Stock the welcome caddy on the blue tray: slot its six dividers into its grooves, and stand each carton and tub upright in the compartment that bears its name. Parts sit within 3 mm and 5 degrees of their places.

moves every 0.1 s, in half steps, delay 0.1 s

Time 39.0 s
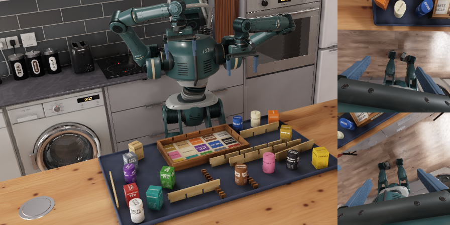C525 R503620655500600500401500488110e436581685 L571645653500600500401500488110e630603698

hold
R500494500 L500494500
R500482500e500482500 L500482500e500482500
R500464500e500464500 L500464500e500464500
R500452500e500454500 L500452500e500454500
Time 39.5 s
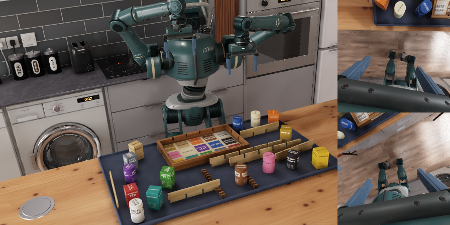C525 R503616655500600500401500488110e437577685 L571641653500600500401500488110e630599698

R500446500e502454500 L500446500e498454500
R500452500e502456500 L500452500e498454500
R500458500e500458500 L500458500e500458500
R500470500e498460500 L500470500e502462500
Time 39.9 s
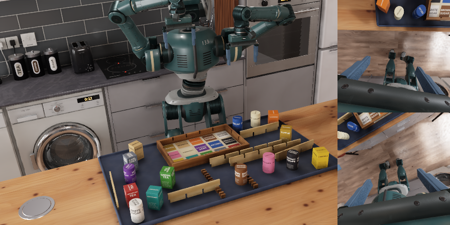C525 R503607655500600500401500488110e437570685 L571631653500600500401500488110e630592698

R500484500e496472500 L500484500e502474500
hold
hold
hold
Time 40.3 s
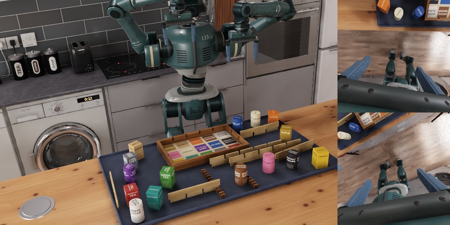C525 R503604655500600500401500488110e436564685 L571628653500600500401500488110e630586698

hold
hold
B502498505
B505495514
B510491526
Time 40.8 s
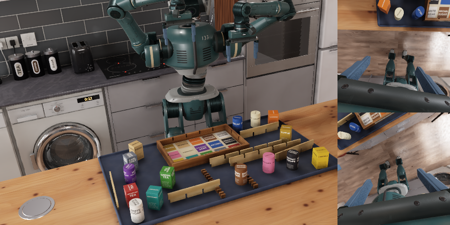C525 R504604655500600500401500488110e436564684 L571628653500600500401500487110e630587698

B514487538
B518484548
B521482556
B524479564
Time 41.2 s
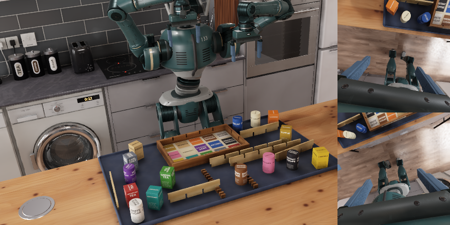C525 R510604645500600500404500474110e440564664 L578628653500600500404500474110e629587706

B527477571
B529475576
B530474579
B531474580
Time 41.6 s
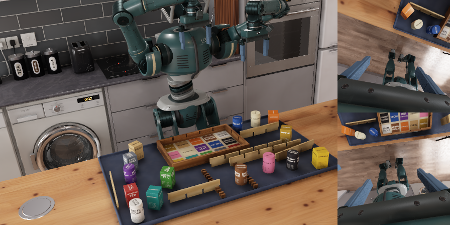C525 R522604634500600500410500456110e447564643 L586628654500600500410500456110e627587715

B531475580
B530476578
B528476574
B526477569
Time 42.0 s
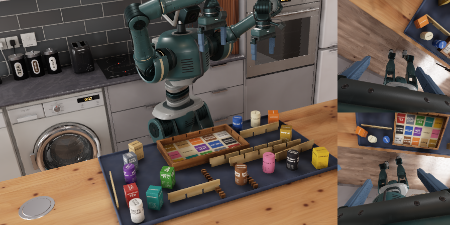C525 R538604623500600501423500436110e464564615 L596628658500600500423500436110e622587727

B523480562
B520483554
B517485545
B513488535
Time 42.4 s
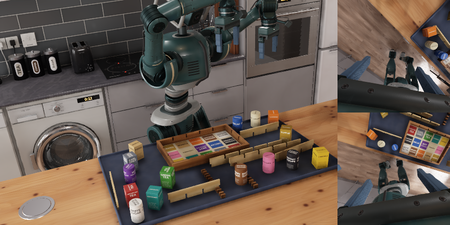C525 R552604618500600501436500424110e481564596 L603628663500600500436500423110e616587735

B509492524
B504496512
hold
hold
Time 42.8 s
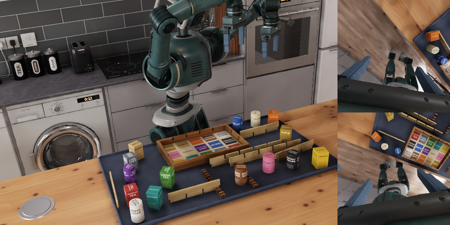C525 R557604617500600501440500420110e490564589 L605628664500600500440500420110e613587738

hold
hold
hold
E490504
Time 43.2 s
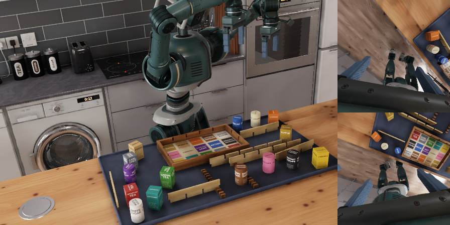C525 R557604617500600501440500420110e489564589 L605628664500600500440500420110e613587738

E465513
E431526
E402536
E389541
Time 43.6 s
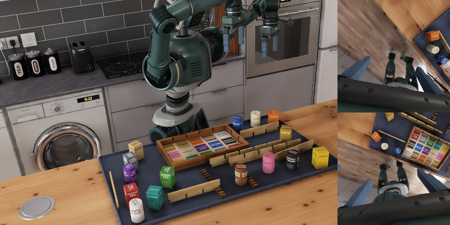C525 R557604617500600501440500420110e489564589 L605628664500600500440500420110e613587738

E396538
E423528
hold
hold
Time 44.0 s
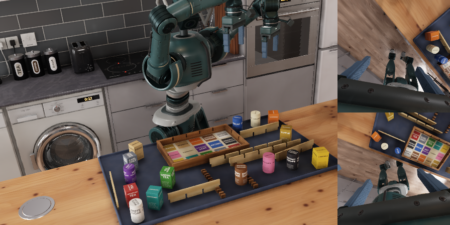C525 R557604617500600501440500420110e489564589 L605628664500600500440500420110e613587738

hold
hold
hold
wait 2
R500510485500502500460
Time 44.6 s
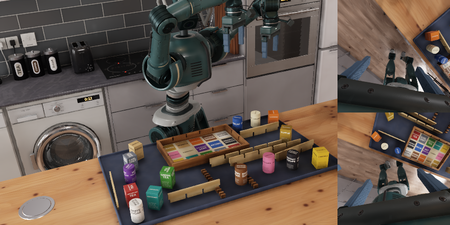C525 R557604617500600501440500420110e489564589 L605628664500600500440500420110e613587738

R500522468500506500460
R500534454500516500460
R500540448500526500460
R499538449500534500460
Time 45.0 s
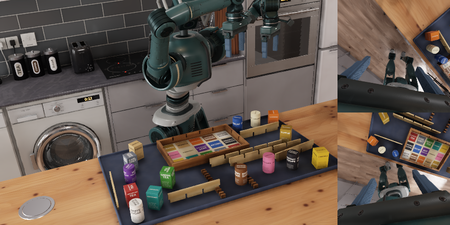C525 R557609610500600501434500425083e488566586 L605628664500600500440500420110e613587738

R500534454500536500460e485508489
R501532458500536500460
R500532460498536499460e491516482
R501532458498536499462e496524473
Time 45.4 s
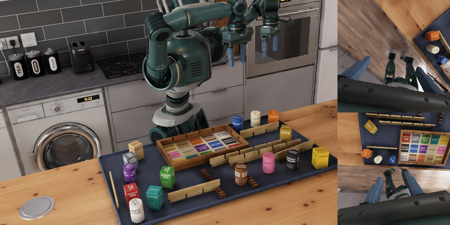C525 R557617601500600501417500445047e485569582 L605628664500600500440500420110e613587738

R501534458500536500500
R500534460500538500500
R500534462500538500500
R500534460500536500500
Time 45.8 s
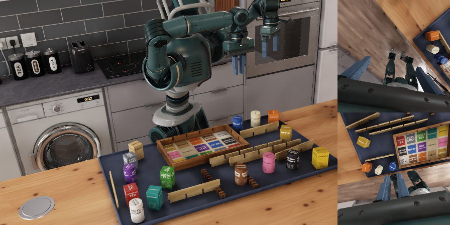C525 R557624592500600501405500470014e484573578 L605628664500600500440500420110e613587738

R500534460500536500500e497526478
R500536460500536500500e497528476
R501536463500536500500e497526478
R501536463498538499500e497528478
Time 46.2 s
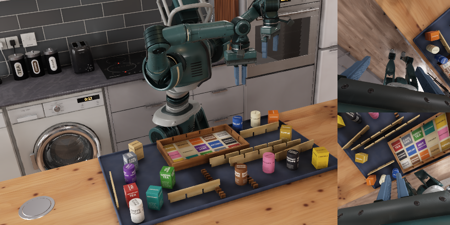C525 R557632583500600501400500499014e483579573 L605628664500600500440500420110e613587738

R500536462498538499500
R500538462500536500500
R501538465500536500500e499522485
R500538466500536500500e498528480
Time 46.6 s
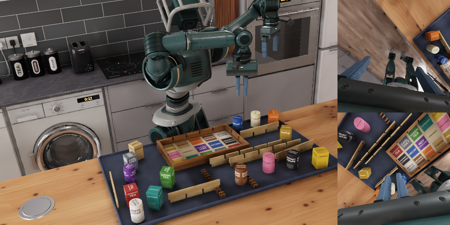C525 R557639576500600501403500523014e483583570 L605628664500600500440500420110e613587738

R501538465498536499500e497526482
R501540465498536499500e499526485
R500540466500538500500e499530483
R500540468500538500500e499528485
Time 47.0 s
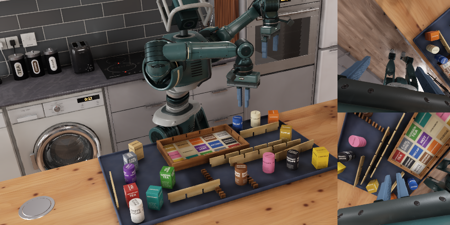C525 R557648568500600500413500549014e483588566 L605628664500600500440500420110e613587738

R500542468500536500500e496528486
R499544470500536500500e499532485
R501542471500536500500
R500544473498536499500
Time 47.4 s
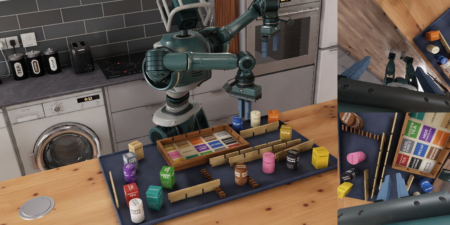C525 R557657562500600500429499571014e483595563 L605628664500600500440500420110e613587738

R500546475498536499500
R499546477501536498500e501526490
R501548477501536498500e502534488
R500558479500534500500
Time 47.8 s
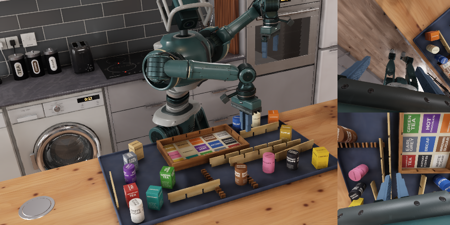C525 R557666557500600500451500587014e483599561 L605628664500600500440500420110e613586738

R500564481500530500500
R500554487500520500500
R500542494
R501524498498502499500
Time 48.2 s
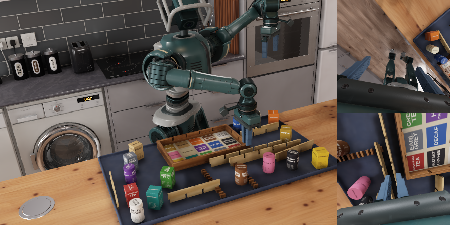C525 R557679553500600501468499595014e485606559 L605628664500600500440500420110e613587738

hold
hold
hold
R499508502
R499518504502500501500e499516496
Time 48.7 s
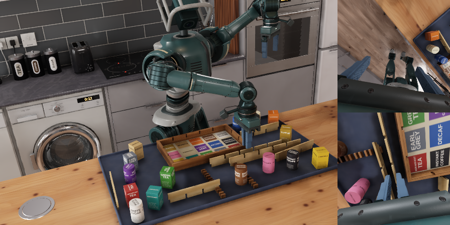C525 R557680553500600500468500595014e485606559 L605628664500600500440500420110e613587738

R499528504e500526494
R499528502
R499522502
R499514502
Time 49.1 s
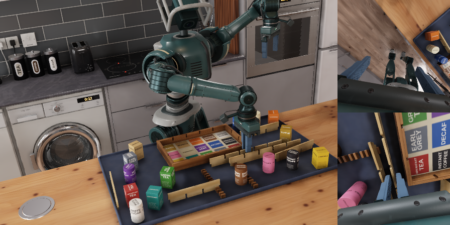C525 R557685554500600501468499595014e485610558 L605628664500600500440500420110e613587738

R500508500
hold
hold
R500500500500500500486
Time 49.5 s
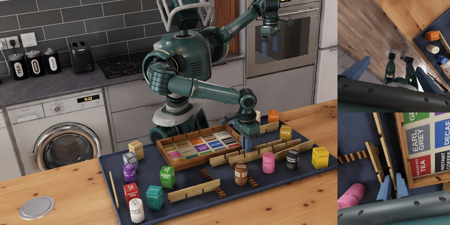C525 R557687554500600501468499595014e485611558 L605628664500600500440500420110e613587738

hold
hold
hold
hold
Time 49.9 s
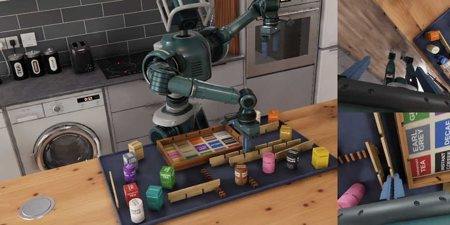C525 R557687554500600501468499595004e485611558 L605628664500600500440500420110e613587738

hold
R500482500
R495464503
R478448510
R455444517
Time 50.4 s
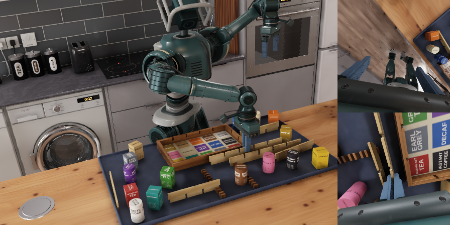C525 R556684554500600500468499595004e484610558 L605628664500600500440500420110e613587738

R430452522
R411466528
R404480532
R401490534
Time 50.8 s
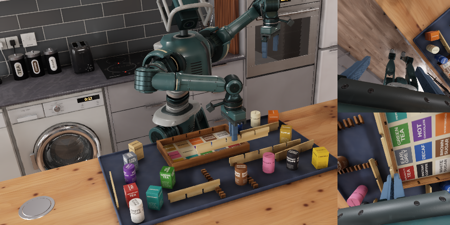C525 R540673559501600500468500595004e463610560 L605628664500600500440500420110e613587738

R406504533
R415514530
R439520520
R465522512
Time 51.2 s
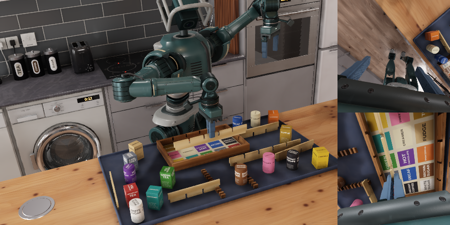C525 R522674566501600500468500595004e446620564 L605628664500600500440500420110e613587738

R486518506
hold
hold
hold
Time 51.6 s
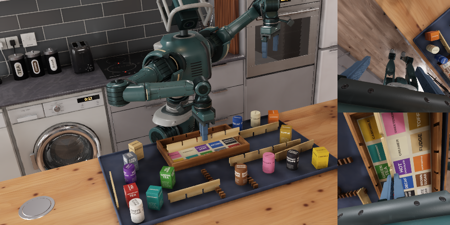C525 R519677567500600501468499595004e444621565 L605628664500600500440500420110e613587738

hold
R501504498
R501508498
R500510500
R500510500
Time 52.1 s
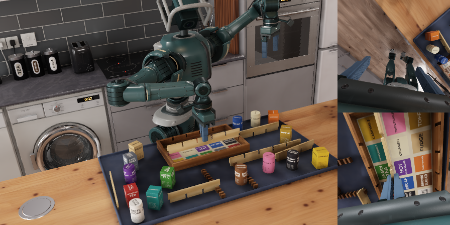C525 R519678567500600500468500595004e444621565 L605628664500600500440500420110e613587738

R500512500
R500512500
R500512500
R500512500
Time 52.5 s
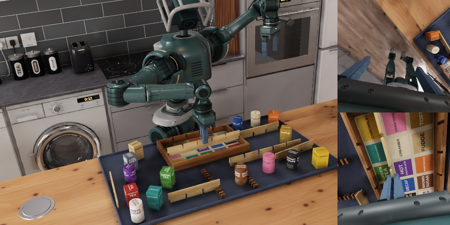C525 R519681567500600501468499595004e444622565 L605628664500600500440500420110e613587738

R499510502
R497508501
R500508500
R502510501
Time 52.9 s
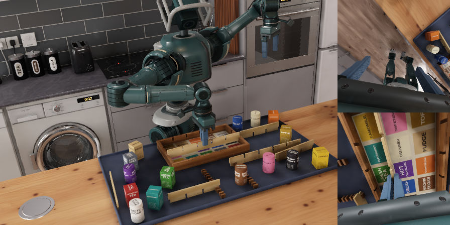C525 R519683567500600501468500595004e444622565 L605628664500600500440500420110e613587738

R502510501
R500508500
R500508500
R500508500
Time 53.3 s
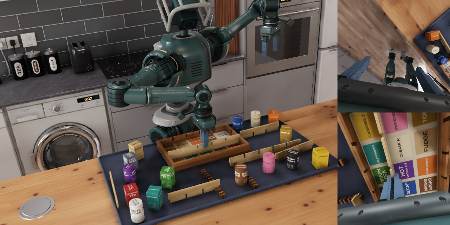C525 R519685567500600500468500595004e445622564 L605628664500600500440500420110e613587738

hold
hold
R500502500500500500512
hold
hold
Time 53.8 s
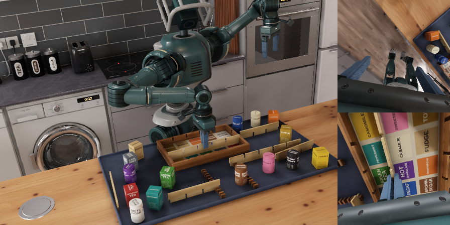C525 R519685567500600500468500595010e445622564 L605628664500600500440500420110e613587738

hold
hold
hold
R500484500
R503468499
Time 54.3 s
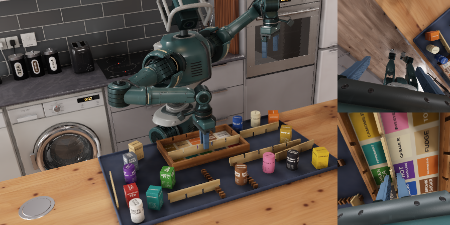C525 R519686567500600500468500595016e445622564 L605628664500600500440500420110e613587738

R516456497
R533456494500500500507
R562464490
R584472487
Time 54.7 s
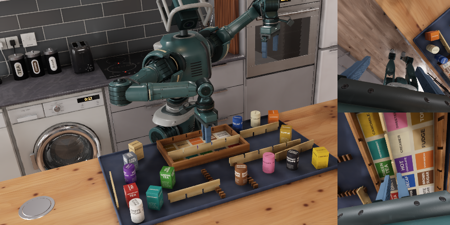C525 R524677566500600500468500595020e452617562 L605628664500600500440500420110e613587738

R595482484
R599490485
R599496485
R599498485
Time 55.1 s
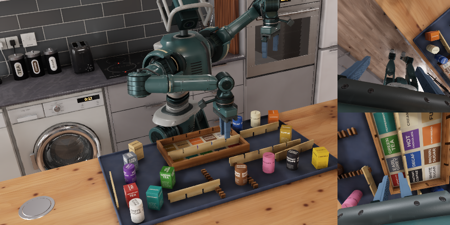C525 R541673563500600501468499595023e467611559 L605628664500600500440500420110e613587738

R600502484e597482504
R600506484
R599510485
R597514487
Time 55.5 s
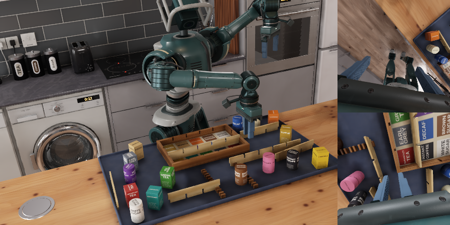C525 R562673560499600501468499595023e489608559 L605628664500600500440500420110e613587738

R591516485
R580520486
R556524489
R532522493
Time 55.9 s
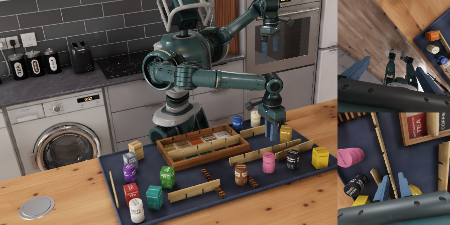C525 R582677557499600501468499595023e509611564 L605628664500600500440500420110e613587738

R512514495
hold
hold
hold
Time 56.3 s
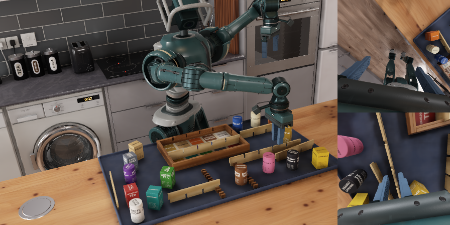C525 R586680556500600500468500595023e513613565 L605628664500600500440500420110e613587738

hold
R501510498
R501520498
R500528500
R500526500
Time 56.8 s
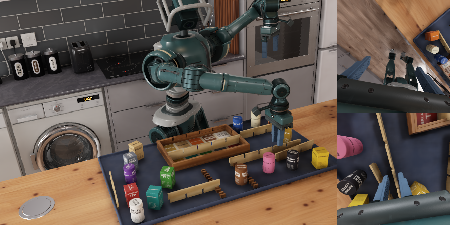C525 R586682556500600500468500595023e513614565 L605628664500600500440500420110e613587738

R500522500
R500516500
R500508500
R500502500
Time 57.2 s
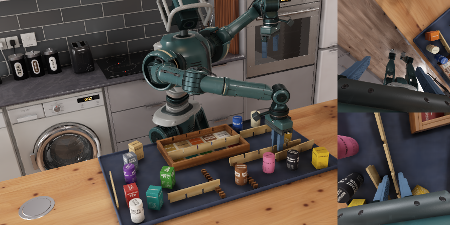C525 R586687556500600500468500595023e514617565 L605628664500600500440500420110e613587738

hold
R500500500500502500477
hold
hold
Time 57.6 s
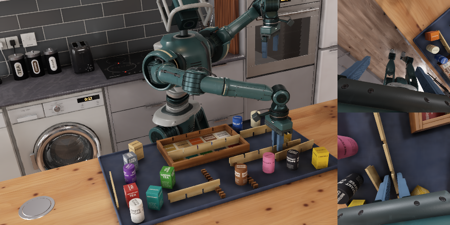C525 R586687556500600500469500595009e514617565 L605628664500600500440500420110e613587738

hold
hold
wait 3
R500482500
R497462501
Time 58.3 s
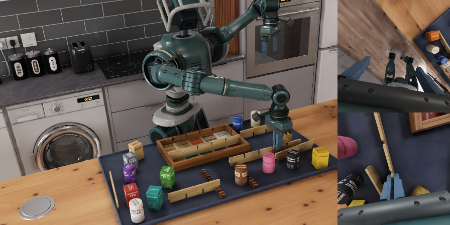C525 R586687556500600500469500595004e514617565 L605628664500600500440500420110e613587738

R492438504
R482426509e477456499
R460428521
R433442531
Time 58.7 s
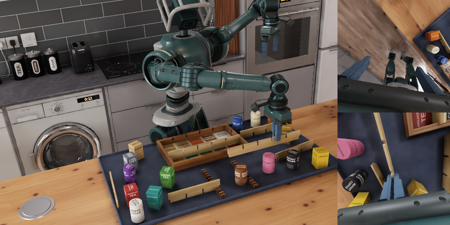C525 R584676557500600500469500595004e511611565 L605628664500600500440500420110e613587738

R416460540
R406476544
R406492544
R406502544
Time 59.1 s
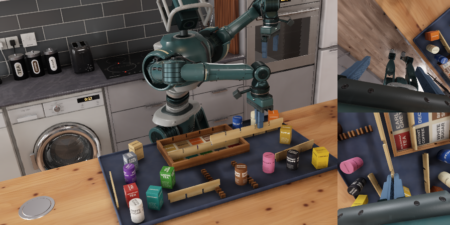C525 R568666565501600500469500595004e494605561 L605628664500600500440500420110e613587738

R404508545e414504494
R404514545
R406518545
R406524544
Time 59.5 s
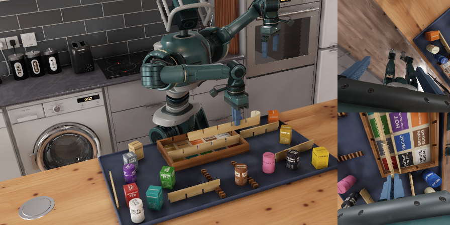C525 R548667574501600500469500595004e475606559 L605628664500600500440500420110e613587738

R412530539
R421534536
R445532527
R470526516
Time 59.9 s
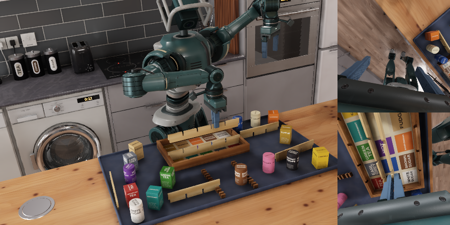C525 R530673583501600500469500595004e459613560 L605628664500600500440500420110e613587738

R487516506
hold
hold
hold
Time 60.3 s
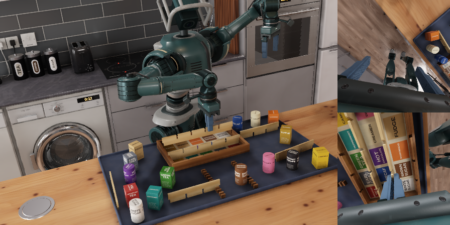C525 R526677585500600500469500595004e455616561 L605628664500600500440500420110e613587738

R500502500500498500500
R500504500
R500508500
R500510500
R499510502
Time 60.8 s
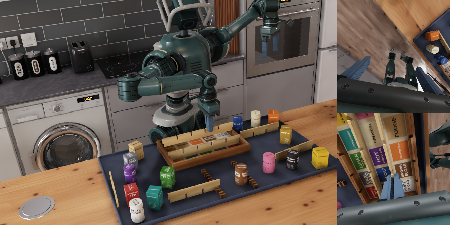C525 R526678585500600500468500595004e455616561 L605628664500600500440500420110e613587738

R499510502
R500512500
R500512500
R500512500
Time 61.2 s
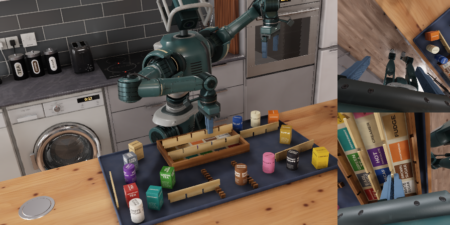C525 R526680585500600500468500595004e455617560 L605628664500600500440500420110e613587738

R498510499
R498508499e504496501
R502508501
R502508501
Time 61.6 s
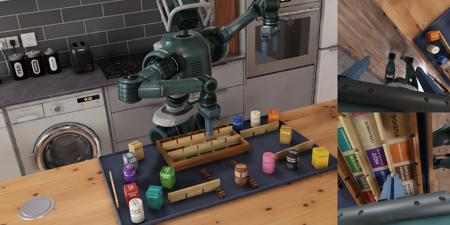C525 R525682585500600501468499595004e456617560 L605628664500600500440500420110e613586738

R500510500
R498510499
R500510500
R500506500
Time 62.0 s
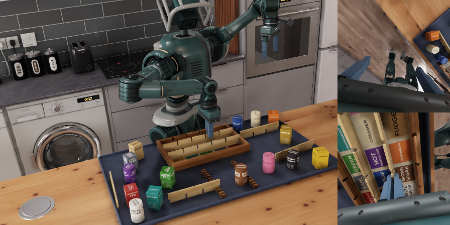C525 R526684585500600501468500595004e456617560 L605628664500600500440500420110e613586738

hold
hold
R500502500500500500512
hold
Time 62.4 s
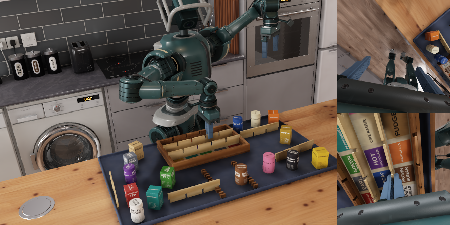C525 R526685585500600500468500595008e456617560 L605628664500600500440500420110e613586738

hold
hold
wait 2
R500484500
R502468501
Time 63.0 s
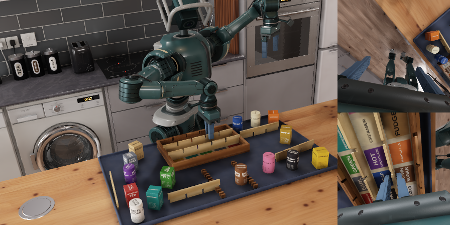C525 R526685585500600500468500595016e456617560 L605628664500600500440500420110e613586738

R516456503
R534454507500500500507
R561460513
R584472519e599450494
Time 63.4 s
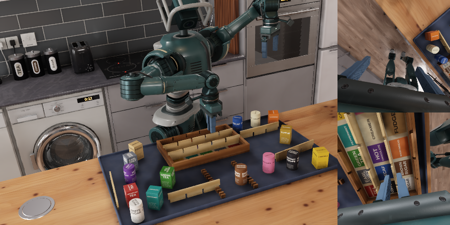C525 R529677586500600500468500595018e459614560 L605628664500600500440500420110e613586738

R596484522
R598492521
R598498523500500500500
R598504523
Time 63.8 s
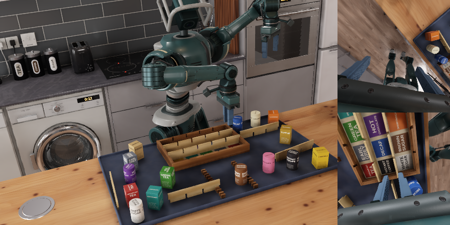C525 R548673590499600500468500595023e481605559 L605628664500600500440500420110e613587738

R598510521
R594514520e595498526
R588518520
R579522517
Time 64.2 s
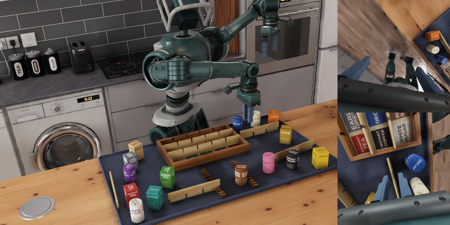C525 R571675595499600500468499595023e507604565 L605628664500600500440500420110e613586738

R555524511
R530524505
R513514500
R504506499
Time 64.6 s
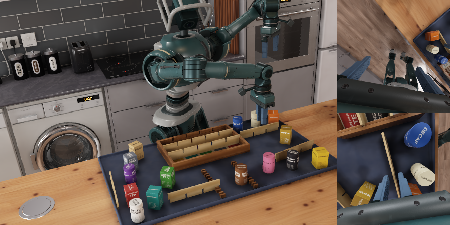C525 R581679597499600500468499595023e515606568 L605628664500600500440500420110e613587738

hold
hold
R498510499
R498520499
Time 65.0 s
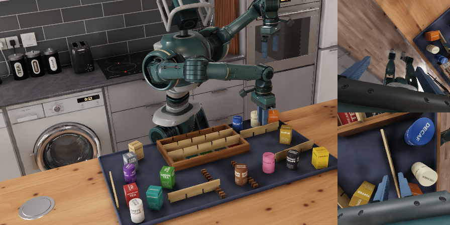C525 R581680597499600500468500595023e515607568 L605628664500600500440500420110e613587738

R498526499
R500526500
R500524500
R500516500
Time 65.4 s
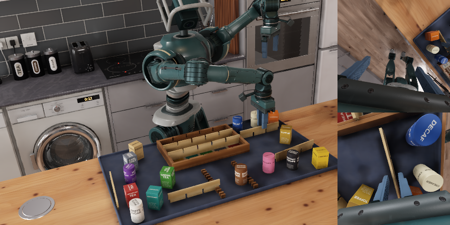C525 R581685597499600500468500595023e516609568 L605628664500600500440500420110e613587738

R500508500
hold
hold
R500500500500500500477
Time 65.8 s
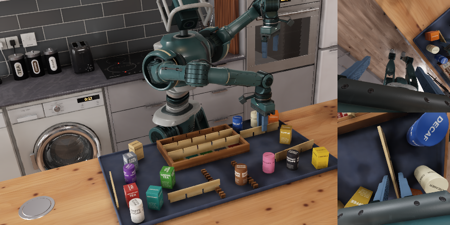C525 R581687597499600500468500595023e516610568 L605628664500600500440500420110e613587738

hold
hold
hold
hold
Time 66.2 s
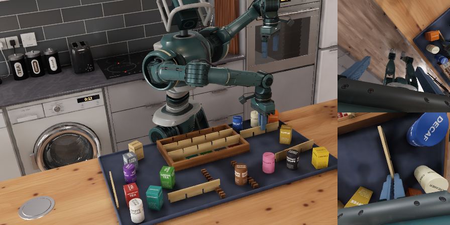C525 R581687597499600500468500595004e516610568 L605628664500600500440500420110e613587738

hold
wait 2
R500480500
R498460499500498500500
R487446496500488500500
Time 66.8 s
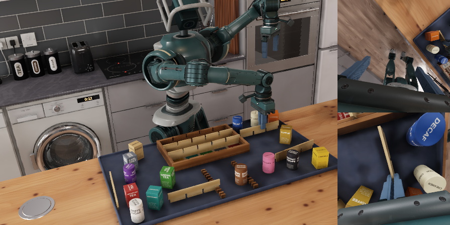C525 R581685597500600500468500595004e516610568 L605628664500600500440500420110e613587738

R473444493500476500500
R466450489500466500500
R466460489500462500500e463478490
R466466489499462502500
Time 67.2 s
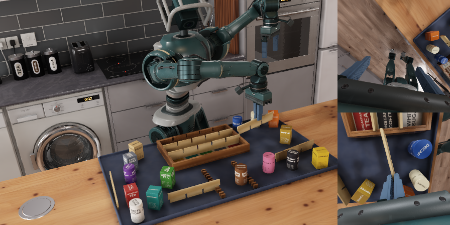C525 R576674595500600500450500587004e510605566 L605628664500600500440500420110e613587738

R466468489499462502500
R463470490500462500500
R462472488500462500500
R460474487500462500500
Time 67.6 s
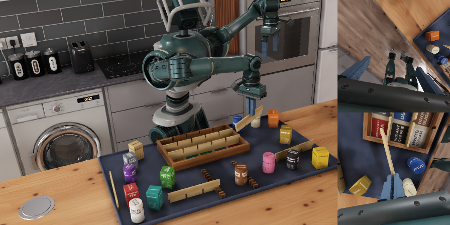C525 R567666593500600500425501567004e499602563 L605628664500600500440500420110e613586738

R458478487501462503500
R457480489499462502500
R458480487500462500500
R456484486500462500500
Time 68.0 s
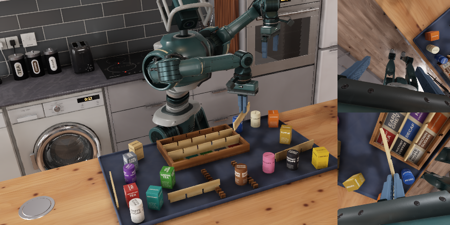C525 R559662591500600500411500546004e492603561 L605628664500600500440500420110e613587738

R454486485500462500500
R454490485500462500500
R454496485499462502500
R454504485499462502500e454510498
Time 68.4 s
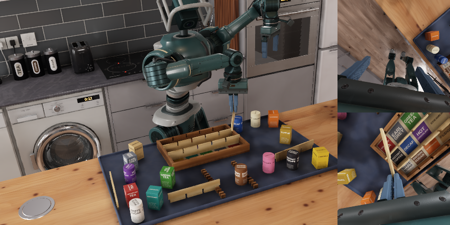C525 R549660587501600500402501520004e481605559 L605628664500600500440500420110e613586738

R456510486499462502500
R459520489500462500500
R463530490500462500500
R471542491499462502500
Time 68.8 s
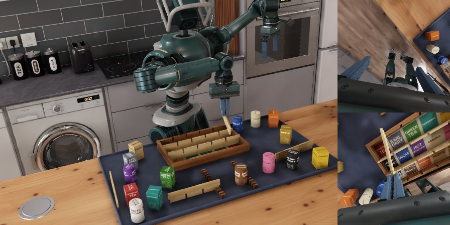C525 R540664585501600500401501488004e469610559 L605628664500600500440500420110e613586738

R481548494499464502500
R489548496500474500500
R494542498500486500500
R498524499500494500500
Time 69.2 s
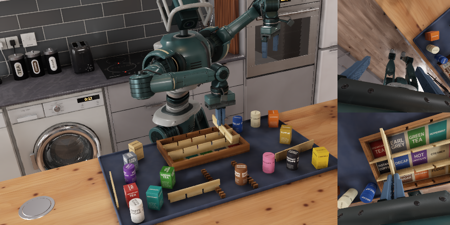C525 R537672584500600499405500469004e467614558 L605628664500600500440500420110e613586738

R500508500
hold
hold
R500498500498500499500
R502494501492500498500
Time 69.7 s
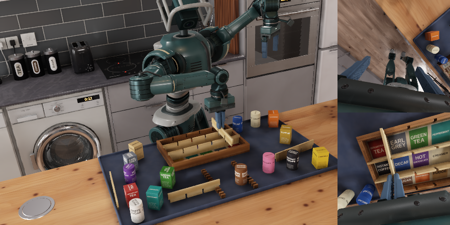C525 R536675584500600499405500468004e466615558 L605628664500600500440500420110e613586738

R501490503489500496500
R499496502490500497500
R499504502
R500512500
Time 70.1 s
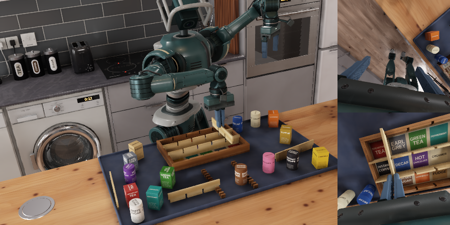C525 R537673584502600493405500468004e467614558 L605628664500600500440500420110e613586738

R500512500
R500512500
R500512500
R500512500
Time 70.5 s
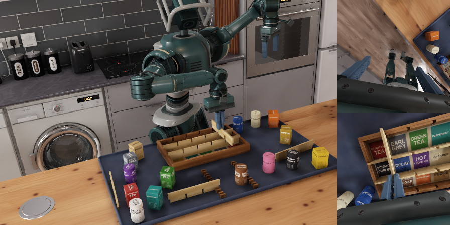C525 R537676584502600493405500468004e467615558 L605628664500600500440500420110e613586738

R500512500
R500512500e500496500
R500512500
R500510500
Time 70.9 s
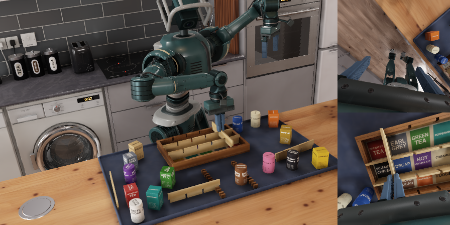C525 R537679584502600493405500468004e467615558 L605628664500600500440500420110e613586738

R500512500
R500510500
R499508502
R499508502
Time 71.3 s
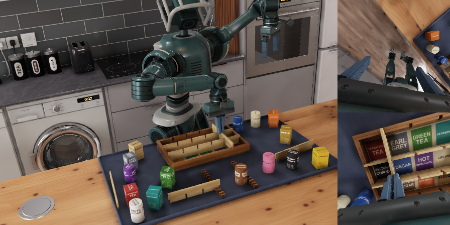C525 R537681584502600493405500468004e468616558 L605628664500600500440500420110e613586738

R500508500
R501510498
R501510498
hold
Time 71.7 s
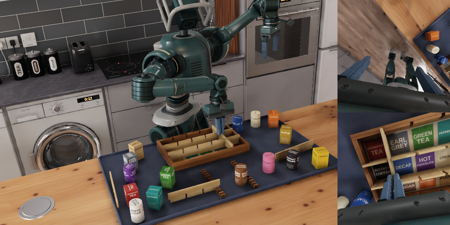C525 R537683584502600493405500468004e468616558 L605628664500600500440500420110e613586738

hold
R500502500498500499512
hold
hold
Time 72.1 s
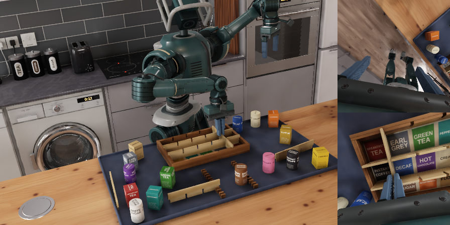C525 R537683584502600492405500468013e468617558 L605628664500600500440500420110e613586738

hold
hold
hold
R500482500
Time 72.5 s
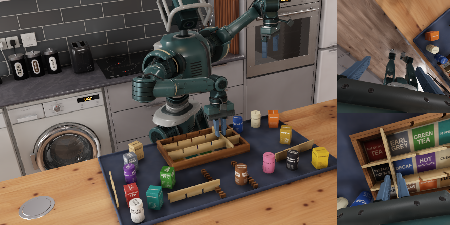C525 R537683584503600492405500468016e468617558 L605628664500600500440500420110e613586738

R499462497
R493440483502508501500
R488430467502516501507
R482440452502526501500
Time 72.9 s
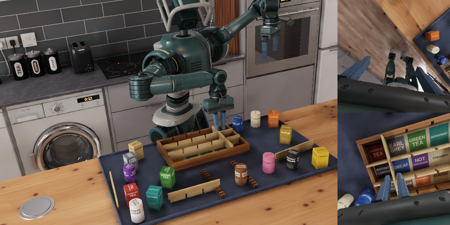C525 R536674582502600493404500472016e466615558 L605628664500600500440500420110e613586738

R478458443502534501500
R476472438502538501500
R476478436502538501500
R476484436502536501500
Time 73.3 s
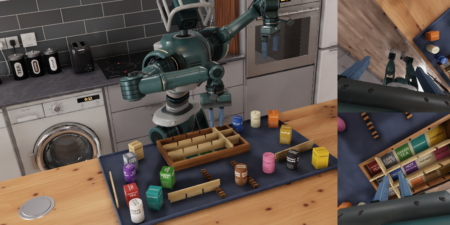C525 R531665570500600494400500496023e458615560 L605628664500600500440500420110e613586738

R477488434500536500500
R475492433500538500500
R475496433500538500500e481502507
R475500433502538501500
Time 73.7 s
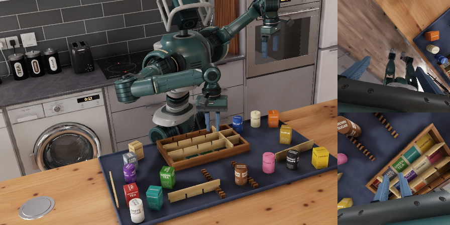C525 R526663556499600496403500523023e453617561 L605628664500600500440500420110e613586738

R477500434503538499500
R477502434501538498500
R477504434500536500500
R475506433500536500500
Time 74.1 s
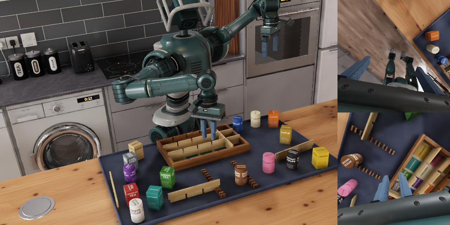C525 R521663541499600497413500549023e450618562 L605628664500600500440500420110e613587738

R476508436500536500500
R476510436501538498500
R477512434501538498500
R477516434501538498500
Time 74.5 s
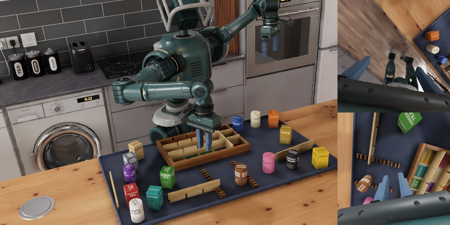C525 R515666526499600499432500574023e451619562 L605628664500600500440500420110e613587738

R478518436500536500500
R478522438500536500500
R478526438499536497500e514494496
R478536438499534497500
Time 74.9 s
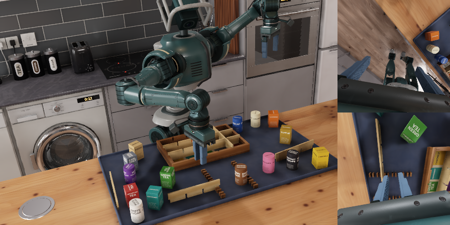C525 R511670514499600500452499588023e453619561 L605628664500600500440500420110e613587738

R481542441500528500500
R486546460500518500500
R494538479498508499500
R496522492
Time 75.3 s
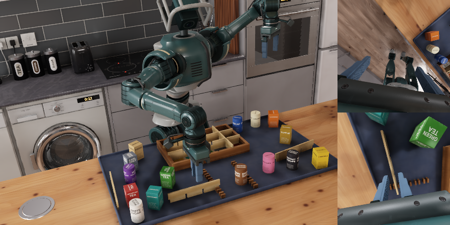C525 R507678503500600501468499595023e458619559 L605628664500600500440500420110e613587738

hold
R500500500500500500500
hold
R502502501
R502510501
R500520500
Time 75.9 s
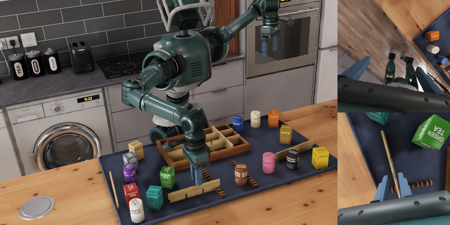C525 R507680503500600500468500595023e458620559 L605628664500600500440500420110e613587738

R500526500
R500528500
R500524500
R500516500
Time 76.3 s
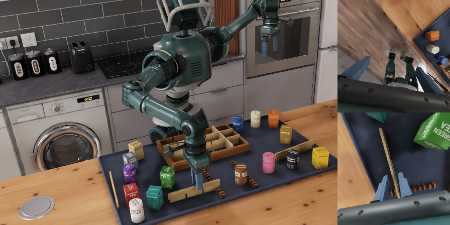C525 R507686503500600500468500595023e459622559 L605628664500600500440500420110e613587738

R500508500
hold
hold
R500500500500500500477
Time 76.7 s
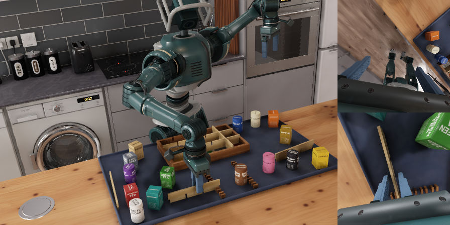C525 R507687503500600500468500595023e459622559 L605628664500600500440500420110e613587738

hold
hold
hold
hold
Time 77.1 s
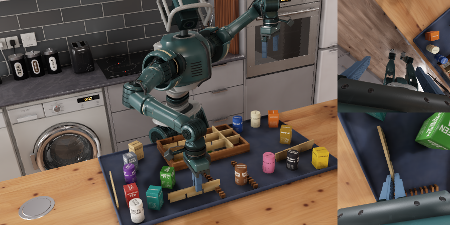C525 R507687503500600500468500595005e459622559 L605628664500600500440500420110e613587738

hold
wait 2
R500480500
R502460501
R503434509500494500500
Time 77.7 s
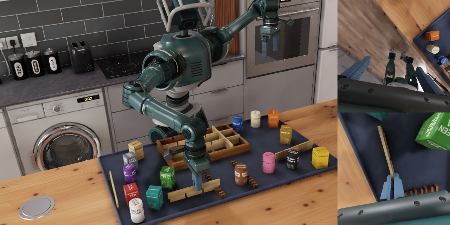C525 R507685503500600500468500595004e458621559 L605628664500600500440500420110e613587738

R503422522500486500500
R506428535500478500500
R508446547502468501500
R511462556502464501500
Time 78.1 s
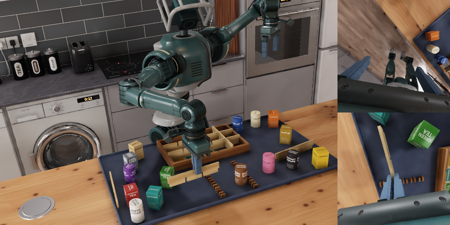C525 R508670508500600500457500590004e454619561 L605628664500600500440500420110e613587738

R513470559502462501500
R512476561500462500500
R512480561500462500500
R512484562502462501500
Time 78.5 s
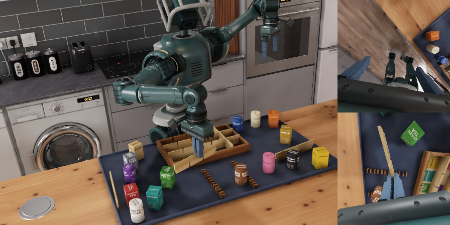C525 R511664521500600499434500575004e449620563 L605628664500600500440500420110e613587738

R513488563502464501500
R513492563500464500500
R513492563500462500500
R513494565502462501500
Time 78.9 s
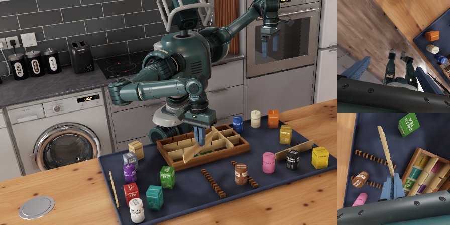C525 R513662533500600499418500557004e447620564 L605628664500600500440500420110e613587738

R513496565503462499500
R513500563503462499500
R513504563500464500500
R513506565500464500500e501492503
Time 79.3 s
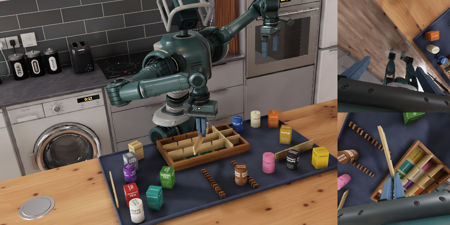C525 R516661546501600500405500531004e445621564 L605628664500600500440500420110e613587738

R513506565502462501500
R513508563502462501500
R513514563500462500500
R512516561500462500500
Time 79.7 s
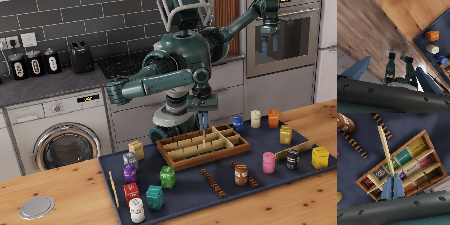C525 R519662560500600500400500504004e445620564 L605628664500600500440500420110e613587738

R512520561500464500500
R512532561503466499500
R511542558502470501500
R508542540500480500500
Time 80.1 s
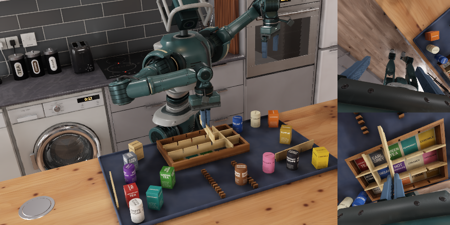C525 R521667573500600500403500477004e448620563 L605628664500600500440500420110e613587738

R506536521
R502522507501498498500
hold
hold
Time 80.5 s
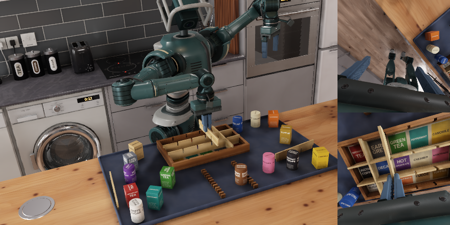C525 R523675579501600500405501468004e449620562 L605628664500600500440500420110e613587738

hold
R500500500
R500502500
R499506502499498502500
R499508502
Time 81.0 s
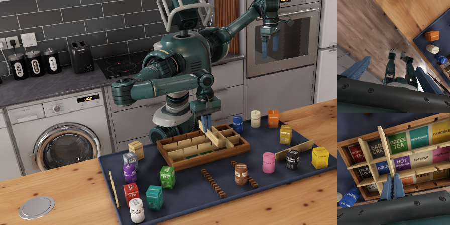C525 R523675579501600500405501468004e449620562 L605628664500600500440500420110e613587738

R500510500
R500510500
R498510499
R500510500
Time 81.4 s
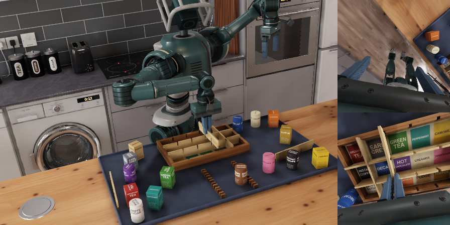C525 R523677579500600500405500468004e450621562 L605628664500600500440500420110e613587738

R500510500
R500510500
R500510500
R500510500
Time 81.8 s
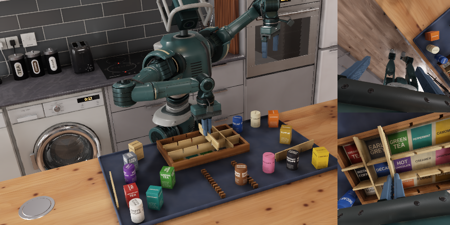C525 R522679579500600500405500468004e450621562 L605628664500600500440500420110e613587738

R500510500
R500510500
R500510500
R500510500
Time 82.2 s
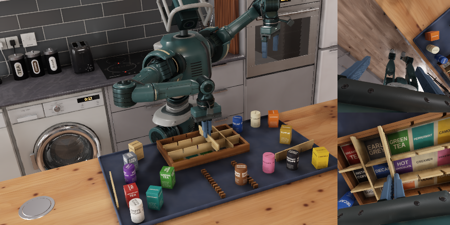C525 R522681579500600500405500468004e450622562 L605628664500600500440500420110e613587738

R501508498
R500508500
R499508502
R499508502
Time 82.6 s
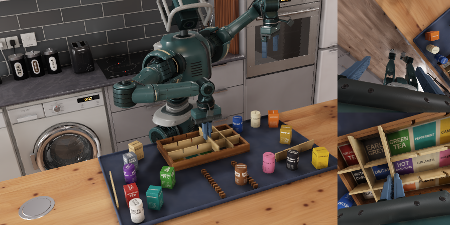C525 R522683579500600500405500468004e450622562 L605628664500600500440500420110e613587738

R500508500
R500510500
R500510500
hold
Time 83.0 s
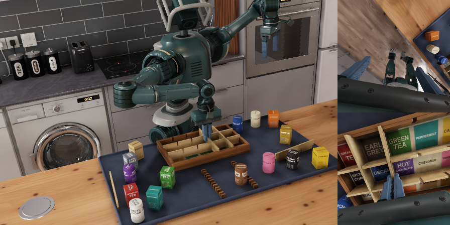C525 R522685579500600500405500468004e450622562 L605628664500600500440500420110e613587738

hold
R501502498500500500512
hold
hold
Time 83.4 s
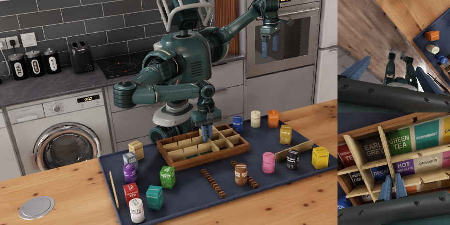C525 R523685579500600500405500468014e450623562 L605628664500600500440500420110e613587738

hold
hold
hold
hold
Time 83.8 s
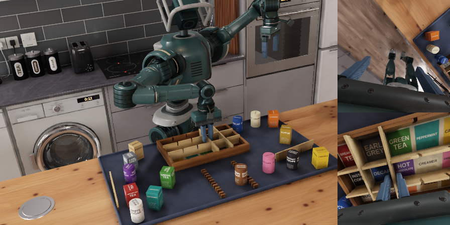C525 R523685579500600500405500468016e450623562 L605628664500600500440500420110e613587738

hold
hold
hold
hold
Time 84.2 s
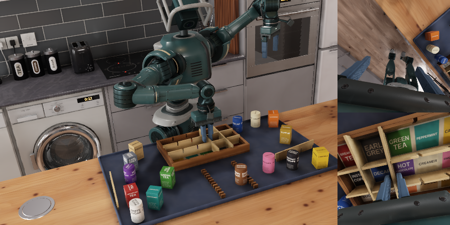C525 R523685579500600500405500468016e450623562 L605628664500600500440500420110e613587738

R500482500
R503460499500502500500e497486501
R516438495500508500500e509472497
R533430489500518500507e532470491
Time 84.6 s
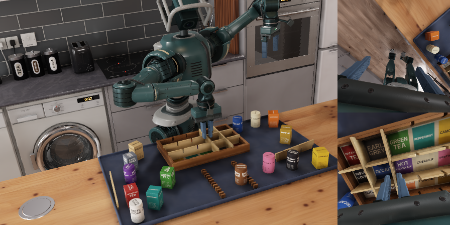C525 R523680579500600500405500469016e450621562 L605628664500600500440500420110e613587738

R549438484500526500500e546468487
R559456479500534500500
R564468476500538500500
R565476475500538500500
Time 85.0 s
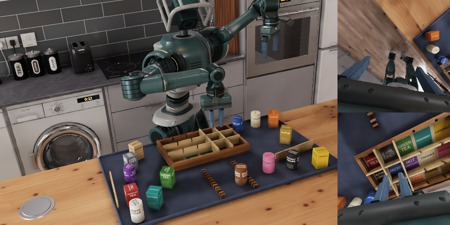C525 R535667574500600500400500493023e462613559 L605628664500600500440500420110e613587738

R567484475500536500500
R567488473500536500500
R569492474500538500500e563478499
R569494474499538497500
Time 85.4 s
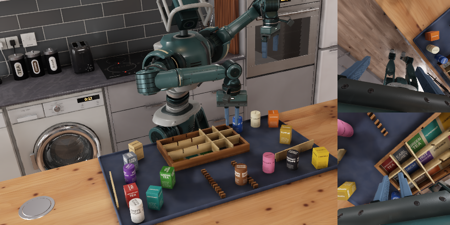C525 R550665569499600501402499520023e476609558 L605628664500600500440500420110e613586738

R569496474499538497500
R569500474500538500500
R567504473500536500500
R567506475498536499500
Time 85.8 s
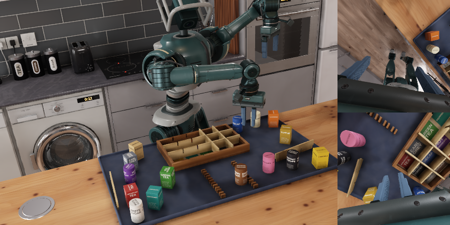C525 R563664564499600501410499544023e487607559 L605628664500600500440500420110e613586738

R567508475498536499500
R569510474498538499500
R567514473499538497500e565500521
R567516475499538497500
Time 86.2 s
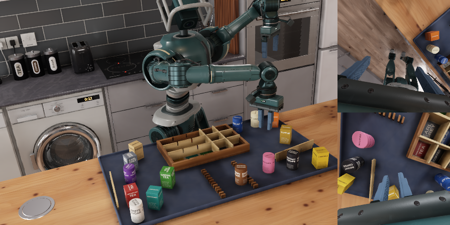C525 R577666558499600500425499567023e501608562 L605628664500600500440500420110e613586738

R564520476500536500500
R564528476500536500500
R564538476498534499500
R560546477498528499500
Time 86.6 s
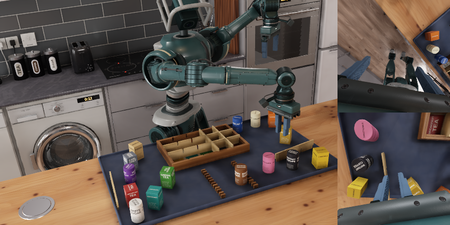C525 R593672552499600501449499586023e521612570 L605628664500600500440500420110e613587738

R541544484500518500500
R519538492
R506522496499502497500
R501508498
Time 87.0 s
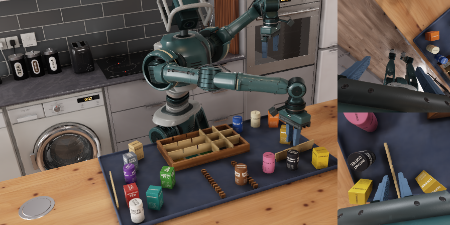C525 R599680550500600501456499590023e528618574 L605628664500600500440500420110e613587738

hold
hold
R500510500
R500520500
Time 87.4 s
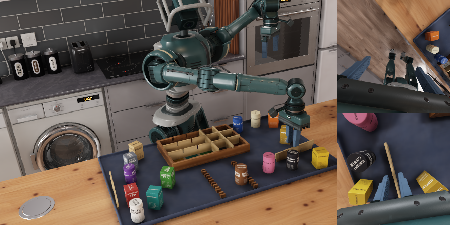C525 R598680550500600500456500590023e528618574 L605628664500600500440500420110e613587738

R500528500
R501528498
R500524500499500502500
R500516500
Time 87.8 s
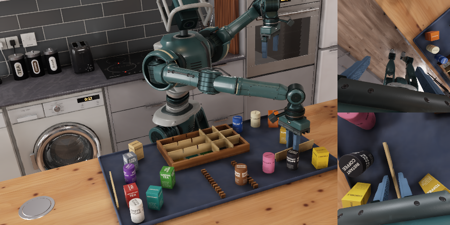C525 R598686550500600500456500590023e528621574 L605628664500600500440500420110e613587738

R500508500
hold
R500500500500500500477
hold
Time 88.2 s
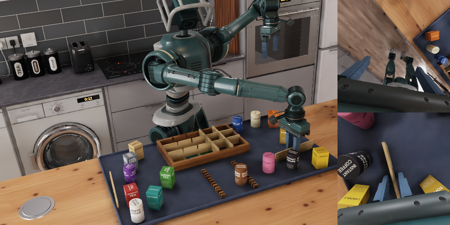C525 R598687550499600500456500590023e529622574 L605628664500600500440500420110e613587738

hold
hold
hold
hold
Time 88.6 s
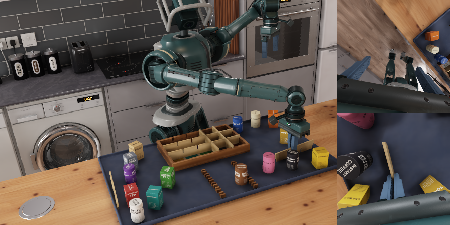C525 R598687550499600500456499590004e529622574 L605628664500600500440500420110e613587738

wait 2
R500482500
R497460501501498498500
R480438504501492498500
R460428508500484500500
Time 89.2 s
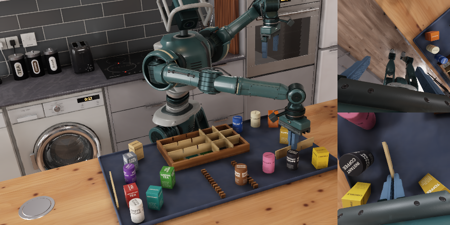C525 R598682550500600500455500589004e526618572 L605628664500600500440500420110e613587738

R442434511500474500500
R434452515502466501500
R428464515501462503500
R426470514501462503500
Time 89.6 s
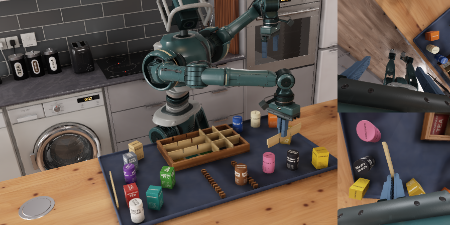C525 R586669553500600500438500578005e510610564 L605628664500600500440500420110e613587738

R424476516502462501500e419480476
R424482516500462500500
R424484516500462500500
R422486515501462503500
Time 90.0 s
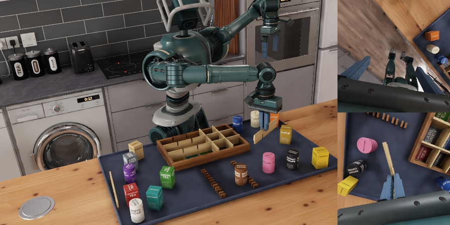C525 R571665556500600500421501561004e497607561 L605628664500600500440500420110e613587738

R422490515501462503500
R421494517502462501500
R421494517500464500500
R422496515499464502500
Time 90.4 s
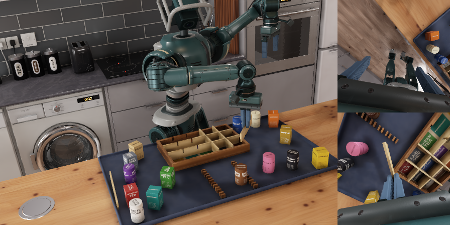C525 R553663560501600500406501533004e476609558 L605628664500600500440500420110e613587738

R422500515501462503500
R421504517502462501500
R419506516500462500500e422522513
R420508514499462502500
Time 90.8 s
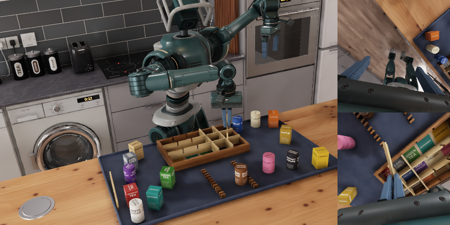C525 R536663563501600500400501506004e459614560 L605628664500600500440500420110e613587738

R422512515501462503500
R424520516502464501500
R424530516500468500500
R428540515500474500500
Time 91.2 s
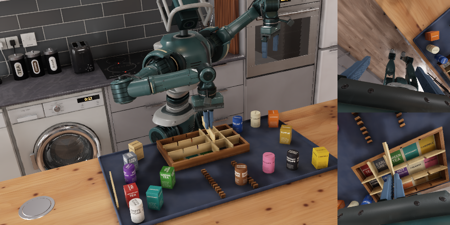C525 R522665566500600500402500482004e447619563 L605628664500600500440500420110e613587738

R450540511499482502500
R475536505
R493522502
R500508500502500501500
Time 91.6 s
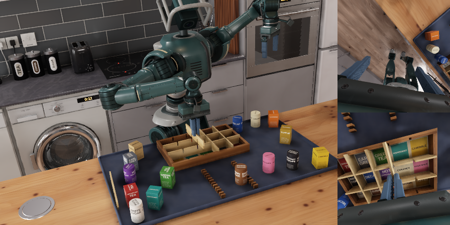C525 R511673568500600500405500468004e436626569 L605628664500600500440500420110e613587738

R500500500
hold
hold
R500498500506500502500
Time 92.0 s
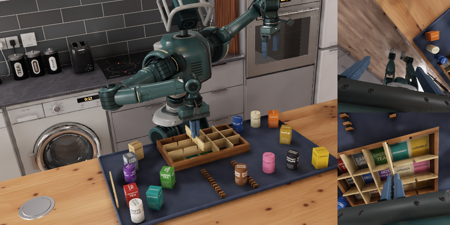C525 R510674569500600500405500468004e436627569 L605628664500600500440500420110e613587738

R499496502511500504500
R500502500
R500508500504500501500
R500512500
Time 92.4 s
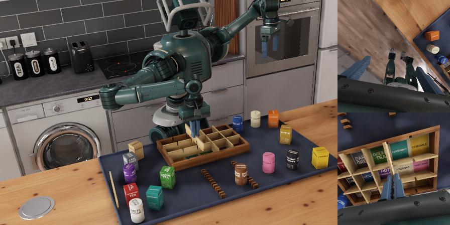C525 R510674569498600505405500468004e437626569 L605628664500600500440500420110e613587738

R500512500
R500512500
R500512500
R500512500
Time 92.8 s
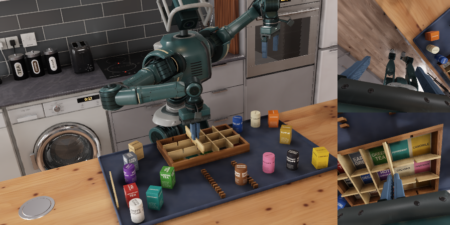C525 R510677569498600506405500468004e437626569 L605628664500600500440500420110e613587738

R500512500
R500512500
R500512500
R500510500
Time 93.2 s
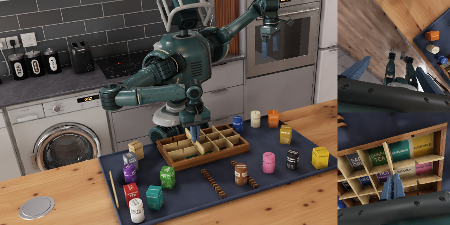C525 R510679569498600506405500468004e437627569 L605628664500600500440500420110e613587738

R501510498
R500508500
R499508502
R499508502
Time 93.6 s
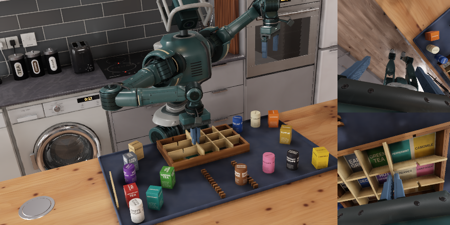C525 R510681569498600506405500468004e437627569 L605628664500600500440500420110e613587738

R500508500
R501508498
R501508498
R500506500
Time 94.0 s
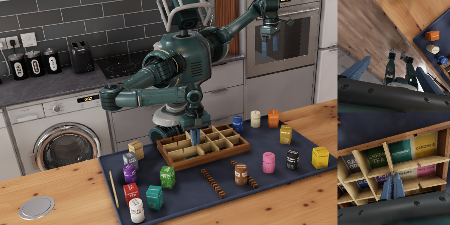C525 R510683569498600506405500468004e437627569 L605628664500600500440500420110e613587738

hold
hold
R500502500500498500512
hold
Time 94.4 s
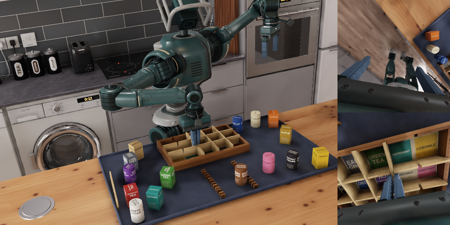C525 R510684569498600506405500468004e437627569 L605628664500600500440500420110e613587738

R500502500502500501500
hold
hold
hold
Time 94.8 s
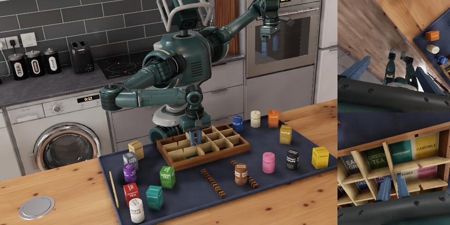C525 R510684569498600506405500468016e437627569 L605628664500600500440500420110e613587738

R500480500
R498460499500502500500
R488444492498512499500
R478438483500522500507
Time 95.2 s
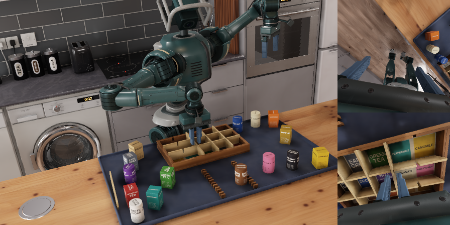C525 R510680568498600506405500468016e437627569 L605628664500600500440500420110e613587738

R471450478500530500500
R472466476500534500500
R472478476500536500500
R474482477500538500500e484518516
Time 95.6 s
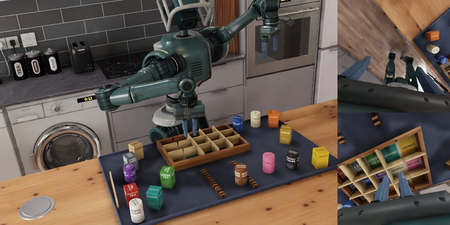C525 R505669564500600506401500488023e432628572 L605628664500600500440500420110e613587738

R474486477499538502500
R472488476497538501500
R472490476498538499500
R472492476500538500500
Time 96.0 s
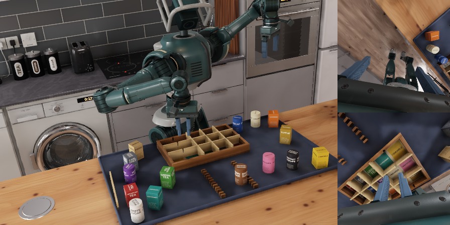C525 R498666559501600505402500519023e428632576 L605628664500600500440500420110e613587738

R472492476499538502500
R472494476499538502500
R472494476500538500500
R470494476500538500500
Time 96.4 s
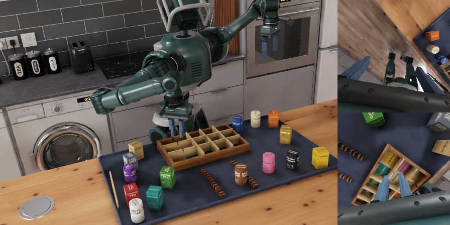C525 R493664554502600505409500542023e426633577 L605628664500600500440500420110e613587738

R470496476498538499500
R472496474497538501500
R472498476499538502500e488488511
R472498476500538500500e485482514
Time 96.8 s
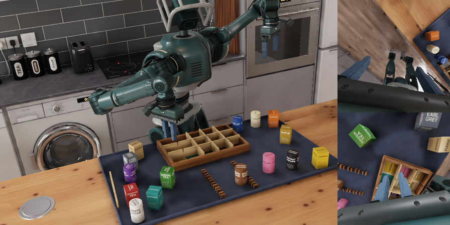C525 R487663549503600503425500566023e424635580 L605628664500600500440500420110e613587738

R472500476500538500500e485480514
R471498474500538500500
R470500476499538502500
R472500476499536502500e491492510
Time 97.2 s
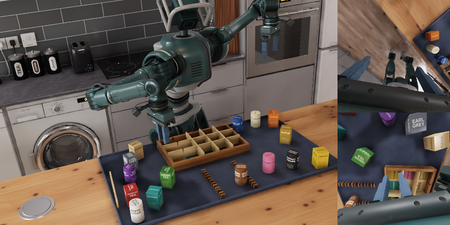C525 R481663544504600503447500585023e421631583 L605628664500600500440500420110e613587738

R472500476499538502500e491488510
R470500476500538500500e493494508
R470502476500538500500
R470504476499538502500
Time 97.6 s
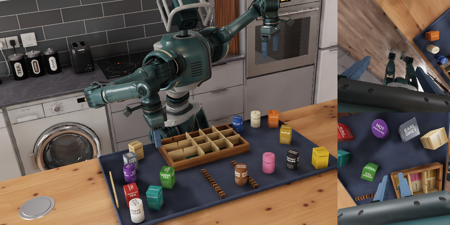C525 R474663539503600502472499596023e419630585 L605628664500600500440500420110e613587738

R472504476499538502500e494486504
R470502476499538502500
R470502476500538500500
R471504474498538499500
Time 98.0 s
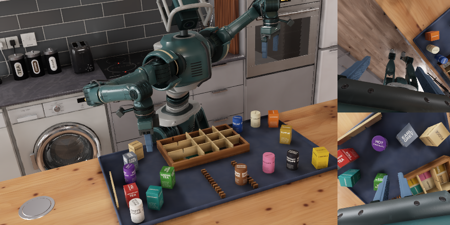C525 R467664533503600501504499600023e418628586 L605628664500600500440500420110e613587738

R472506476499538502500
R472504476499538502500
R472504476499536502500
R470506476500538500500
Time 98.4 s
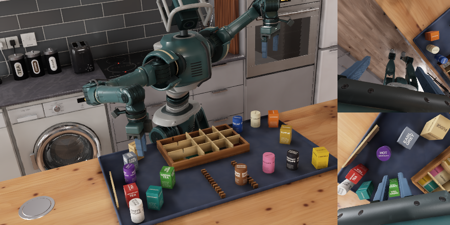C525 R461664528502600500532500595023e418627587 L605628664500600500440500420110e613587738

R470508476500538500500
R472508476499538502500e503502497
R472508476499538502500e504504495
R472508476502536501500e504502495
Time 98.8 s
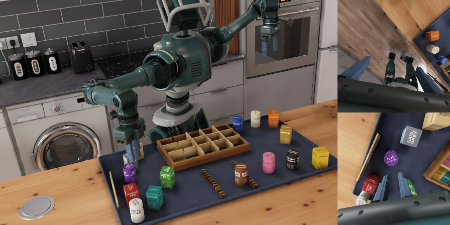C525 R456666523502600499554500584023e418627586 L605628664500600500440500420110e613587738

R472510476502538501500e502498494
R472512476499538502500e502498494
R471512478499538502500e504500495
R471512478500538500500e504500493
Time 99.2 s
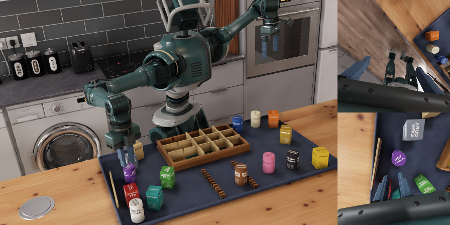C525 R449668518501600499578500563023e419627585 L605628664500600500440500420110e613587738

R472516476500536500500e505500491
R472518476499536502500e505500491
R468526475499536502500e507500490
R467532473500532500500e508500488
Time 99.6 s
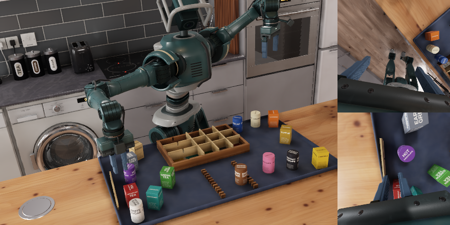C525 R443672513500600500592500540023e420627583 L605628664500600500440500420110e613587738

R478522483500520500500
R492508493
hold
hold
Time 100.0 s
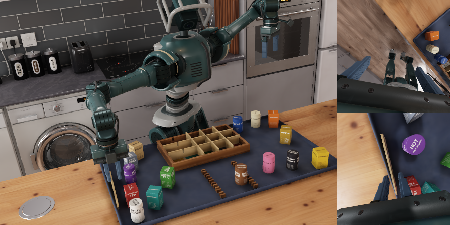C525 R439676510500600500596500528023e421627582 L605628664500600500440500420110e613587738

R497514497500502500500
R492528493500504500500
R494522494500504500500
hold
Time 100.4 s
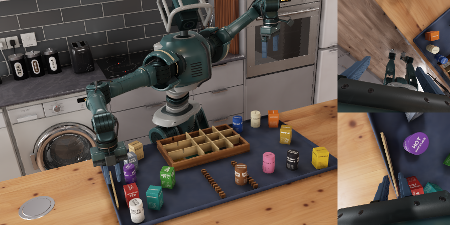C525 R438679509500600500596500527023e422627582 L605628664500600500440500420110e613587738

R500500500
hold
R500502500
R498510499
R498520499
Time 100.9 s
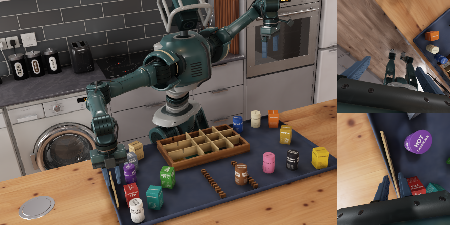C525 R438680509500600500597500526023e422627582 L605628664500600500440500420110e613587738

R498528499
R501528498
R500522500
R500516500
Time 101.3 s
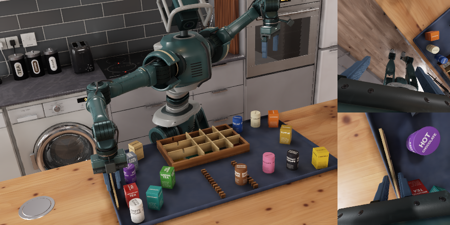C525 R437685508500600500597500526023e422627581 L605628664500600500440500420110e613587738

hold
hold
R500500500
R500500500500500500477
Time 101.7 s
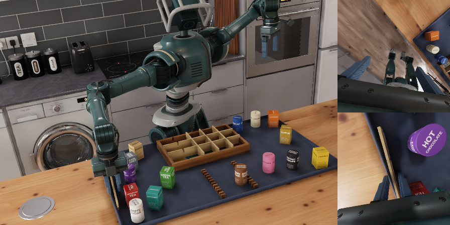C525 R437687508500600500597500526023e422627581 L605628664500600500440500420110e613587738

hold
hold
hold
hold
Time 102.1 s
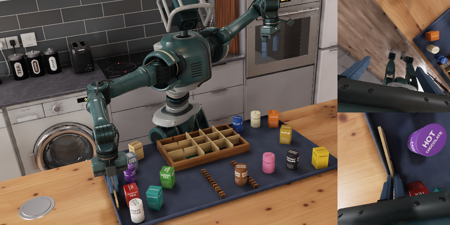C525 R437687508500600500597500526004e422627581 L605628664500600500440500420110e613587738

hold
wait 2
R500482500
R502460501
R506434506
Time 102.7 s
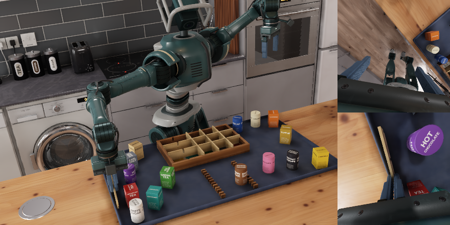C525 R437684508500600500597500526004e422627581 L605628664500600500440500420110e613587738

R514418515e497502503 Le502500501
R532418531502498501500e493506508
R552430548
R566450563502498501500
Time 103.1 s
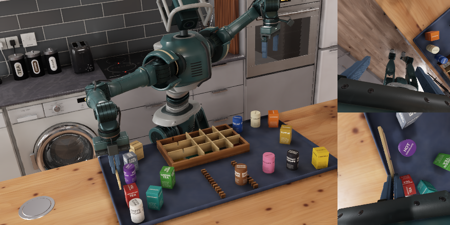C525 R444667515500600500596500527004e420627583 L605628664500600500440500420110e613587738

R574468572500498500500
R577484575e483482522 Le501500498
R581494576503498499500e488476517
R581502576503496499500e493486510
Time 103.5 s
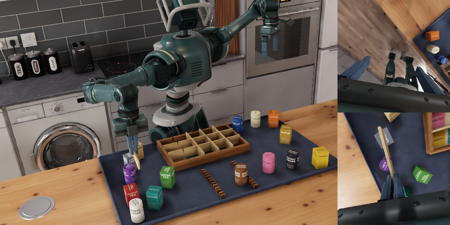C525 R458662528499600499596501528004e417626587 L605628664500600500440500420110e613587738

R581508576e499496502
R581514574503498499500e504498495
R581518574503498499500e508502488
R581524576503496499500e512506483
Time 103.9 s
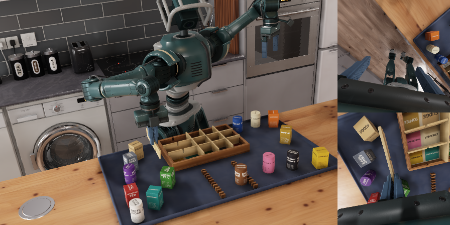C525 R477664546499600500595501530004e417624587 L605628664500600500440500420110e613587738

R579528574
R575532568501498498500
R567534561
R547532544
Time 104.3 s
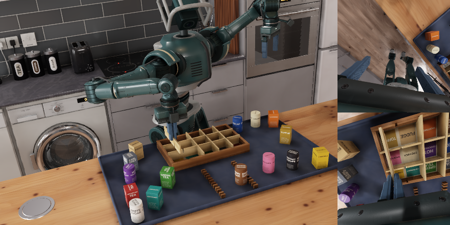C525 R491670559499600500595501532004e420624583 L605628664500600500440500420110e613587738

R527528527
R513518512
hold
hold
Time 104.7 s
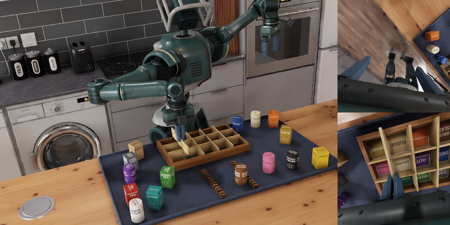C525 R496674564500600500595500532004e423624580 L605628664500600500440500420110e613587738

hold
R500498500502498501500
R500500500504498501500
R500502500506498502500
R500508500
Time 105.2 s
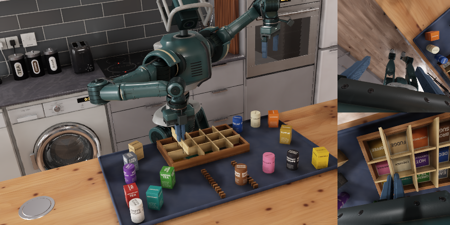C525 R496674564499600502595500532004e424624580 L605628664500600500440500420110e613587738

R500512500
R501512498
R500512500
R500512500
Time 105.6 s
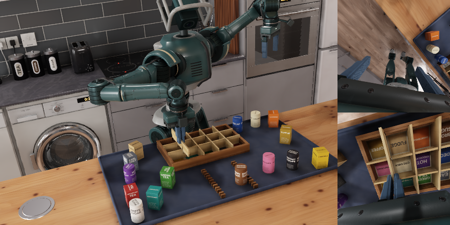C525 R496676564499600503594500533004e424624579 L605628664500600500440500420110e613587738

R500512500
R500512500
R500512500
R500512500
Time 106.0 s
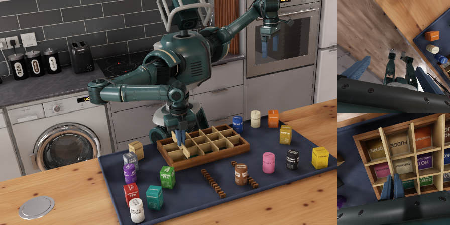C525 R496679564499600503594500533004e424624579 L605628664500600500440500420110e613587738

R500510500
R499510502
R500510500
R501508498
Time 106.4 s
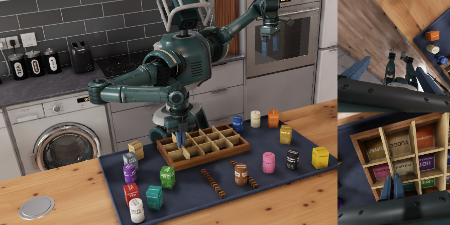C525 R496682564499600503594500533004e424624579 L605628664500600500440500420110e613587738

R501508498
R500508500
R500510500
R500510500
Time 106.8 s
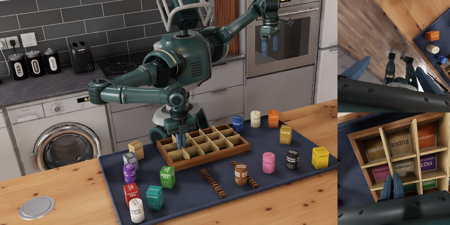C525 R496683564499600503594500533004e424624579 L605628664500600500440500420110e613587738

hold
R500504500
hold
hold
R500500500
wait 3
R500500500500500500512
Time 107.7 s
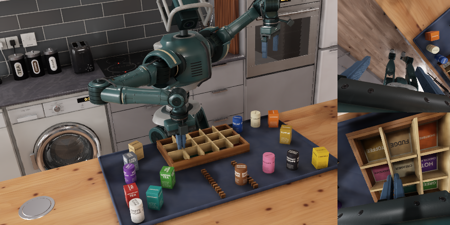C525 R496684564499600503594500533004e424624579 L605628664500600500440500420110e613587738

hold
hold
hold
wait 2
R500484500
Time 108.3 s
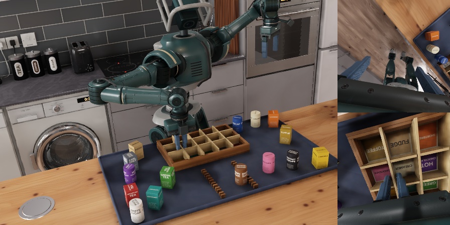C525 R496684564499600503594500533016e424624579 L605628664500600500440500420110e613587738

R501466503
R512444510500494500500
R526430519500486500540
R541434528498476499500
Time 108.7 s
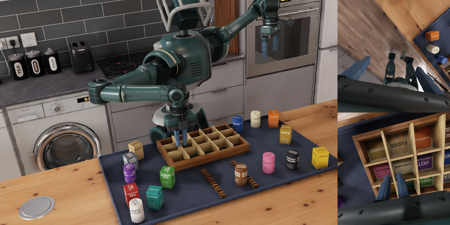C525 R497677565499600503594500534016e425624579 L605628664500600500440500420110e613587738

R554448536498468499500
R561464545500464500500
R566474548500464500500
R568482549500464500500
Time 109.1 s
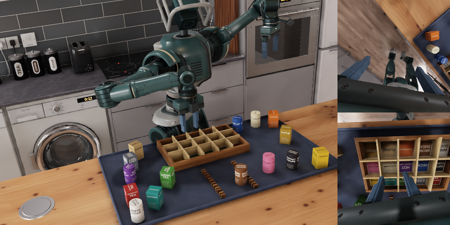C525 R507666572499600502585500553049e435625570 L605628664500600500440500420110e613587738

R569486547500464500500
R569490547501464498500
R568494549501464498500e592496468 Le500500500
R568500551500464500500
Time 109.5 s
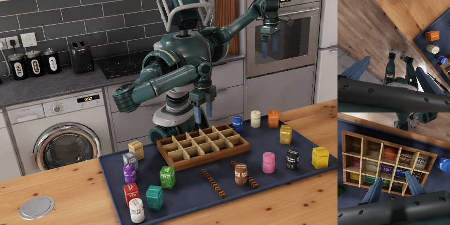C525 R522663582498600501567500574056e454627560 L605628664500600500440500420110e613587738

R568504549500464500500
R570506550501464498500
R568510549501466498500
R568514549501466498500
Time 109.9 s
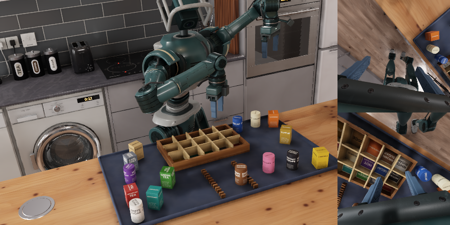C525 R538663594499600501543500590056e480627556 L605628664500600500440500420110e613587738

R566518548501464498500
R565526546501468498500
R558532542499474497500
R541534530499484497500e547508511
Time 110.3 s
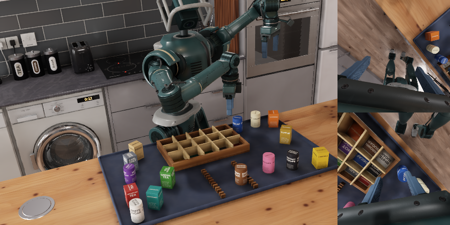C525 R551667602499600501522500598056e494629557 L605628664500600500440500420110e613587738

R522530516500494500500
R509518505
hold
hold
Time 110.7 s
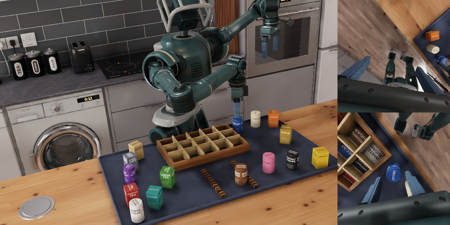C525 R557673607499600500515500599056e501630559 L605628664500600500440500420110e613587738

hold
R500510500
R501522498501500498500
R501530498
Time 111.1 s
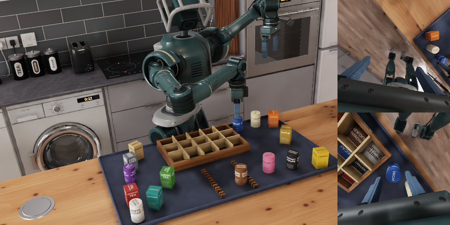C525 R557674607499600500515500599056e501631559 L605628664500600500440500420110e613587738

R501532498
R500528500
R500518500
R500510500
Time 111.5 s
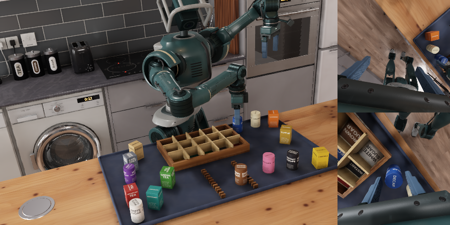C525 R557681606500600500515500599056e500634559 L605628664500600500440500420110e613587738

hold
hold
R500498500500500500481
hold
hold
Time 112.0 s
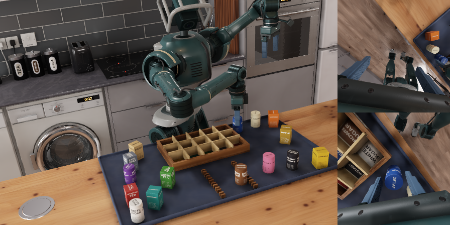C525 R557681606500600501515500599055e500635559 L605628664500600500440500420110e613587738

hold
hold
hold
R500480500
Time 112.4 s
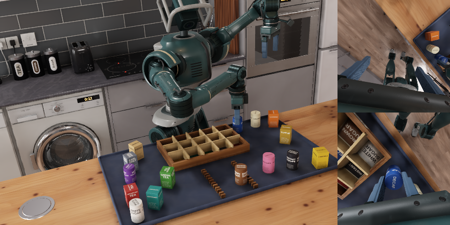C525 R557681606500600501515500599039e500635559 L605628664500600500440500420110e613587738

R498458499500498500500
R490434491500494500500
R476420476500490500500
R456426454500488500500e439452487 Le502500501
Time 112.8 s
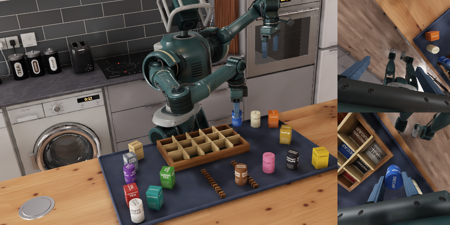C525 R555668604500600500511500599039e497629558 L605628664500600500440500420110e613587738

R438444436500486500500e408458485
R428470424500484500500e392480491
R424494421499484502500e387498498
R428514424499486502500
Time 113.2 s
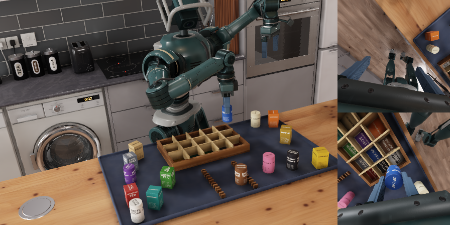C525 R542661591500600500501500600039e482624556 L605628664500600500440500420110e613587738

R435528433500488500500
R454534454500492500500
R473530473
R491518489
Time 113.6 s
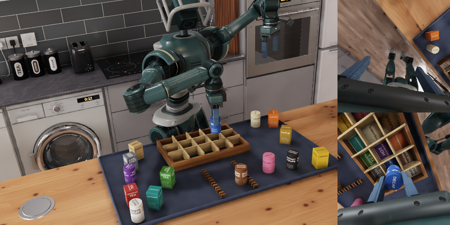C525 R530667579500600501494499600039e459626559 L605628664500600500440500420110e613587738

hold
hold
hold
R502512501
R502524501498498499500
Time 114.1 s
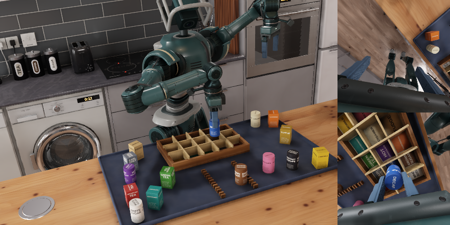C525 R530668578500600500494500600039e459627559 L605628664500600500440500420110e613587738

R500534500
R500538500500500500500
R500536500
R500530500
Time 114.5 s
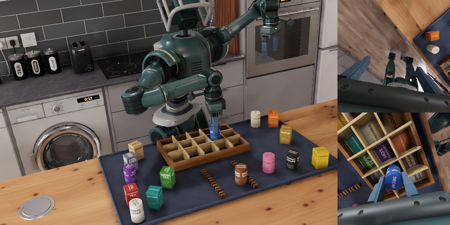C525 R530674579500600500493500600039e458628559 L605628664500600500440500420110e613587738

R500520500
R500512500500500500508
hold
hold
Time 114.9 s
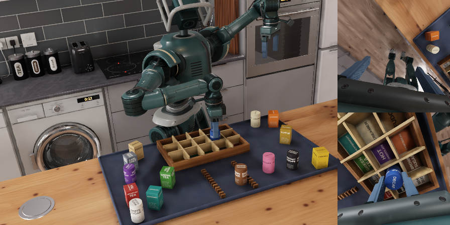C525 R530679579500600500493500600047e458630559 L605628664500600500440500420110e613587738

hold
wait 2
R500480500
R499458497500498500500
R488436484500492500500
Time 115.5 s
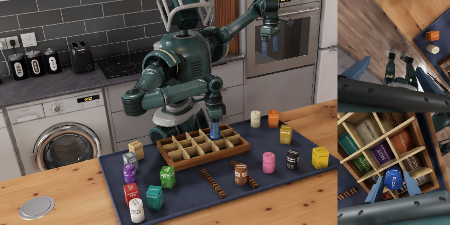C525 R530678579500600500493500600047e458629559 L605628664500600500440500420110e613587738

R476426469500482500509
R464434455500472500500
R457450444500466500500
R451466438499462502500
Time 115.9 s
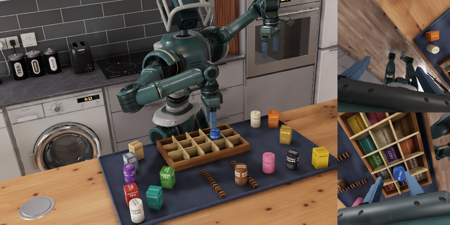C525 R525664573500600500481500598056e454626560 L605628664500600500440500420110e613587738

R449476436499462502500
R448484433500462500500
R447488430500462500500
R445494430500460500500
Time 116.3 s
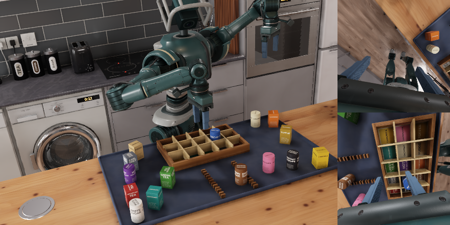C525 R515658559500600500455500589056e444625565 L605628664500600500440500420110e613587738

R446498432497460501500
R446502432497460501500
R447506430500460500500
R447512430500462500500
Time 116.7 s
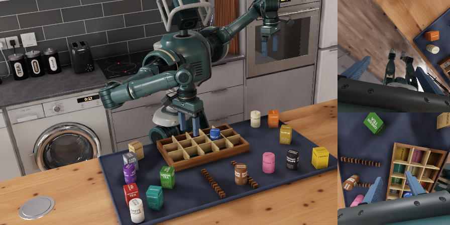C525 R503657545500600500432500573056e436625569 L605628664500600500440500420110e613587738

R448516433498462499500
R449522436497460501500
R449528436499462502500
R453538437499464502500
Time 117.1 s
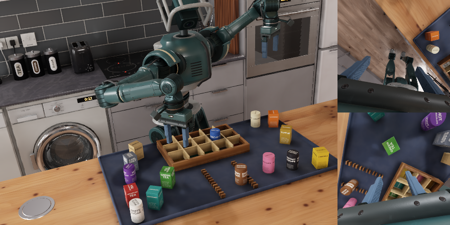C525 R491661529500600500412500548056e432625572 L605628664500600500440500420110e613587738

R457546444498470499500
R470546463498480499500
R485540481
R496522492
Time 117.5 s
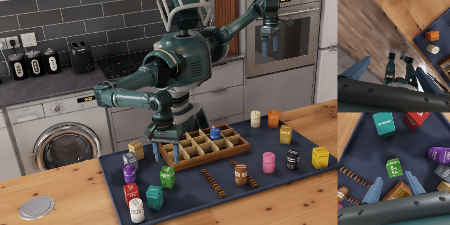C525 R483671519500600500405501531056e432625572 L605628664500600500440500420110e613587738

hold
R499500502500498500500
hold
hold
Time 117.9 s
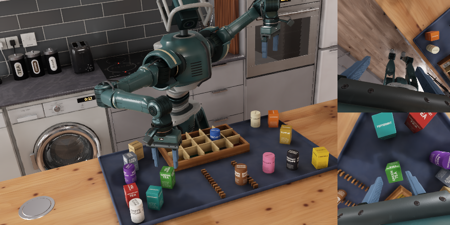C525 R483672518500600499405501531056e432625572 L605628664500600500440500420110e613587738

R502512501
R501524503
R499532502
R499532502500498500500
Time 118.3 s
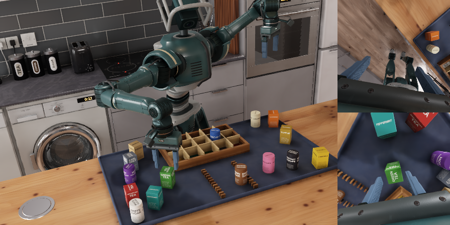C525 R483676519500600499405500530056e431625573 L605628664500600500440500420110e613587738

R500526500
R500518500
R500510500
hold
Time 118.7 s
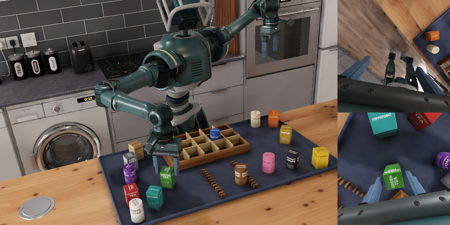C525 R483680519500600499404500529056e431625573 L605628664500600500440500420110e613587738

hold
R500498500500500500481
hold
hold
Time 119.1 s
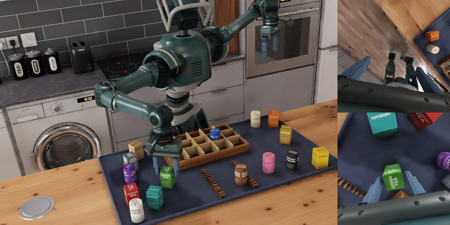C525 R483681519500600499404500529051e431625573 L605628664500600500440500420110e613587738

hold
hold
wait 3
R500482500
R503462503500502500500
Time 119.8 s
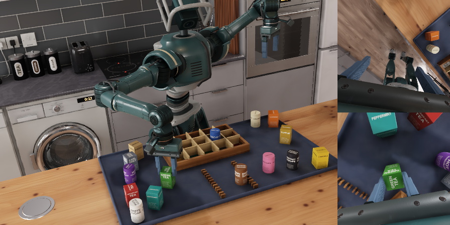C525 R483681519500600499404500529039e431625573 L605628664500600500440500420110e613587738

R514442515500512500500
R527436527500522500500
R538442539500530500500
R546456548500536500500
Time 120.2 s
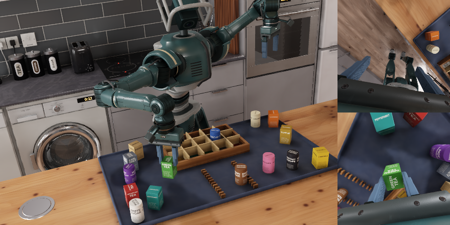C525 R486668522500600499408501540039e432624572 L605628664500600500440500420110e613587738

R550468554502538501500
R552474554502538501500
R553482557500538500500
R553488557500540500500
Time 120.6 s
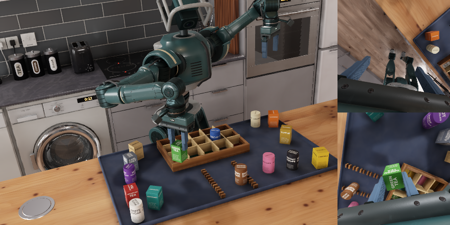C525 R496662532500600500420500560039e434625571 L605628664500600500440500420110e613587738

R555492559500540500500
R555496557500538500500
R555502557501538498500
R553508557503538499500
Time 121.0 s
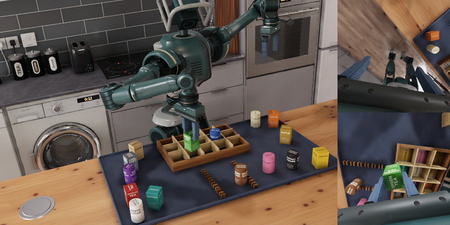C525 R507660545499600499440501580039e439626567 L605628664500600500440500420110e613587738

R553516557502536501500
R550524554500532500500
R536530539500522500500
R519532521501512498500e508500494
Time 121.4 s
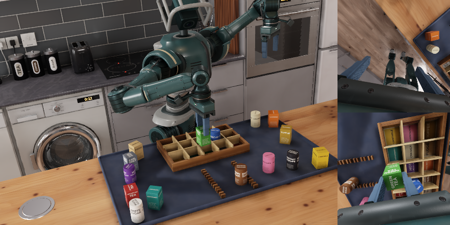C525 R518664557499600499463500593039e447628563 L605628664500600500440500420110e613587738

R508522509
hold
R500500500500500500500
hold
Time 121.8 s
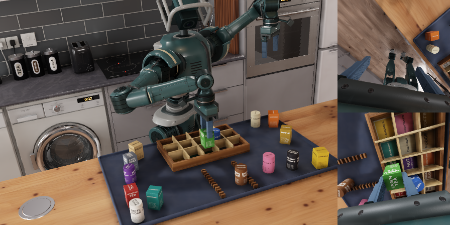C525 R521668559500600499468500595039e448628563 L605628664500600500440500420110e613587738

R500502500
R500512500
R500522500502500501500
R500532500
R500538500
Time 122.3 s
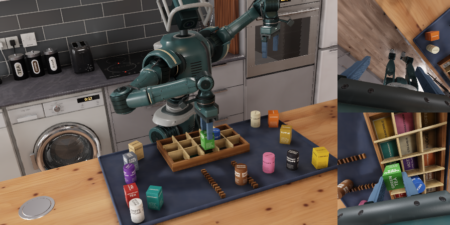C525 R521671559499600500468500595039e448629563 L605628664500600500440500420110e613587738

R500536500
R500528500
R500518500
R500510500500500500508
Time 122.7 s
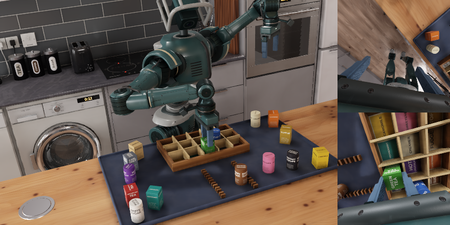C525 R521678559499600500468500595039e447629563 L605628664500600500440500420110e613587738

hold
R500502500
hold
hold
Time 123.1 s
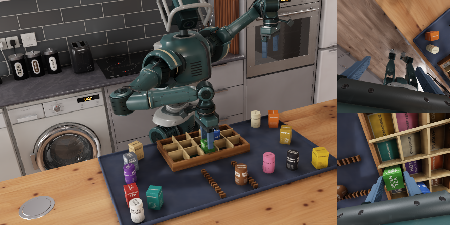C525 R521679559499600500468500595047e447629563 L605628664500600500440500420110e613587738

hold
R500482500
R496462499
R480452491500498500500
R456454480501494498509
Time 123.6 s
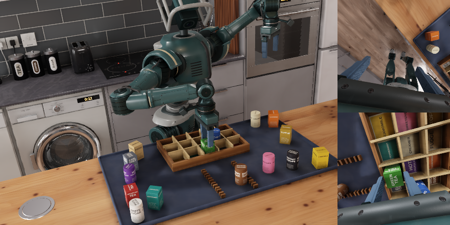C525 R520674559499600500468500595047e446628564 L605628664500600500440500420110e613587738

R428464469501486496500
R408474460502478494500
R401482456502476492500
R401488456504476493500e426484560
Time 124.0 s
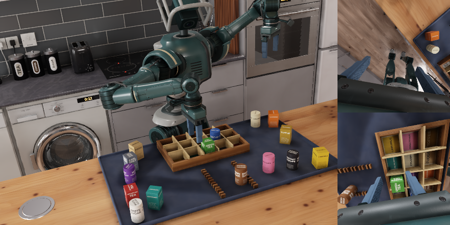C525 R507668553502600501459500591056e434625570 L605628664500600500440500420110e613587738

R399494455504474495500e440490556
R399498455504472495500e449492553
R399500455504472493500e460492546
R398504457504474493500e468494540
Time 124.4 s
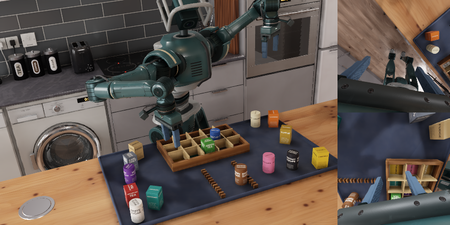C525 R486666544507600505443500582056e421622583 L605628664500600500440500420110e613587738

R398506457504474495500e478498529
R400510458505474497500
R404514459505476497500
R411520463503480497500
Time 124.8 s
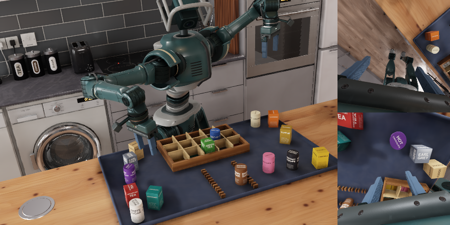C525 R464667535510599510428500570056e416621589 L605628664500600500440500420110e613587738

R435522473503488499500
R462520482500494500500
R484514491
hold
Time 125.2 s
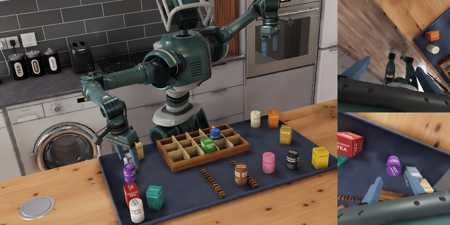C525 R450671529511599513422500562056e415621590 L605628664500600500440500420110e613587738

R500500500
hold
R500502500
R502512501
R501522503
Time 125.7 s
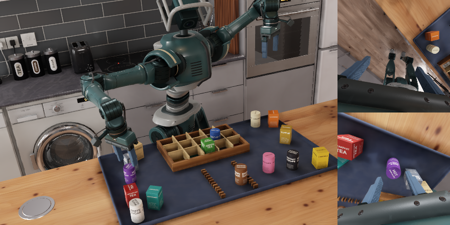C525 R449672528510599513422500562056e415621590 L605628664500600500440500420110e613587738

R501530503
R500534500
R500528500e501508498
R500520500
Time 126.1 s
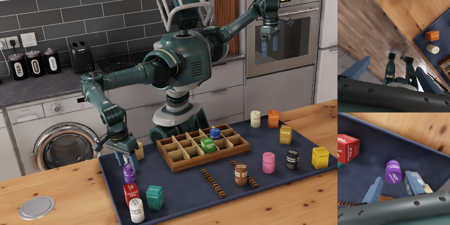C525 R449678529510599513422500562056e415621590 L605628664500600500440500420110e613587738

hold
R500502500
hold
R500500500500500500481
hold
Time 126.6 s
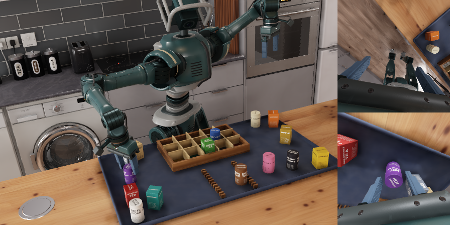C525 R449680529510599513422500562056e415622590 L605628664500600500440500420110e613587738

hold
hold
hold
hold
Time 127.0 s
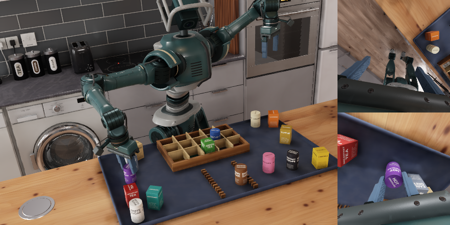C525 R449680529510599513422500562039e415622590 L605628664500600500440500420110e613587738

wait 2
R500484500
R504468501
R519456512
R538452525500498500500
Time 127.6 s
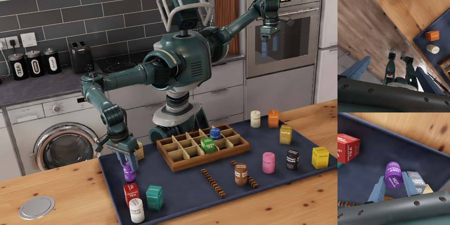C525 R450676529510599513422500562039e415621590 L605628664500600500440500420110e613587738

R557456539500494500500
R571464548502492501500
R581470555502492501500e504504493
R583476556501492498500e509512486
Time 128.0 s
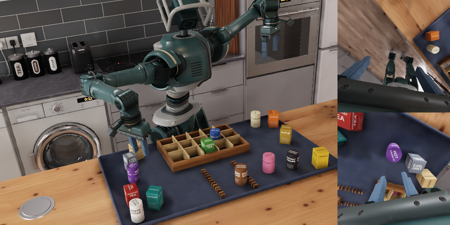C525 R463667538509599513419500559037e415620591 L605628664500600500440500420110e613587738

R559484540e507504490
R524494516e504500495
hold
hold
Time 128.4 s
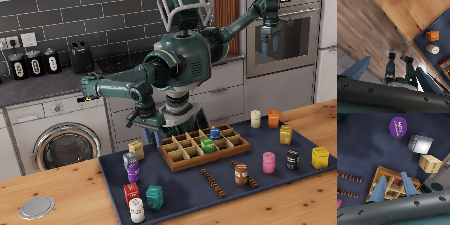C525 R473664544510599514418500557037e416621589 L605628664500600500440500420110e613587738

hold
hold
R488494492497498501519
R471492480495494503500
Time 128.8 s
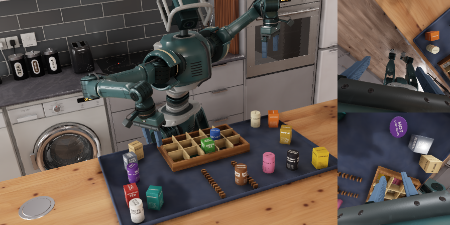C525 R473665544510599514417500556037e416622589 L605628664500600500440500420110e613587738

R447500462492488506500
R430512450487482508500
R425526447484480510500
R432534451484480510500e492500512
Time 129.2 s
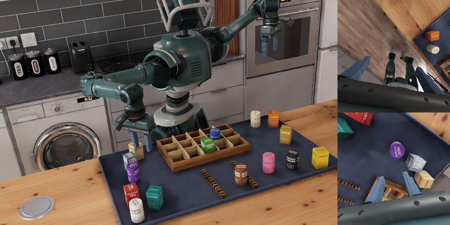C525 R461665536504600507412500548049e415621591 L605628664500600500440500420110e613587738

R452536466487486506500e492504512
R474532481492492504500
R492518493
R499506497
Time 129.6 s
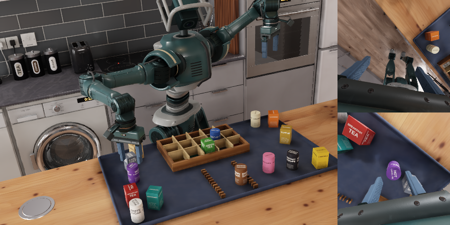C525 R452672530500600500408500540056e413621593 L605628664500600500440500420110e613587738

hold
hold
R500512500
R502524501498500499500
R500530500
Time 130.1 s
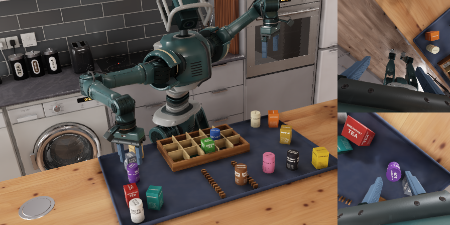C525 R452673529500600500408500540056e413621593 L605628664500600500440500420110e613587738

R501530498
R500526500
R500520500
R500510500
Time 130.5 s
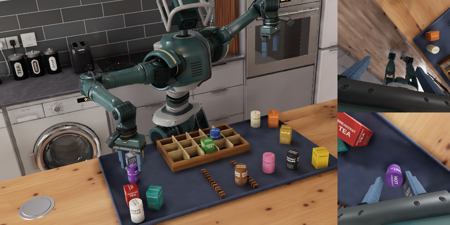C525 R452680529500600499408500540056e413621593 L605628664500600500440500420110e613587738

hold
hold
R500500500500500500480
hold
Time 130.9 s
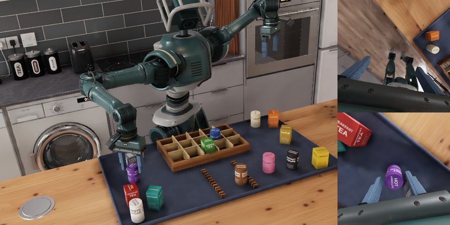C525 R452681529500600499408500540055e413621593 L605628664500600500440500420110e613587738

hold
hold
hold
hold
R502482501
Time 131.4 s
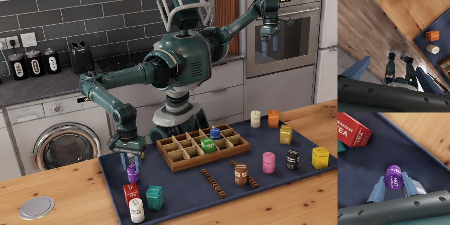C525 R452681529500600499408500540039e413621593 L605628664500600500440500420110e613587738

R505464504
R522452517e500502500
R545448531500502500500e501508498
R568452545
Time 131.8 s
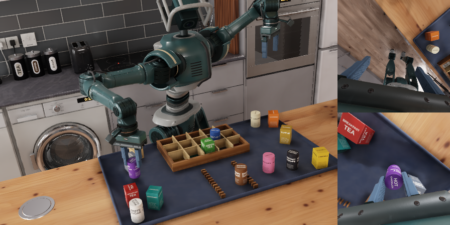C525 R454675531500600499408500540039e413621593 L605628664500600500440500420110e613587738

R581462555
R587470561500502500500
R589476562
R591480563503502499500
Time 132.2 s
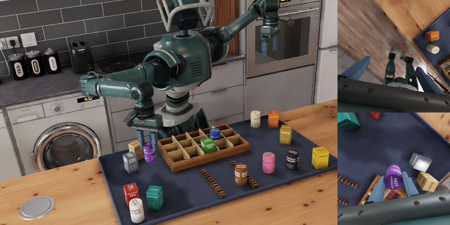C525 R470666542500600499409500541039e415621591 L605628664500600500440500420110e613587738

R591484563503502499500
R591488563
R591492563500502500500
R591498563500504500500
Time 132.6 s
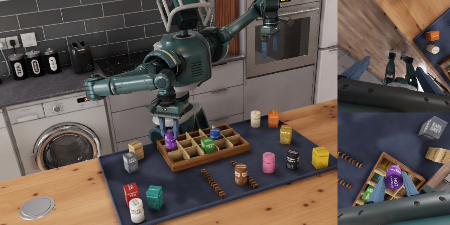C525 R492662557500600499409500542039e424622579 L605628664500600500440500420110e613587738

R591502563
R586510559
R577518554501502498500
R555526537
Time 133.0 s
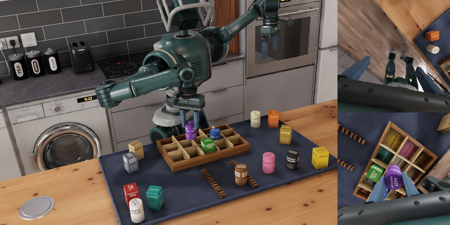C525 R508663568499600499410500544039e436625569 L605628664500600500440500420110e613587738

R531528520
R512518508
hold
hold
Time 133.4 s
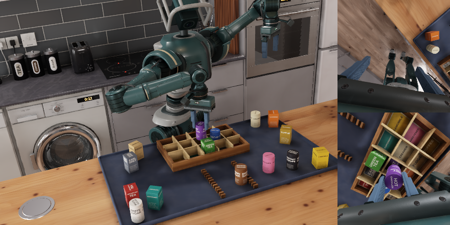C525 R516668573500600499410500545039e444628565 L605628664500600500440500420110e613587738

hold
R498512499502500501500
R498524499
R500534500
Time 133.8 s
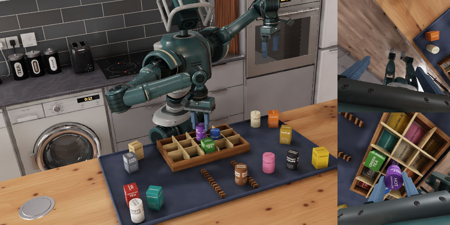C525 R516671573500600500411500545039e443628565 L605628664500600500440500420110e613587738

R500538500
R500536500
R500528500
R500518500
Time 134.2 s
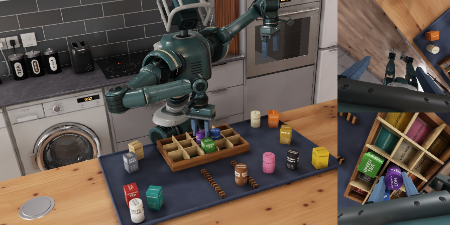C525 R516677573500600500410500545039e442628565 L605628664500600500440500420110e613587738

R500512500500500500508
hold
hold
hold
hold
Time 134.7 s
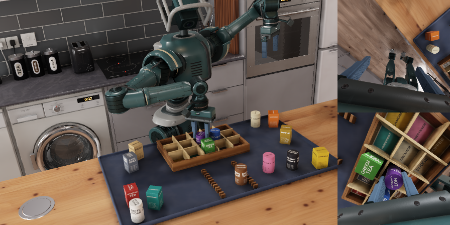C525 R516679573500600500410500545039e442629566 L605628665500600500440500420110e613587738

hold
hold
hold
R500482500
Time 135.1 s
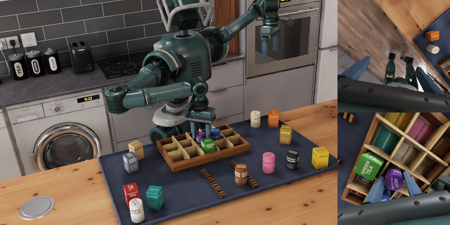C525 R516679573500600500410500545047e442629565 L605628664500600500440500420110e613587738

R499462497
R495446490
R486440477500498500509
R473448452
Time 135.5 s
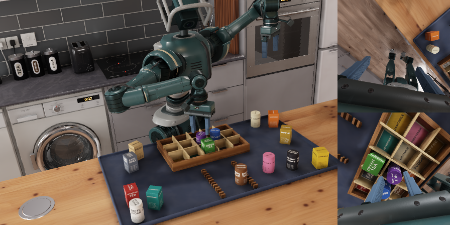C525 R515669571500600500410500544050e442627566 L605628664500600500440500420110e613587738

R460460427500496500500
R453474411500496500500
R452484407500496500500
R450494406499496502500
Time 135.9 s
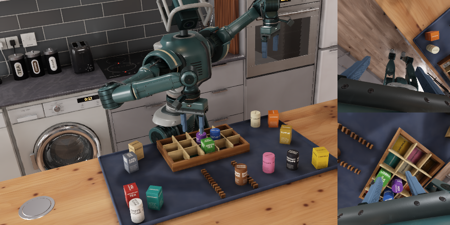C525 R507663556500600500409500542056e436625569 L605628664500600500440500420110e613587738

R450498406497494501500
R449502408498494499500
R449504408500494500500
R449506408500494500500
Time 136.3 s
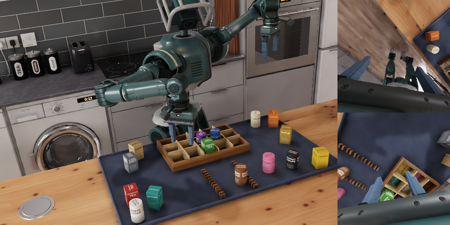C525 R496663536500600500408500538056e433624572 L605628664500600500440500420110e613587738

R452508407
R452512407497496501500
R452514407497494501500
R452518407497494501500
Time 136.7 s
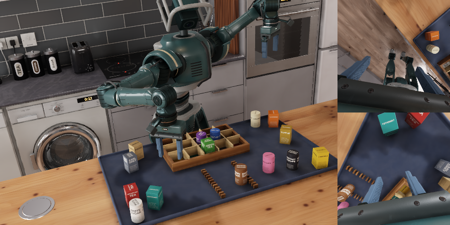C525 R485665517500600500406500535056e435625570 L605628664500600500440500420110e613587738

R453520410498494499500
R456524415e546506475 Le500500500
R462526423499496502500
R473524441
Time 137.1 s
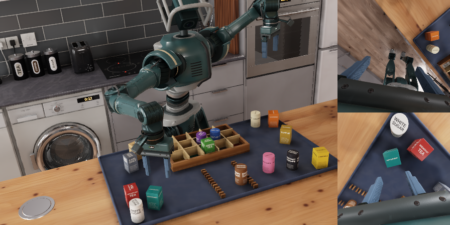C525 R475669498501600500405501532056e442627565 L605628664500600500440500420110e613587738

R486524466
R495512484
R500504494
R501500498498500499500
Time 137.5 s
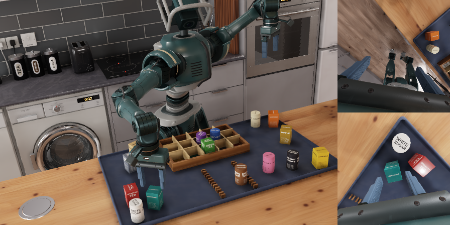C525 R472673492500600500405500531056e450628562 L605628664500600500440500420110e613587738

hold
hold
R502512501
R502522501
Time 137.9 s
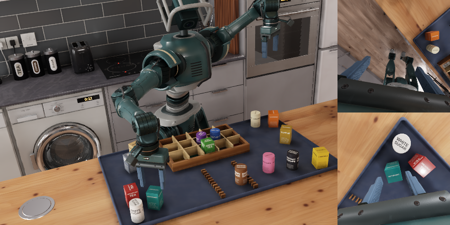C525 R472674491500600500405500531056e449628562 L605628664500600500440500420110e613587738

R500530500
R500532500
R500528500
R500518500
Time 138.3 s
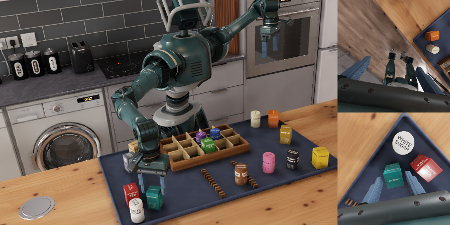C525 R472680491500600500405500531056e449629562 L605628664500600500440500420110e613587738

R498508499
hold
R500500500
R500500500500500500480
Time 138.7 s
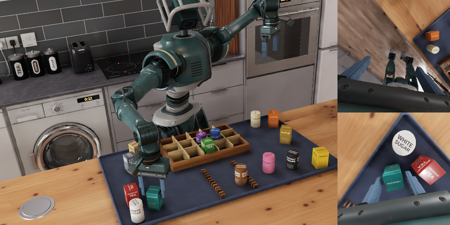C525 R472681491500600500405500531056e448630562 L605628664500600500440500420110e613587738

hold
R500500500
hold
hold
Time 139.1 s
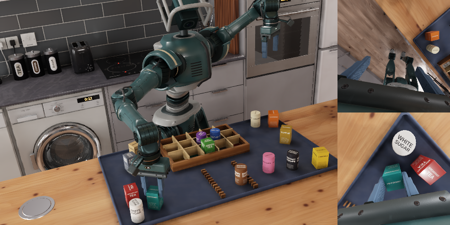C525 R472681491500600500405500531039e448630562 L605628664500600500440500420110e613587738

hold
R502480501
R503460505
R514440523500508500500
R525434546500520500500
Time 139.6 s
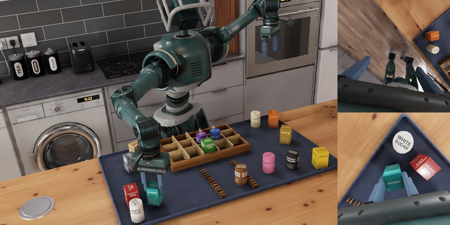C525 R473674493500600499406500533039e447628563 L605628664500600500440500420110e613587738

R536442566500530500500
R542456579500536500500
R547470584502538501500
R548478587503538499500
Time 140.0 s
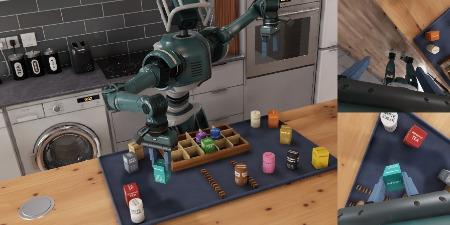C525 R481664507499600498415500552039e440626567 L605628664500600500440500420110e613587738

R549484589503540499500
R549488589503540499500
R549492589503540499500
R551498590503540499500
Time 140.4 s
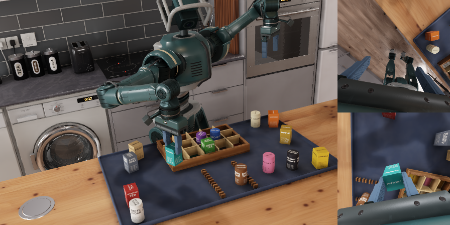C525 R492661527500600499436501576039e434625571 L605628664500600500440500420110e613587738

R551504592500540500500
R549508589500538500500
R548518587503536499500
R545526577503530499500
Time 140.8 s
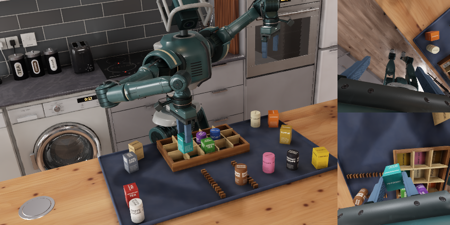C525 R502662546499600499459501591039e434625571 L605628664500600500440500420110e613587738

R532532557503520499500
R519532533
R508520513
R503508503500502500500
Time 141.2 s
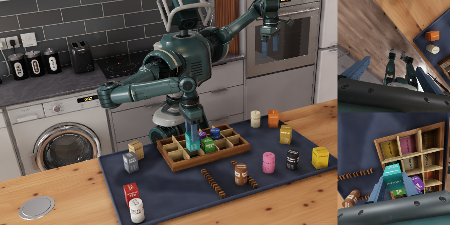C525 R507668555500600500468500595039e435625570 L605628664500600500440500420110e613587738

R500500500
R500500500500500500500
R500502500
R498512499
R498522499500502500500
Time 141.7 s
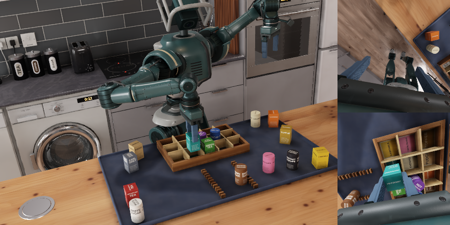C525 R507669555500600500468500595039e435625570 L605628664500600500440500420110e613587738

R500532500
R500536500
R498534499
R498528499
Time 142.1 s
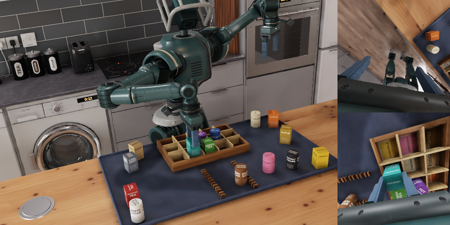C525 R507675555500600500469500595039e434625570 L605628664500600500440500420110e613587738

R500520500
R502512501500500500510
R500504500500500500508
hold
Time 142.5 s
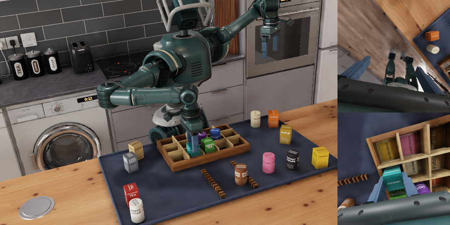C525 R507679555500600500469500595039e434625571 L605628664500600500440500420110e613587738

R500500500
hold
hold
R500484500
R499464497
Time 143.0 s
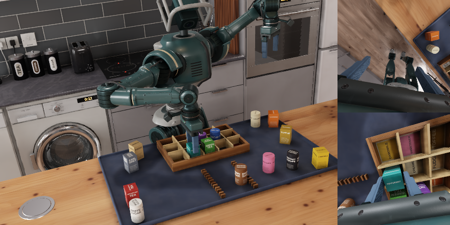C525 R507678555500600500469500595047e434625571 L605628664500600500440500420110e613587738

R489442488
R478432476501500498509
R461438458501500496500
R445454441502500494500e473498519
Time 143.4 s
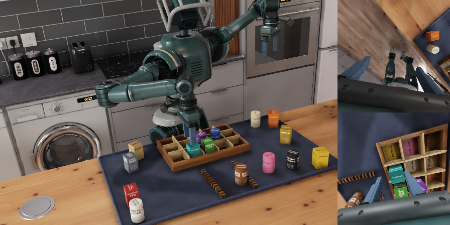C525 R502665550501600500469500595056e432624572 L605628664500600500440500420110e613587738

R436470431504500495500
R433482428502500494500
R431492426502498494500
R429498425502498494500
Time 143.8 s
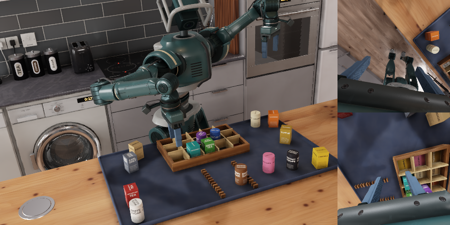C525 R490661537505600502469500595056e428624576 L605628664500600500440500420110e613587738

R431504426502500494500
R431508426500500494500
R431514426500498494500
R431516426502498494500
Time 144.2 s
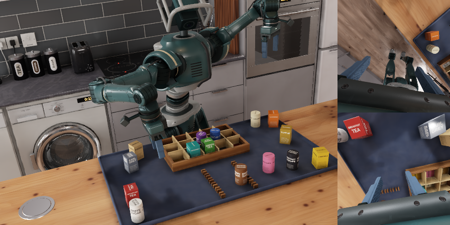C525 R473662519511599504468500595056e426623577 L605628664500600500440500420110e613587738

R435520427502500494500
R435524427501500496500
R440528432499500496500
R448530439
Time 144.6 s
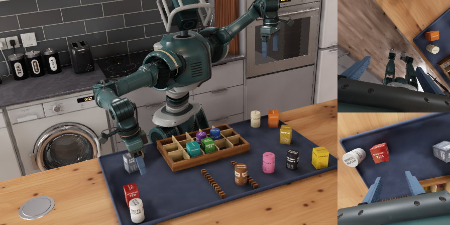C525 R461666505515599505468500595056e430624574 L605628664500600500440500420110e613587738

R461528456
R479524474500498500500
R491514489
hold
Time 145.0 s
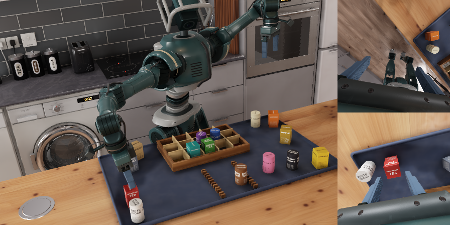C525 R454671497516598506467500594056e437626569 L605628664500600500440500420110e613587738

hold
R500500500
R500504500
R501512498500502500500
R501522498
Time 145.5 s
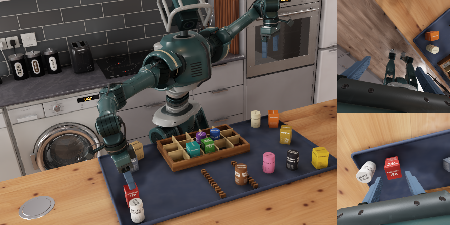C525 R454672497516599505467500594056e437627568 L605628664500600500440500420110e613587738

R501532498500502500500
R500534500
R500528500
R500520500
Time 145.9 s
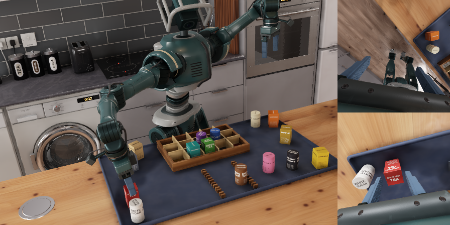C525 R454678497516599505468500595056e437627568 L605628664500600500440500420110e613587738

hold
hold
R502500501
R502500501500500500480
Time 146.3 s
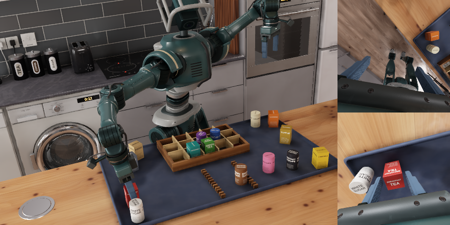C525 R454680497516599505468500595056e437627569 L605628664500600500440500420110e613587738

hold
hold
R500500500
hold
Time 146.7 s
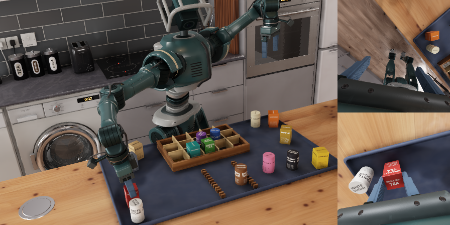C525 R454680497516599505468500595039e437627569 L605628664500600500440500420110e613587738

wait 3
R500482500
R503464503
R522448516
R543442530
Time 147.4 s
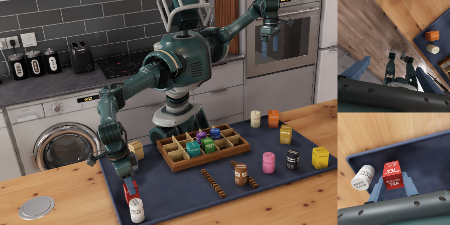C525 R455675498516599505468500595039e436626569 L605628664500600500440500420110e613587738

R561448547
R575456555
R582466560
R585472563
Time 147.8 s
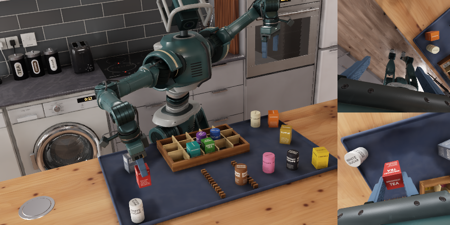C525 R468665508515599505468500595039e431624573 L605628664500600500440500420110e613587738

R584478565
R584482565
R587484563
R587486563
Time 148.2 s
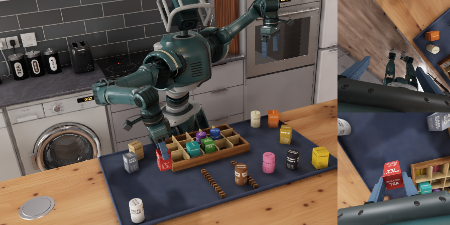C525 R484661520515599505468500595039e430623574 L605628664500600500440500420110e613587738

R589488564
R588490566
R586492565
R587496563
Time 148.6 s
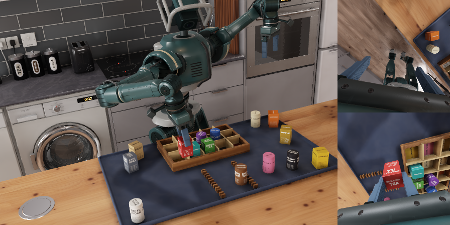C525 R503658533515599505468500595039e434625570 L605628664500600500440500420110e613587738

R587498563
R586500565e556514470
R586502565e562512469
R586506565e566510471
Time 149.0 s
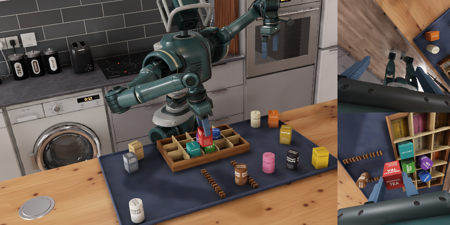C525 R523658549516599505468500595039e448629563 L605628664500600500440500420110e613587738

R587512563e576516474
R585516563e579518477
R578526558e573520483
R568534551e564518489
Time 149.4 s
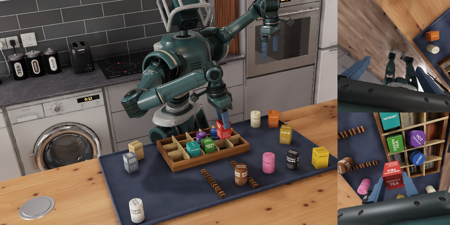C525 R541661562516599505468500595039e465633558 L605628664500600500440500420110e613588738

R545536535
R526534519
R508520507
hold
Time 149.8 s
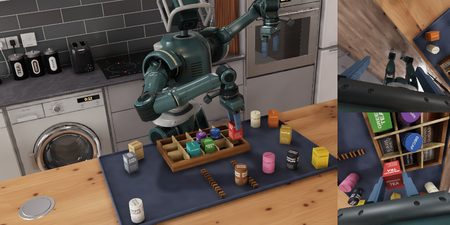C525 R550667568516599505468500595039e470635557 L605628664500600500440500420110e613587738

hold
hold
R500512500
R500524500
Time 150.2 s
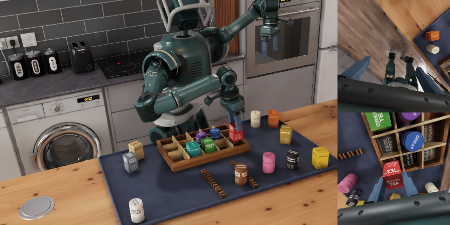C525 R550669569516599505468500595039e470635557 L605628664500600500440500420110e613587738

R499534502
R499536502
R498534499
R498528499
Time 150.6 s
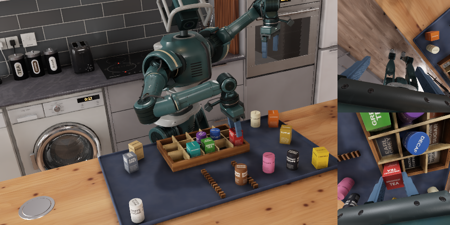C525 R550675569516599505468500595039e469637557 L605628664500600500440500420110e613587738

R500518500
R500512500500502500508
hold
hold
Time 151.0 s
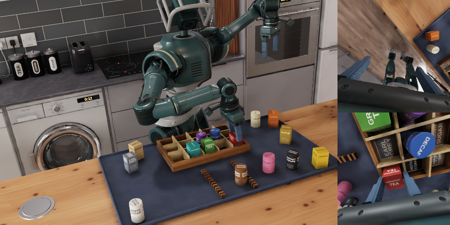C525 R550679569516599505469500595047e468638558 L605628664500600500440500420110e613587738

hold
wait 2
R500482500
R504464501500498500500
R513446511500492500500
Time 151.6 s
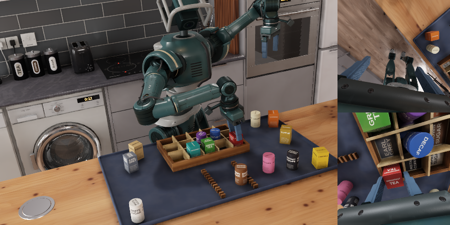C525 R550677569516599505469500595047e468638558 L605628664500600500440500420110e613587738

R527436521501484498509
R538442533503474497500
R545458542503468497500
R551470546504466495500
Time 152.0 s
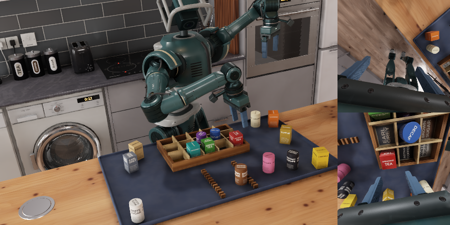C525 R557664575517598509453499588056e479636557 L605628664500600500440500420110e613587738

R552476548504464495500
R554482549504464495500
R553488551504464495500
R553492551504466495500
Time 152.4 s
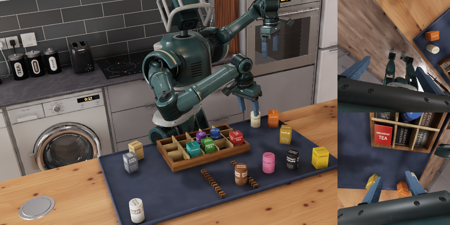C525 R568660586517597516431499573056e493635558 L605628664500600500440500420110e613587738

R553494551504466495500
R555498551506466496500
R555500551505464497500
R553506551505464497500
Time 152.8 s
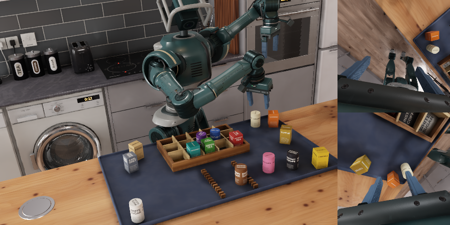C525 R579659595515596523417499556056e504636561 L605628664500600500440500420110e613587738

R551510550505464497500
R549516549506466496500
R550520547506466496500
R547534544505468497500
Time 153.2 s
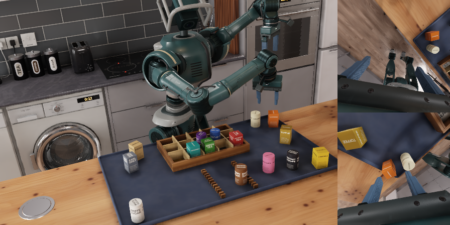C525 R591662607509595531404499529056e520637568 L605628664500600500440500420110e613587738

R542544539504472499500
R526542525503482499500
R513536512501492498500
R503520503
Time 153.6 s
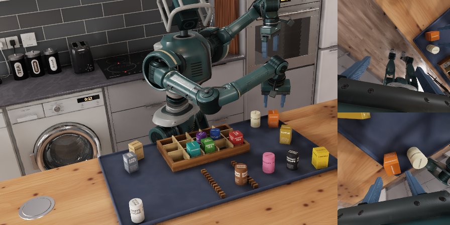C525 R597670612504594534401499515056e526640573 L605628664500600500440500420110e613587738

hold
hold
R500512500500500500500
R499526502500498500500
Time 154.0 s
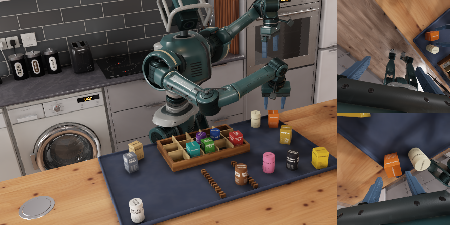C525 R597672613505594534401500515056e526641573 L605628664500600500440500420110e613587738

R499534502
R499534502
R498528499
R498520499
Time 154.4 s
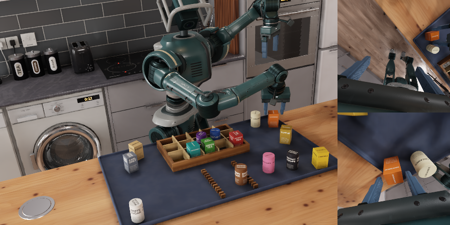C525 R597679613504594534401500514056e525644574 L605628664500600500440500420110e613587738

R500510500
hold
hold
R500500500500500500480
hold
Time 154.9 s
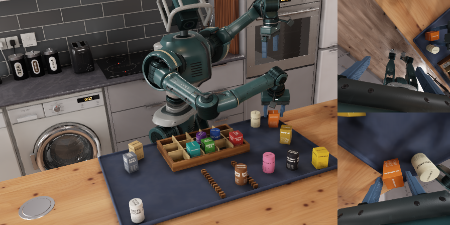C525 R597681613505594534401500514056e525645573 L605628664500600500440500420110e613587738

hold
hold
hold
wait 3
R500482500
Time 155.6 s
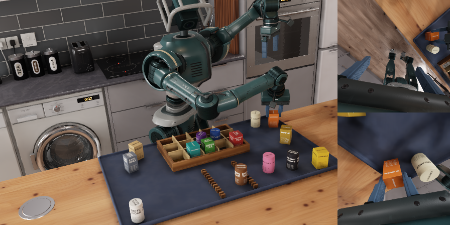C525 R597681613505594534401500514039e525645573 L605628664500600500440500420110e613587738

R500460500
R494432500500498500500
R482418496500496500500
R458416487500492500500
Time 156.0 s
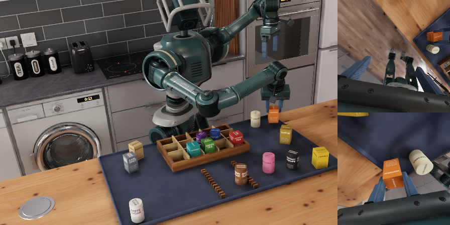C525 R597673613504594534401500514039e526642573 L605628664500600500440500420110e613587738

R433426479500488500500e460460466
R416446475500486500500e440462458
R406462472502484501500e424462455
R398476470501482503500e417470459
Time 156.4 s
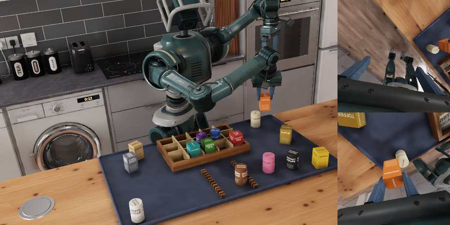C525 R584657609503594533400501506039e518633567 L605628664500600500440500420110e613587738

R397484469501482503500e411482463
R395492468502484501500e410498471
R395500468499484502500e411506478
R397504469499484502500
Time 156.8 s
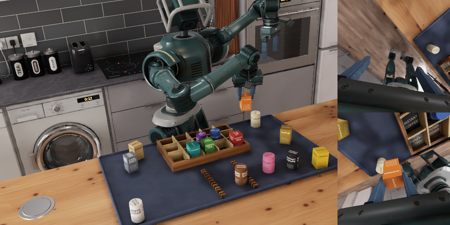C525 R562654603498594534400500494039e499630559 L605628665500600500440500420110e613588738

R395510468501482503500
R397514469502482501500
R397518469500484500500
R397524469499484502500
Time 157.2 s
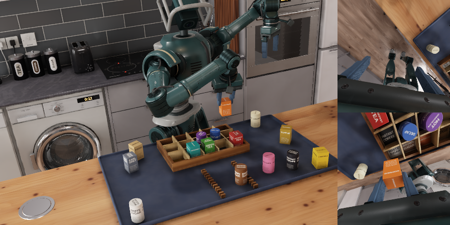C525 R540655597494594533402500482039e478631556 L605628664500600500440500420110e613587738

R401528468499484502500
R409536471500486500500
R420540474500490500500
R444538484499494502500
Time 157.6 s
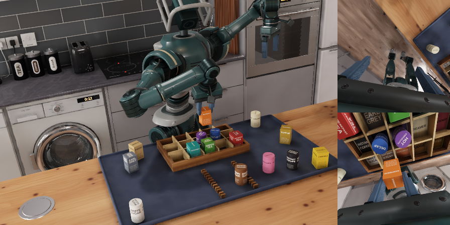C525 R517662590490594532405500470039e449630562 L605628664500600500440500420110e613587738

R471530493
R489518496500498500500
hold
hold
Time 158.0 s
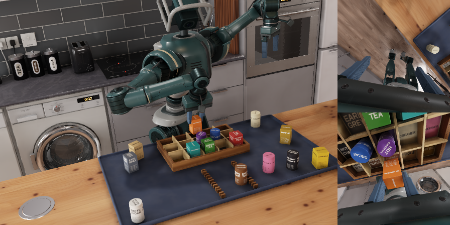C525 R511668588489594532405500468039e444629564 L605628664500600500440500420110e613587738

R500500500
R500502500
R500512500
R498524499
R498532499499502502500
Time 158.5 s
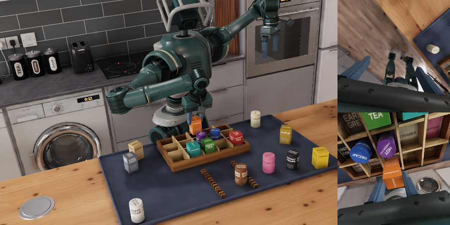C525 R511669588489594532405500468039e444629565 L605628664500600500440500420110e613587738

R499536502
R500534500
R500530500
R500520500
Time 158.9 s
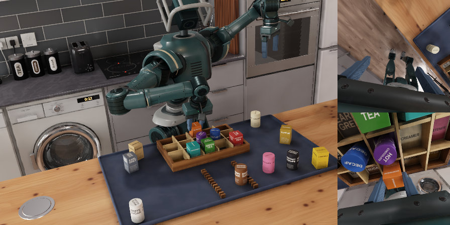C525 R511676588488594532405499469039e443630565 L605628664500600500440500420110e613587738

R500512500500500500510
R500504500500500500508
hold
hold
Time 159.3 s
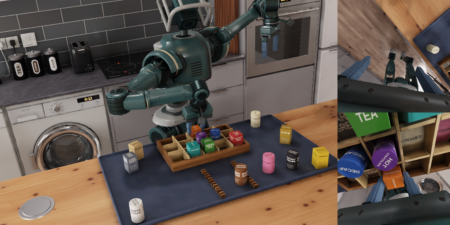C525 R511679588488594532405499469047e443630565 L605628664500600500440500420110e613587738

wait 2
R500482500
R502462501
R508436502498504499500
R519418506494510498509
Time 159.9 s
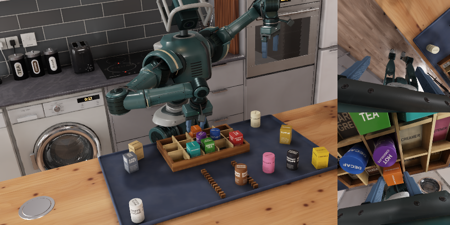C525 R511675588489594532405499469047e443630565 L605628664500600500440500420110e613587738

R537422514490520497500
R556436522488528498500e566500471
R569454526486532498500e585498470
R579470529484532497500e599498473
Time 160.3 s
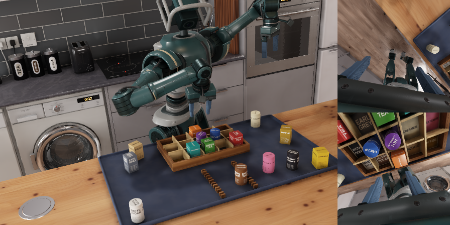C525 R518660591494596527402499482056e452629561 L605628664500600500440500420110e613587738

R580484532484532499500e602494478
R580492532483534501500e607492486
R582500532485534501500e605482494 Le500496500
R582508532485534501500e600474503 Le498500499
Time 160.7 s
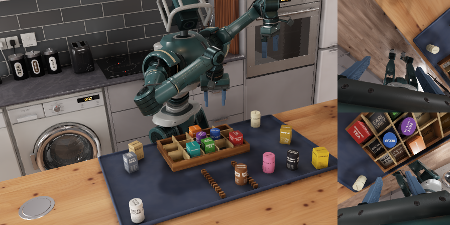C525 R537655598500599514400499509056e480627556 L605628664500600500440500420110e613587738

R580512532485534501500e594466509
R580514532485534501500e592464515
R576518531484532503500e597472525
R574524532484532505500e593472530
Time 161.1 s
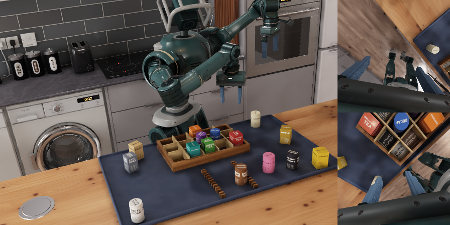C525 R552657604500600504405499530056e495622558 L605628664500600500440500420110e613587738

R572528531486534506500e587468536
R572532529486534506500e587478543
R569540528487528506500e584498546
R561546526490524505500
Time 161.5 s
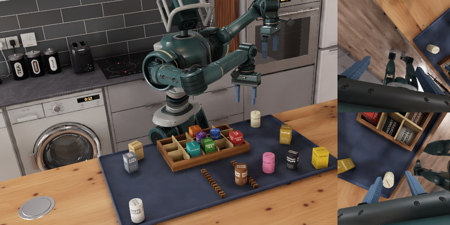C525 R568663610495600493415499552056e515616566 L605628664500600500440500420110e613587738

R543542518495516503500
R522534509
R509522505
R501508503500500500500
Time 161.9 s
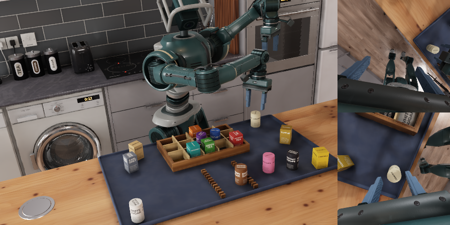C525 R578672614491599489422499562056e526619572 L605628664500600500440500420110e613587738

R500500500
hold
R500502500
R500512500
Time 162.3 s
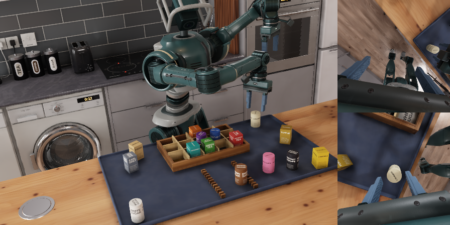C525 R578673615491599489422499562056e526619572 L605628664500600500440500420110e613587738

R498522499
R498530499
R500532500
R500528500
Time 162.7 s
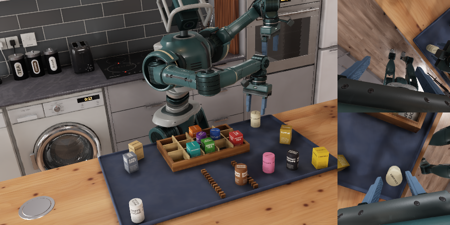C525 R578678615490599489422499562056e526622572 L605628664500600500440500420110e613587738

R500520500
hold
hold
R500500500499500497480
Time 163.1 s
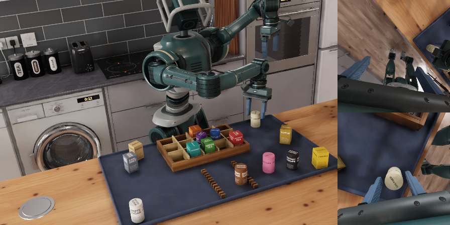C525 R578681614490599489422499562056e526624572 L605628664500600500440500420110e613587738

hold
R500500500500500500500
hold
hold
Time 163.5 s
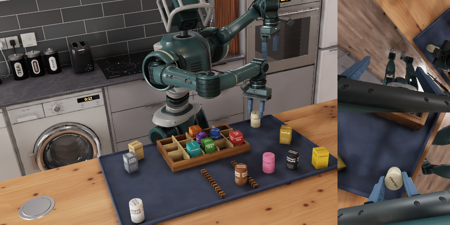C525 R578681614491599489422500563039e526624572 L605628664500600500440500420110e613587738

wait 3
R500482500
R496460499
R478440489500502500500
R459432476500506500500
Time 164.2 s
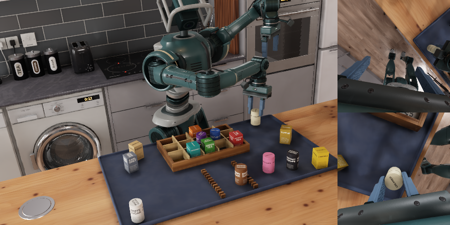C525 R578677614491599489422500562039e526622572 L605628664500600500440500420110e613587738

R441432462500512500500e438460465
R427440454500518500500e421448464
R418450449499520502500e410456465
R416458448499520502500e407474468
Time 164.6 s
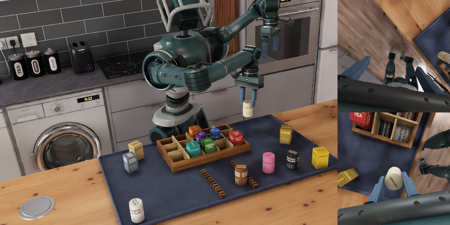C525 R564662606491599490428500570039e509611564 L605628664500600500440500420110e613587738

R414466447499520502500
R410470446502520501500
R409474444502518501500
R409478444499520502500
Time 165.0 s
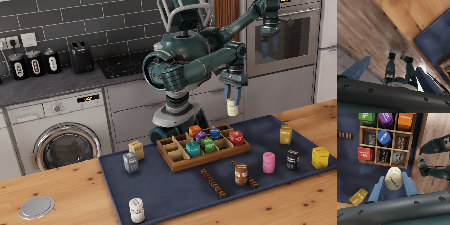C525 R545655595489599492439500579039e486611558 L605628664500600500440500420110e613587738

R411484444499520502500
R409490444499520502500
R407498443499520502500
R407504443499520502500
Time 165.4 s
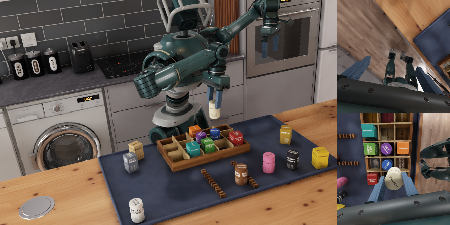C525 R528652585488599493450500586039e469614558 L605628664500600500440500420110e613587738

R411518444500518500500
R416532448500518500500
R428550456499516502500
R445562468499512502500
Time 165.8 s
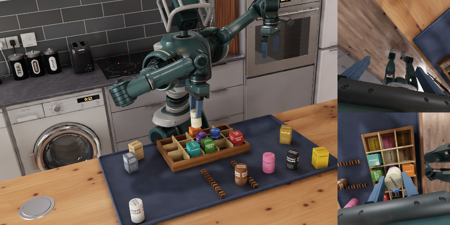C525 R507657572487599495464500593039e442624566 L605628664500600500440500420110e613587738

R470558482
R488544492500504500500
R497524497
hold
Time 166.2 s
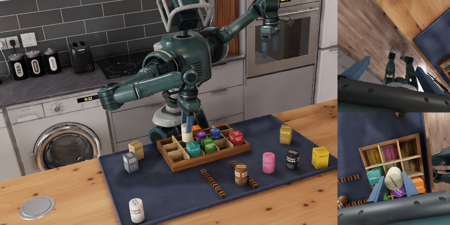C525 R502667569487599496468499595039e436626569 L605628664500600500440500420110e613587738

hold
hold
R502510501497500501500
R501524503
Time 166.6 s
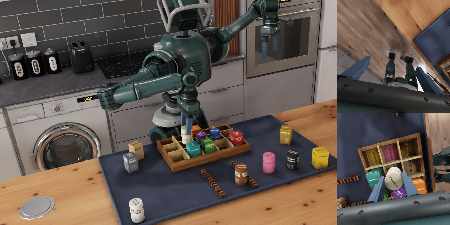C525 R502668569487599496468500595039e435627570 L605628664500600500440500420110e613587738

R501534503
R500536500
R500534500
R500528500
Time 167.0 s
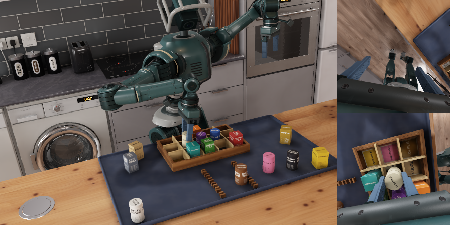C525 R502675569486599495468500595039e435627570 L605628664500600500440500420110e613587738

R500520500
R500512500500498500508
hold
R500500500500500500500
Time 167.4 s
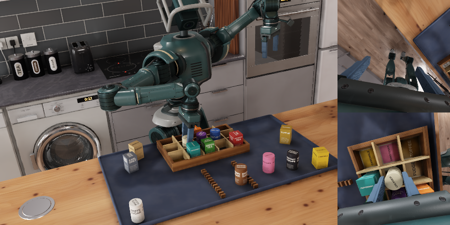C525 R502679569486599495468500595046e435627570 L605628664500600500440500420110e613587738

hold
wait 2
R500484500
R499466497
R494454492
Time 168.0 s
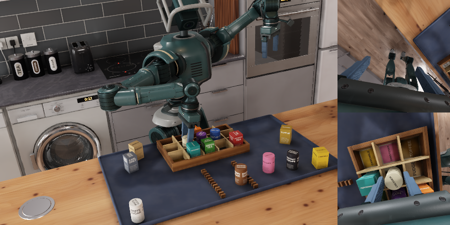C525 R502678569486599495468500595047e435627570 L605628664500600500440500420110e613587738

R490452478500496500509
R477458453499490502500
R466466428499482502500
R457474413499472504500
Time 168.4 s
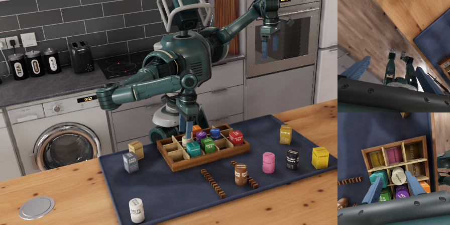C525 R498668562486599494463500593056e432627572 L605628664500600500440500420110e613587738

R456482408499466504500
R455486406496464505500
R455490406496464505500e491508508
R455492406496464505500e494508504
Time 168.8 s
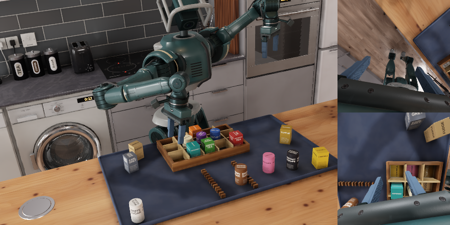C525 R490664545486598490444500583056e430627574 L605628664500600500440500420110e613587738

R457494404495464503500e497504501
R458496403495464503500
R457500404494464504500
R457500404494464504500
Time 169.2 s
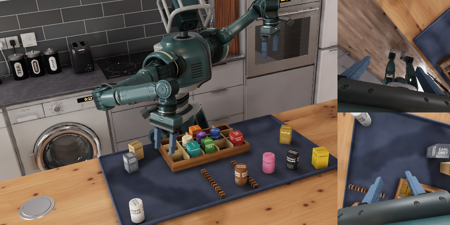C525 R481662524487598485425500566056e429628574 L605628664500600500440500420110e613588738

R459502405495464503500
R458504403495462503500
R458508403493462502500
R460512403493464502500
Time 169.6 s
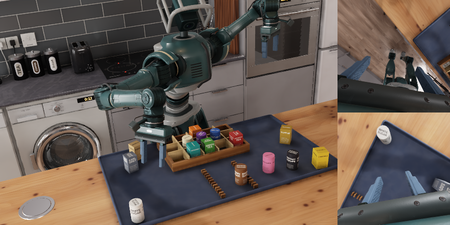C525 R471663504490597479410500544056e432628572 L605628664500600500440500420110e613588738

R461514406493464502500
R463520413495470503500e540490475
R466526422496478501500e546488475
R478528445496488501500e538492481
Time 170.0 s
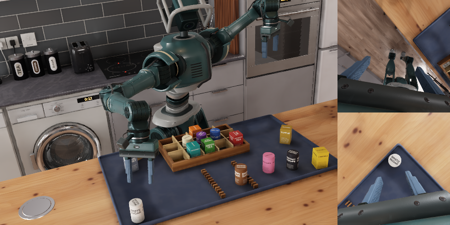C525 R462666485495596474402500521056e438626568 L605628664500600500440500420110e613587738

R488528467497494501500e525500489
R497516484e512500495
Re504500501
hold
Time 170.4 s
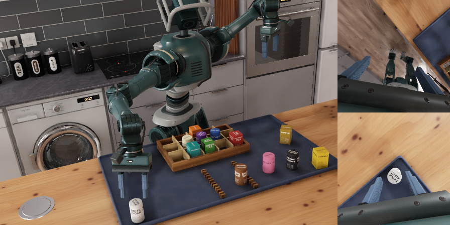C525 R459671477496596473401500515056e444626564 L605628664500600500440500420110e613587738

R500500500
R500502500
R500514500
R500526500
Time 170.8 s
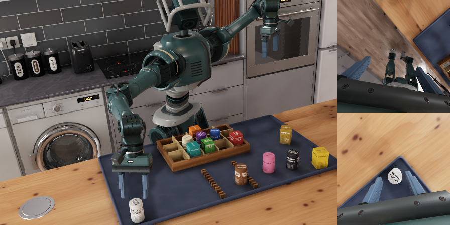C525 R459671477496596472401500515056e444626564 L605628664500600500440500420110e613587738

R500534500
R500536500
R500530500
R500522500
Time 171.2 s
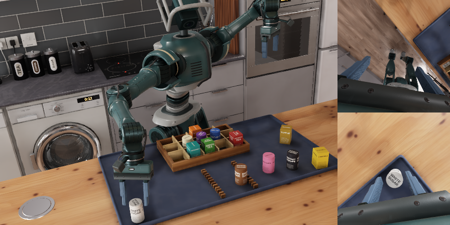C525 R459678477496596472401500515056e444627565 L605628664500600500440500420110e613587738

R500510500498500499500
hold
hold
R502500501500500500480
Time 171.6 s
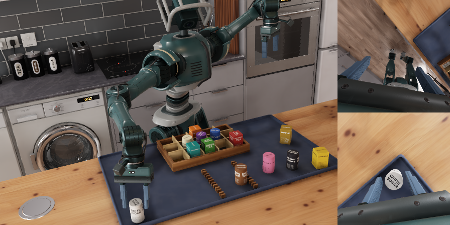C525 R459680477496596472401500515056e443627565 L605628664500600500440500420110e613587738

hold
R500500500
hold
hold
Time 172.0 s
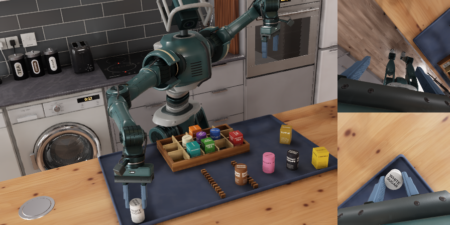C525 R459680477496596472401500515039e443627565 L605628664500600500440500420110e613587738

R500500500
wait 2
R500482500
R503460505
R516440522
R530432543500502500500
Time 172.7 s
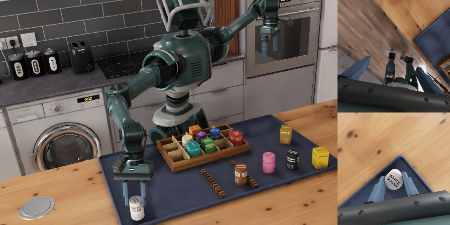C525 R459676477496596472401500515039e443626565 L605628664500600500440500420110e613587738

R543438564500504500500
R550448579503506499500
R557460585503506499500
R558468588502508501500
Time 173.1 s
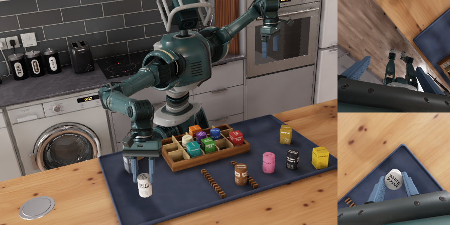C525 R467664489495596471402500517039e435626570 L605628664500600500440500420110e613587738

R560474588502508501500
R561478591502508501500
R563482593501508498500
R563484593501508498500
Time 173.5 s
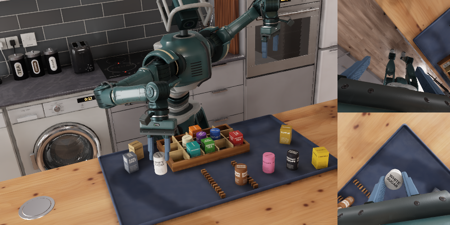C525 R480657508493596472403500523039e431626572 L605628664500600500440500420110e613587738

R563486592503506499500
R565488592502506501500
R564492594502508501500
R563494593503508499500
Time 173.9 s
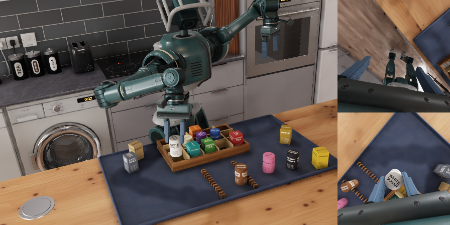C525 R495654530492596472404500529039e434625571 L605628664500600500440500420110e613587738

R563496593503506499500
R564498596502506501500
R564500594502508501500e558486468 Le500500500
R564502594502508501500
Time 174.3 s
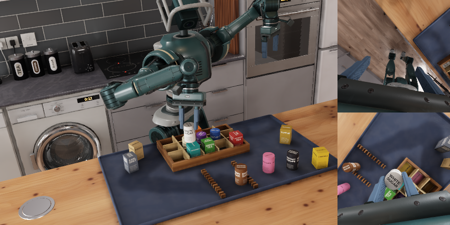C525 R506653547491596472406501533039e441625566 L605628664500600500440500420110e613587738

R564502594503508499500
R563508593503506499500
R563512593502506501500e592474475
R563516593502508501500e598458483
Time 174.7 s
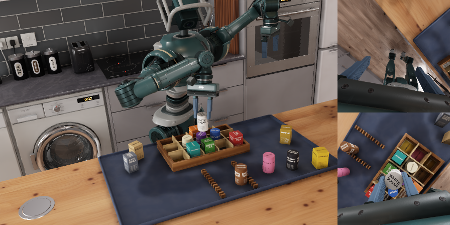C525 R519653566490596473408501538039e456621560 L605628664500600500440500420110e613587738

R561518591502508501500e597448491
R560526588503506499500e599440504
R555538583501504498500e596450510
R547546570501504498500e591476512
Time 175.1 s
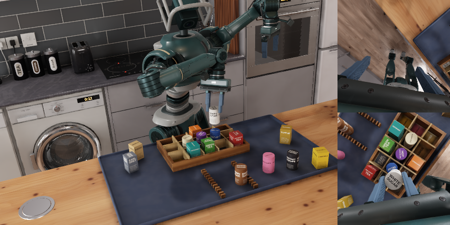C525 R532658586488596474410500543039e478611558 L605628664500600500440500420110e613587738

R532548546
R516540522
R506524508
hold
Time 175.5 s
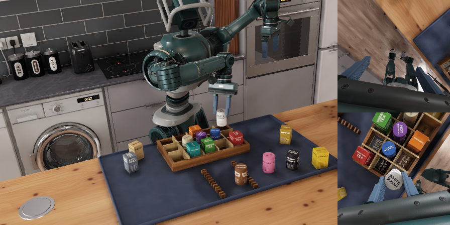C525 R539667596488596475410500544039e491609559 L605628664500600500440500420110e613587738

hold
hold
R500510500499500502500
R500522500
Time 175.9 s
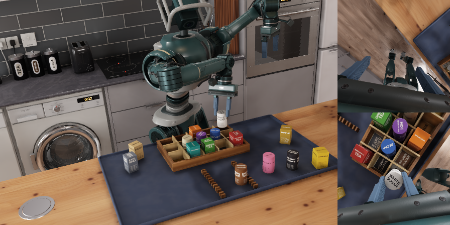C525 R539668596488596475410500544039e492609559 L605628664500600500440500420110e613587738

R500534500
R502536501
R499534502
R499528502
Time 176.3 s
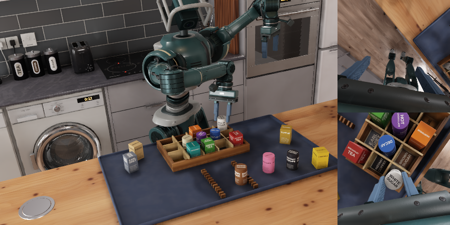C525 R539675596487596475410500544039e493612559 L605628664500600500440500420110e613587738

R500520500
R500512500500500500510
R500504500500500500508
hold
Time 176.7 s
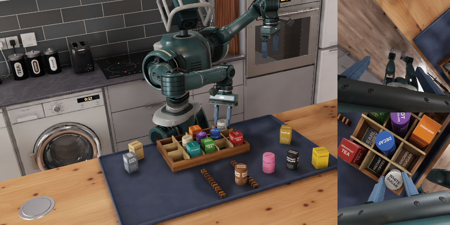C525 R539679597487596474410500544047e494615558 L605628664500600500440500420110e613587738

hold
R500500500
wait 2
R500486500
R500470500
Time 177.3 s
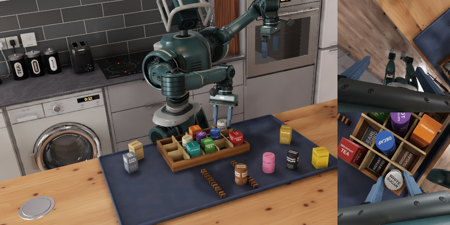C525 R539679597487596474410500544047e494615558 L605628664500600500440500420110e613587738

R501460503508500496500
R503456503518500491500
R503456505525500489500e444490492
R503458505527500488500e444492497
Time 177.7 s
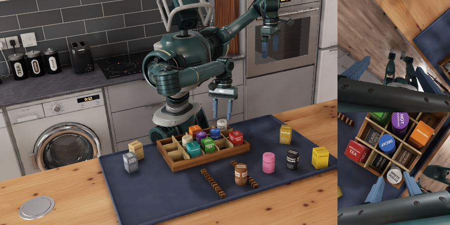C525 R540670597491598482410500544047e490613558 L605628664500600500440500420110e613587738

R503462505525502487500
R503470505520502490500
R503482503513500494500
hold
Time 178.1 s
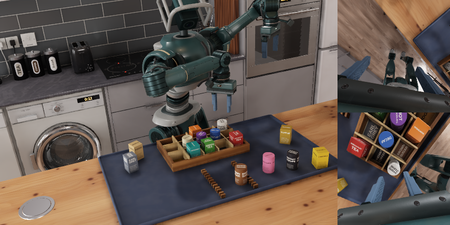C525 R540663598500600499411500545047e479612558 L605628664500600500440500420110e613587738

R500500500
hold
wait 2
B500500498
B500500492
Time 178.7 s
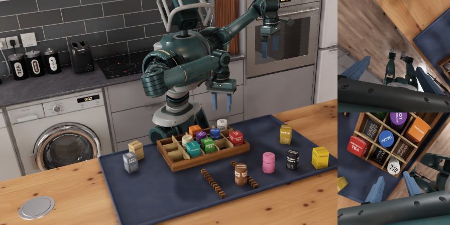C525 R540662598500600500411500545047e478612558 L605628664500600500440500420110e613587738

B500500484
B500500475
B500500466
B500500458
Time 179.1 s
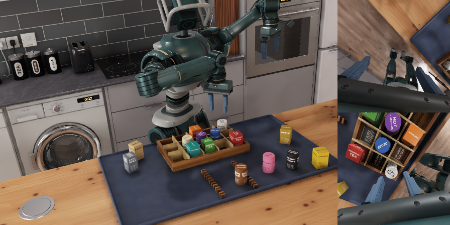C525 R535662596500600500413500549047e473612559 L604628659500600500436500423110e615587734

B500500451
B500500444
B500500438
B500500432
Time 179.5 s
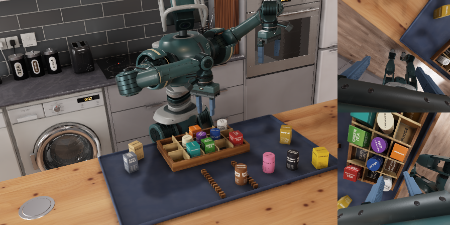C525 R521662593500600500422500562047e455612564 L598628644500600500425500434110e621587717

B500500427
B500500423
B500500420
B500500417
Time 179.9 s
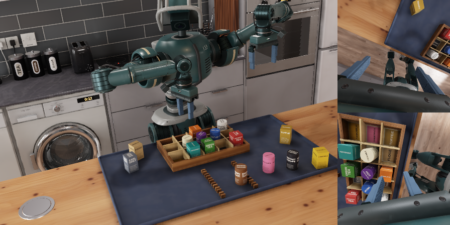C525 R497662591500600500439500580047e423612582 L585628622500600500411500454110e624587684

B500500416
B500500415
B500500417
B500500418
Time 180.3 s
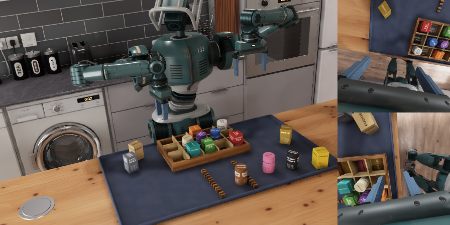C525 R476663595500600500458500591047e405612599 L568628606500600500403500475110e622587662

B500500420
B500500423
B500500427
B500500433
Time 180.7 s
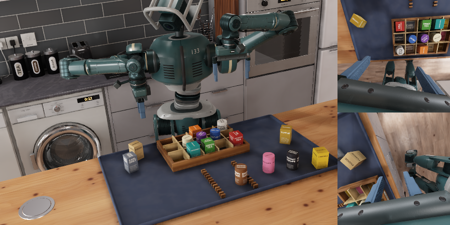C525 R453663605500600500483500599047e384612631 L545628592500600500400500501110e609587629

B500500439
B500500444
B500500451
B500500459
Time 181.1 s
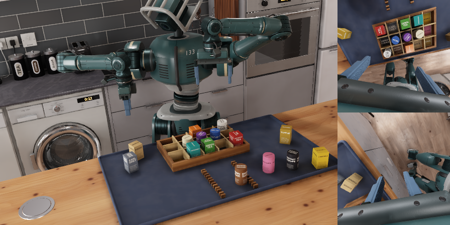C525 R441663614500600500498500600047e377612648 L530628586500600500401500516110e601587615

B500500467
B500500475
B500500484
B500500493
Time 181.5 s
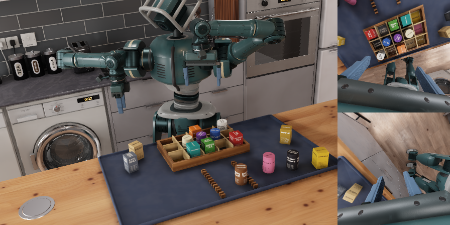C525 R435663620500600500508500600047e374612662 L520628584500600500403500525110e592587605

B500498498
B499494500
B499492500
hold
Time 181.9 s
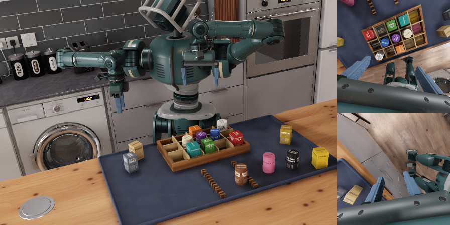C525 R433662621500600500508500600047e372612663 L518628585500600500403500526110e590587605

hold
hold
hold
hold
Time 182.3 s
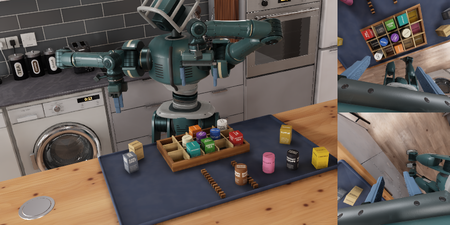C525 R433662621500600500508500600047e372612663 L518628585500600500403500526110e590587605

hold
hold
hold
E509500
E530500
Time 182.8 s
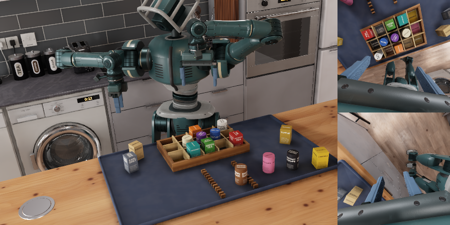C525 R433662621500600500508500600047e372612663 L518628585500600500403500526110e590587605

E561501
E595501
E623501
E642500
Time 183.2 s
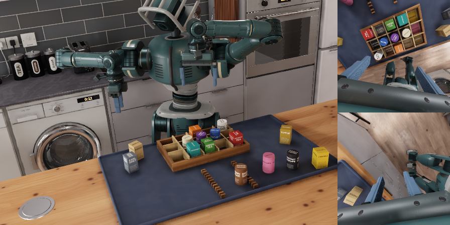C525 R433662621500600500508500600047e372612663 L518628585500600500403500526110e590587605

E649500
E645500
E630500
E603500
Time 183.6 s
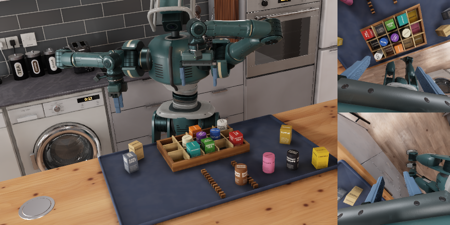C525 R433662621500600500508500600047e372612663 L518628585500600500403500526110e590587605

E568500
hold
hold
hold
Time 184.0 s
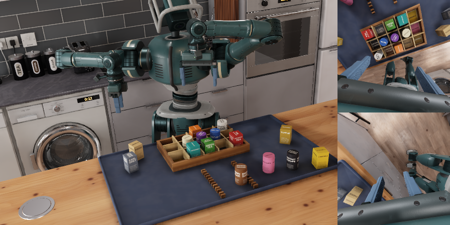C525 R433662621500600500508500600047e372612663 L518628585500600500403500526110e590587605

hold
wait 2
R500498500 L498502499500500500460
R494490504 L483506494500498500460
R486480510 L465514491500496500460
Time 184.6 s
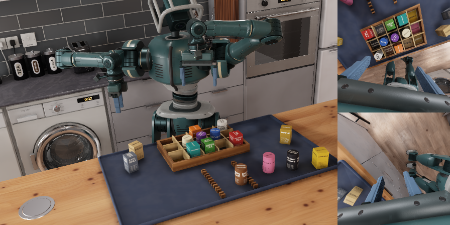C525 R433662621500600500508500600047e372612663 L518628585500600500403500526106e589587605

R465484522 L440526485500486500460
R448494536 L423534479500476500468
R440506543 L411540475500468500500e420490474
R443514540 L409542475500464500500
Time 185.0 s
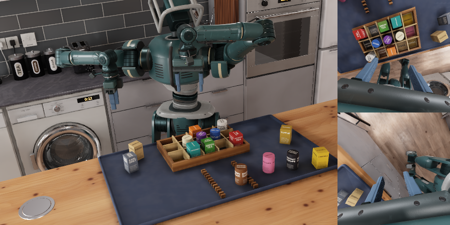C525 R426660625500600500508500600047e369614672 L506633582500600500401500516070e579586600

R454514531 L411544475499462502500
R470512520 L413544476499462502500
R487506508 L413546476499462502500
L413550476499462502500
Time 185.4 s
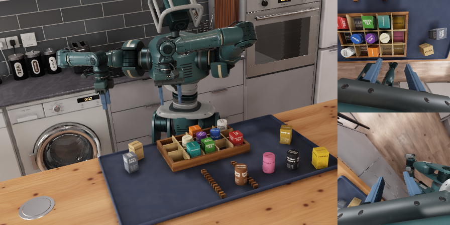C525 R416662632500600500508500600047e366619686 L487642577500600501401500489056e561586595

L415552477497462501500e410518494
R500500500 L418554475498462499500e408522498
L419556478500462500500
L421562478499462502500
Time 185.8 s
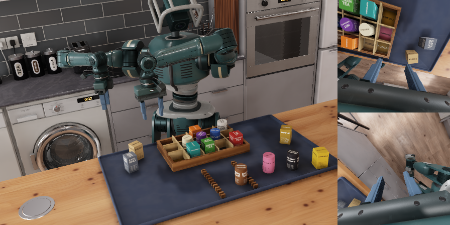C525 R416662632500600500508500600047e366619686 L469653572500600500408500462056e541591593

L431570480499466502500
L443570481497470501500
L464558488497482501500
L481544494499492502500
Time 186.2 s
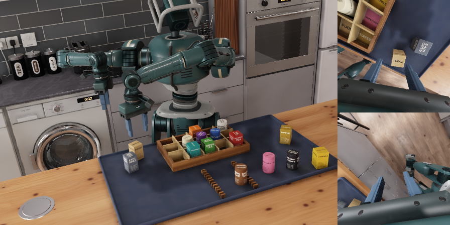C525 R416662633500600500508500600047e366619687 L455667568500600500420500440056e525601594

L495524496
hold
hold
hold
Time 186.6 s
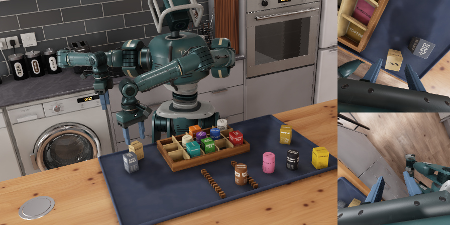C525 R416662632500600500508500600047e366619687 L452673567499600500422499437056e522605593

L497510501
L497522503499498497500
L497532503
L497532501
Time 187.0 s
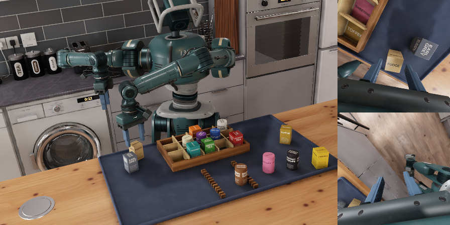C525 R416662632500600500508500600047e366619687 L452676567500600499423500437056e521606593

L499526502
L499518502
L500508500
hold
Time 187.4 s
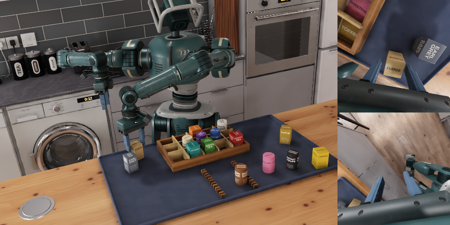C525 R416662633500600500508500600047e366619687 L452681568500600499423500437056e521609593

hold
L500500500500500500481
hold
hold
hold
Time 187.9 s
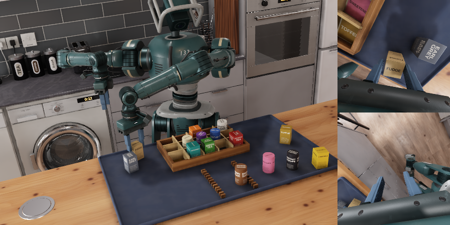C525 R416662633500600500508500600047e366619687 L452681568500600499423500437044e521609593

hold
hold
L500500500500500500497
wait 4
L500482500
L504464501
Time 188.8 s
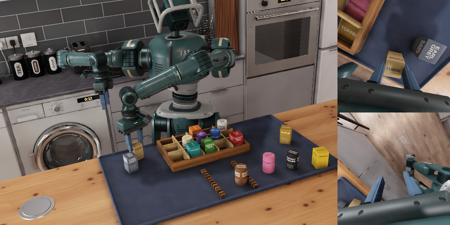C525 R416662632500600500508500600047e366619687 L452680568500600499423500437039e521608593

L521448507500504500500
L543440516500510500500e551446498
L568442522500516500500e575440495
L584454527500520500500e592446494
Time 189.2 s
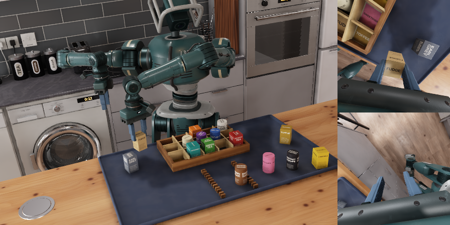C525 R416663633500600500508500600047e366619687 L460669570500600499419499442039e531598593

L593466530502522501500e600454497
L595474531502522501500e601464501
L597482532501522498500
L597492532501522498500
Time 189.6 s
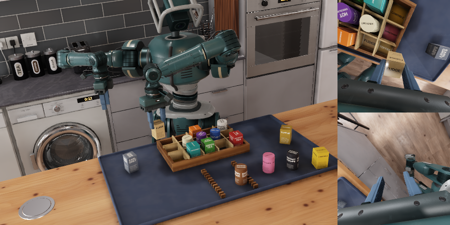C525 R416662633500600500508500600047e366619687 L480663577500600499410499456039e552590593

L591506530501520498500
L582520527500518500500
L555528518502512501500
L530528510
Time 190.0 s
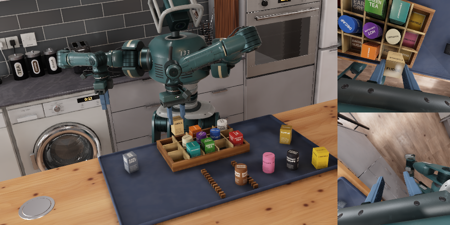C525 R416662633500600500508500600047e366619687 L495665582499600499406499466039e566590594

L510518503
L502506501501500498500
hold
hold
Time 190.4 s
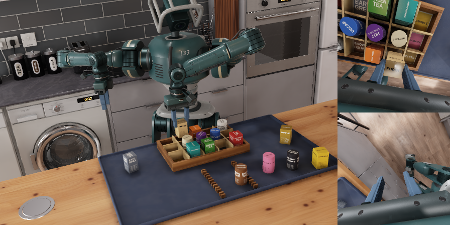C525 R416662633500600500508500600047e366619687 L498668583500600500405500468039e570592594

L500512500
L499524502498498499500
L499534502e491506495
L500538500e492510493
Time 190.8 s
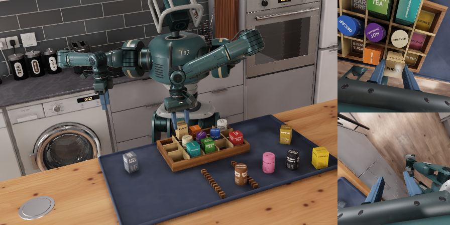C525 R416662632500600500508500600047e366619687 L498672583500600499406500467039e569593593

L500534500e492512493
L500528500e494510494
L500518500
L500512500500500500508
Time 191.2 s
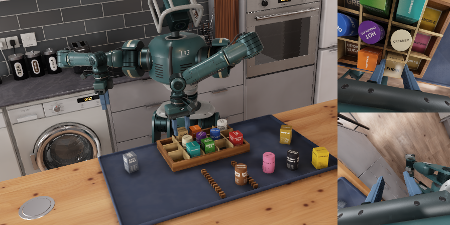C525 R416662632500600500508500600047e366619687 L498679583500600499406500467039e567595591

hold
hold
L500500500
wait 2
L500484500
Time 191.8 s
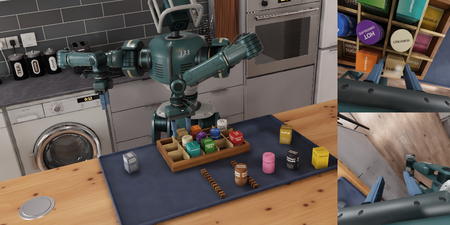C525 R416662633500600500508500600047e366619687 L498679583500600499406500467047e567596591

L503466499
L511456485500498500500
L523458468500494500509
L538464443498484499500
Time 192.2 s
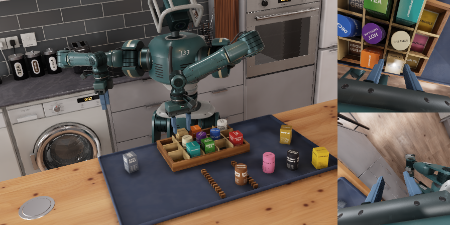C525 R416662633500600500508500600047e366619687 L498674582500600499406500466047e569594593

L551472426497474497500
L558482418495470496500e529498509
L559488416495468496500e523500507
L559492414495468496500e516506503
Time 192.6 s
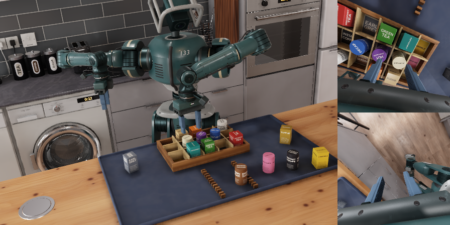C525 R416662632500600500508500600047e366619687 L508667567502600497413500452056e576593595

L562496413495466496500e513510500
L561498415495466496500e505510497
L559500414495466496500e500514494
L559502414495468496500e497530484
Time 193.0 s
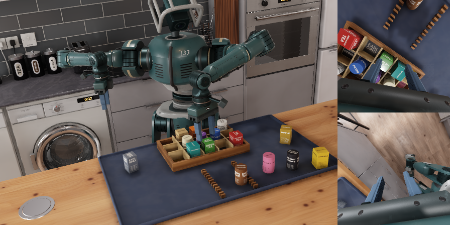C525 R416663633500600500508500600047e366619687 L523666547506600495429500429056e578596594

L561506415496468494500e493534483
L561508415496468494500
L559510416496468494500
L555514421497472495500
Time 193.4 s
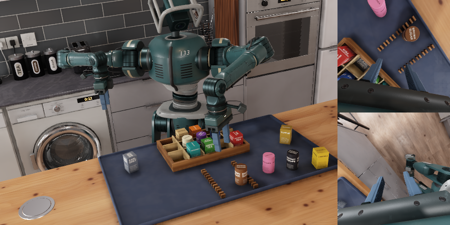C525 R416662632500600500508500600047e366619687 L534667531510599494446500416056e577601591

L551518428497478497500
L536522448499488497500
L521520469499496497500
L507512485
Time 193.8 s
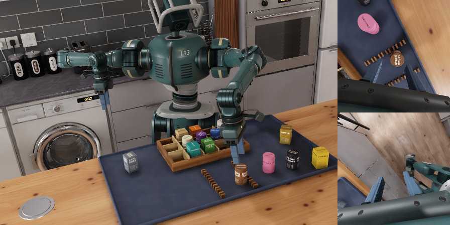C525 R416662632500600500508500600047e366619687 L545671516513599495460501408056e568610587

L501504496498500499500
hold
L500500500
L500502500
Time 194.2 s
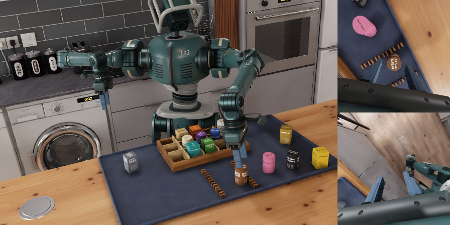C525 R416662633500600500508500600047e366619687 L546672515514599494461500408056e568610587

L498512499
L496524499
L496532499
L498532499499500502500
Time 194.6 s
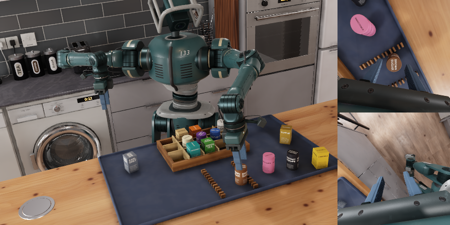C525 R416662633500600500508500600047e366619687 L545676514514599494460500408056e567612586

L500528500
L500518500
L498510499
hold
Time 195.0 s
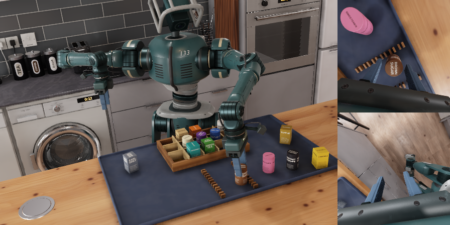C525 R416662633500600500508500600047e366619687 L545681514513599494460500408056e568614586

L500500500
L502498501500500500481
hold
L500500500
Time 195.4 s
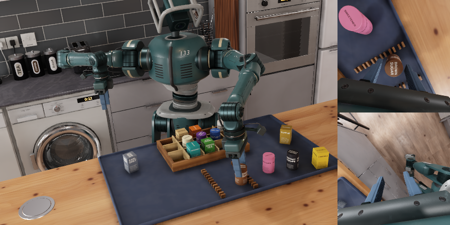C525 R416662633500600500508500600047e366619687 L545681514513599494460500408046e568614586

hold
hold
hold
L500484500500500500497
L499464502
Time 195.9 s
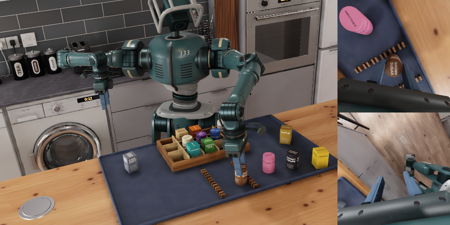C525 R416662633500600500508500600047e366619687 L545681514513599494460500408039e568614586

L497440510500498500500
L495428522500496500500
L488426544500490500500
L484432568500482500500e541438528
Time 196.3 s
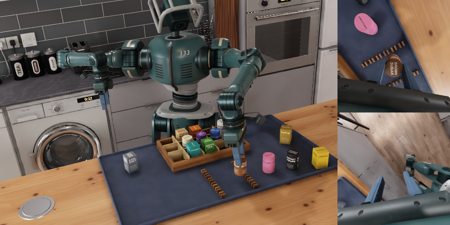C525 R416662632500600500508500600047e366619687 L545670516513599494462500408039e570608587

L481444584500476500500e548448533
L479452590500474500500e551466531
L477462596502474501500
L477466598502474501500
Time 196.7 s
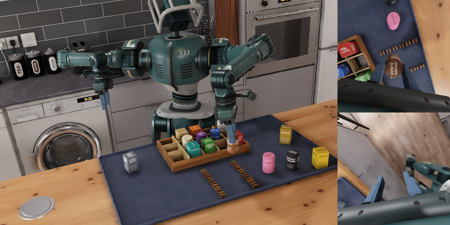C525 R416662633500600500508500600047e366619687 L540656535514599496479499402039e582596596

L476474599503472499500
L475478601501472498500
L475486601500474500500
L477492604502474501500e521478526
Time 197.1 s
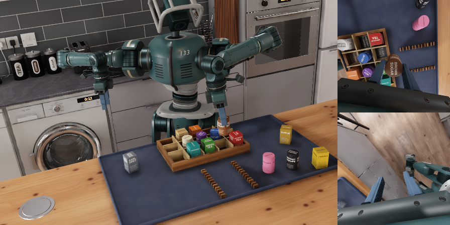C525 R416662632500600500508500600047e366619687 L535651556515599499498499400039e589592602

L477500604502472501500
L475510601502472501500
L475524597502474501500
L477538591502474501500
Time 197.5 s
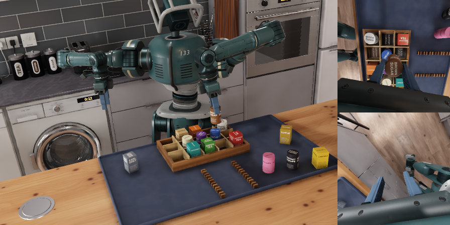C525 R416662633500600500508500600047e366619687 L530652578515599502517499402039e592589605

L482554574502478501500e494498498
L486564554502484501500
L492558531502490501500
L496544513
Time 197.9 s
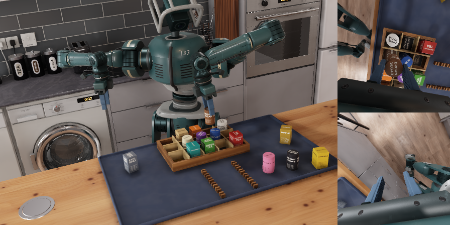C525 R416662633500600500508500600047e366619687 L527662591514599504530500405039e591589605

L499522502500498500500
hold
hold
L498510499
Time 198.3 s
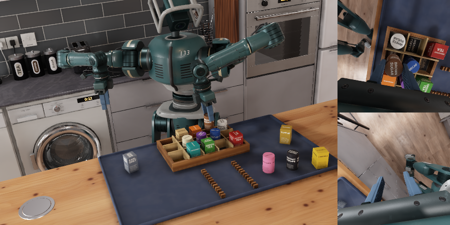C525 R416662633500600500508500600047e366619687 L527668593514599505533500405039e590590603

L496524499499500502500
L498534499
L498538499
L500534500
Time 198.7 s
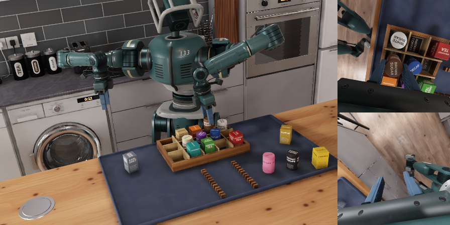C525 R416662632500600500508500600047e366619687 L526672592514599505533500406039e589592601

L500528500
L500520500e503520490
L500512500500500500508e507522492
hold
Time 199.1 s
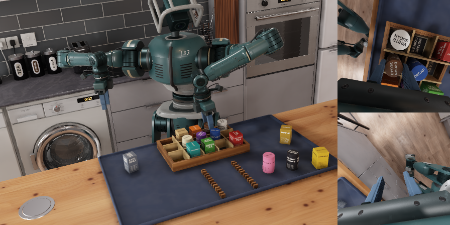C525 R416662633500600500508500600047e366619687 L526678593514599505533500405039e588596599

hold
hold
hold
hold
L500484500
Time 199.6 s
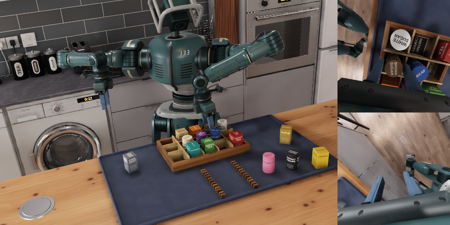C525 R416662633500600500508500600047e366619687 L526679592514599505533500405047e589597599

L501468498
L506454494
L514452483499504502509
L530458459499510502500
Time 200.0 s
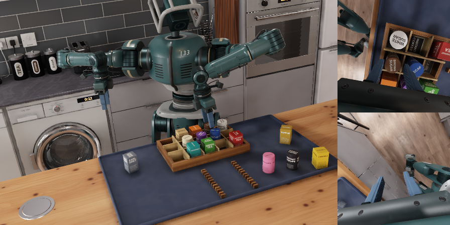C525 R416662633500600500508500600047e366619687 L527673592514599504532500405047e590595600

L546470437499518502500
L554482423499526504500
L558488418500530506500e537518521
L561494417500530506500
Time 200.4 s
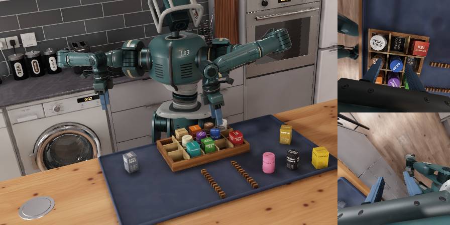C525 R416662632500600500508500600047e366619687 L537666578511599502518500402056e600599606

L561498417499530504500
L561502417499532504500
L559504416499532504500
L558506418500530506500
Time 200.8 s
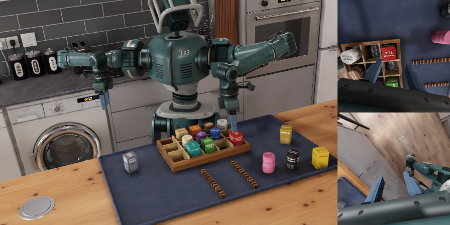C525 R416662633500600500508500600047e366619687 L548665562507600500498501400056e604602607

L558510418500532506500
L558512418501532504500
L558514420501530504500e482510479
L554518423501526504500e476508477
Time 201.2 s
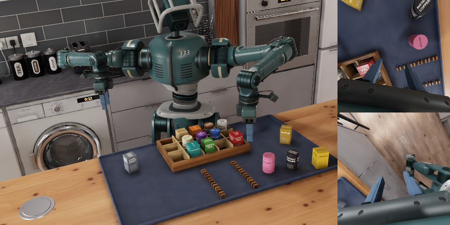C525 R416662633500600500508500600047e366619687 L561667545503600500476501403056e604607605

L548522431499522504500
L534524452499514502500
L520522471
L509514486498502499500
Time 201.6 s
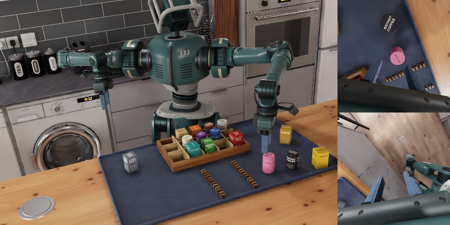C525 R416662632500600500508500600047e366619687 L571672530500600500461500408056e598610600

hold
hold
hold
L498510499
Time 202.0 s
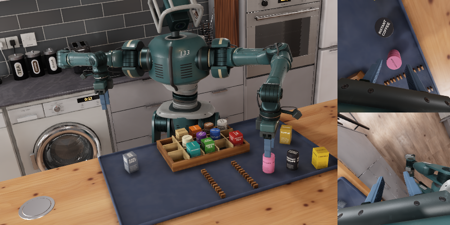C525 R416662633500600500508500600047e366619687 L572673529500600500460500408056e598610599

L498522499
L497532501
L498532499
L500526500
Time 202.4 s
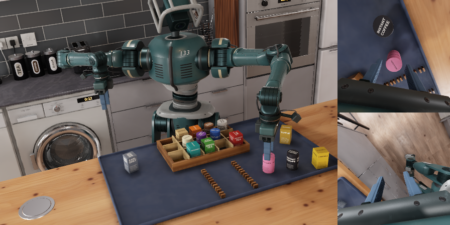C525 R416662632500600500508500600047e366619687 L571677529500600500460500408056e598612599

L500518500
hold
hold
L500500500500500500480
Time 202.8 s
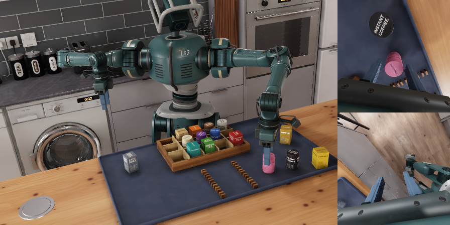C525 R416662632500600500508500600047e366619687 L571681529500600500460500408056e598613599

hold
hold
hold
hold
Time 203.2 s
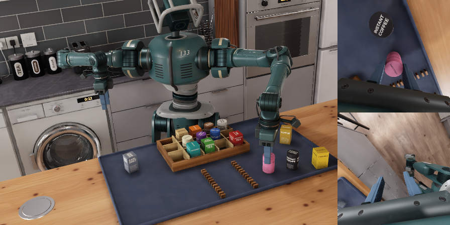C525 R416662633500600500508500600047e366619687 L571681529500600500460500408039e598613599

hold
L500482500
L496464501
L476448509
L454444519
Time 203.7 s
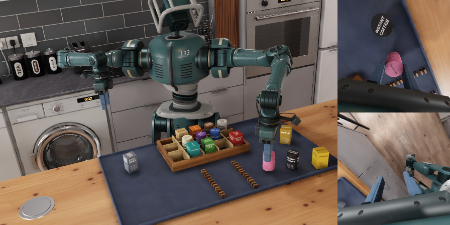C525 R416662632500600500508500600047e366619687 L571678529500600500460500408039e598612599

L432444528
L417448534500502500500e484466499
L410454538e477466494
L407460539502502501500e473470493
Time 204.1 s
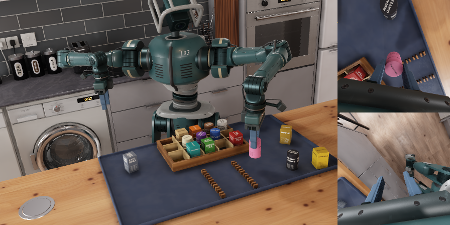C525 R416662633500600500508500600047e366619687 L558666534500600499460499408039e596606600

L405464539502502501500
L405468539
L403472540500502500500
L403476540
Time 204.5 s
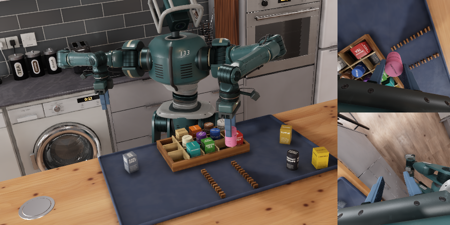C525 R416662632500600500508500600047e366619687 L538658543501600500459500409039e590600598

L403480540500502500500e449474488
L402486542e443474488
L402492542e441480487
L400500541501502503500e437488486
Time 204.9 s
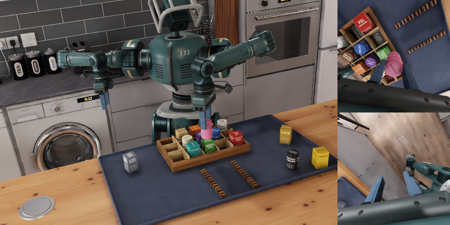C525 R416662632500600500508500600047e366619686 L515654553501600500458500409039e575594594

L403512540
L408526537500502500500
L420544533
L439558524
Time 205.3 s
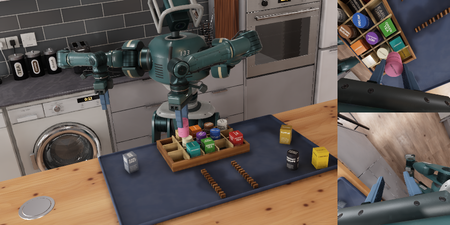C525 R416662633500600500508500600047e366619687 L497656560501600500457500410039e565594592

L466556514
L485544506
L497524501
hold
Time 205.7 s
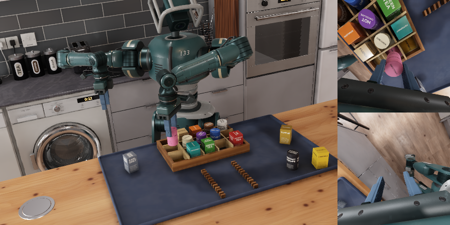C525 R416662632500600500508500600047e366619687 L488667564501600500457500410039e557598589

hold
hold
L500510500500502500500
L500524500
L500534500
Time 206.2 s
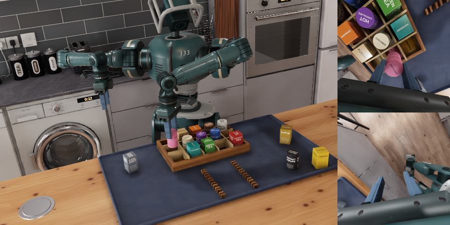C525 R416662633500600500508500600047e366619687 L488670564501600500456500410039e557600588

L500536500499500502500
L500534500e497508497
L500530500
L498518499
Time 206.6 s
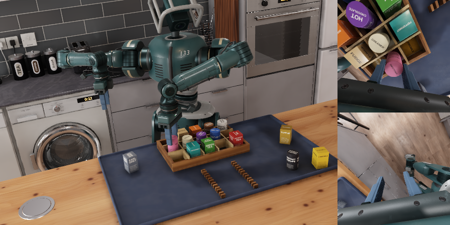C525 R416662632500600500508500600047e366619687 L488677564500600500456500410039e557602588

L500512500500500500508
hold
hold
L500500500
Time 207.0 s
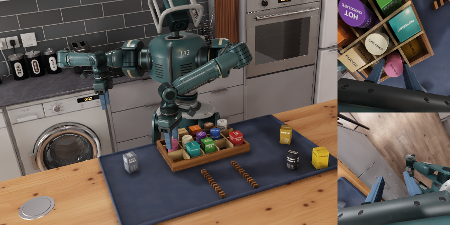C525 R416662633500600500508500600047e366619687 L488679564500600500456500410047e557603587

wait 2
L500484500
L498464499500498500500
L491446495502490501500
L481442494501482503509
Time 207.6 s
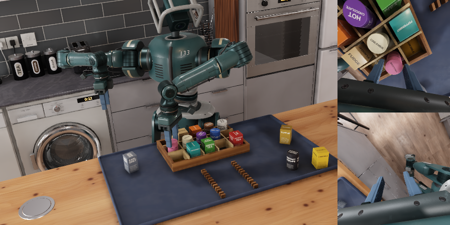C525 R416662632500600500508500600047e366619687 L488676564500600500456499410047e557601588

L468448489503474505500
L461460485503468505500
L456474481503466505500
L452482480500464506500
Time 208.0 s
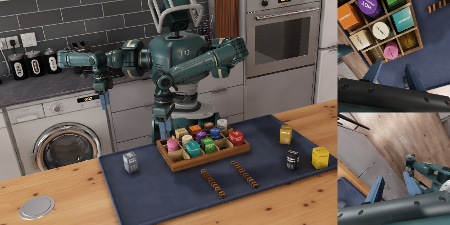C525 R416662633500600500508500600047e366619687 L482665562497600501473500404056e553598589

L448488479500464506500
L445492480500466506500
L446496478500466506500
L448500479498466506500
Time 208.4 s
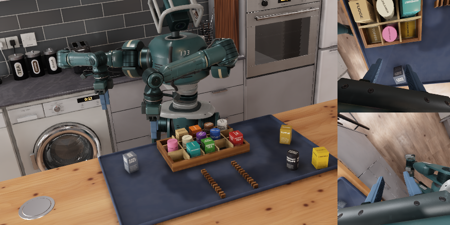C525 R416662633500600500508500600047e366619687 L471662557493600500499500400056e543599589

L448504479498464506500
L448510479498464506500
L449514477498466506500
L450518478498466506500
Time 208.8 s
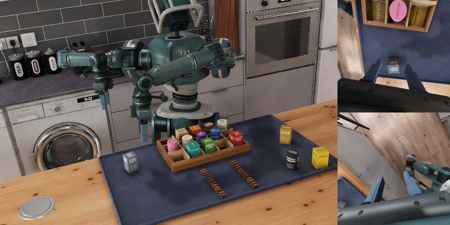C525 R416662633500600500508500600047e366619687 L460663553489599497525500403056e532602591

L452524478496466505500
L456532479496468505500
L469534486496478505500
L483532493
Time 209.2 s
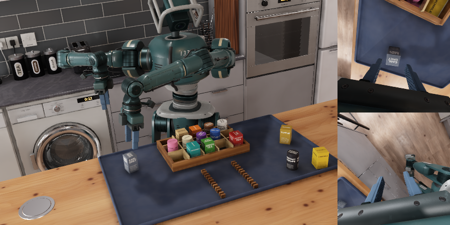C525 R416662633500600500508500600047e366619687 L449669548486599492550500413056e519610594

L495520496499496502500
hold
hold
hold
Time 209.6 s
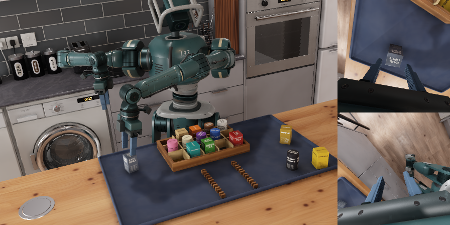C525 R416662633500600500508500600047e366619687 L447672547485599491552500415056e518611594

L500510500
L498522499
L500534500
L500534500
L500528500
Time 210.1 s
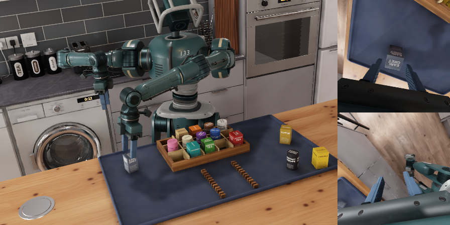C525 R416662633500600500508500600047e366619687 L447676547485598491552500415056e518613593

L500518500
L500510500
hold
hold
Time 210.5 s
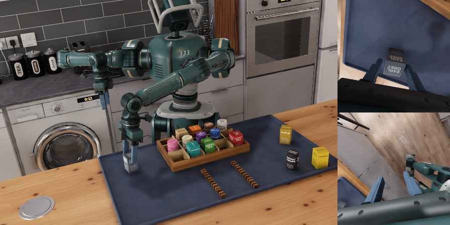C525 R416662633500600500508500600047e366619687 L447681547485599491552500415056e518616593

L500500500501502498481
hold
L499500502500500500500
L500500500
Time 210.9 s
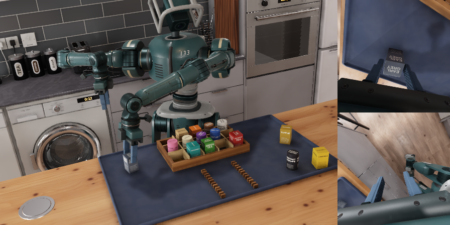C525 R416662633500600500508500600047e366619687 L447681547486599492551500414040e518616593

hold
hold
L500500500500500500497
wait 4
L500482500
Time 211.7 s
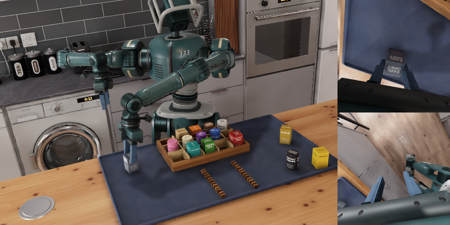C525 R416662633500600500508500600047e366619687 L447681547486599491552500414039e518616593

L504460501e505470504
L523440506500502500500
L549432510
L573434513500504500500
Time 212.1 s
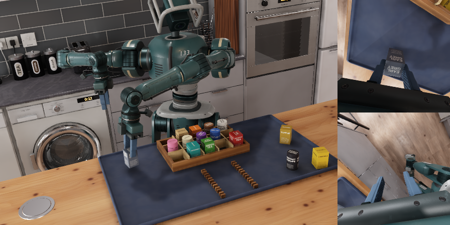C525 R416662632500600500508500600047e366619687 L449674548486599491551500414039e520610593

L587442516500508500500
L597452519500508500500
L599460519500508500500
L603466521502508501500
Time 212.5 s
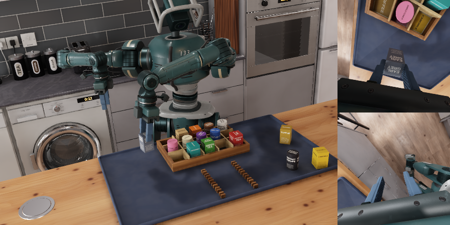C525 R416662633500600500508500600047e366619687 L469660551485598491547499412039e547595591

L603470519503508499500
L605476519501508498500e601476520
L605480519501508498500e601482526
L607486520500508500500e602494529
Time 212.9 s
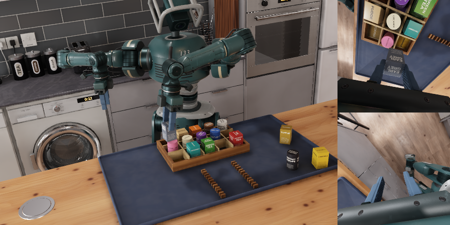C525 R416662632500600500508500600047e366619687 L489654555485598492543500409039e564590593

L607490520501508498500e599504532
L609496521503508499500e598512536
L607502520503508499500e595520539
L605514519500506500500e589528542
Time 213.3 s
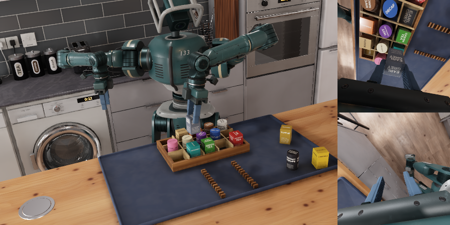C525 R416663633500600500508500600047e366619687 L511652559484599493537500407039e585591600

L601528518501506498500e583536542
L580548513501506498500e563540531
L554562509e545546517
L528560505e526542504
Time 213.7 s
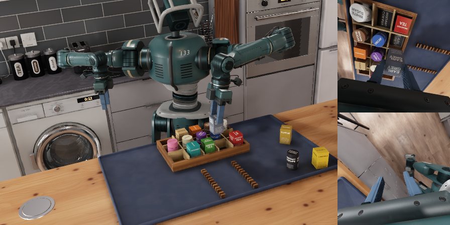C525 R416662633500600500508500600047e366619687 L532658563484599494533500406039e603598608

L510544503e511528497
L502524501500500500500
hold
hold
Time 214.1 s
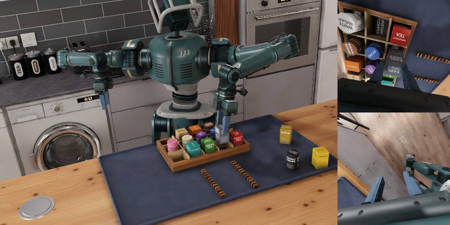C525 R416662632500600500508500600047e366619687 L536668564484599494532500405039e606605609

hold
L498512499
L496524501501500498500
L497534501
L500536500
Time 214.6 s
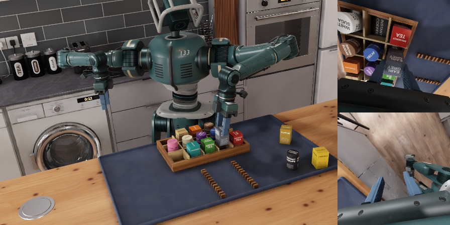C525 R416662633500600500508500600047e366619687 L535670564485599495532500405039e606605608

L500536500
L500530500
L500520500e501516496
L500510500500500500508e504514499
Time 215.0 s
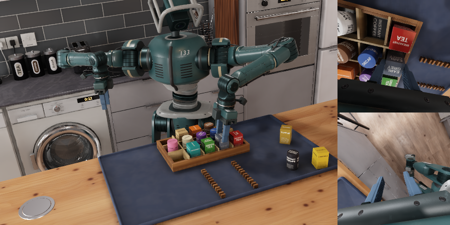C525 R416662633500600500508500600047e366619687 L535677564485599495532500405039e605607607

Le503510499
L500500500
hold
hold
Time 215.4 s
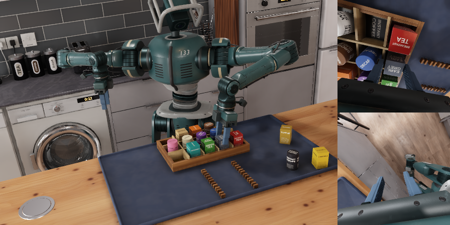C525 R416662632500600500508500600047e366619687 L535679564485599495532500405047e606610606

hold
L500480500
L505460497500502500500
L521444488501508498500
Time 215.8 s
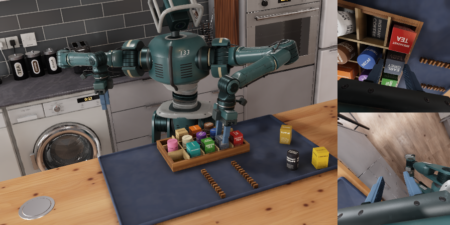C525 R416662632500600500508500600047e366619687 L535675564485599495532500405047e606609607

L541440478501514496509
L567452463502524494500
L585468452502534492500
L596484445502538492500e508502509
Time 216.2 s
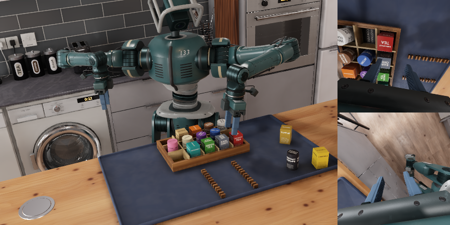C525 R416662633500600500508500600047e366619687 L546665558487599498519500402056e608608609

L598494444501538492500
L596502443499538491500
L596508443499538491500
L598516444499538491500
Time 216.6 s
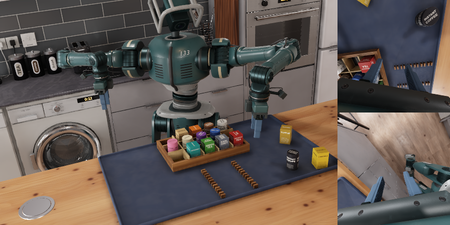C525 R416662633500600500508500600047e366619687 L566664546493600501491500400056e609609610

L596518445497538491500
L591524446497534491500e485506482
L581530451496530492500e482508477
L558530464497520495500e485508482
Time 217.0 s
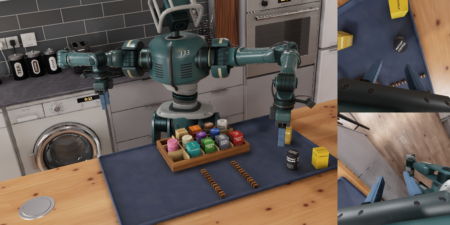C525 R416662632500600500508500600047e366619687 L588669533499600501464500407056e606612606

L537528478
L514516490
hold
hold
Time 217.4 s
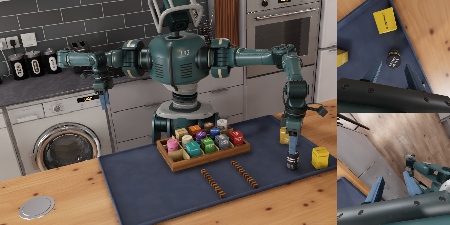C525 R416662633500600500508500600047e366619687 L593673530500600500461500408056e605613604

L500500500
L500502500
L500512500500502500500
L500522500
L501530498
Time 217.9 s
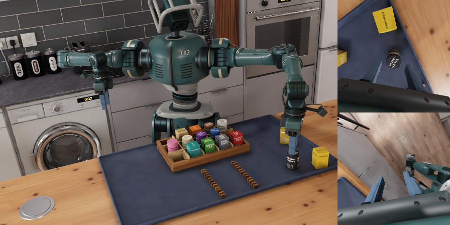C525 R416662633500600500508500600047e366619687 L593674530500600500460500408056e605614604

L501532498
L500528500
L500518500
L500510500
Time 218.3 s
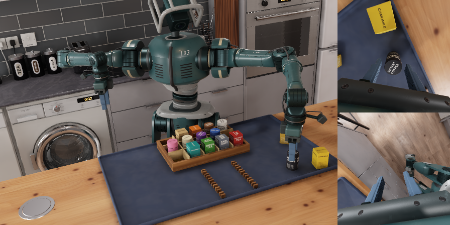C525 R416662632500600500508500600047e366619687 L593680530500600500460500408056e605616604

hold
hold
L500498500500500500480
hold
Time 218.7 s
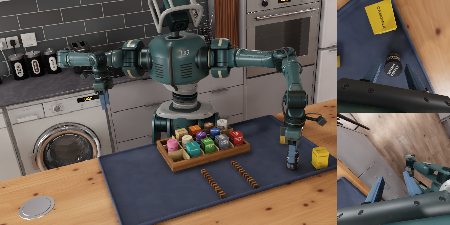C525 R416662633500600500508500600047e366619687 L593681530500600500460500408053e605616604

hold
hold
hold
hold
L500484500
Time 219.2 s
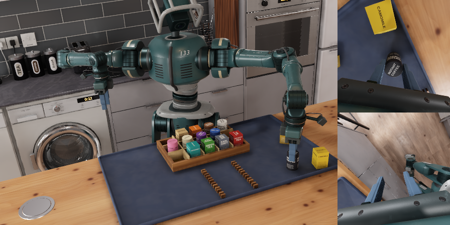C525 R416662633500600500508500600047e366619687 L593681530500600500460500408039e605616604

L497466503
L486450517
L471442531
L457440547
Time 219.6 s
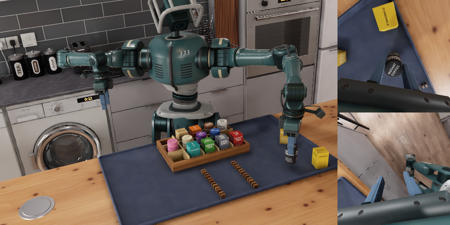C525 R416662632500600500508500600047e366619687 L591673532500600500460500408039e606614605

L447442559501502498500
L441450565
L438456568500502500500e520488528
L437462570e517490525
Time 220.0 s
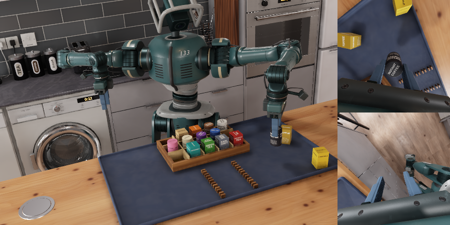C525 R416662632500600500508500600047e366619687 L578661546501600499459500409039e613610613

L437466572502502501500e514490521
L434472573502502501500e510492516
L434478573e505492510
L432486575502502501500e502492507
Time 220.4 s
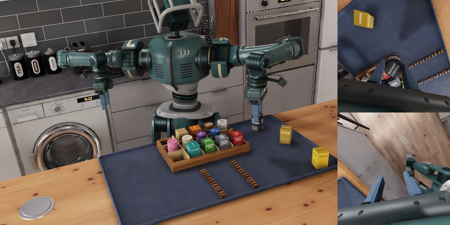C525 R416662632500600500508500600047e366619687 L566655560501600499458500409039e615609617

L431494576
L432510575502502501500
L437526570
L449548555
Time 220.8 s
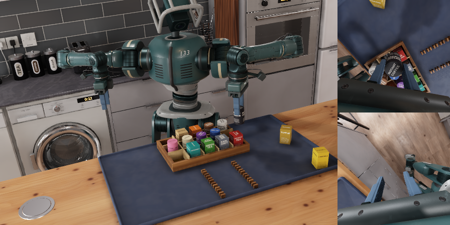C525 R416662633500600500508500600047e366619687 L552655576501600499457500410039e614607617

L464562539501502503500
L481558521
L491542508e499506496
L497522501500500500500e499498497
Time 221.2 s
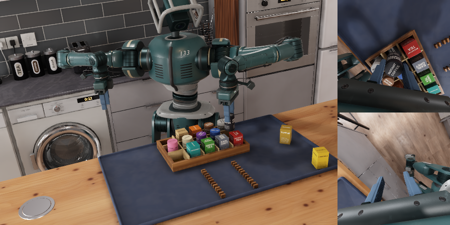C525 R416662632500600500508500600047e366619687 L545667583500600500456500410039e613609615

hold
hold
hold
L499510502
L499522502
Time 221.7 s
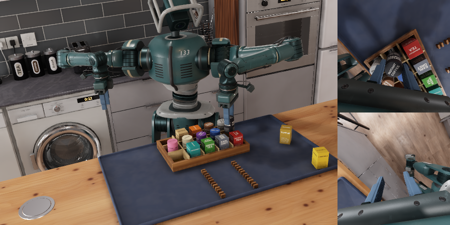C525 R416662633500600500508500600047e366619687 L545668583501600500456500410039e613609615

L499534502
L498538499
L500534500
L500528500
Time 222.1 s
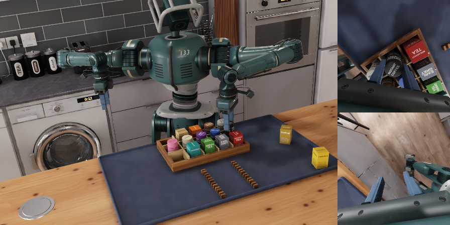C525 R416662633500600500508500600047e366619687 L545676583501600500456500410039e613611614

L500520500
L500512500500500500508
L500504500
hold
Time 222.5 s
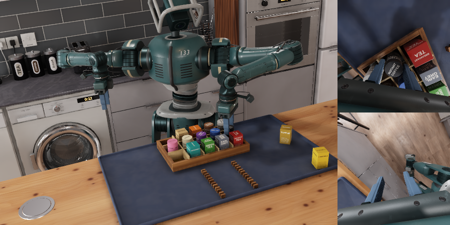C525 R416662632500600500508500600047e366619687 L545679583501600500456500410047e613612613

hold
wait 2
L500484500
L503468499
L515454499
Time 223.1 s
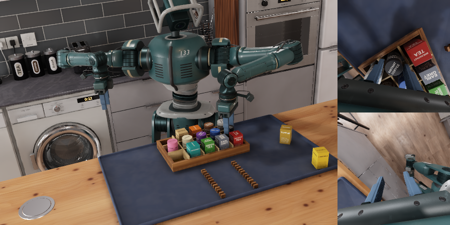C525 R416662632500600500508500600047e366619687 L545677583501600500456500410047e613612613

L535450497500500500509
L563456493
L583466489500498500500
L594476489
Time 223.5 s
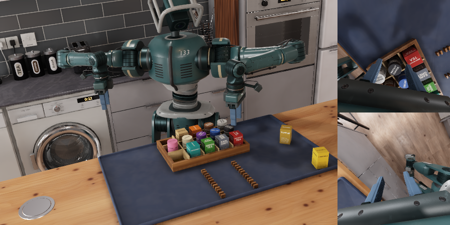C525 R416662633500600500508500600047e366619687 L555667582500600500456500410056e618613620

L599484488
L601492487
L599500488501498498500
L599506488
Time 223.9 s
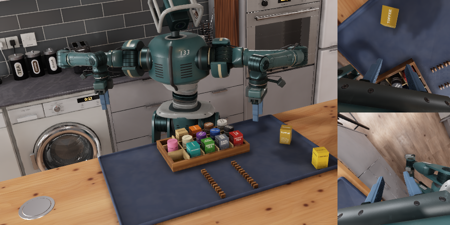C525 R416662633500600500508500600047e366619687 L578664579500600500457500410056e627625635

L599512488
L590522489500498500500e508534534
L576530491e505530529
L551534493e503520518
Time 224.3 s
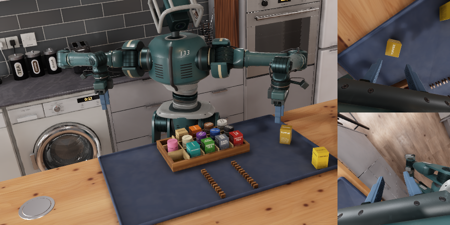C525 R416663633500600500508500600047e366619687 L595668577500600500458500409056e629630642

L525530495e501512511
L509518499
hold
hold
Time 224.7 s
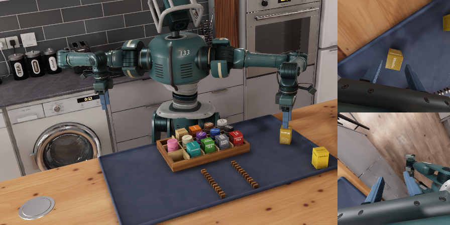C525 R416662632500600500508500600047e366619687 L601673576500600500458500409056e629633645

L498512499
L498524499500498500500
L498532499
L500532500500498500500
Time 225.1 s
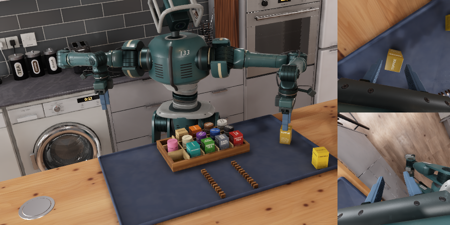C525 R416662633500600500508500600047e366619687 L600677576500600500459500409056e629634645

L500526500
L501518498
hold
L500502500
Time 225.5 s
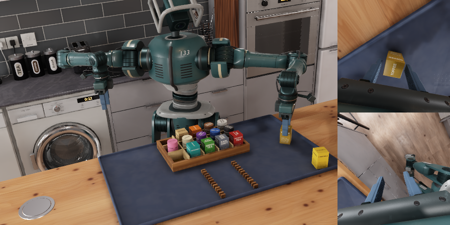C525 R416662633500600500508500600047e366619687 L601681576500600500459500409056e629634645

hold
L500500500500500500480
hold
hold
hold
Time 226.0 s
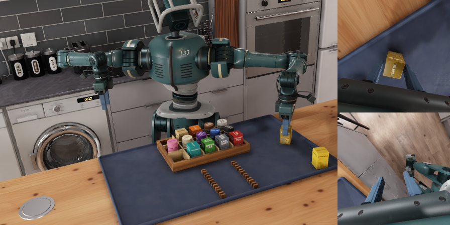C525 R416662633500600500508500600047e366619687 L601681576500600500459500409040e629634645

hold
hold
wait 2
L500482500
L494460500
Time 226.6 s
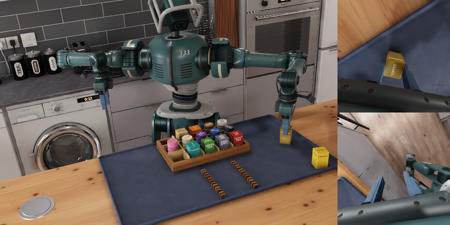C525 R416662633500600500508500600047e366619687 L601681576500600500459500409039e629634645

L471442499500496500500
L445436501500494500500
L420440501500488500500
L405450501500482500500
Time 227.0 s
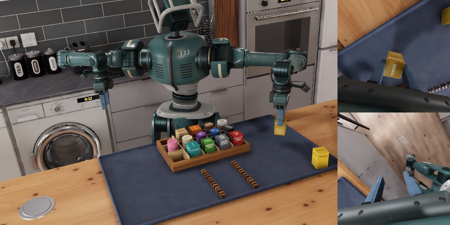C525 R416662633500600500508500600047e366619687 L590667576500600499464500407039e628629639

L399460501502480501500
L394464501502480501500
L392468501500478500500
L392472503499478502500
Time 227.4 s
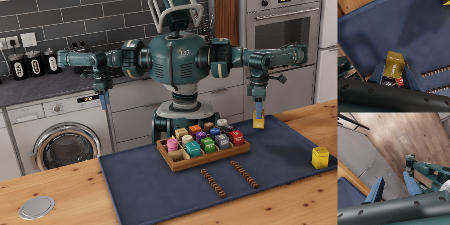C525 R416662632500600500508500600047e366619687 L571660576501600500476501403039e624620630

L392476503499478502500e453442438
L392480501500478500500e445440438
L391480500500478500500e434444437
L389484500499478502500e429450441
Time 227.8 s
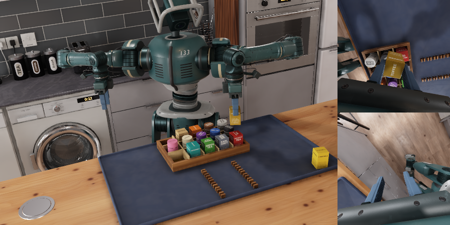C525 R416662633500600500508500600047e366619687 L548656577501600500492501400039e614608616

L391486500499478502500e423454446
L392490503499478502500e415456449
L388492501499478502500
L389496500499478502500
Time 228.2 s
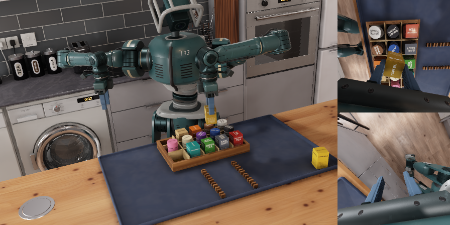C525 R416662632500600500508500600047e366619686 L524653577501600500508500400039e597598604

L391502500500480500500
L390508502500480500500
L390516502499480502500e397486473
L394526501499480502500
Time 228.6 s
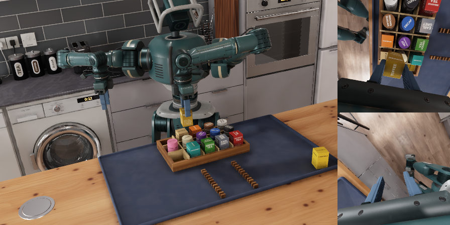C525 R416662632500600500508500600047e366619687 L497655578501600501525501403039e570592594

L414544499497486501500
L437558499498492499500
L469556498500496500500
L490544499
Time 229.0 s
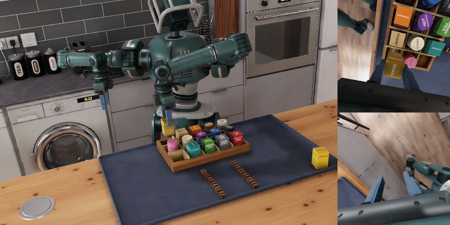C525 R416663632500600500508500600047e366619687 L484664578501600500532500405039e557594591

L501524498
hold
hold
hold
L500510500
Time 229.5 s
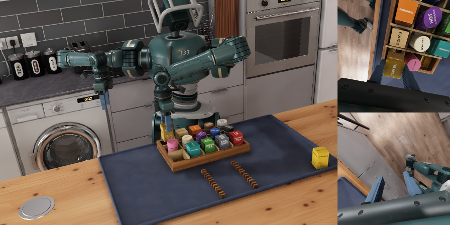C525 R416662633500600500508500600047e366619687 L483668578501600500533500405039e556597589

L500524500
L499534502
L499538502
L500536500
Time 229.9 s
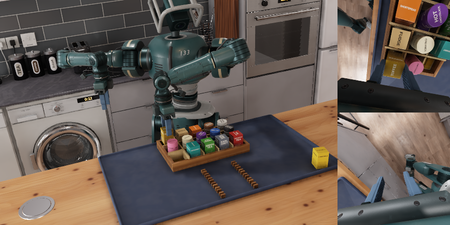C525 R416662632500600500508500600047e366619687 L483674578501600500532500405039e555599589

L500528500
L500518500
L500512500499500502510
L500504500499500502508
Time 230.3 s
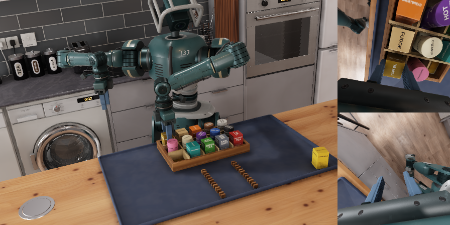C525 R416662632500600500508500600047e366619687 L483679578501600500532500405039e555602587

hold
hold
L500500500
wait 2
L500482500e498484506
L504462499
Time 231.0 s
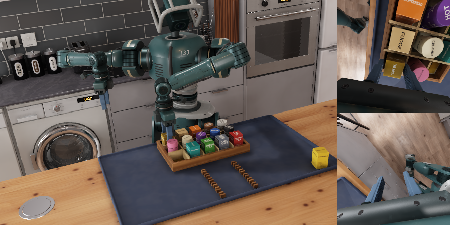C525 R416662632500600500508500600047e366619687 L483679578500600500532500405047e555601588

L519440494
L538430487500502500509
L562434478
L581448472501504498500
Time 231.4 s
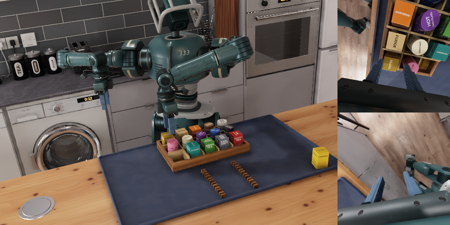C525 R416662633500600500508500600047e366619687 L489666576500600500532500405056e564596591

L595466468501506498500
L600478465500506500500
L602486464500506500500e582506527
L602490464501506498500
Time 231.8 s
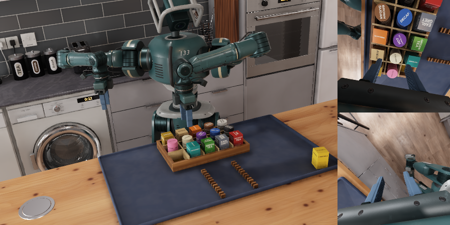C525 R416662632500600500508500600047e366619687 L506660570500600500529500404056e577596594

L600492463501506498500
L600498463500506500500
L602502464500506500500
L602502464498506499500
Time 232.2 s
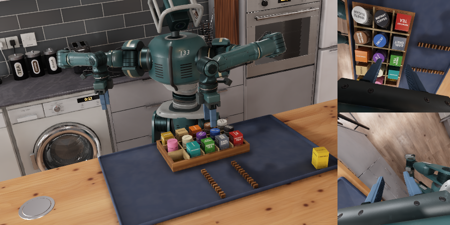C525 R416662632500600500508500600047e366619687 L530658561500600500524500403056e596601602

L600504465499506497500e547518530
L600506465501506498500e543516531
L600508463500506500500e538520527
L602510464500506500500e532522523
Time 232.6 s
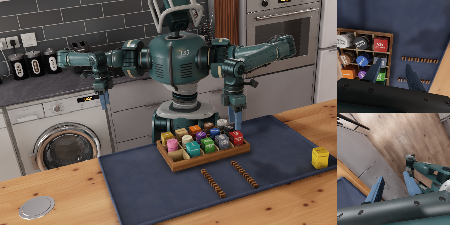C525 R416663633500600500508500600047e366619687 L549659555500600500520500402056e604604607

L602512464501506498500e527518521
L600514463501506498500
L600514463500506500500
L600516465498506499500
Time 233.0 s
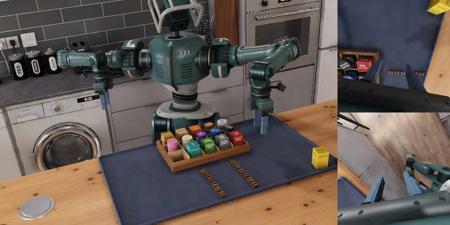C525 R416662633500600500508500600047e366619687 L571661547500600500515500401056e610608611

L600516465498506499500
L598520464500506500500
L598522464500506500500
L598524464499506497500
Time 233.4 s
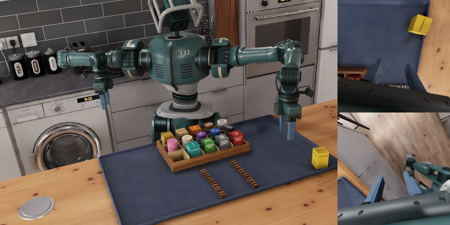C525 R416662633500600500508500600047e366619687 L595666538500600500510500401056e611613611

L593524467499506497500
L581526470
L561524476
L537522483
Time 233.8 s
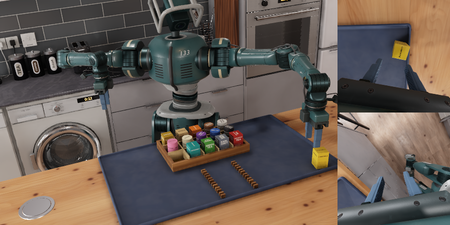C525 R416662633500600500508500600047e366619687 L614671532500600500507500400056e607616606

L517512493
hold
hold
hold
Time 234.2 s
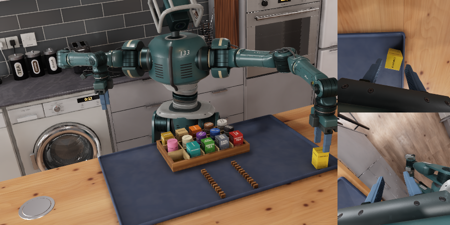C525 R416662633500600500508500600047e366619687 L617673530501600500507500400056e606617605

L500512500
L500522500500498500500
L500530500e499502497
L498532499e499504497
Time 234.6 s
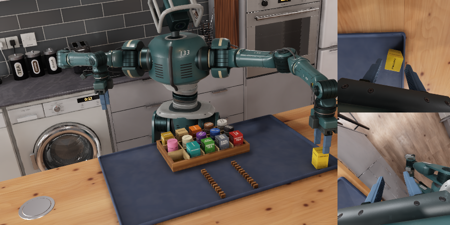C525 R416662633500600500508500600047e366619687 L617676530501600500508500400056e606618605

L498524499
L500518500
hold
L500504500
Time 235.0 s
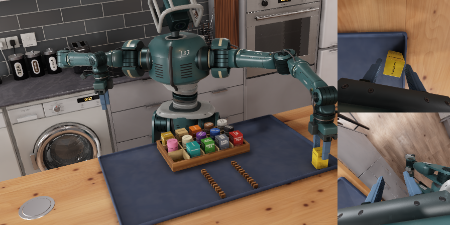C525 R416662633500600500508500600047e366619687 L617681530501600500508500400056e606619605

hold
L500500500500498500480
hold
hold
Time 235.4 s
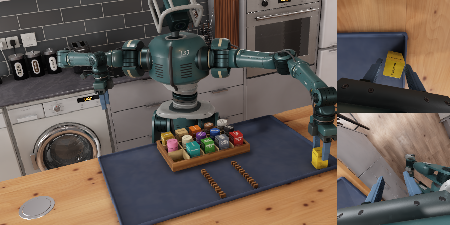C525 R416662633500600500508500600047e366619687 L617681530501600500509500400051e606619605

L500500500
hold
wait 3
L500484500
L496466501
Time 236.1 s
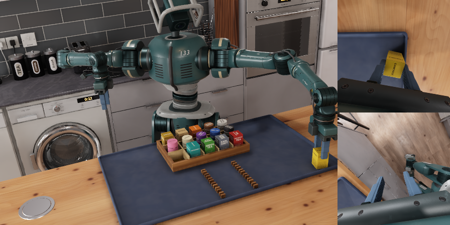C525 R416662633500600500508500600047e366619687 L617681530501600500509500400039e606619605

L473454504
L449452509
L425454511500498500500
L407458514500496500500
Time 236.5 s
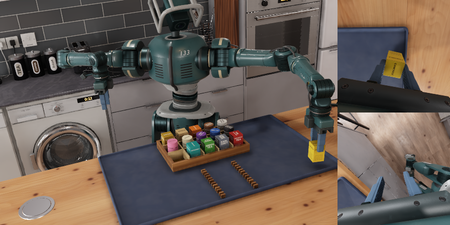C525 R416662633500600500508500600047e366619687 L610671531501600500509499400039e608614607

L400464516502494501500
L398468515502492501500
L396470515500494500500e487474496
L394472514499494502500
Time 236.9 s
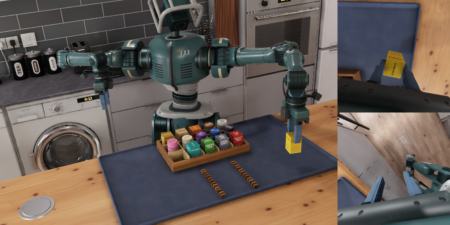C525 R416662633500600500508500600047e366619687 L591665534501600500513500401039e608611608

L394474516499494502500
L396478517502494501500
L396480517502494501500
L394482516500492500500
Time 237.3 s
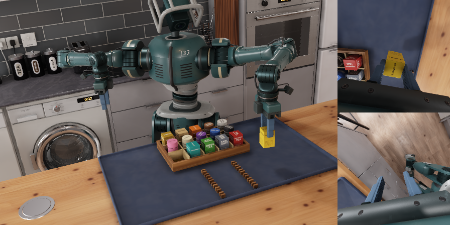C525 R416662633500600500508500600047e366619687 L569659538501600500517500402039e603606605

L394484516500492500500e457476478
L394484516499494502500e451474476
L394486516499494502500e447476474
L394490516500494500500
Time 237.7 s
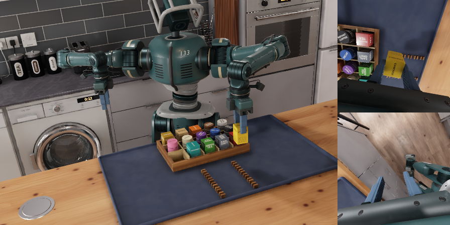C525 R416662633500600500508500600047e366619687 L546656541501600500522500403039e594602600

L391492517500494500500
L391496517500494500500
L392500515499494502500
L394504516499494502500
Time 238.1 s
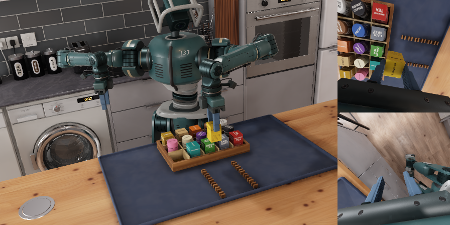C525 R416662633500600500508500600047e366619687 L520654545501600500527500404039e576598593

L396514517500494500500e421494483
L400524516500494500500e421500485
L418540511e435512485
L441554508
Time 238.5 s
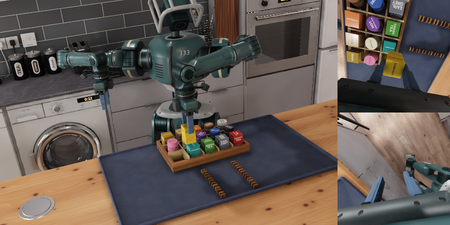C525 R416663633500600500508500600047e366619687 L501657548501600500531500405039e564597590

L469552505499498502500
L489544501
L500524500
hold
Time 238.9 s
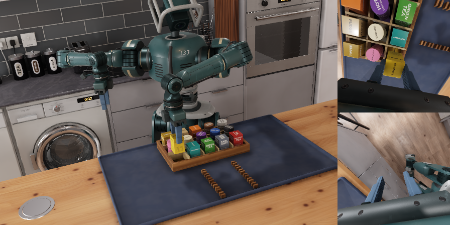C525 R416662632500600500508500600047e366619687 L493667550500600500533500405039e557602587

hold
hold
L500512500
L500524500
L500534500
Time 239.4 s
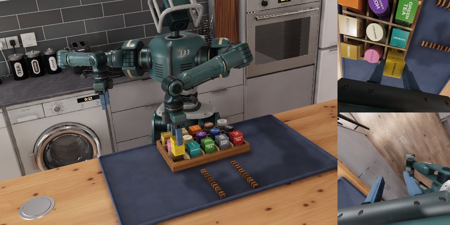C525 R416662633500600500508500600047e366619687 L493670550500600500532500405039e557603587

L501538498
L500536500
L500530500
L500518500501500498500
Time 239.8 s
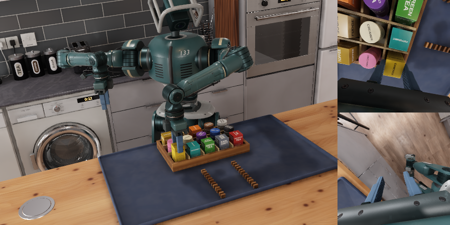C525 R416662632500600500508500600047e366619687 L493677550500600500533500405039e557607586

L500510500501500498508
hold
L500502500
hold
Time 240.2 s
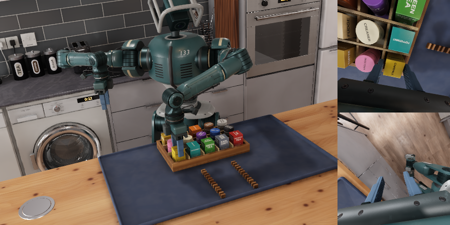C525 R416662633500600500508500600047e366619687 L493679550501600500533500405047e557608586

hold
hold
L500484500
L501464503
L506438506
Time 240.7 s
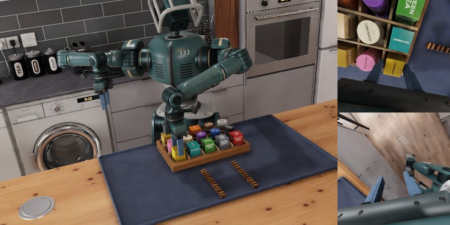C525 R416662632500600500508500600047e366619687 L493676550501600500533500405047e557606586

L516424516
L536424533e548452522
L553436551e569454529
L564448561e582464533
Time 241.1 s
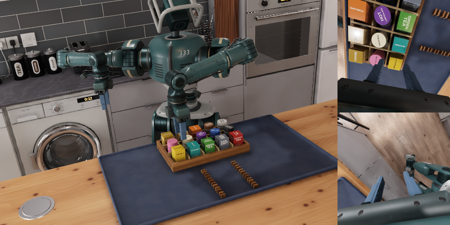C525 R416663632500600500508500600047e366619687 L498662555501600500532499405047e562600589

L569458565e584476534
L568466564e583480537
L562474560
L548484547
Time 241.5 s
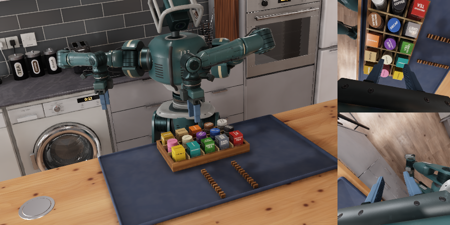C525 R416662632500600500508500600047e366619687 L512654568501600499533499405047e580593596

L532490531
L516496516
hold
hold
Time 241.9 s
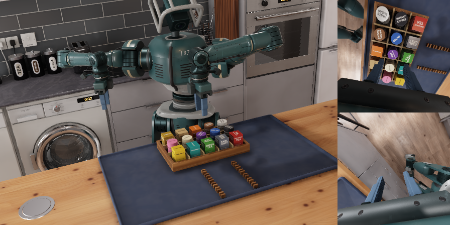C525 R416662633500600500508500600047e366619687 L518652574501600500533500405047e588593601

hold
hold
hold
hold
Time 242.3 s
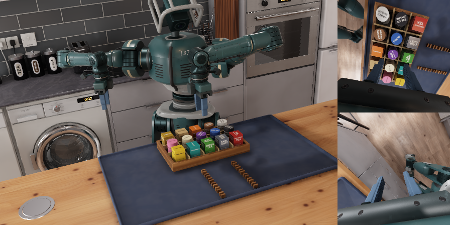C525 R416662633500600500508500600047e366619687 L518652574501600500533500405047e588593600

hold
hold
hold
hold
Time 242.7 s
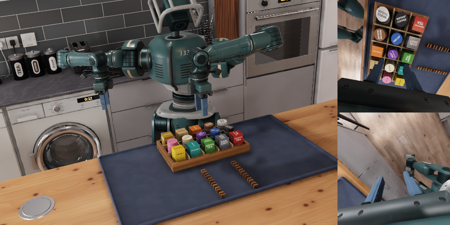C525 R416662633500600500508500600047e366619687 L518652574501600500533500405047e588593600

done
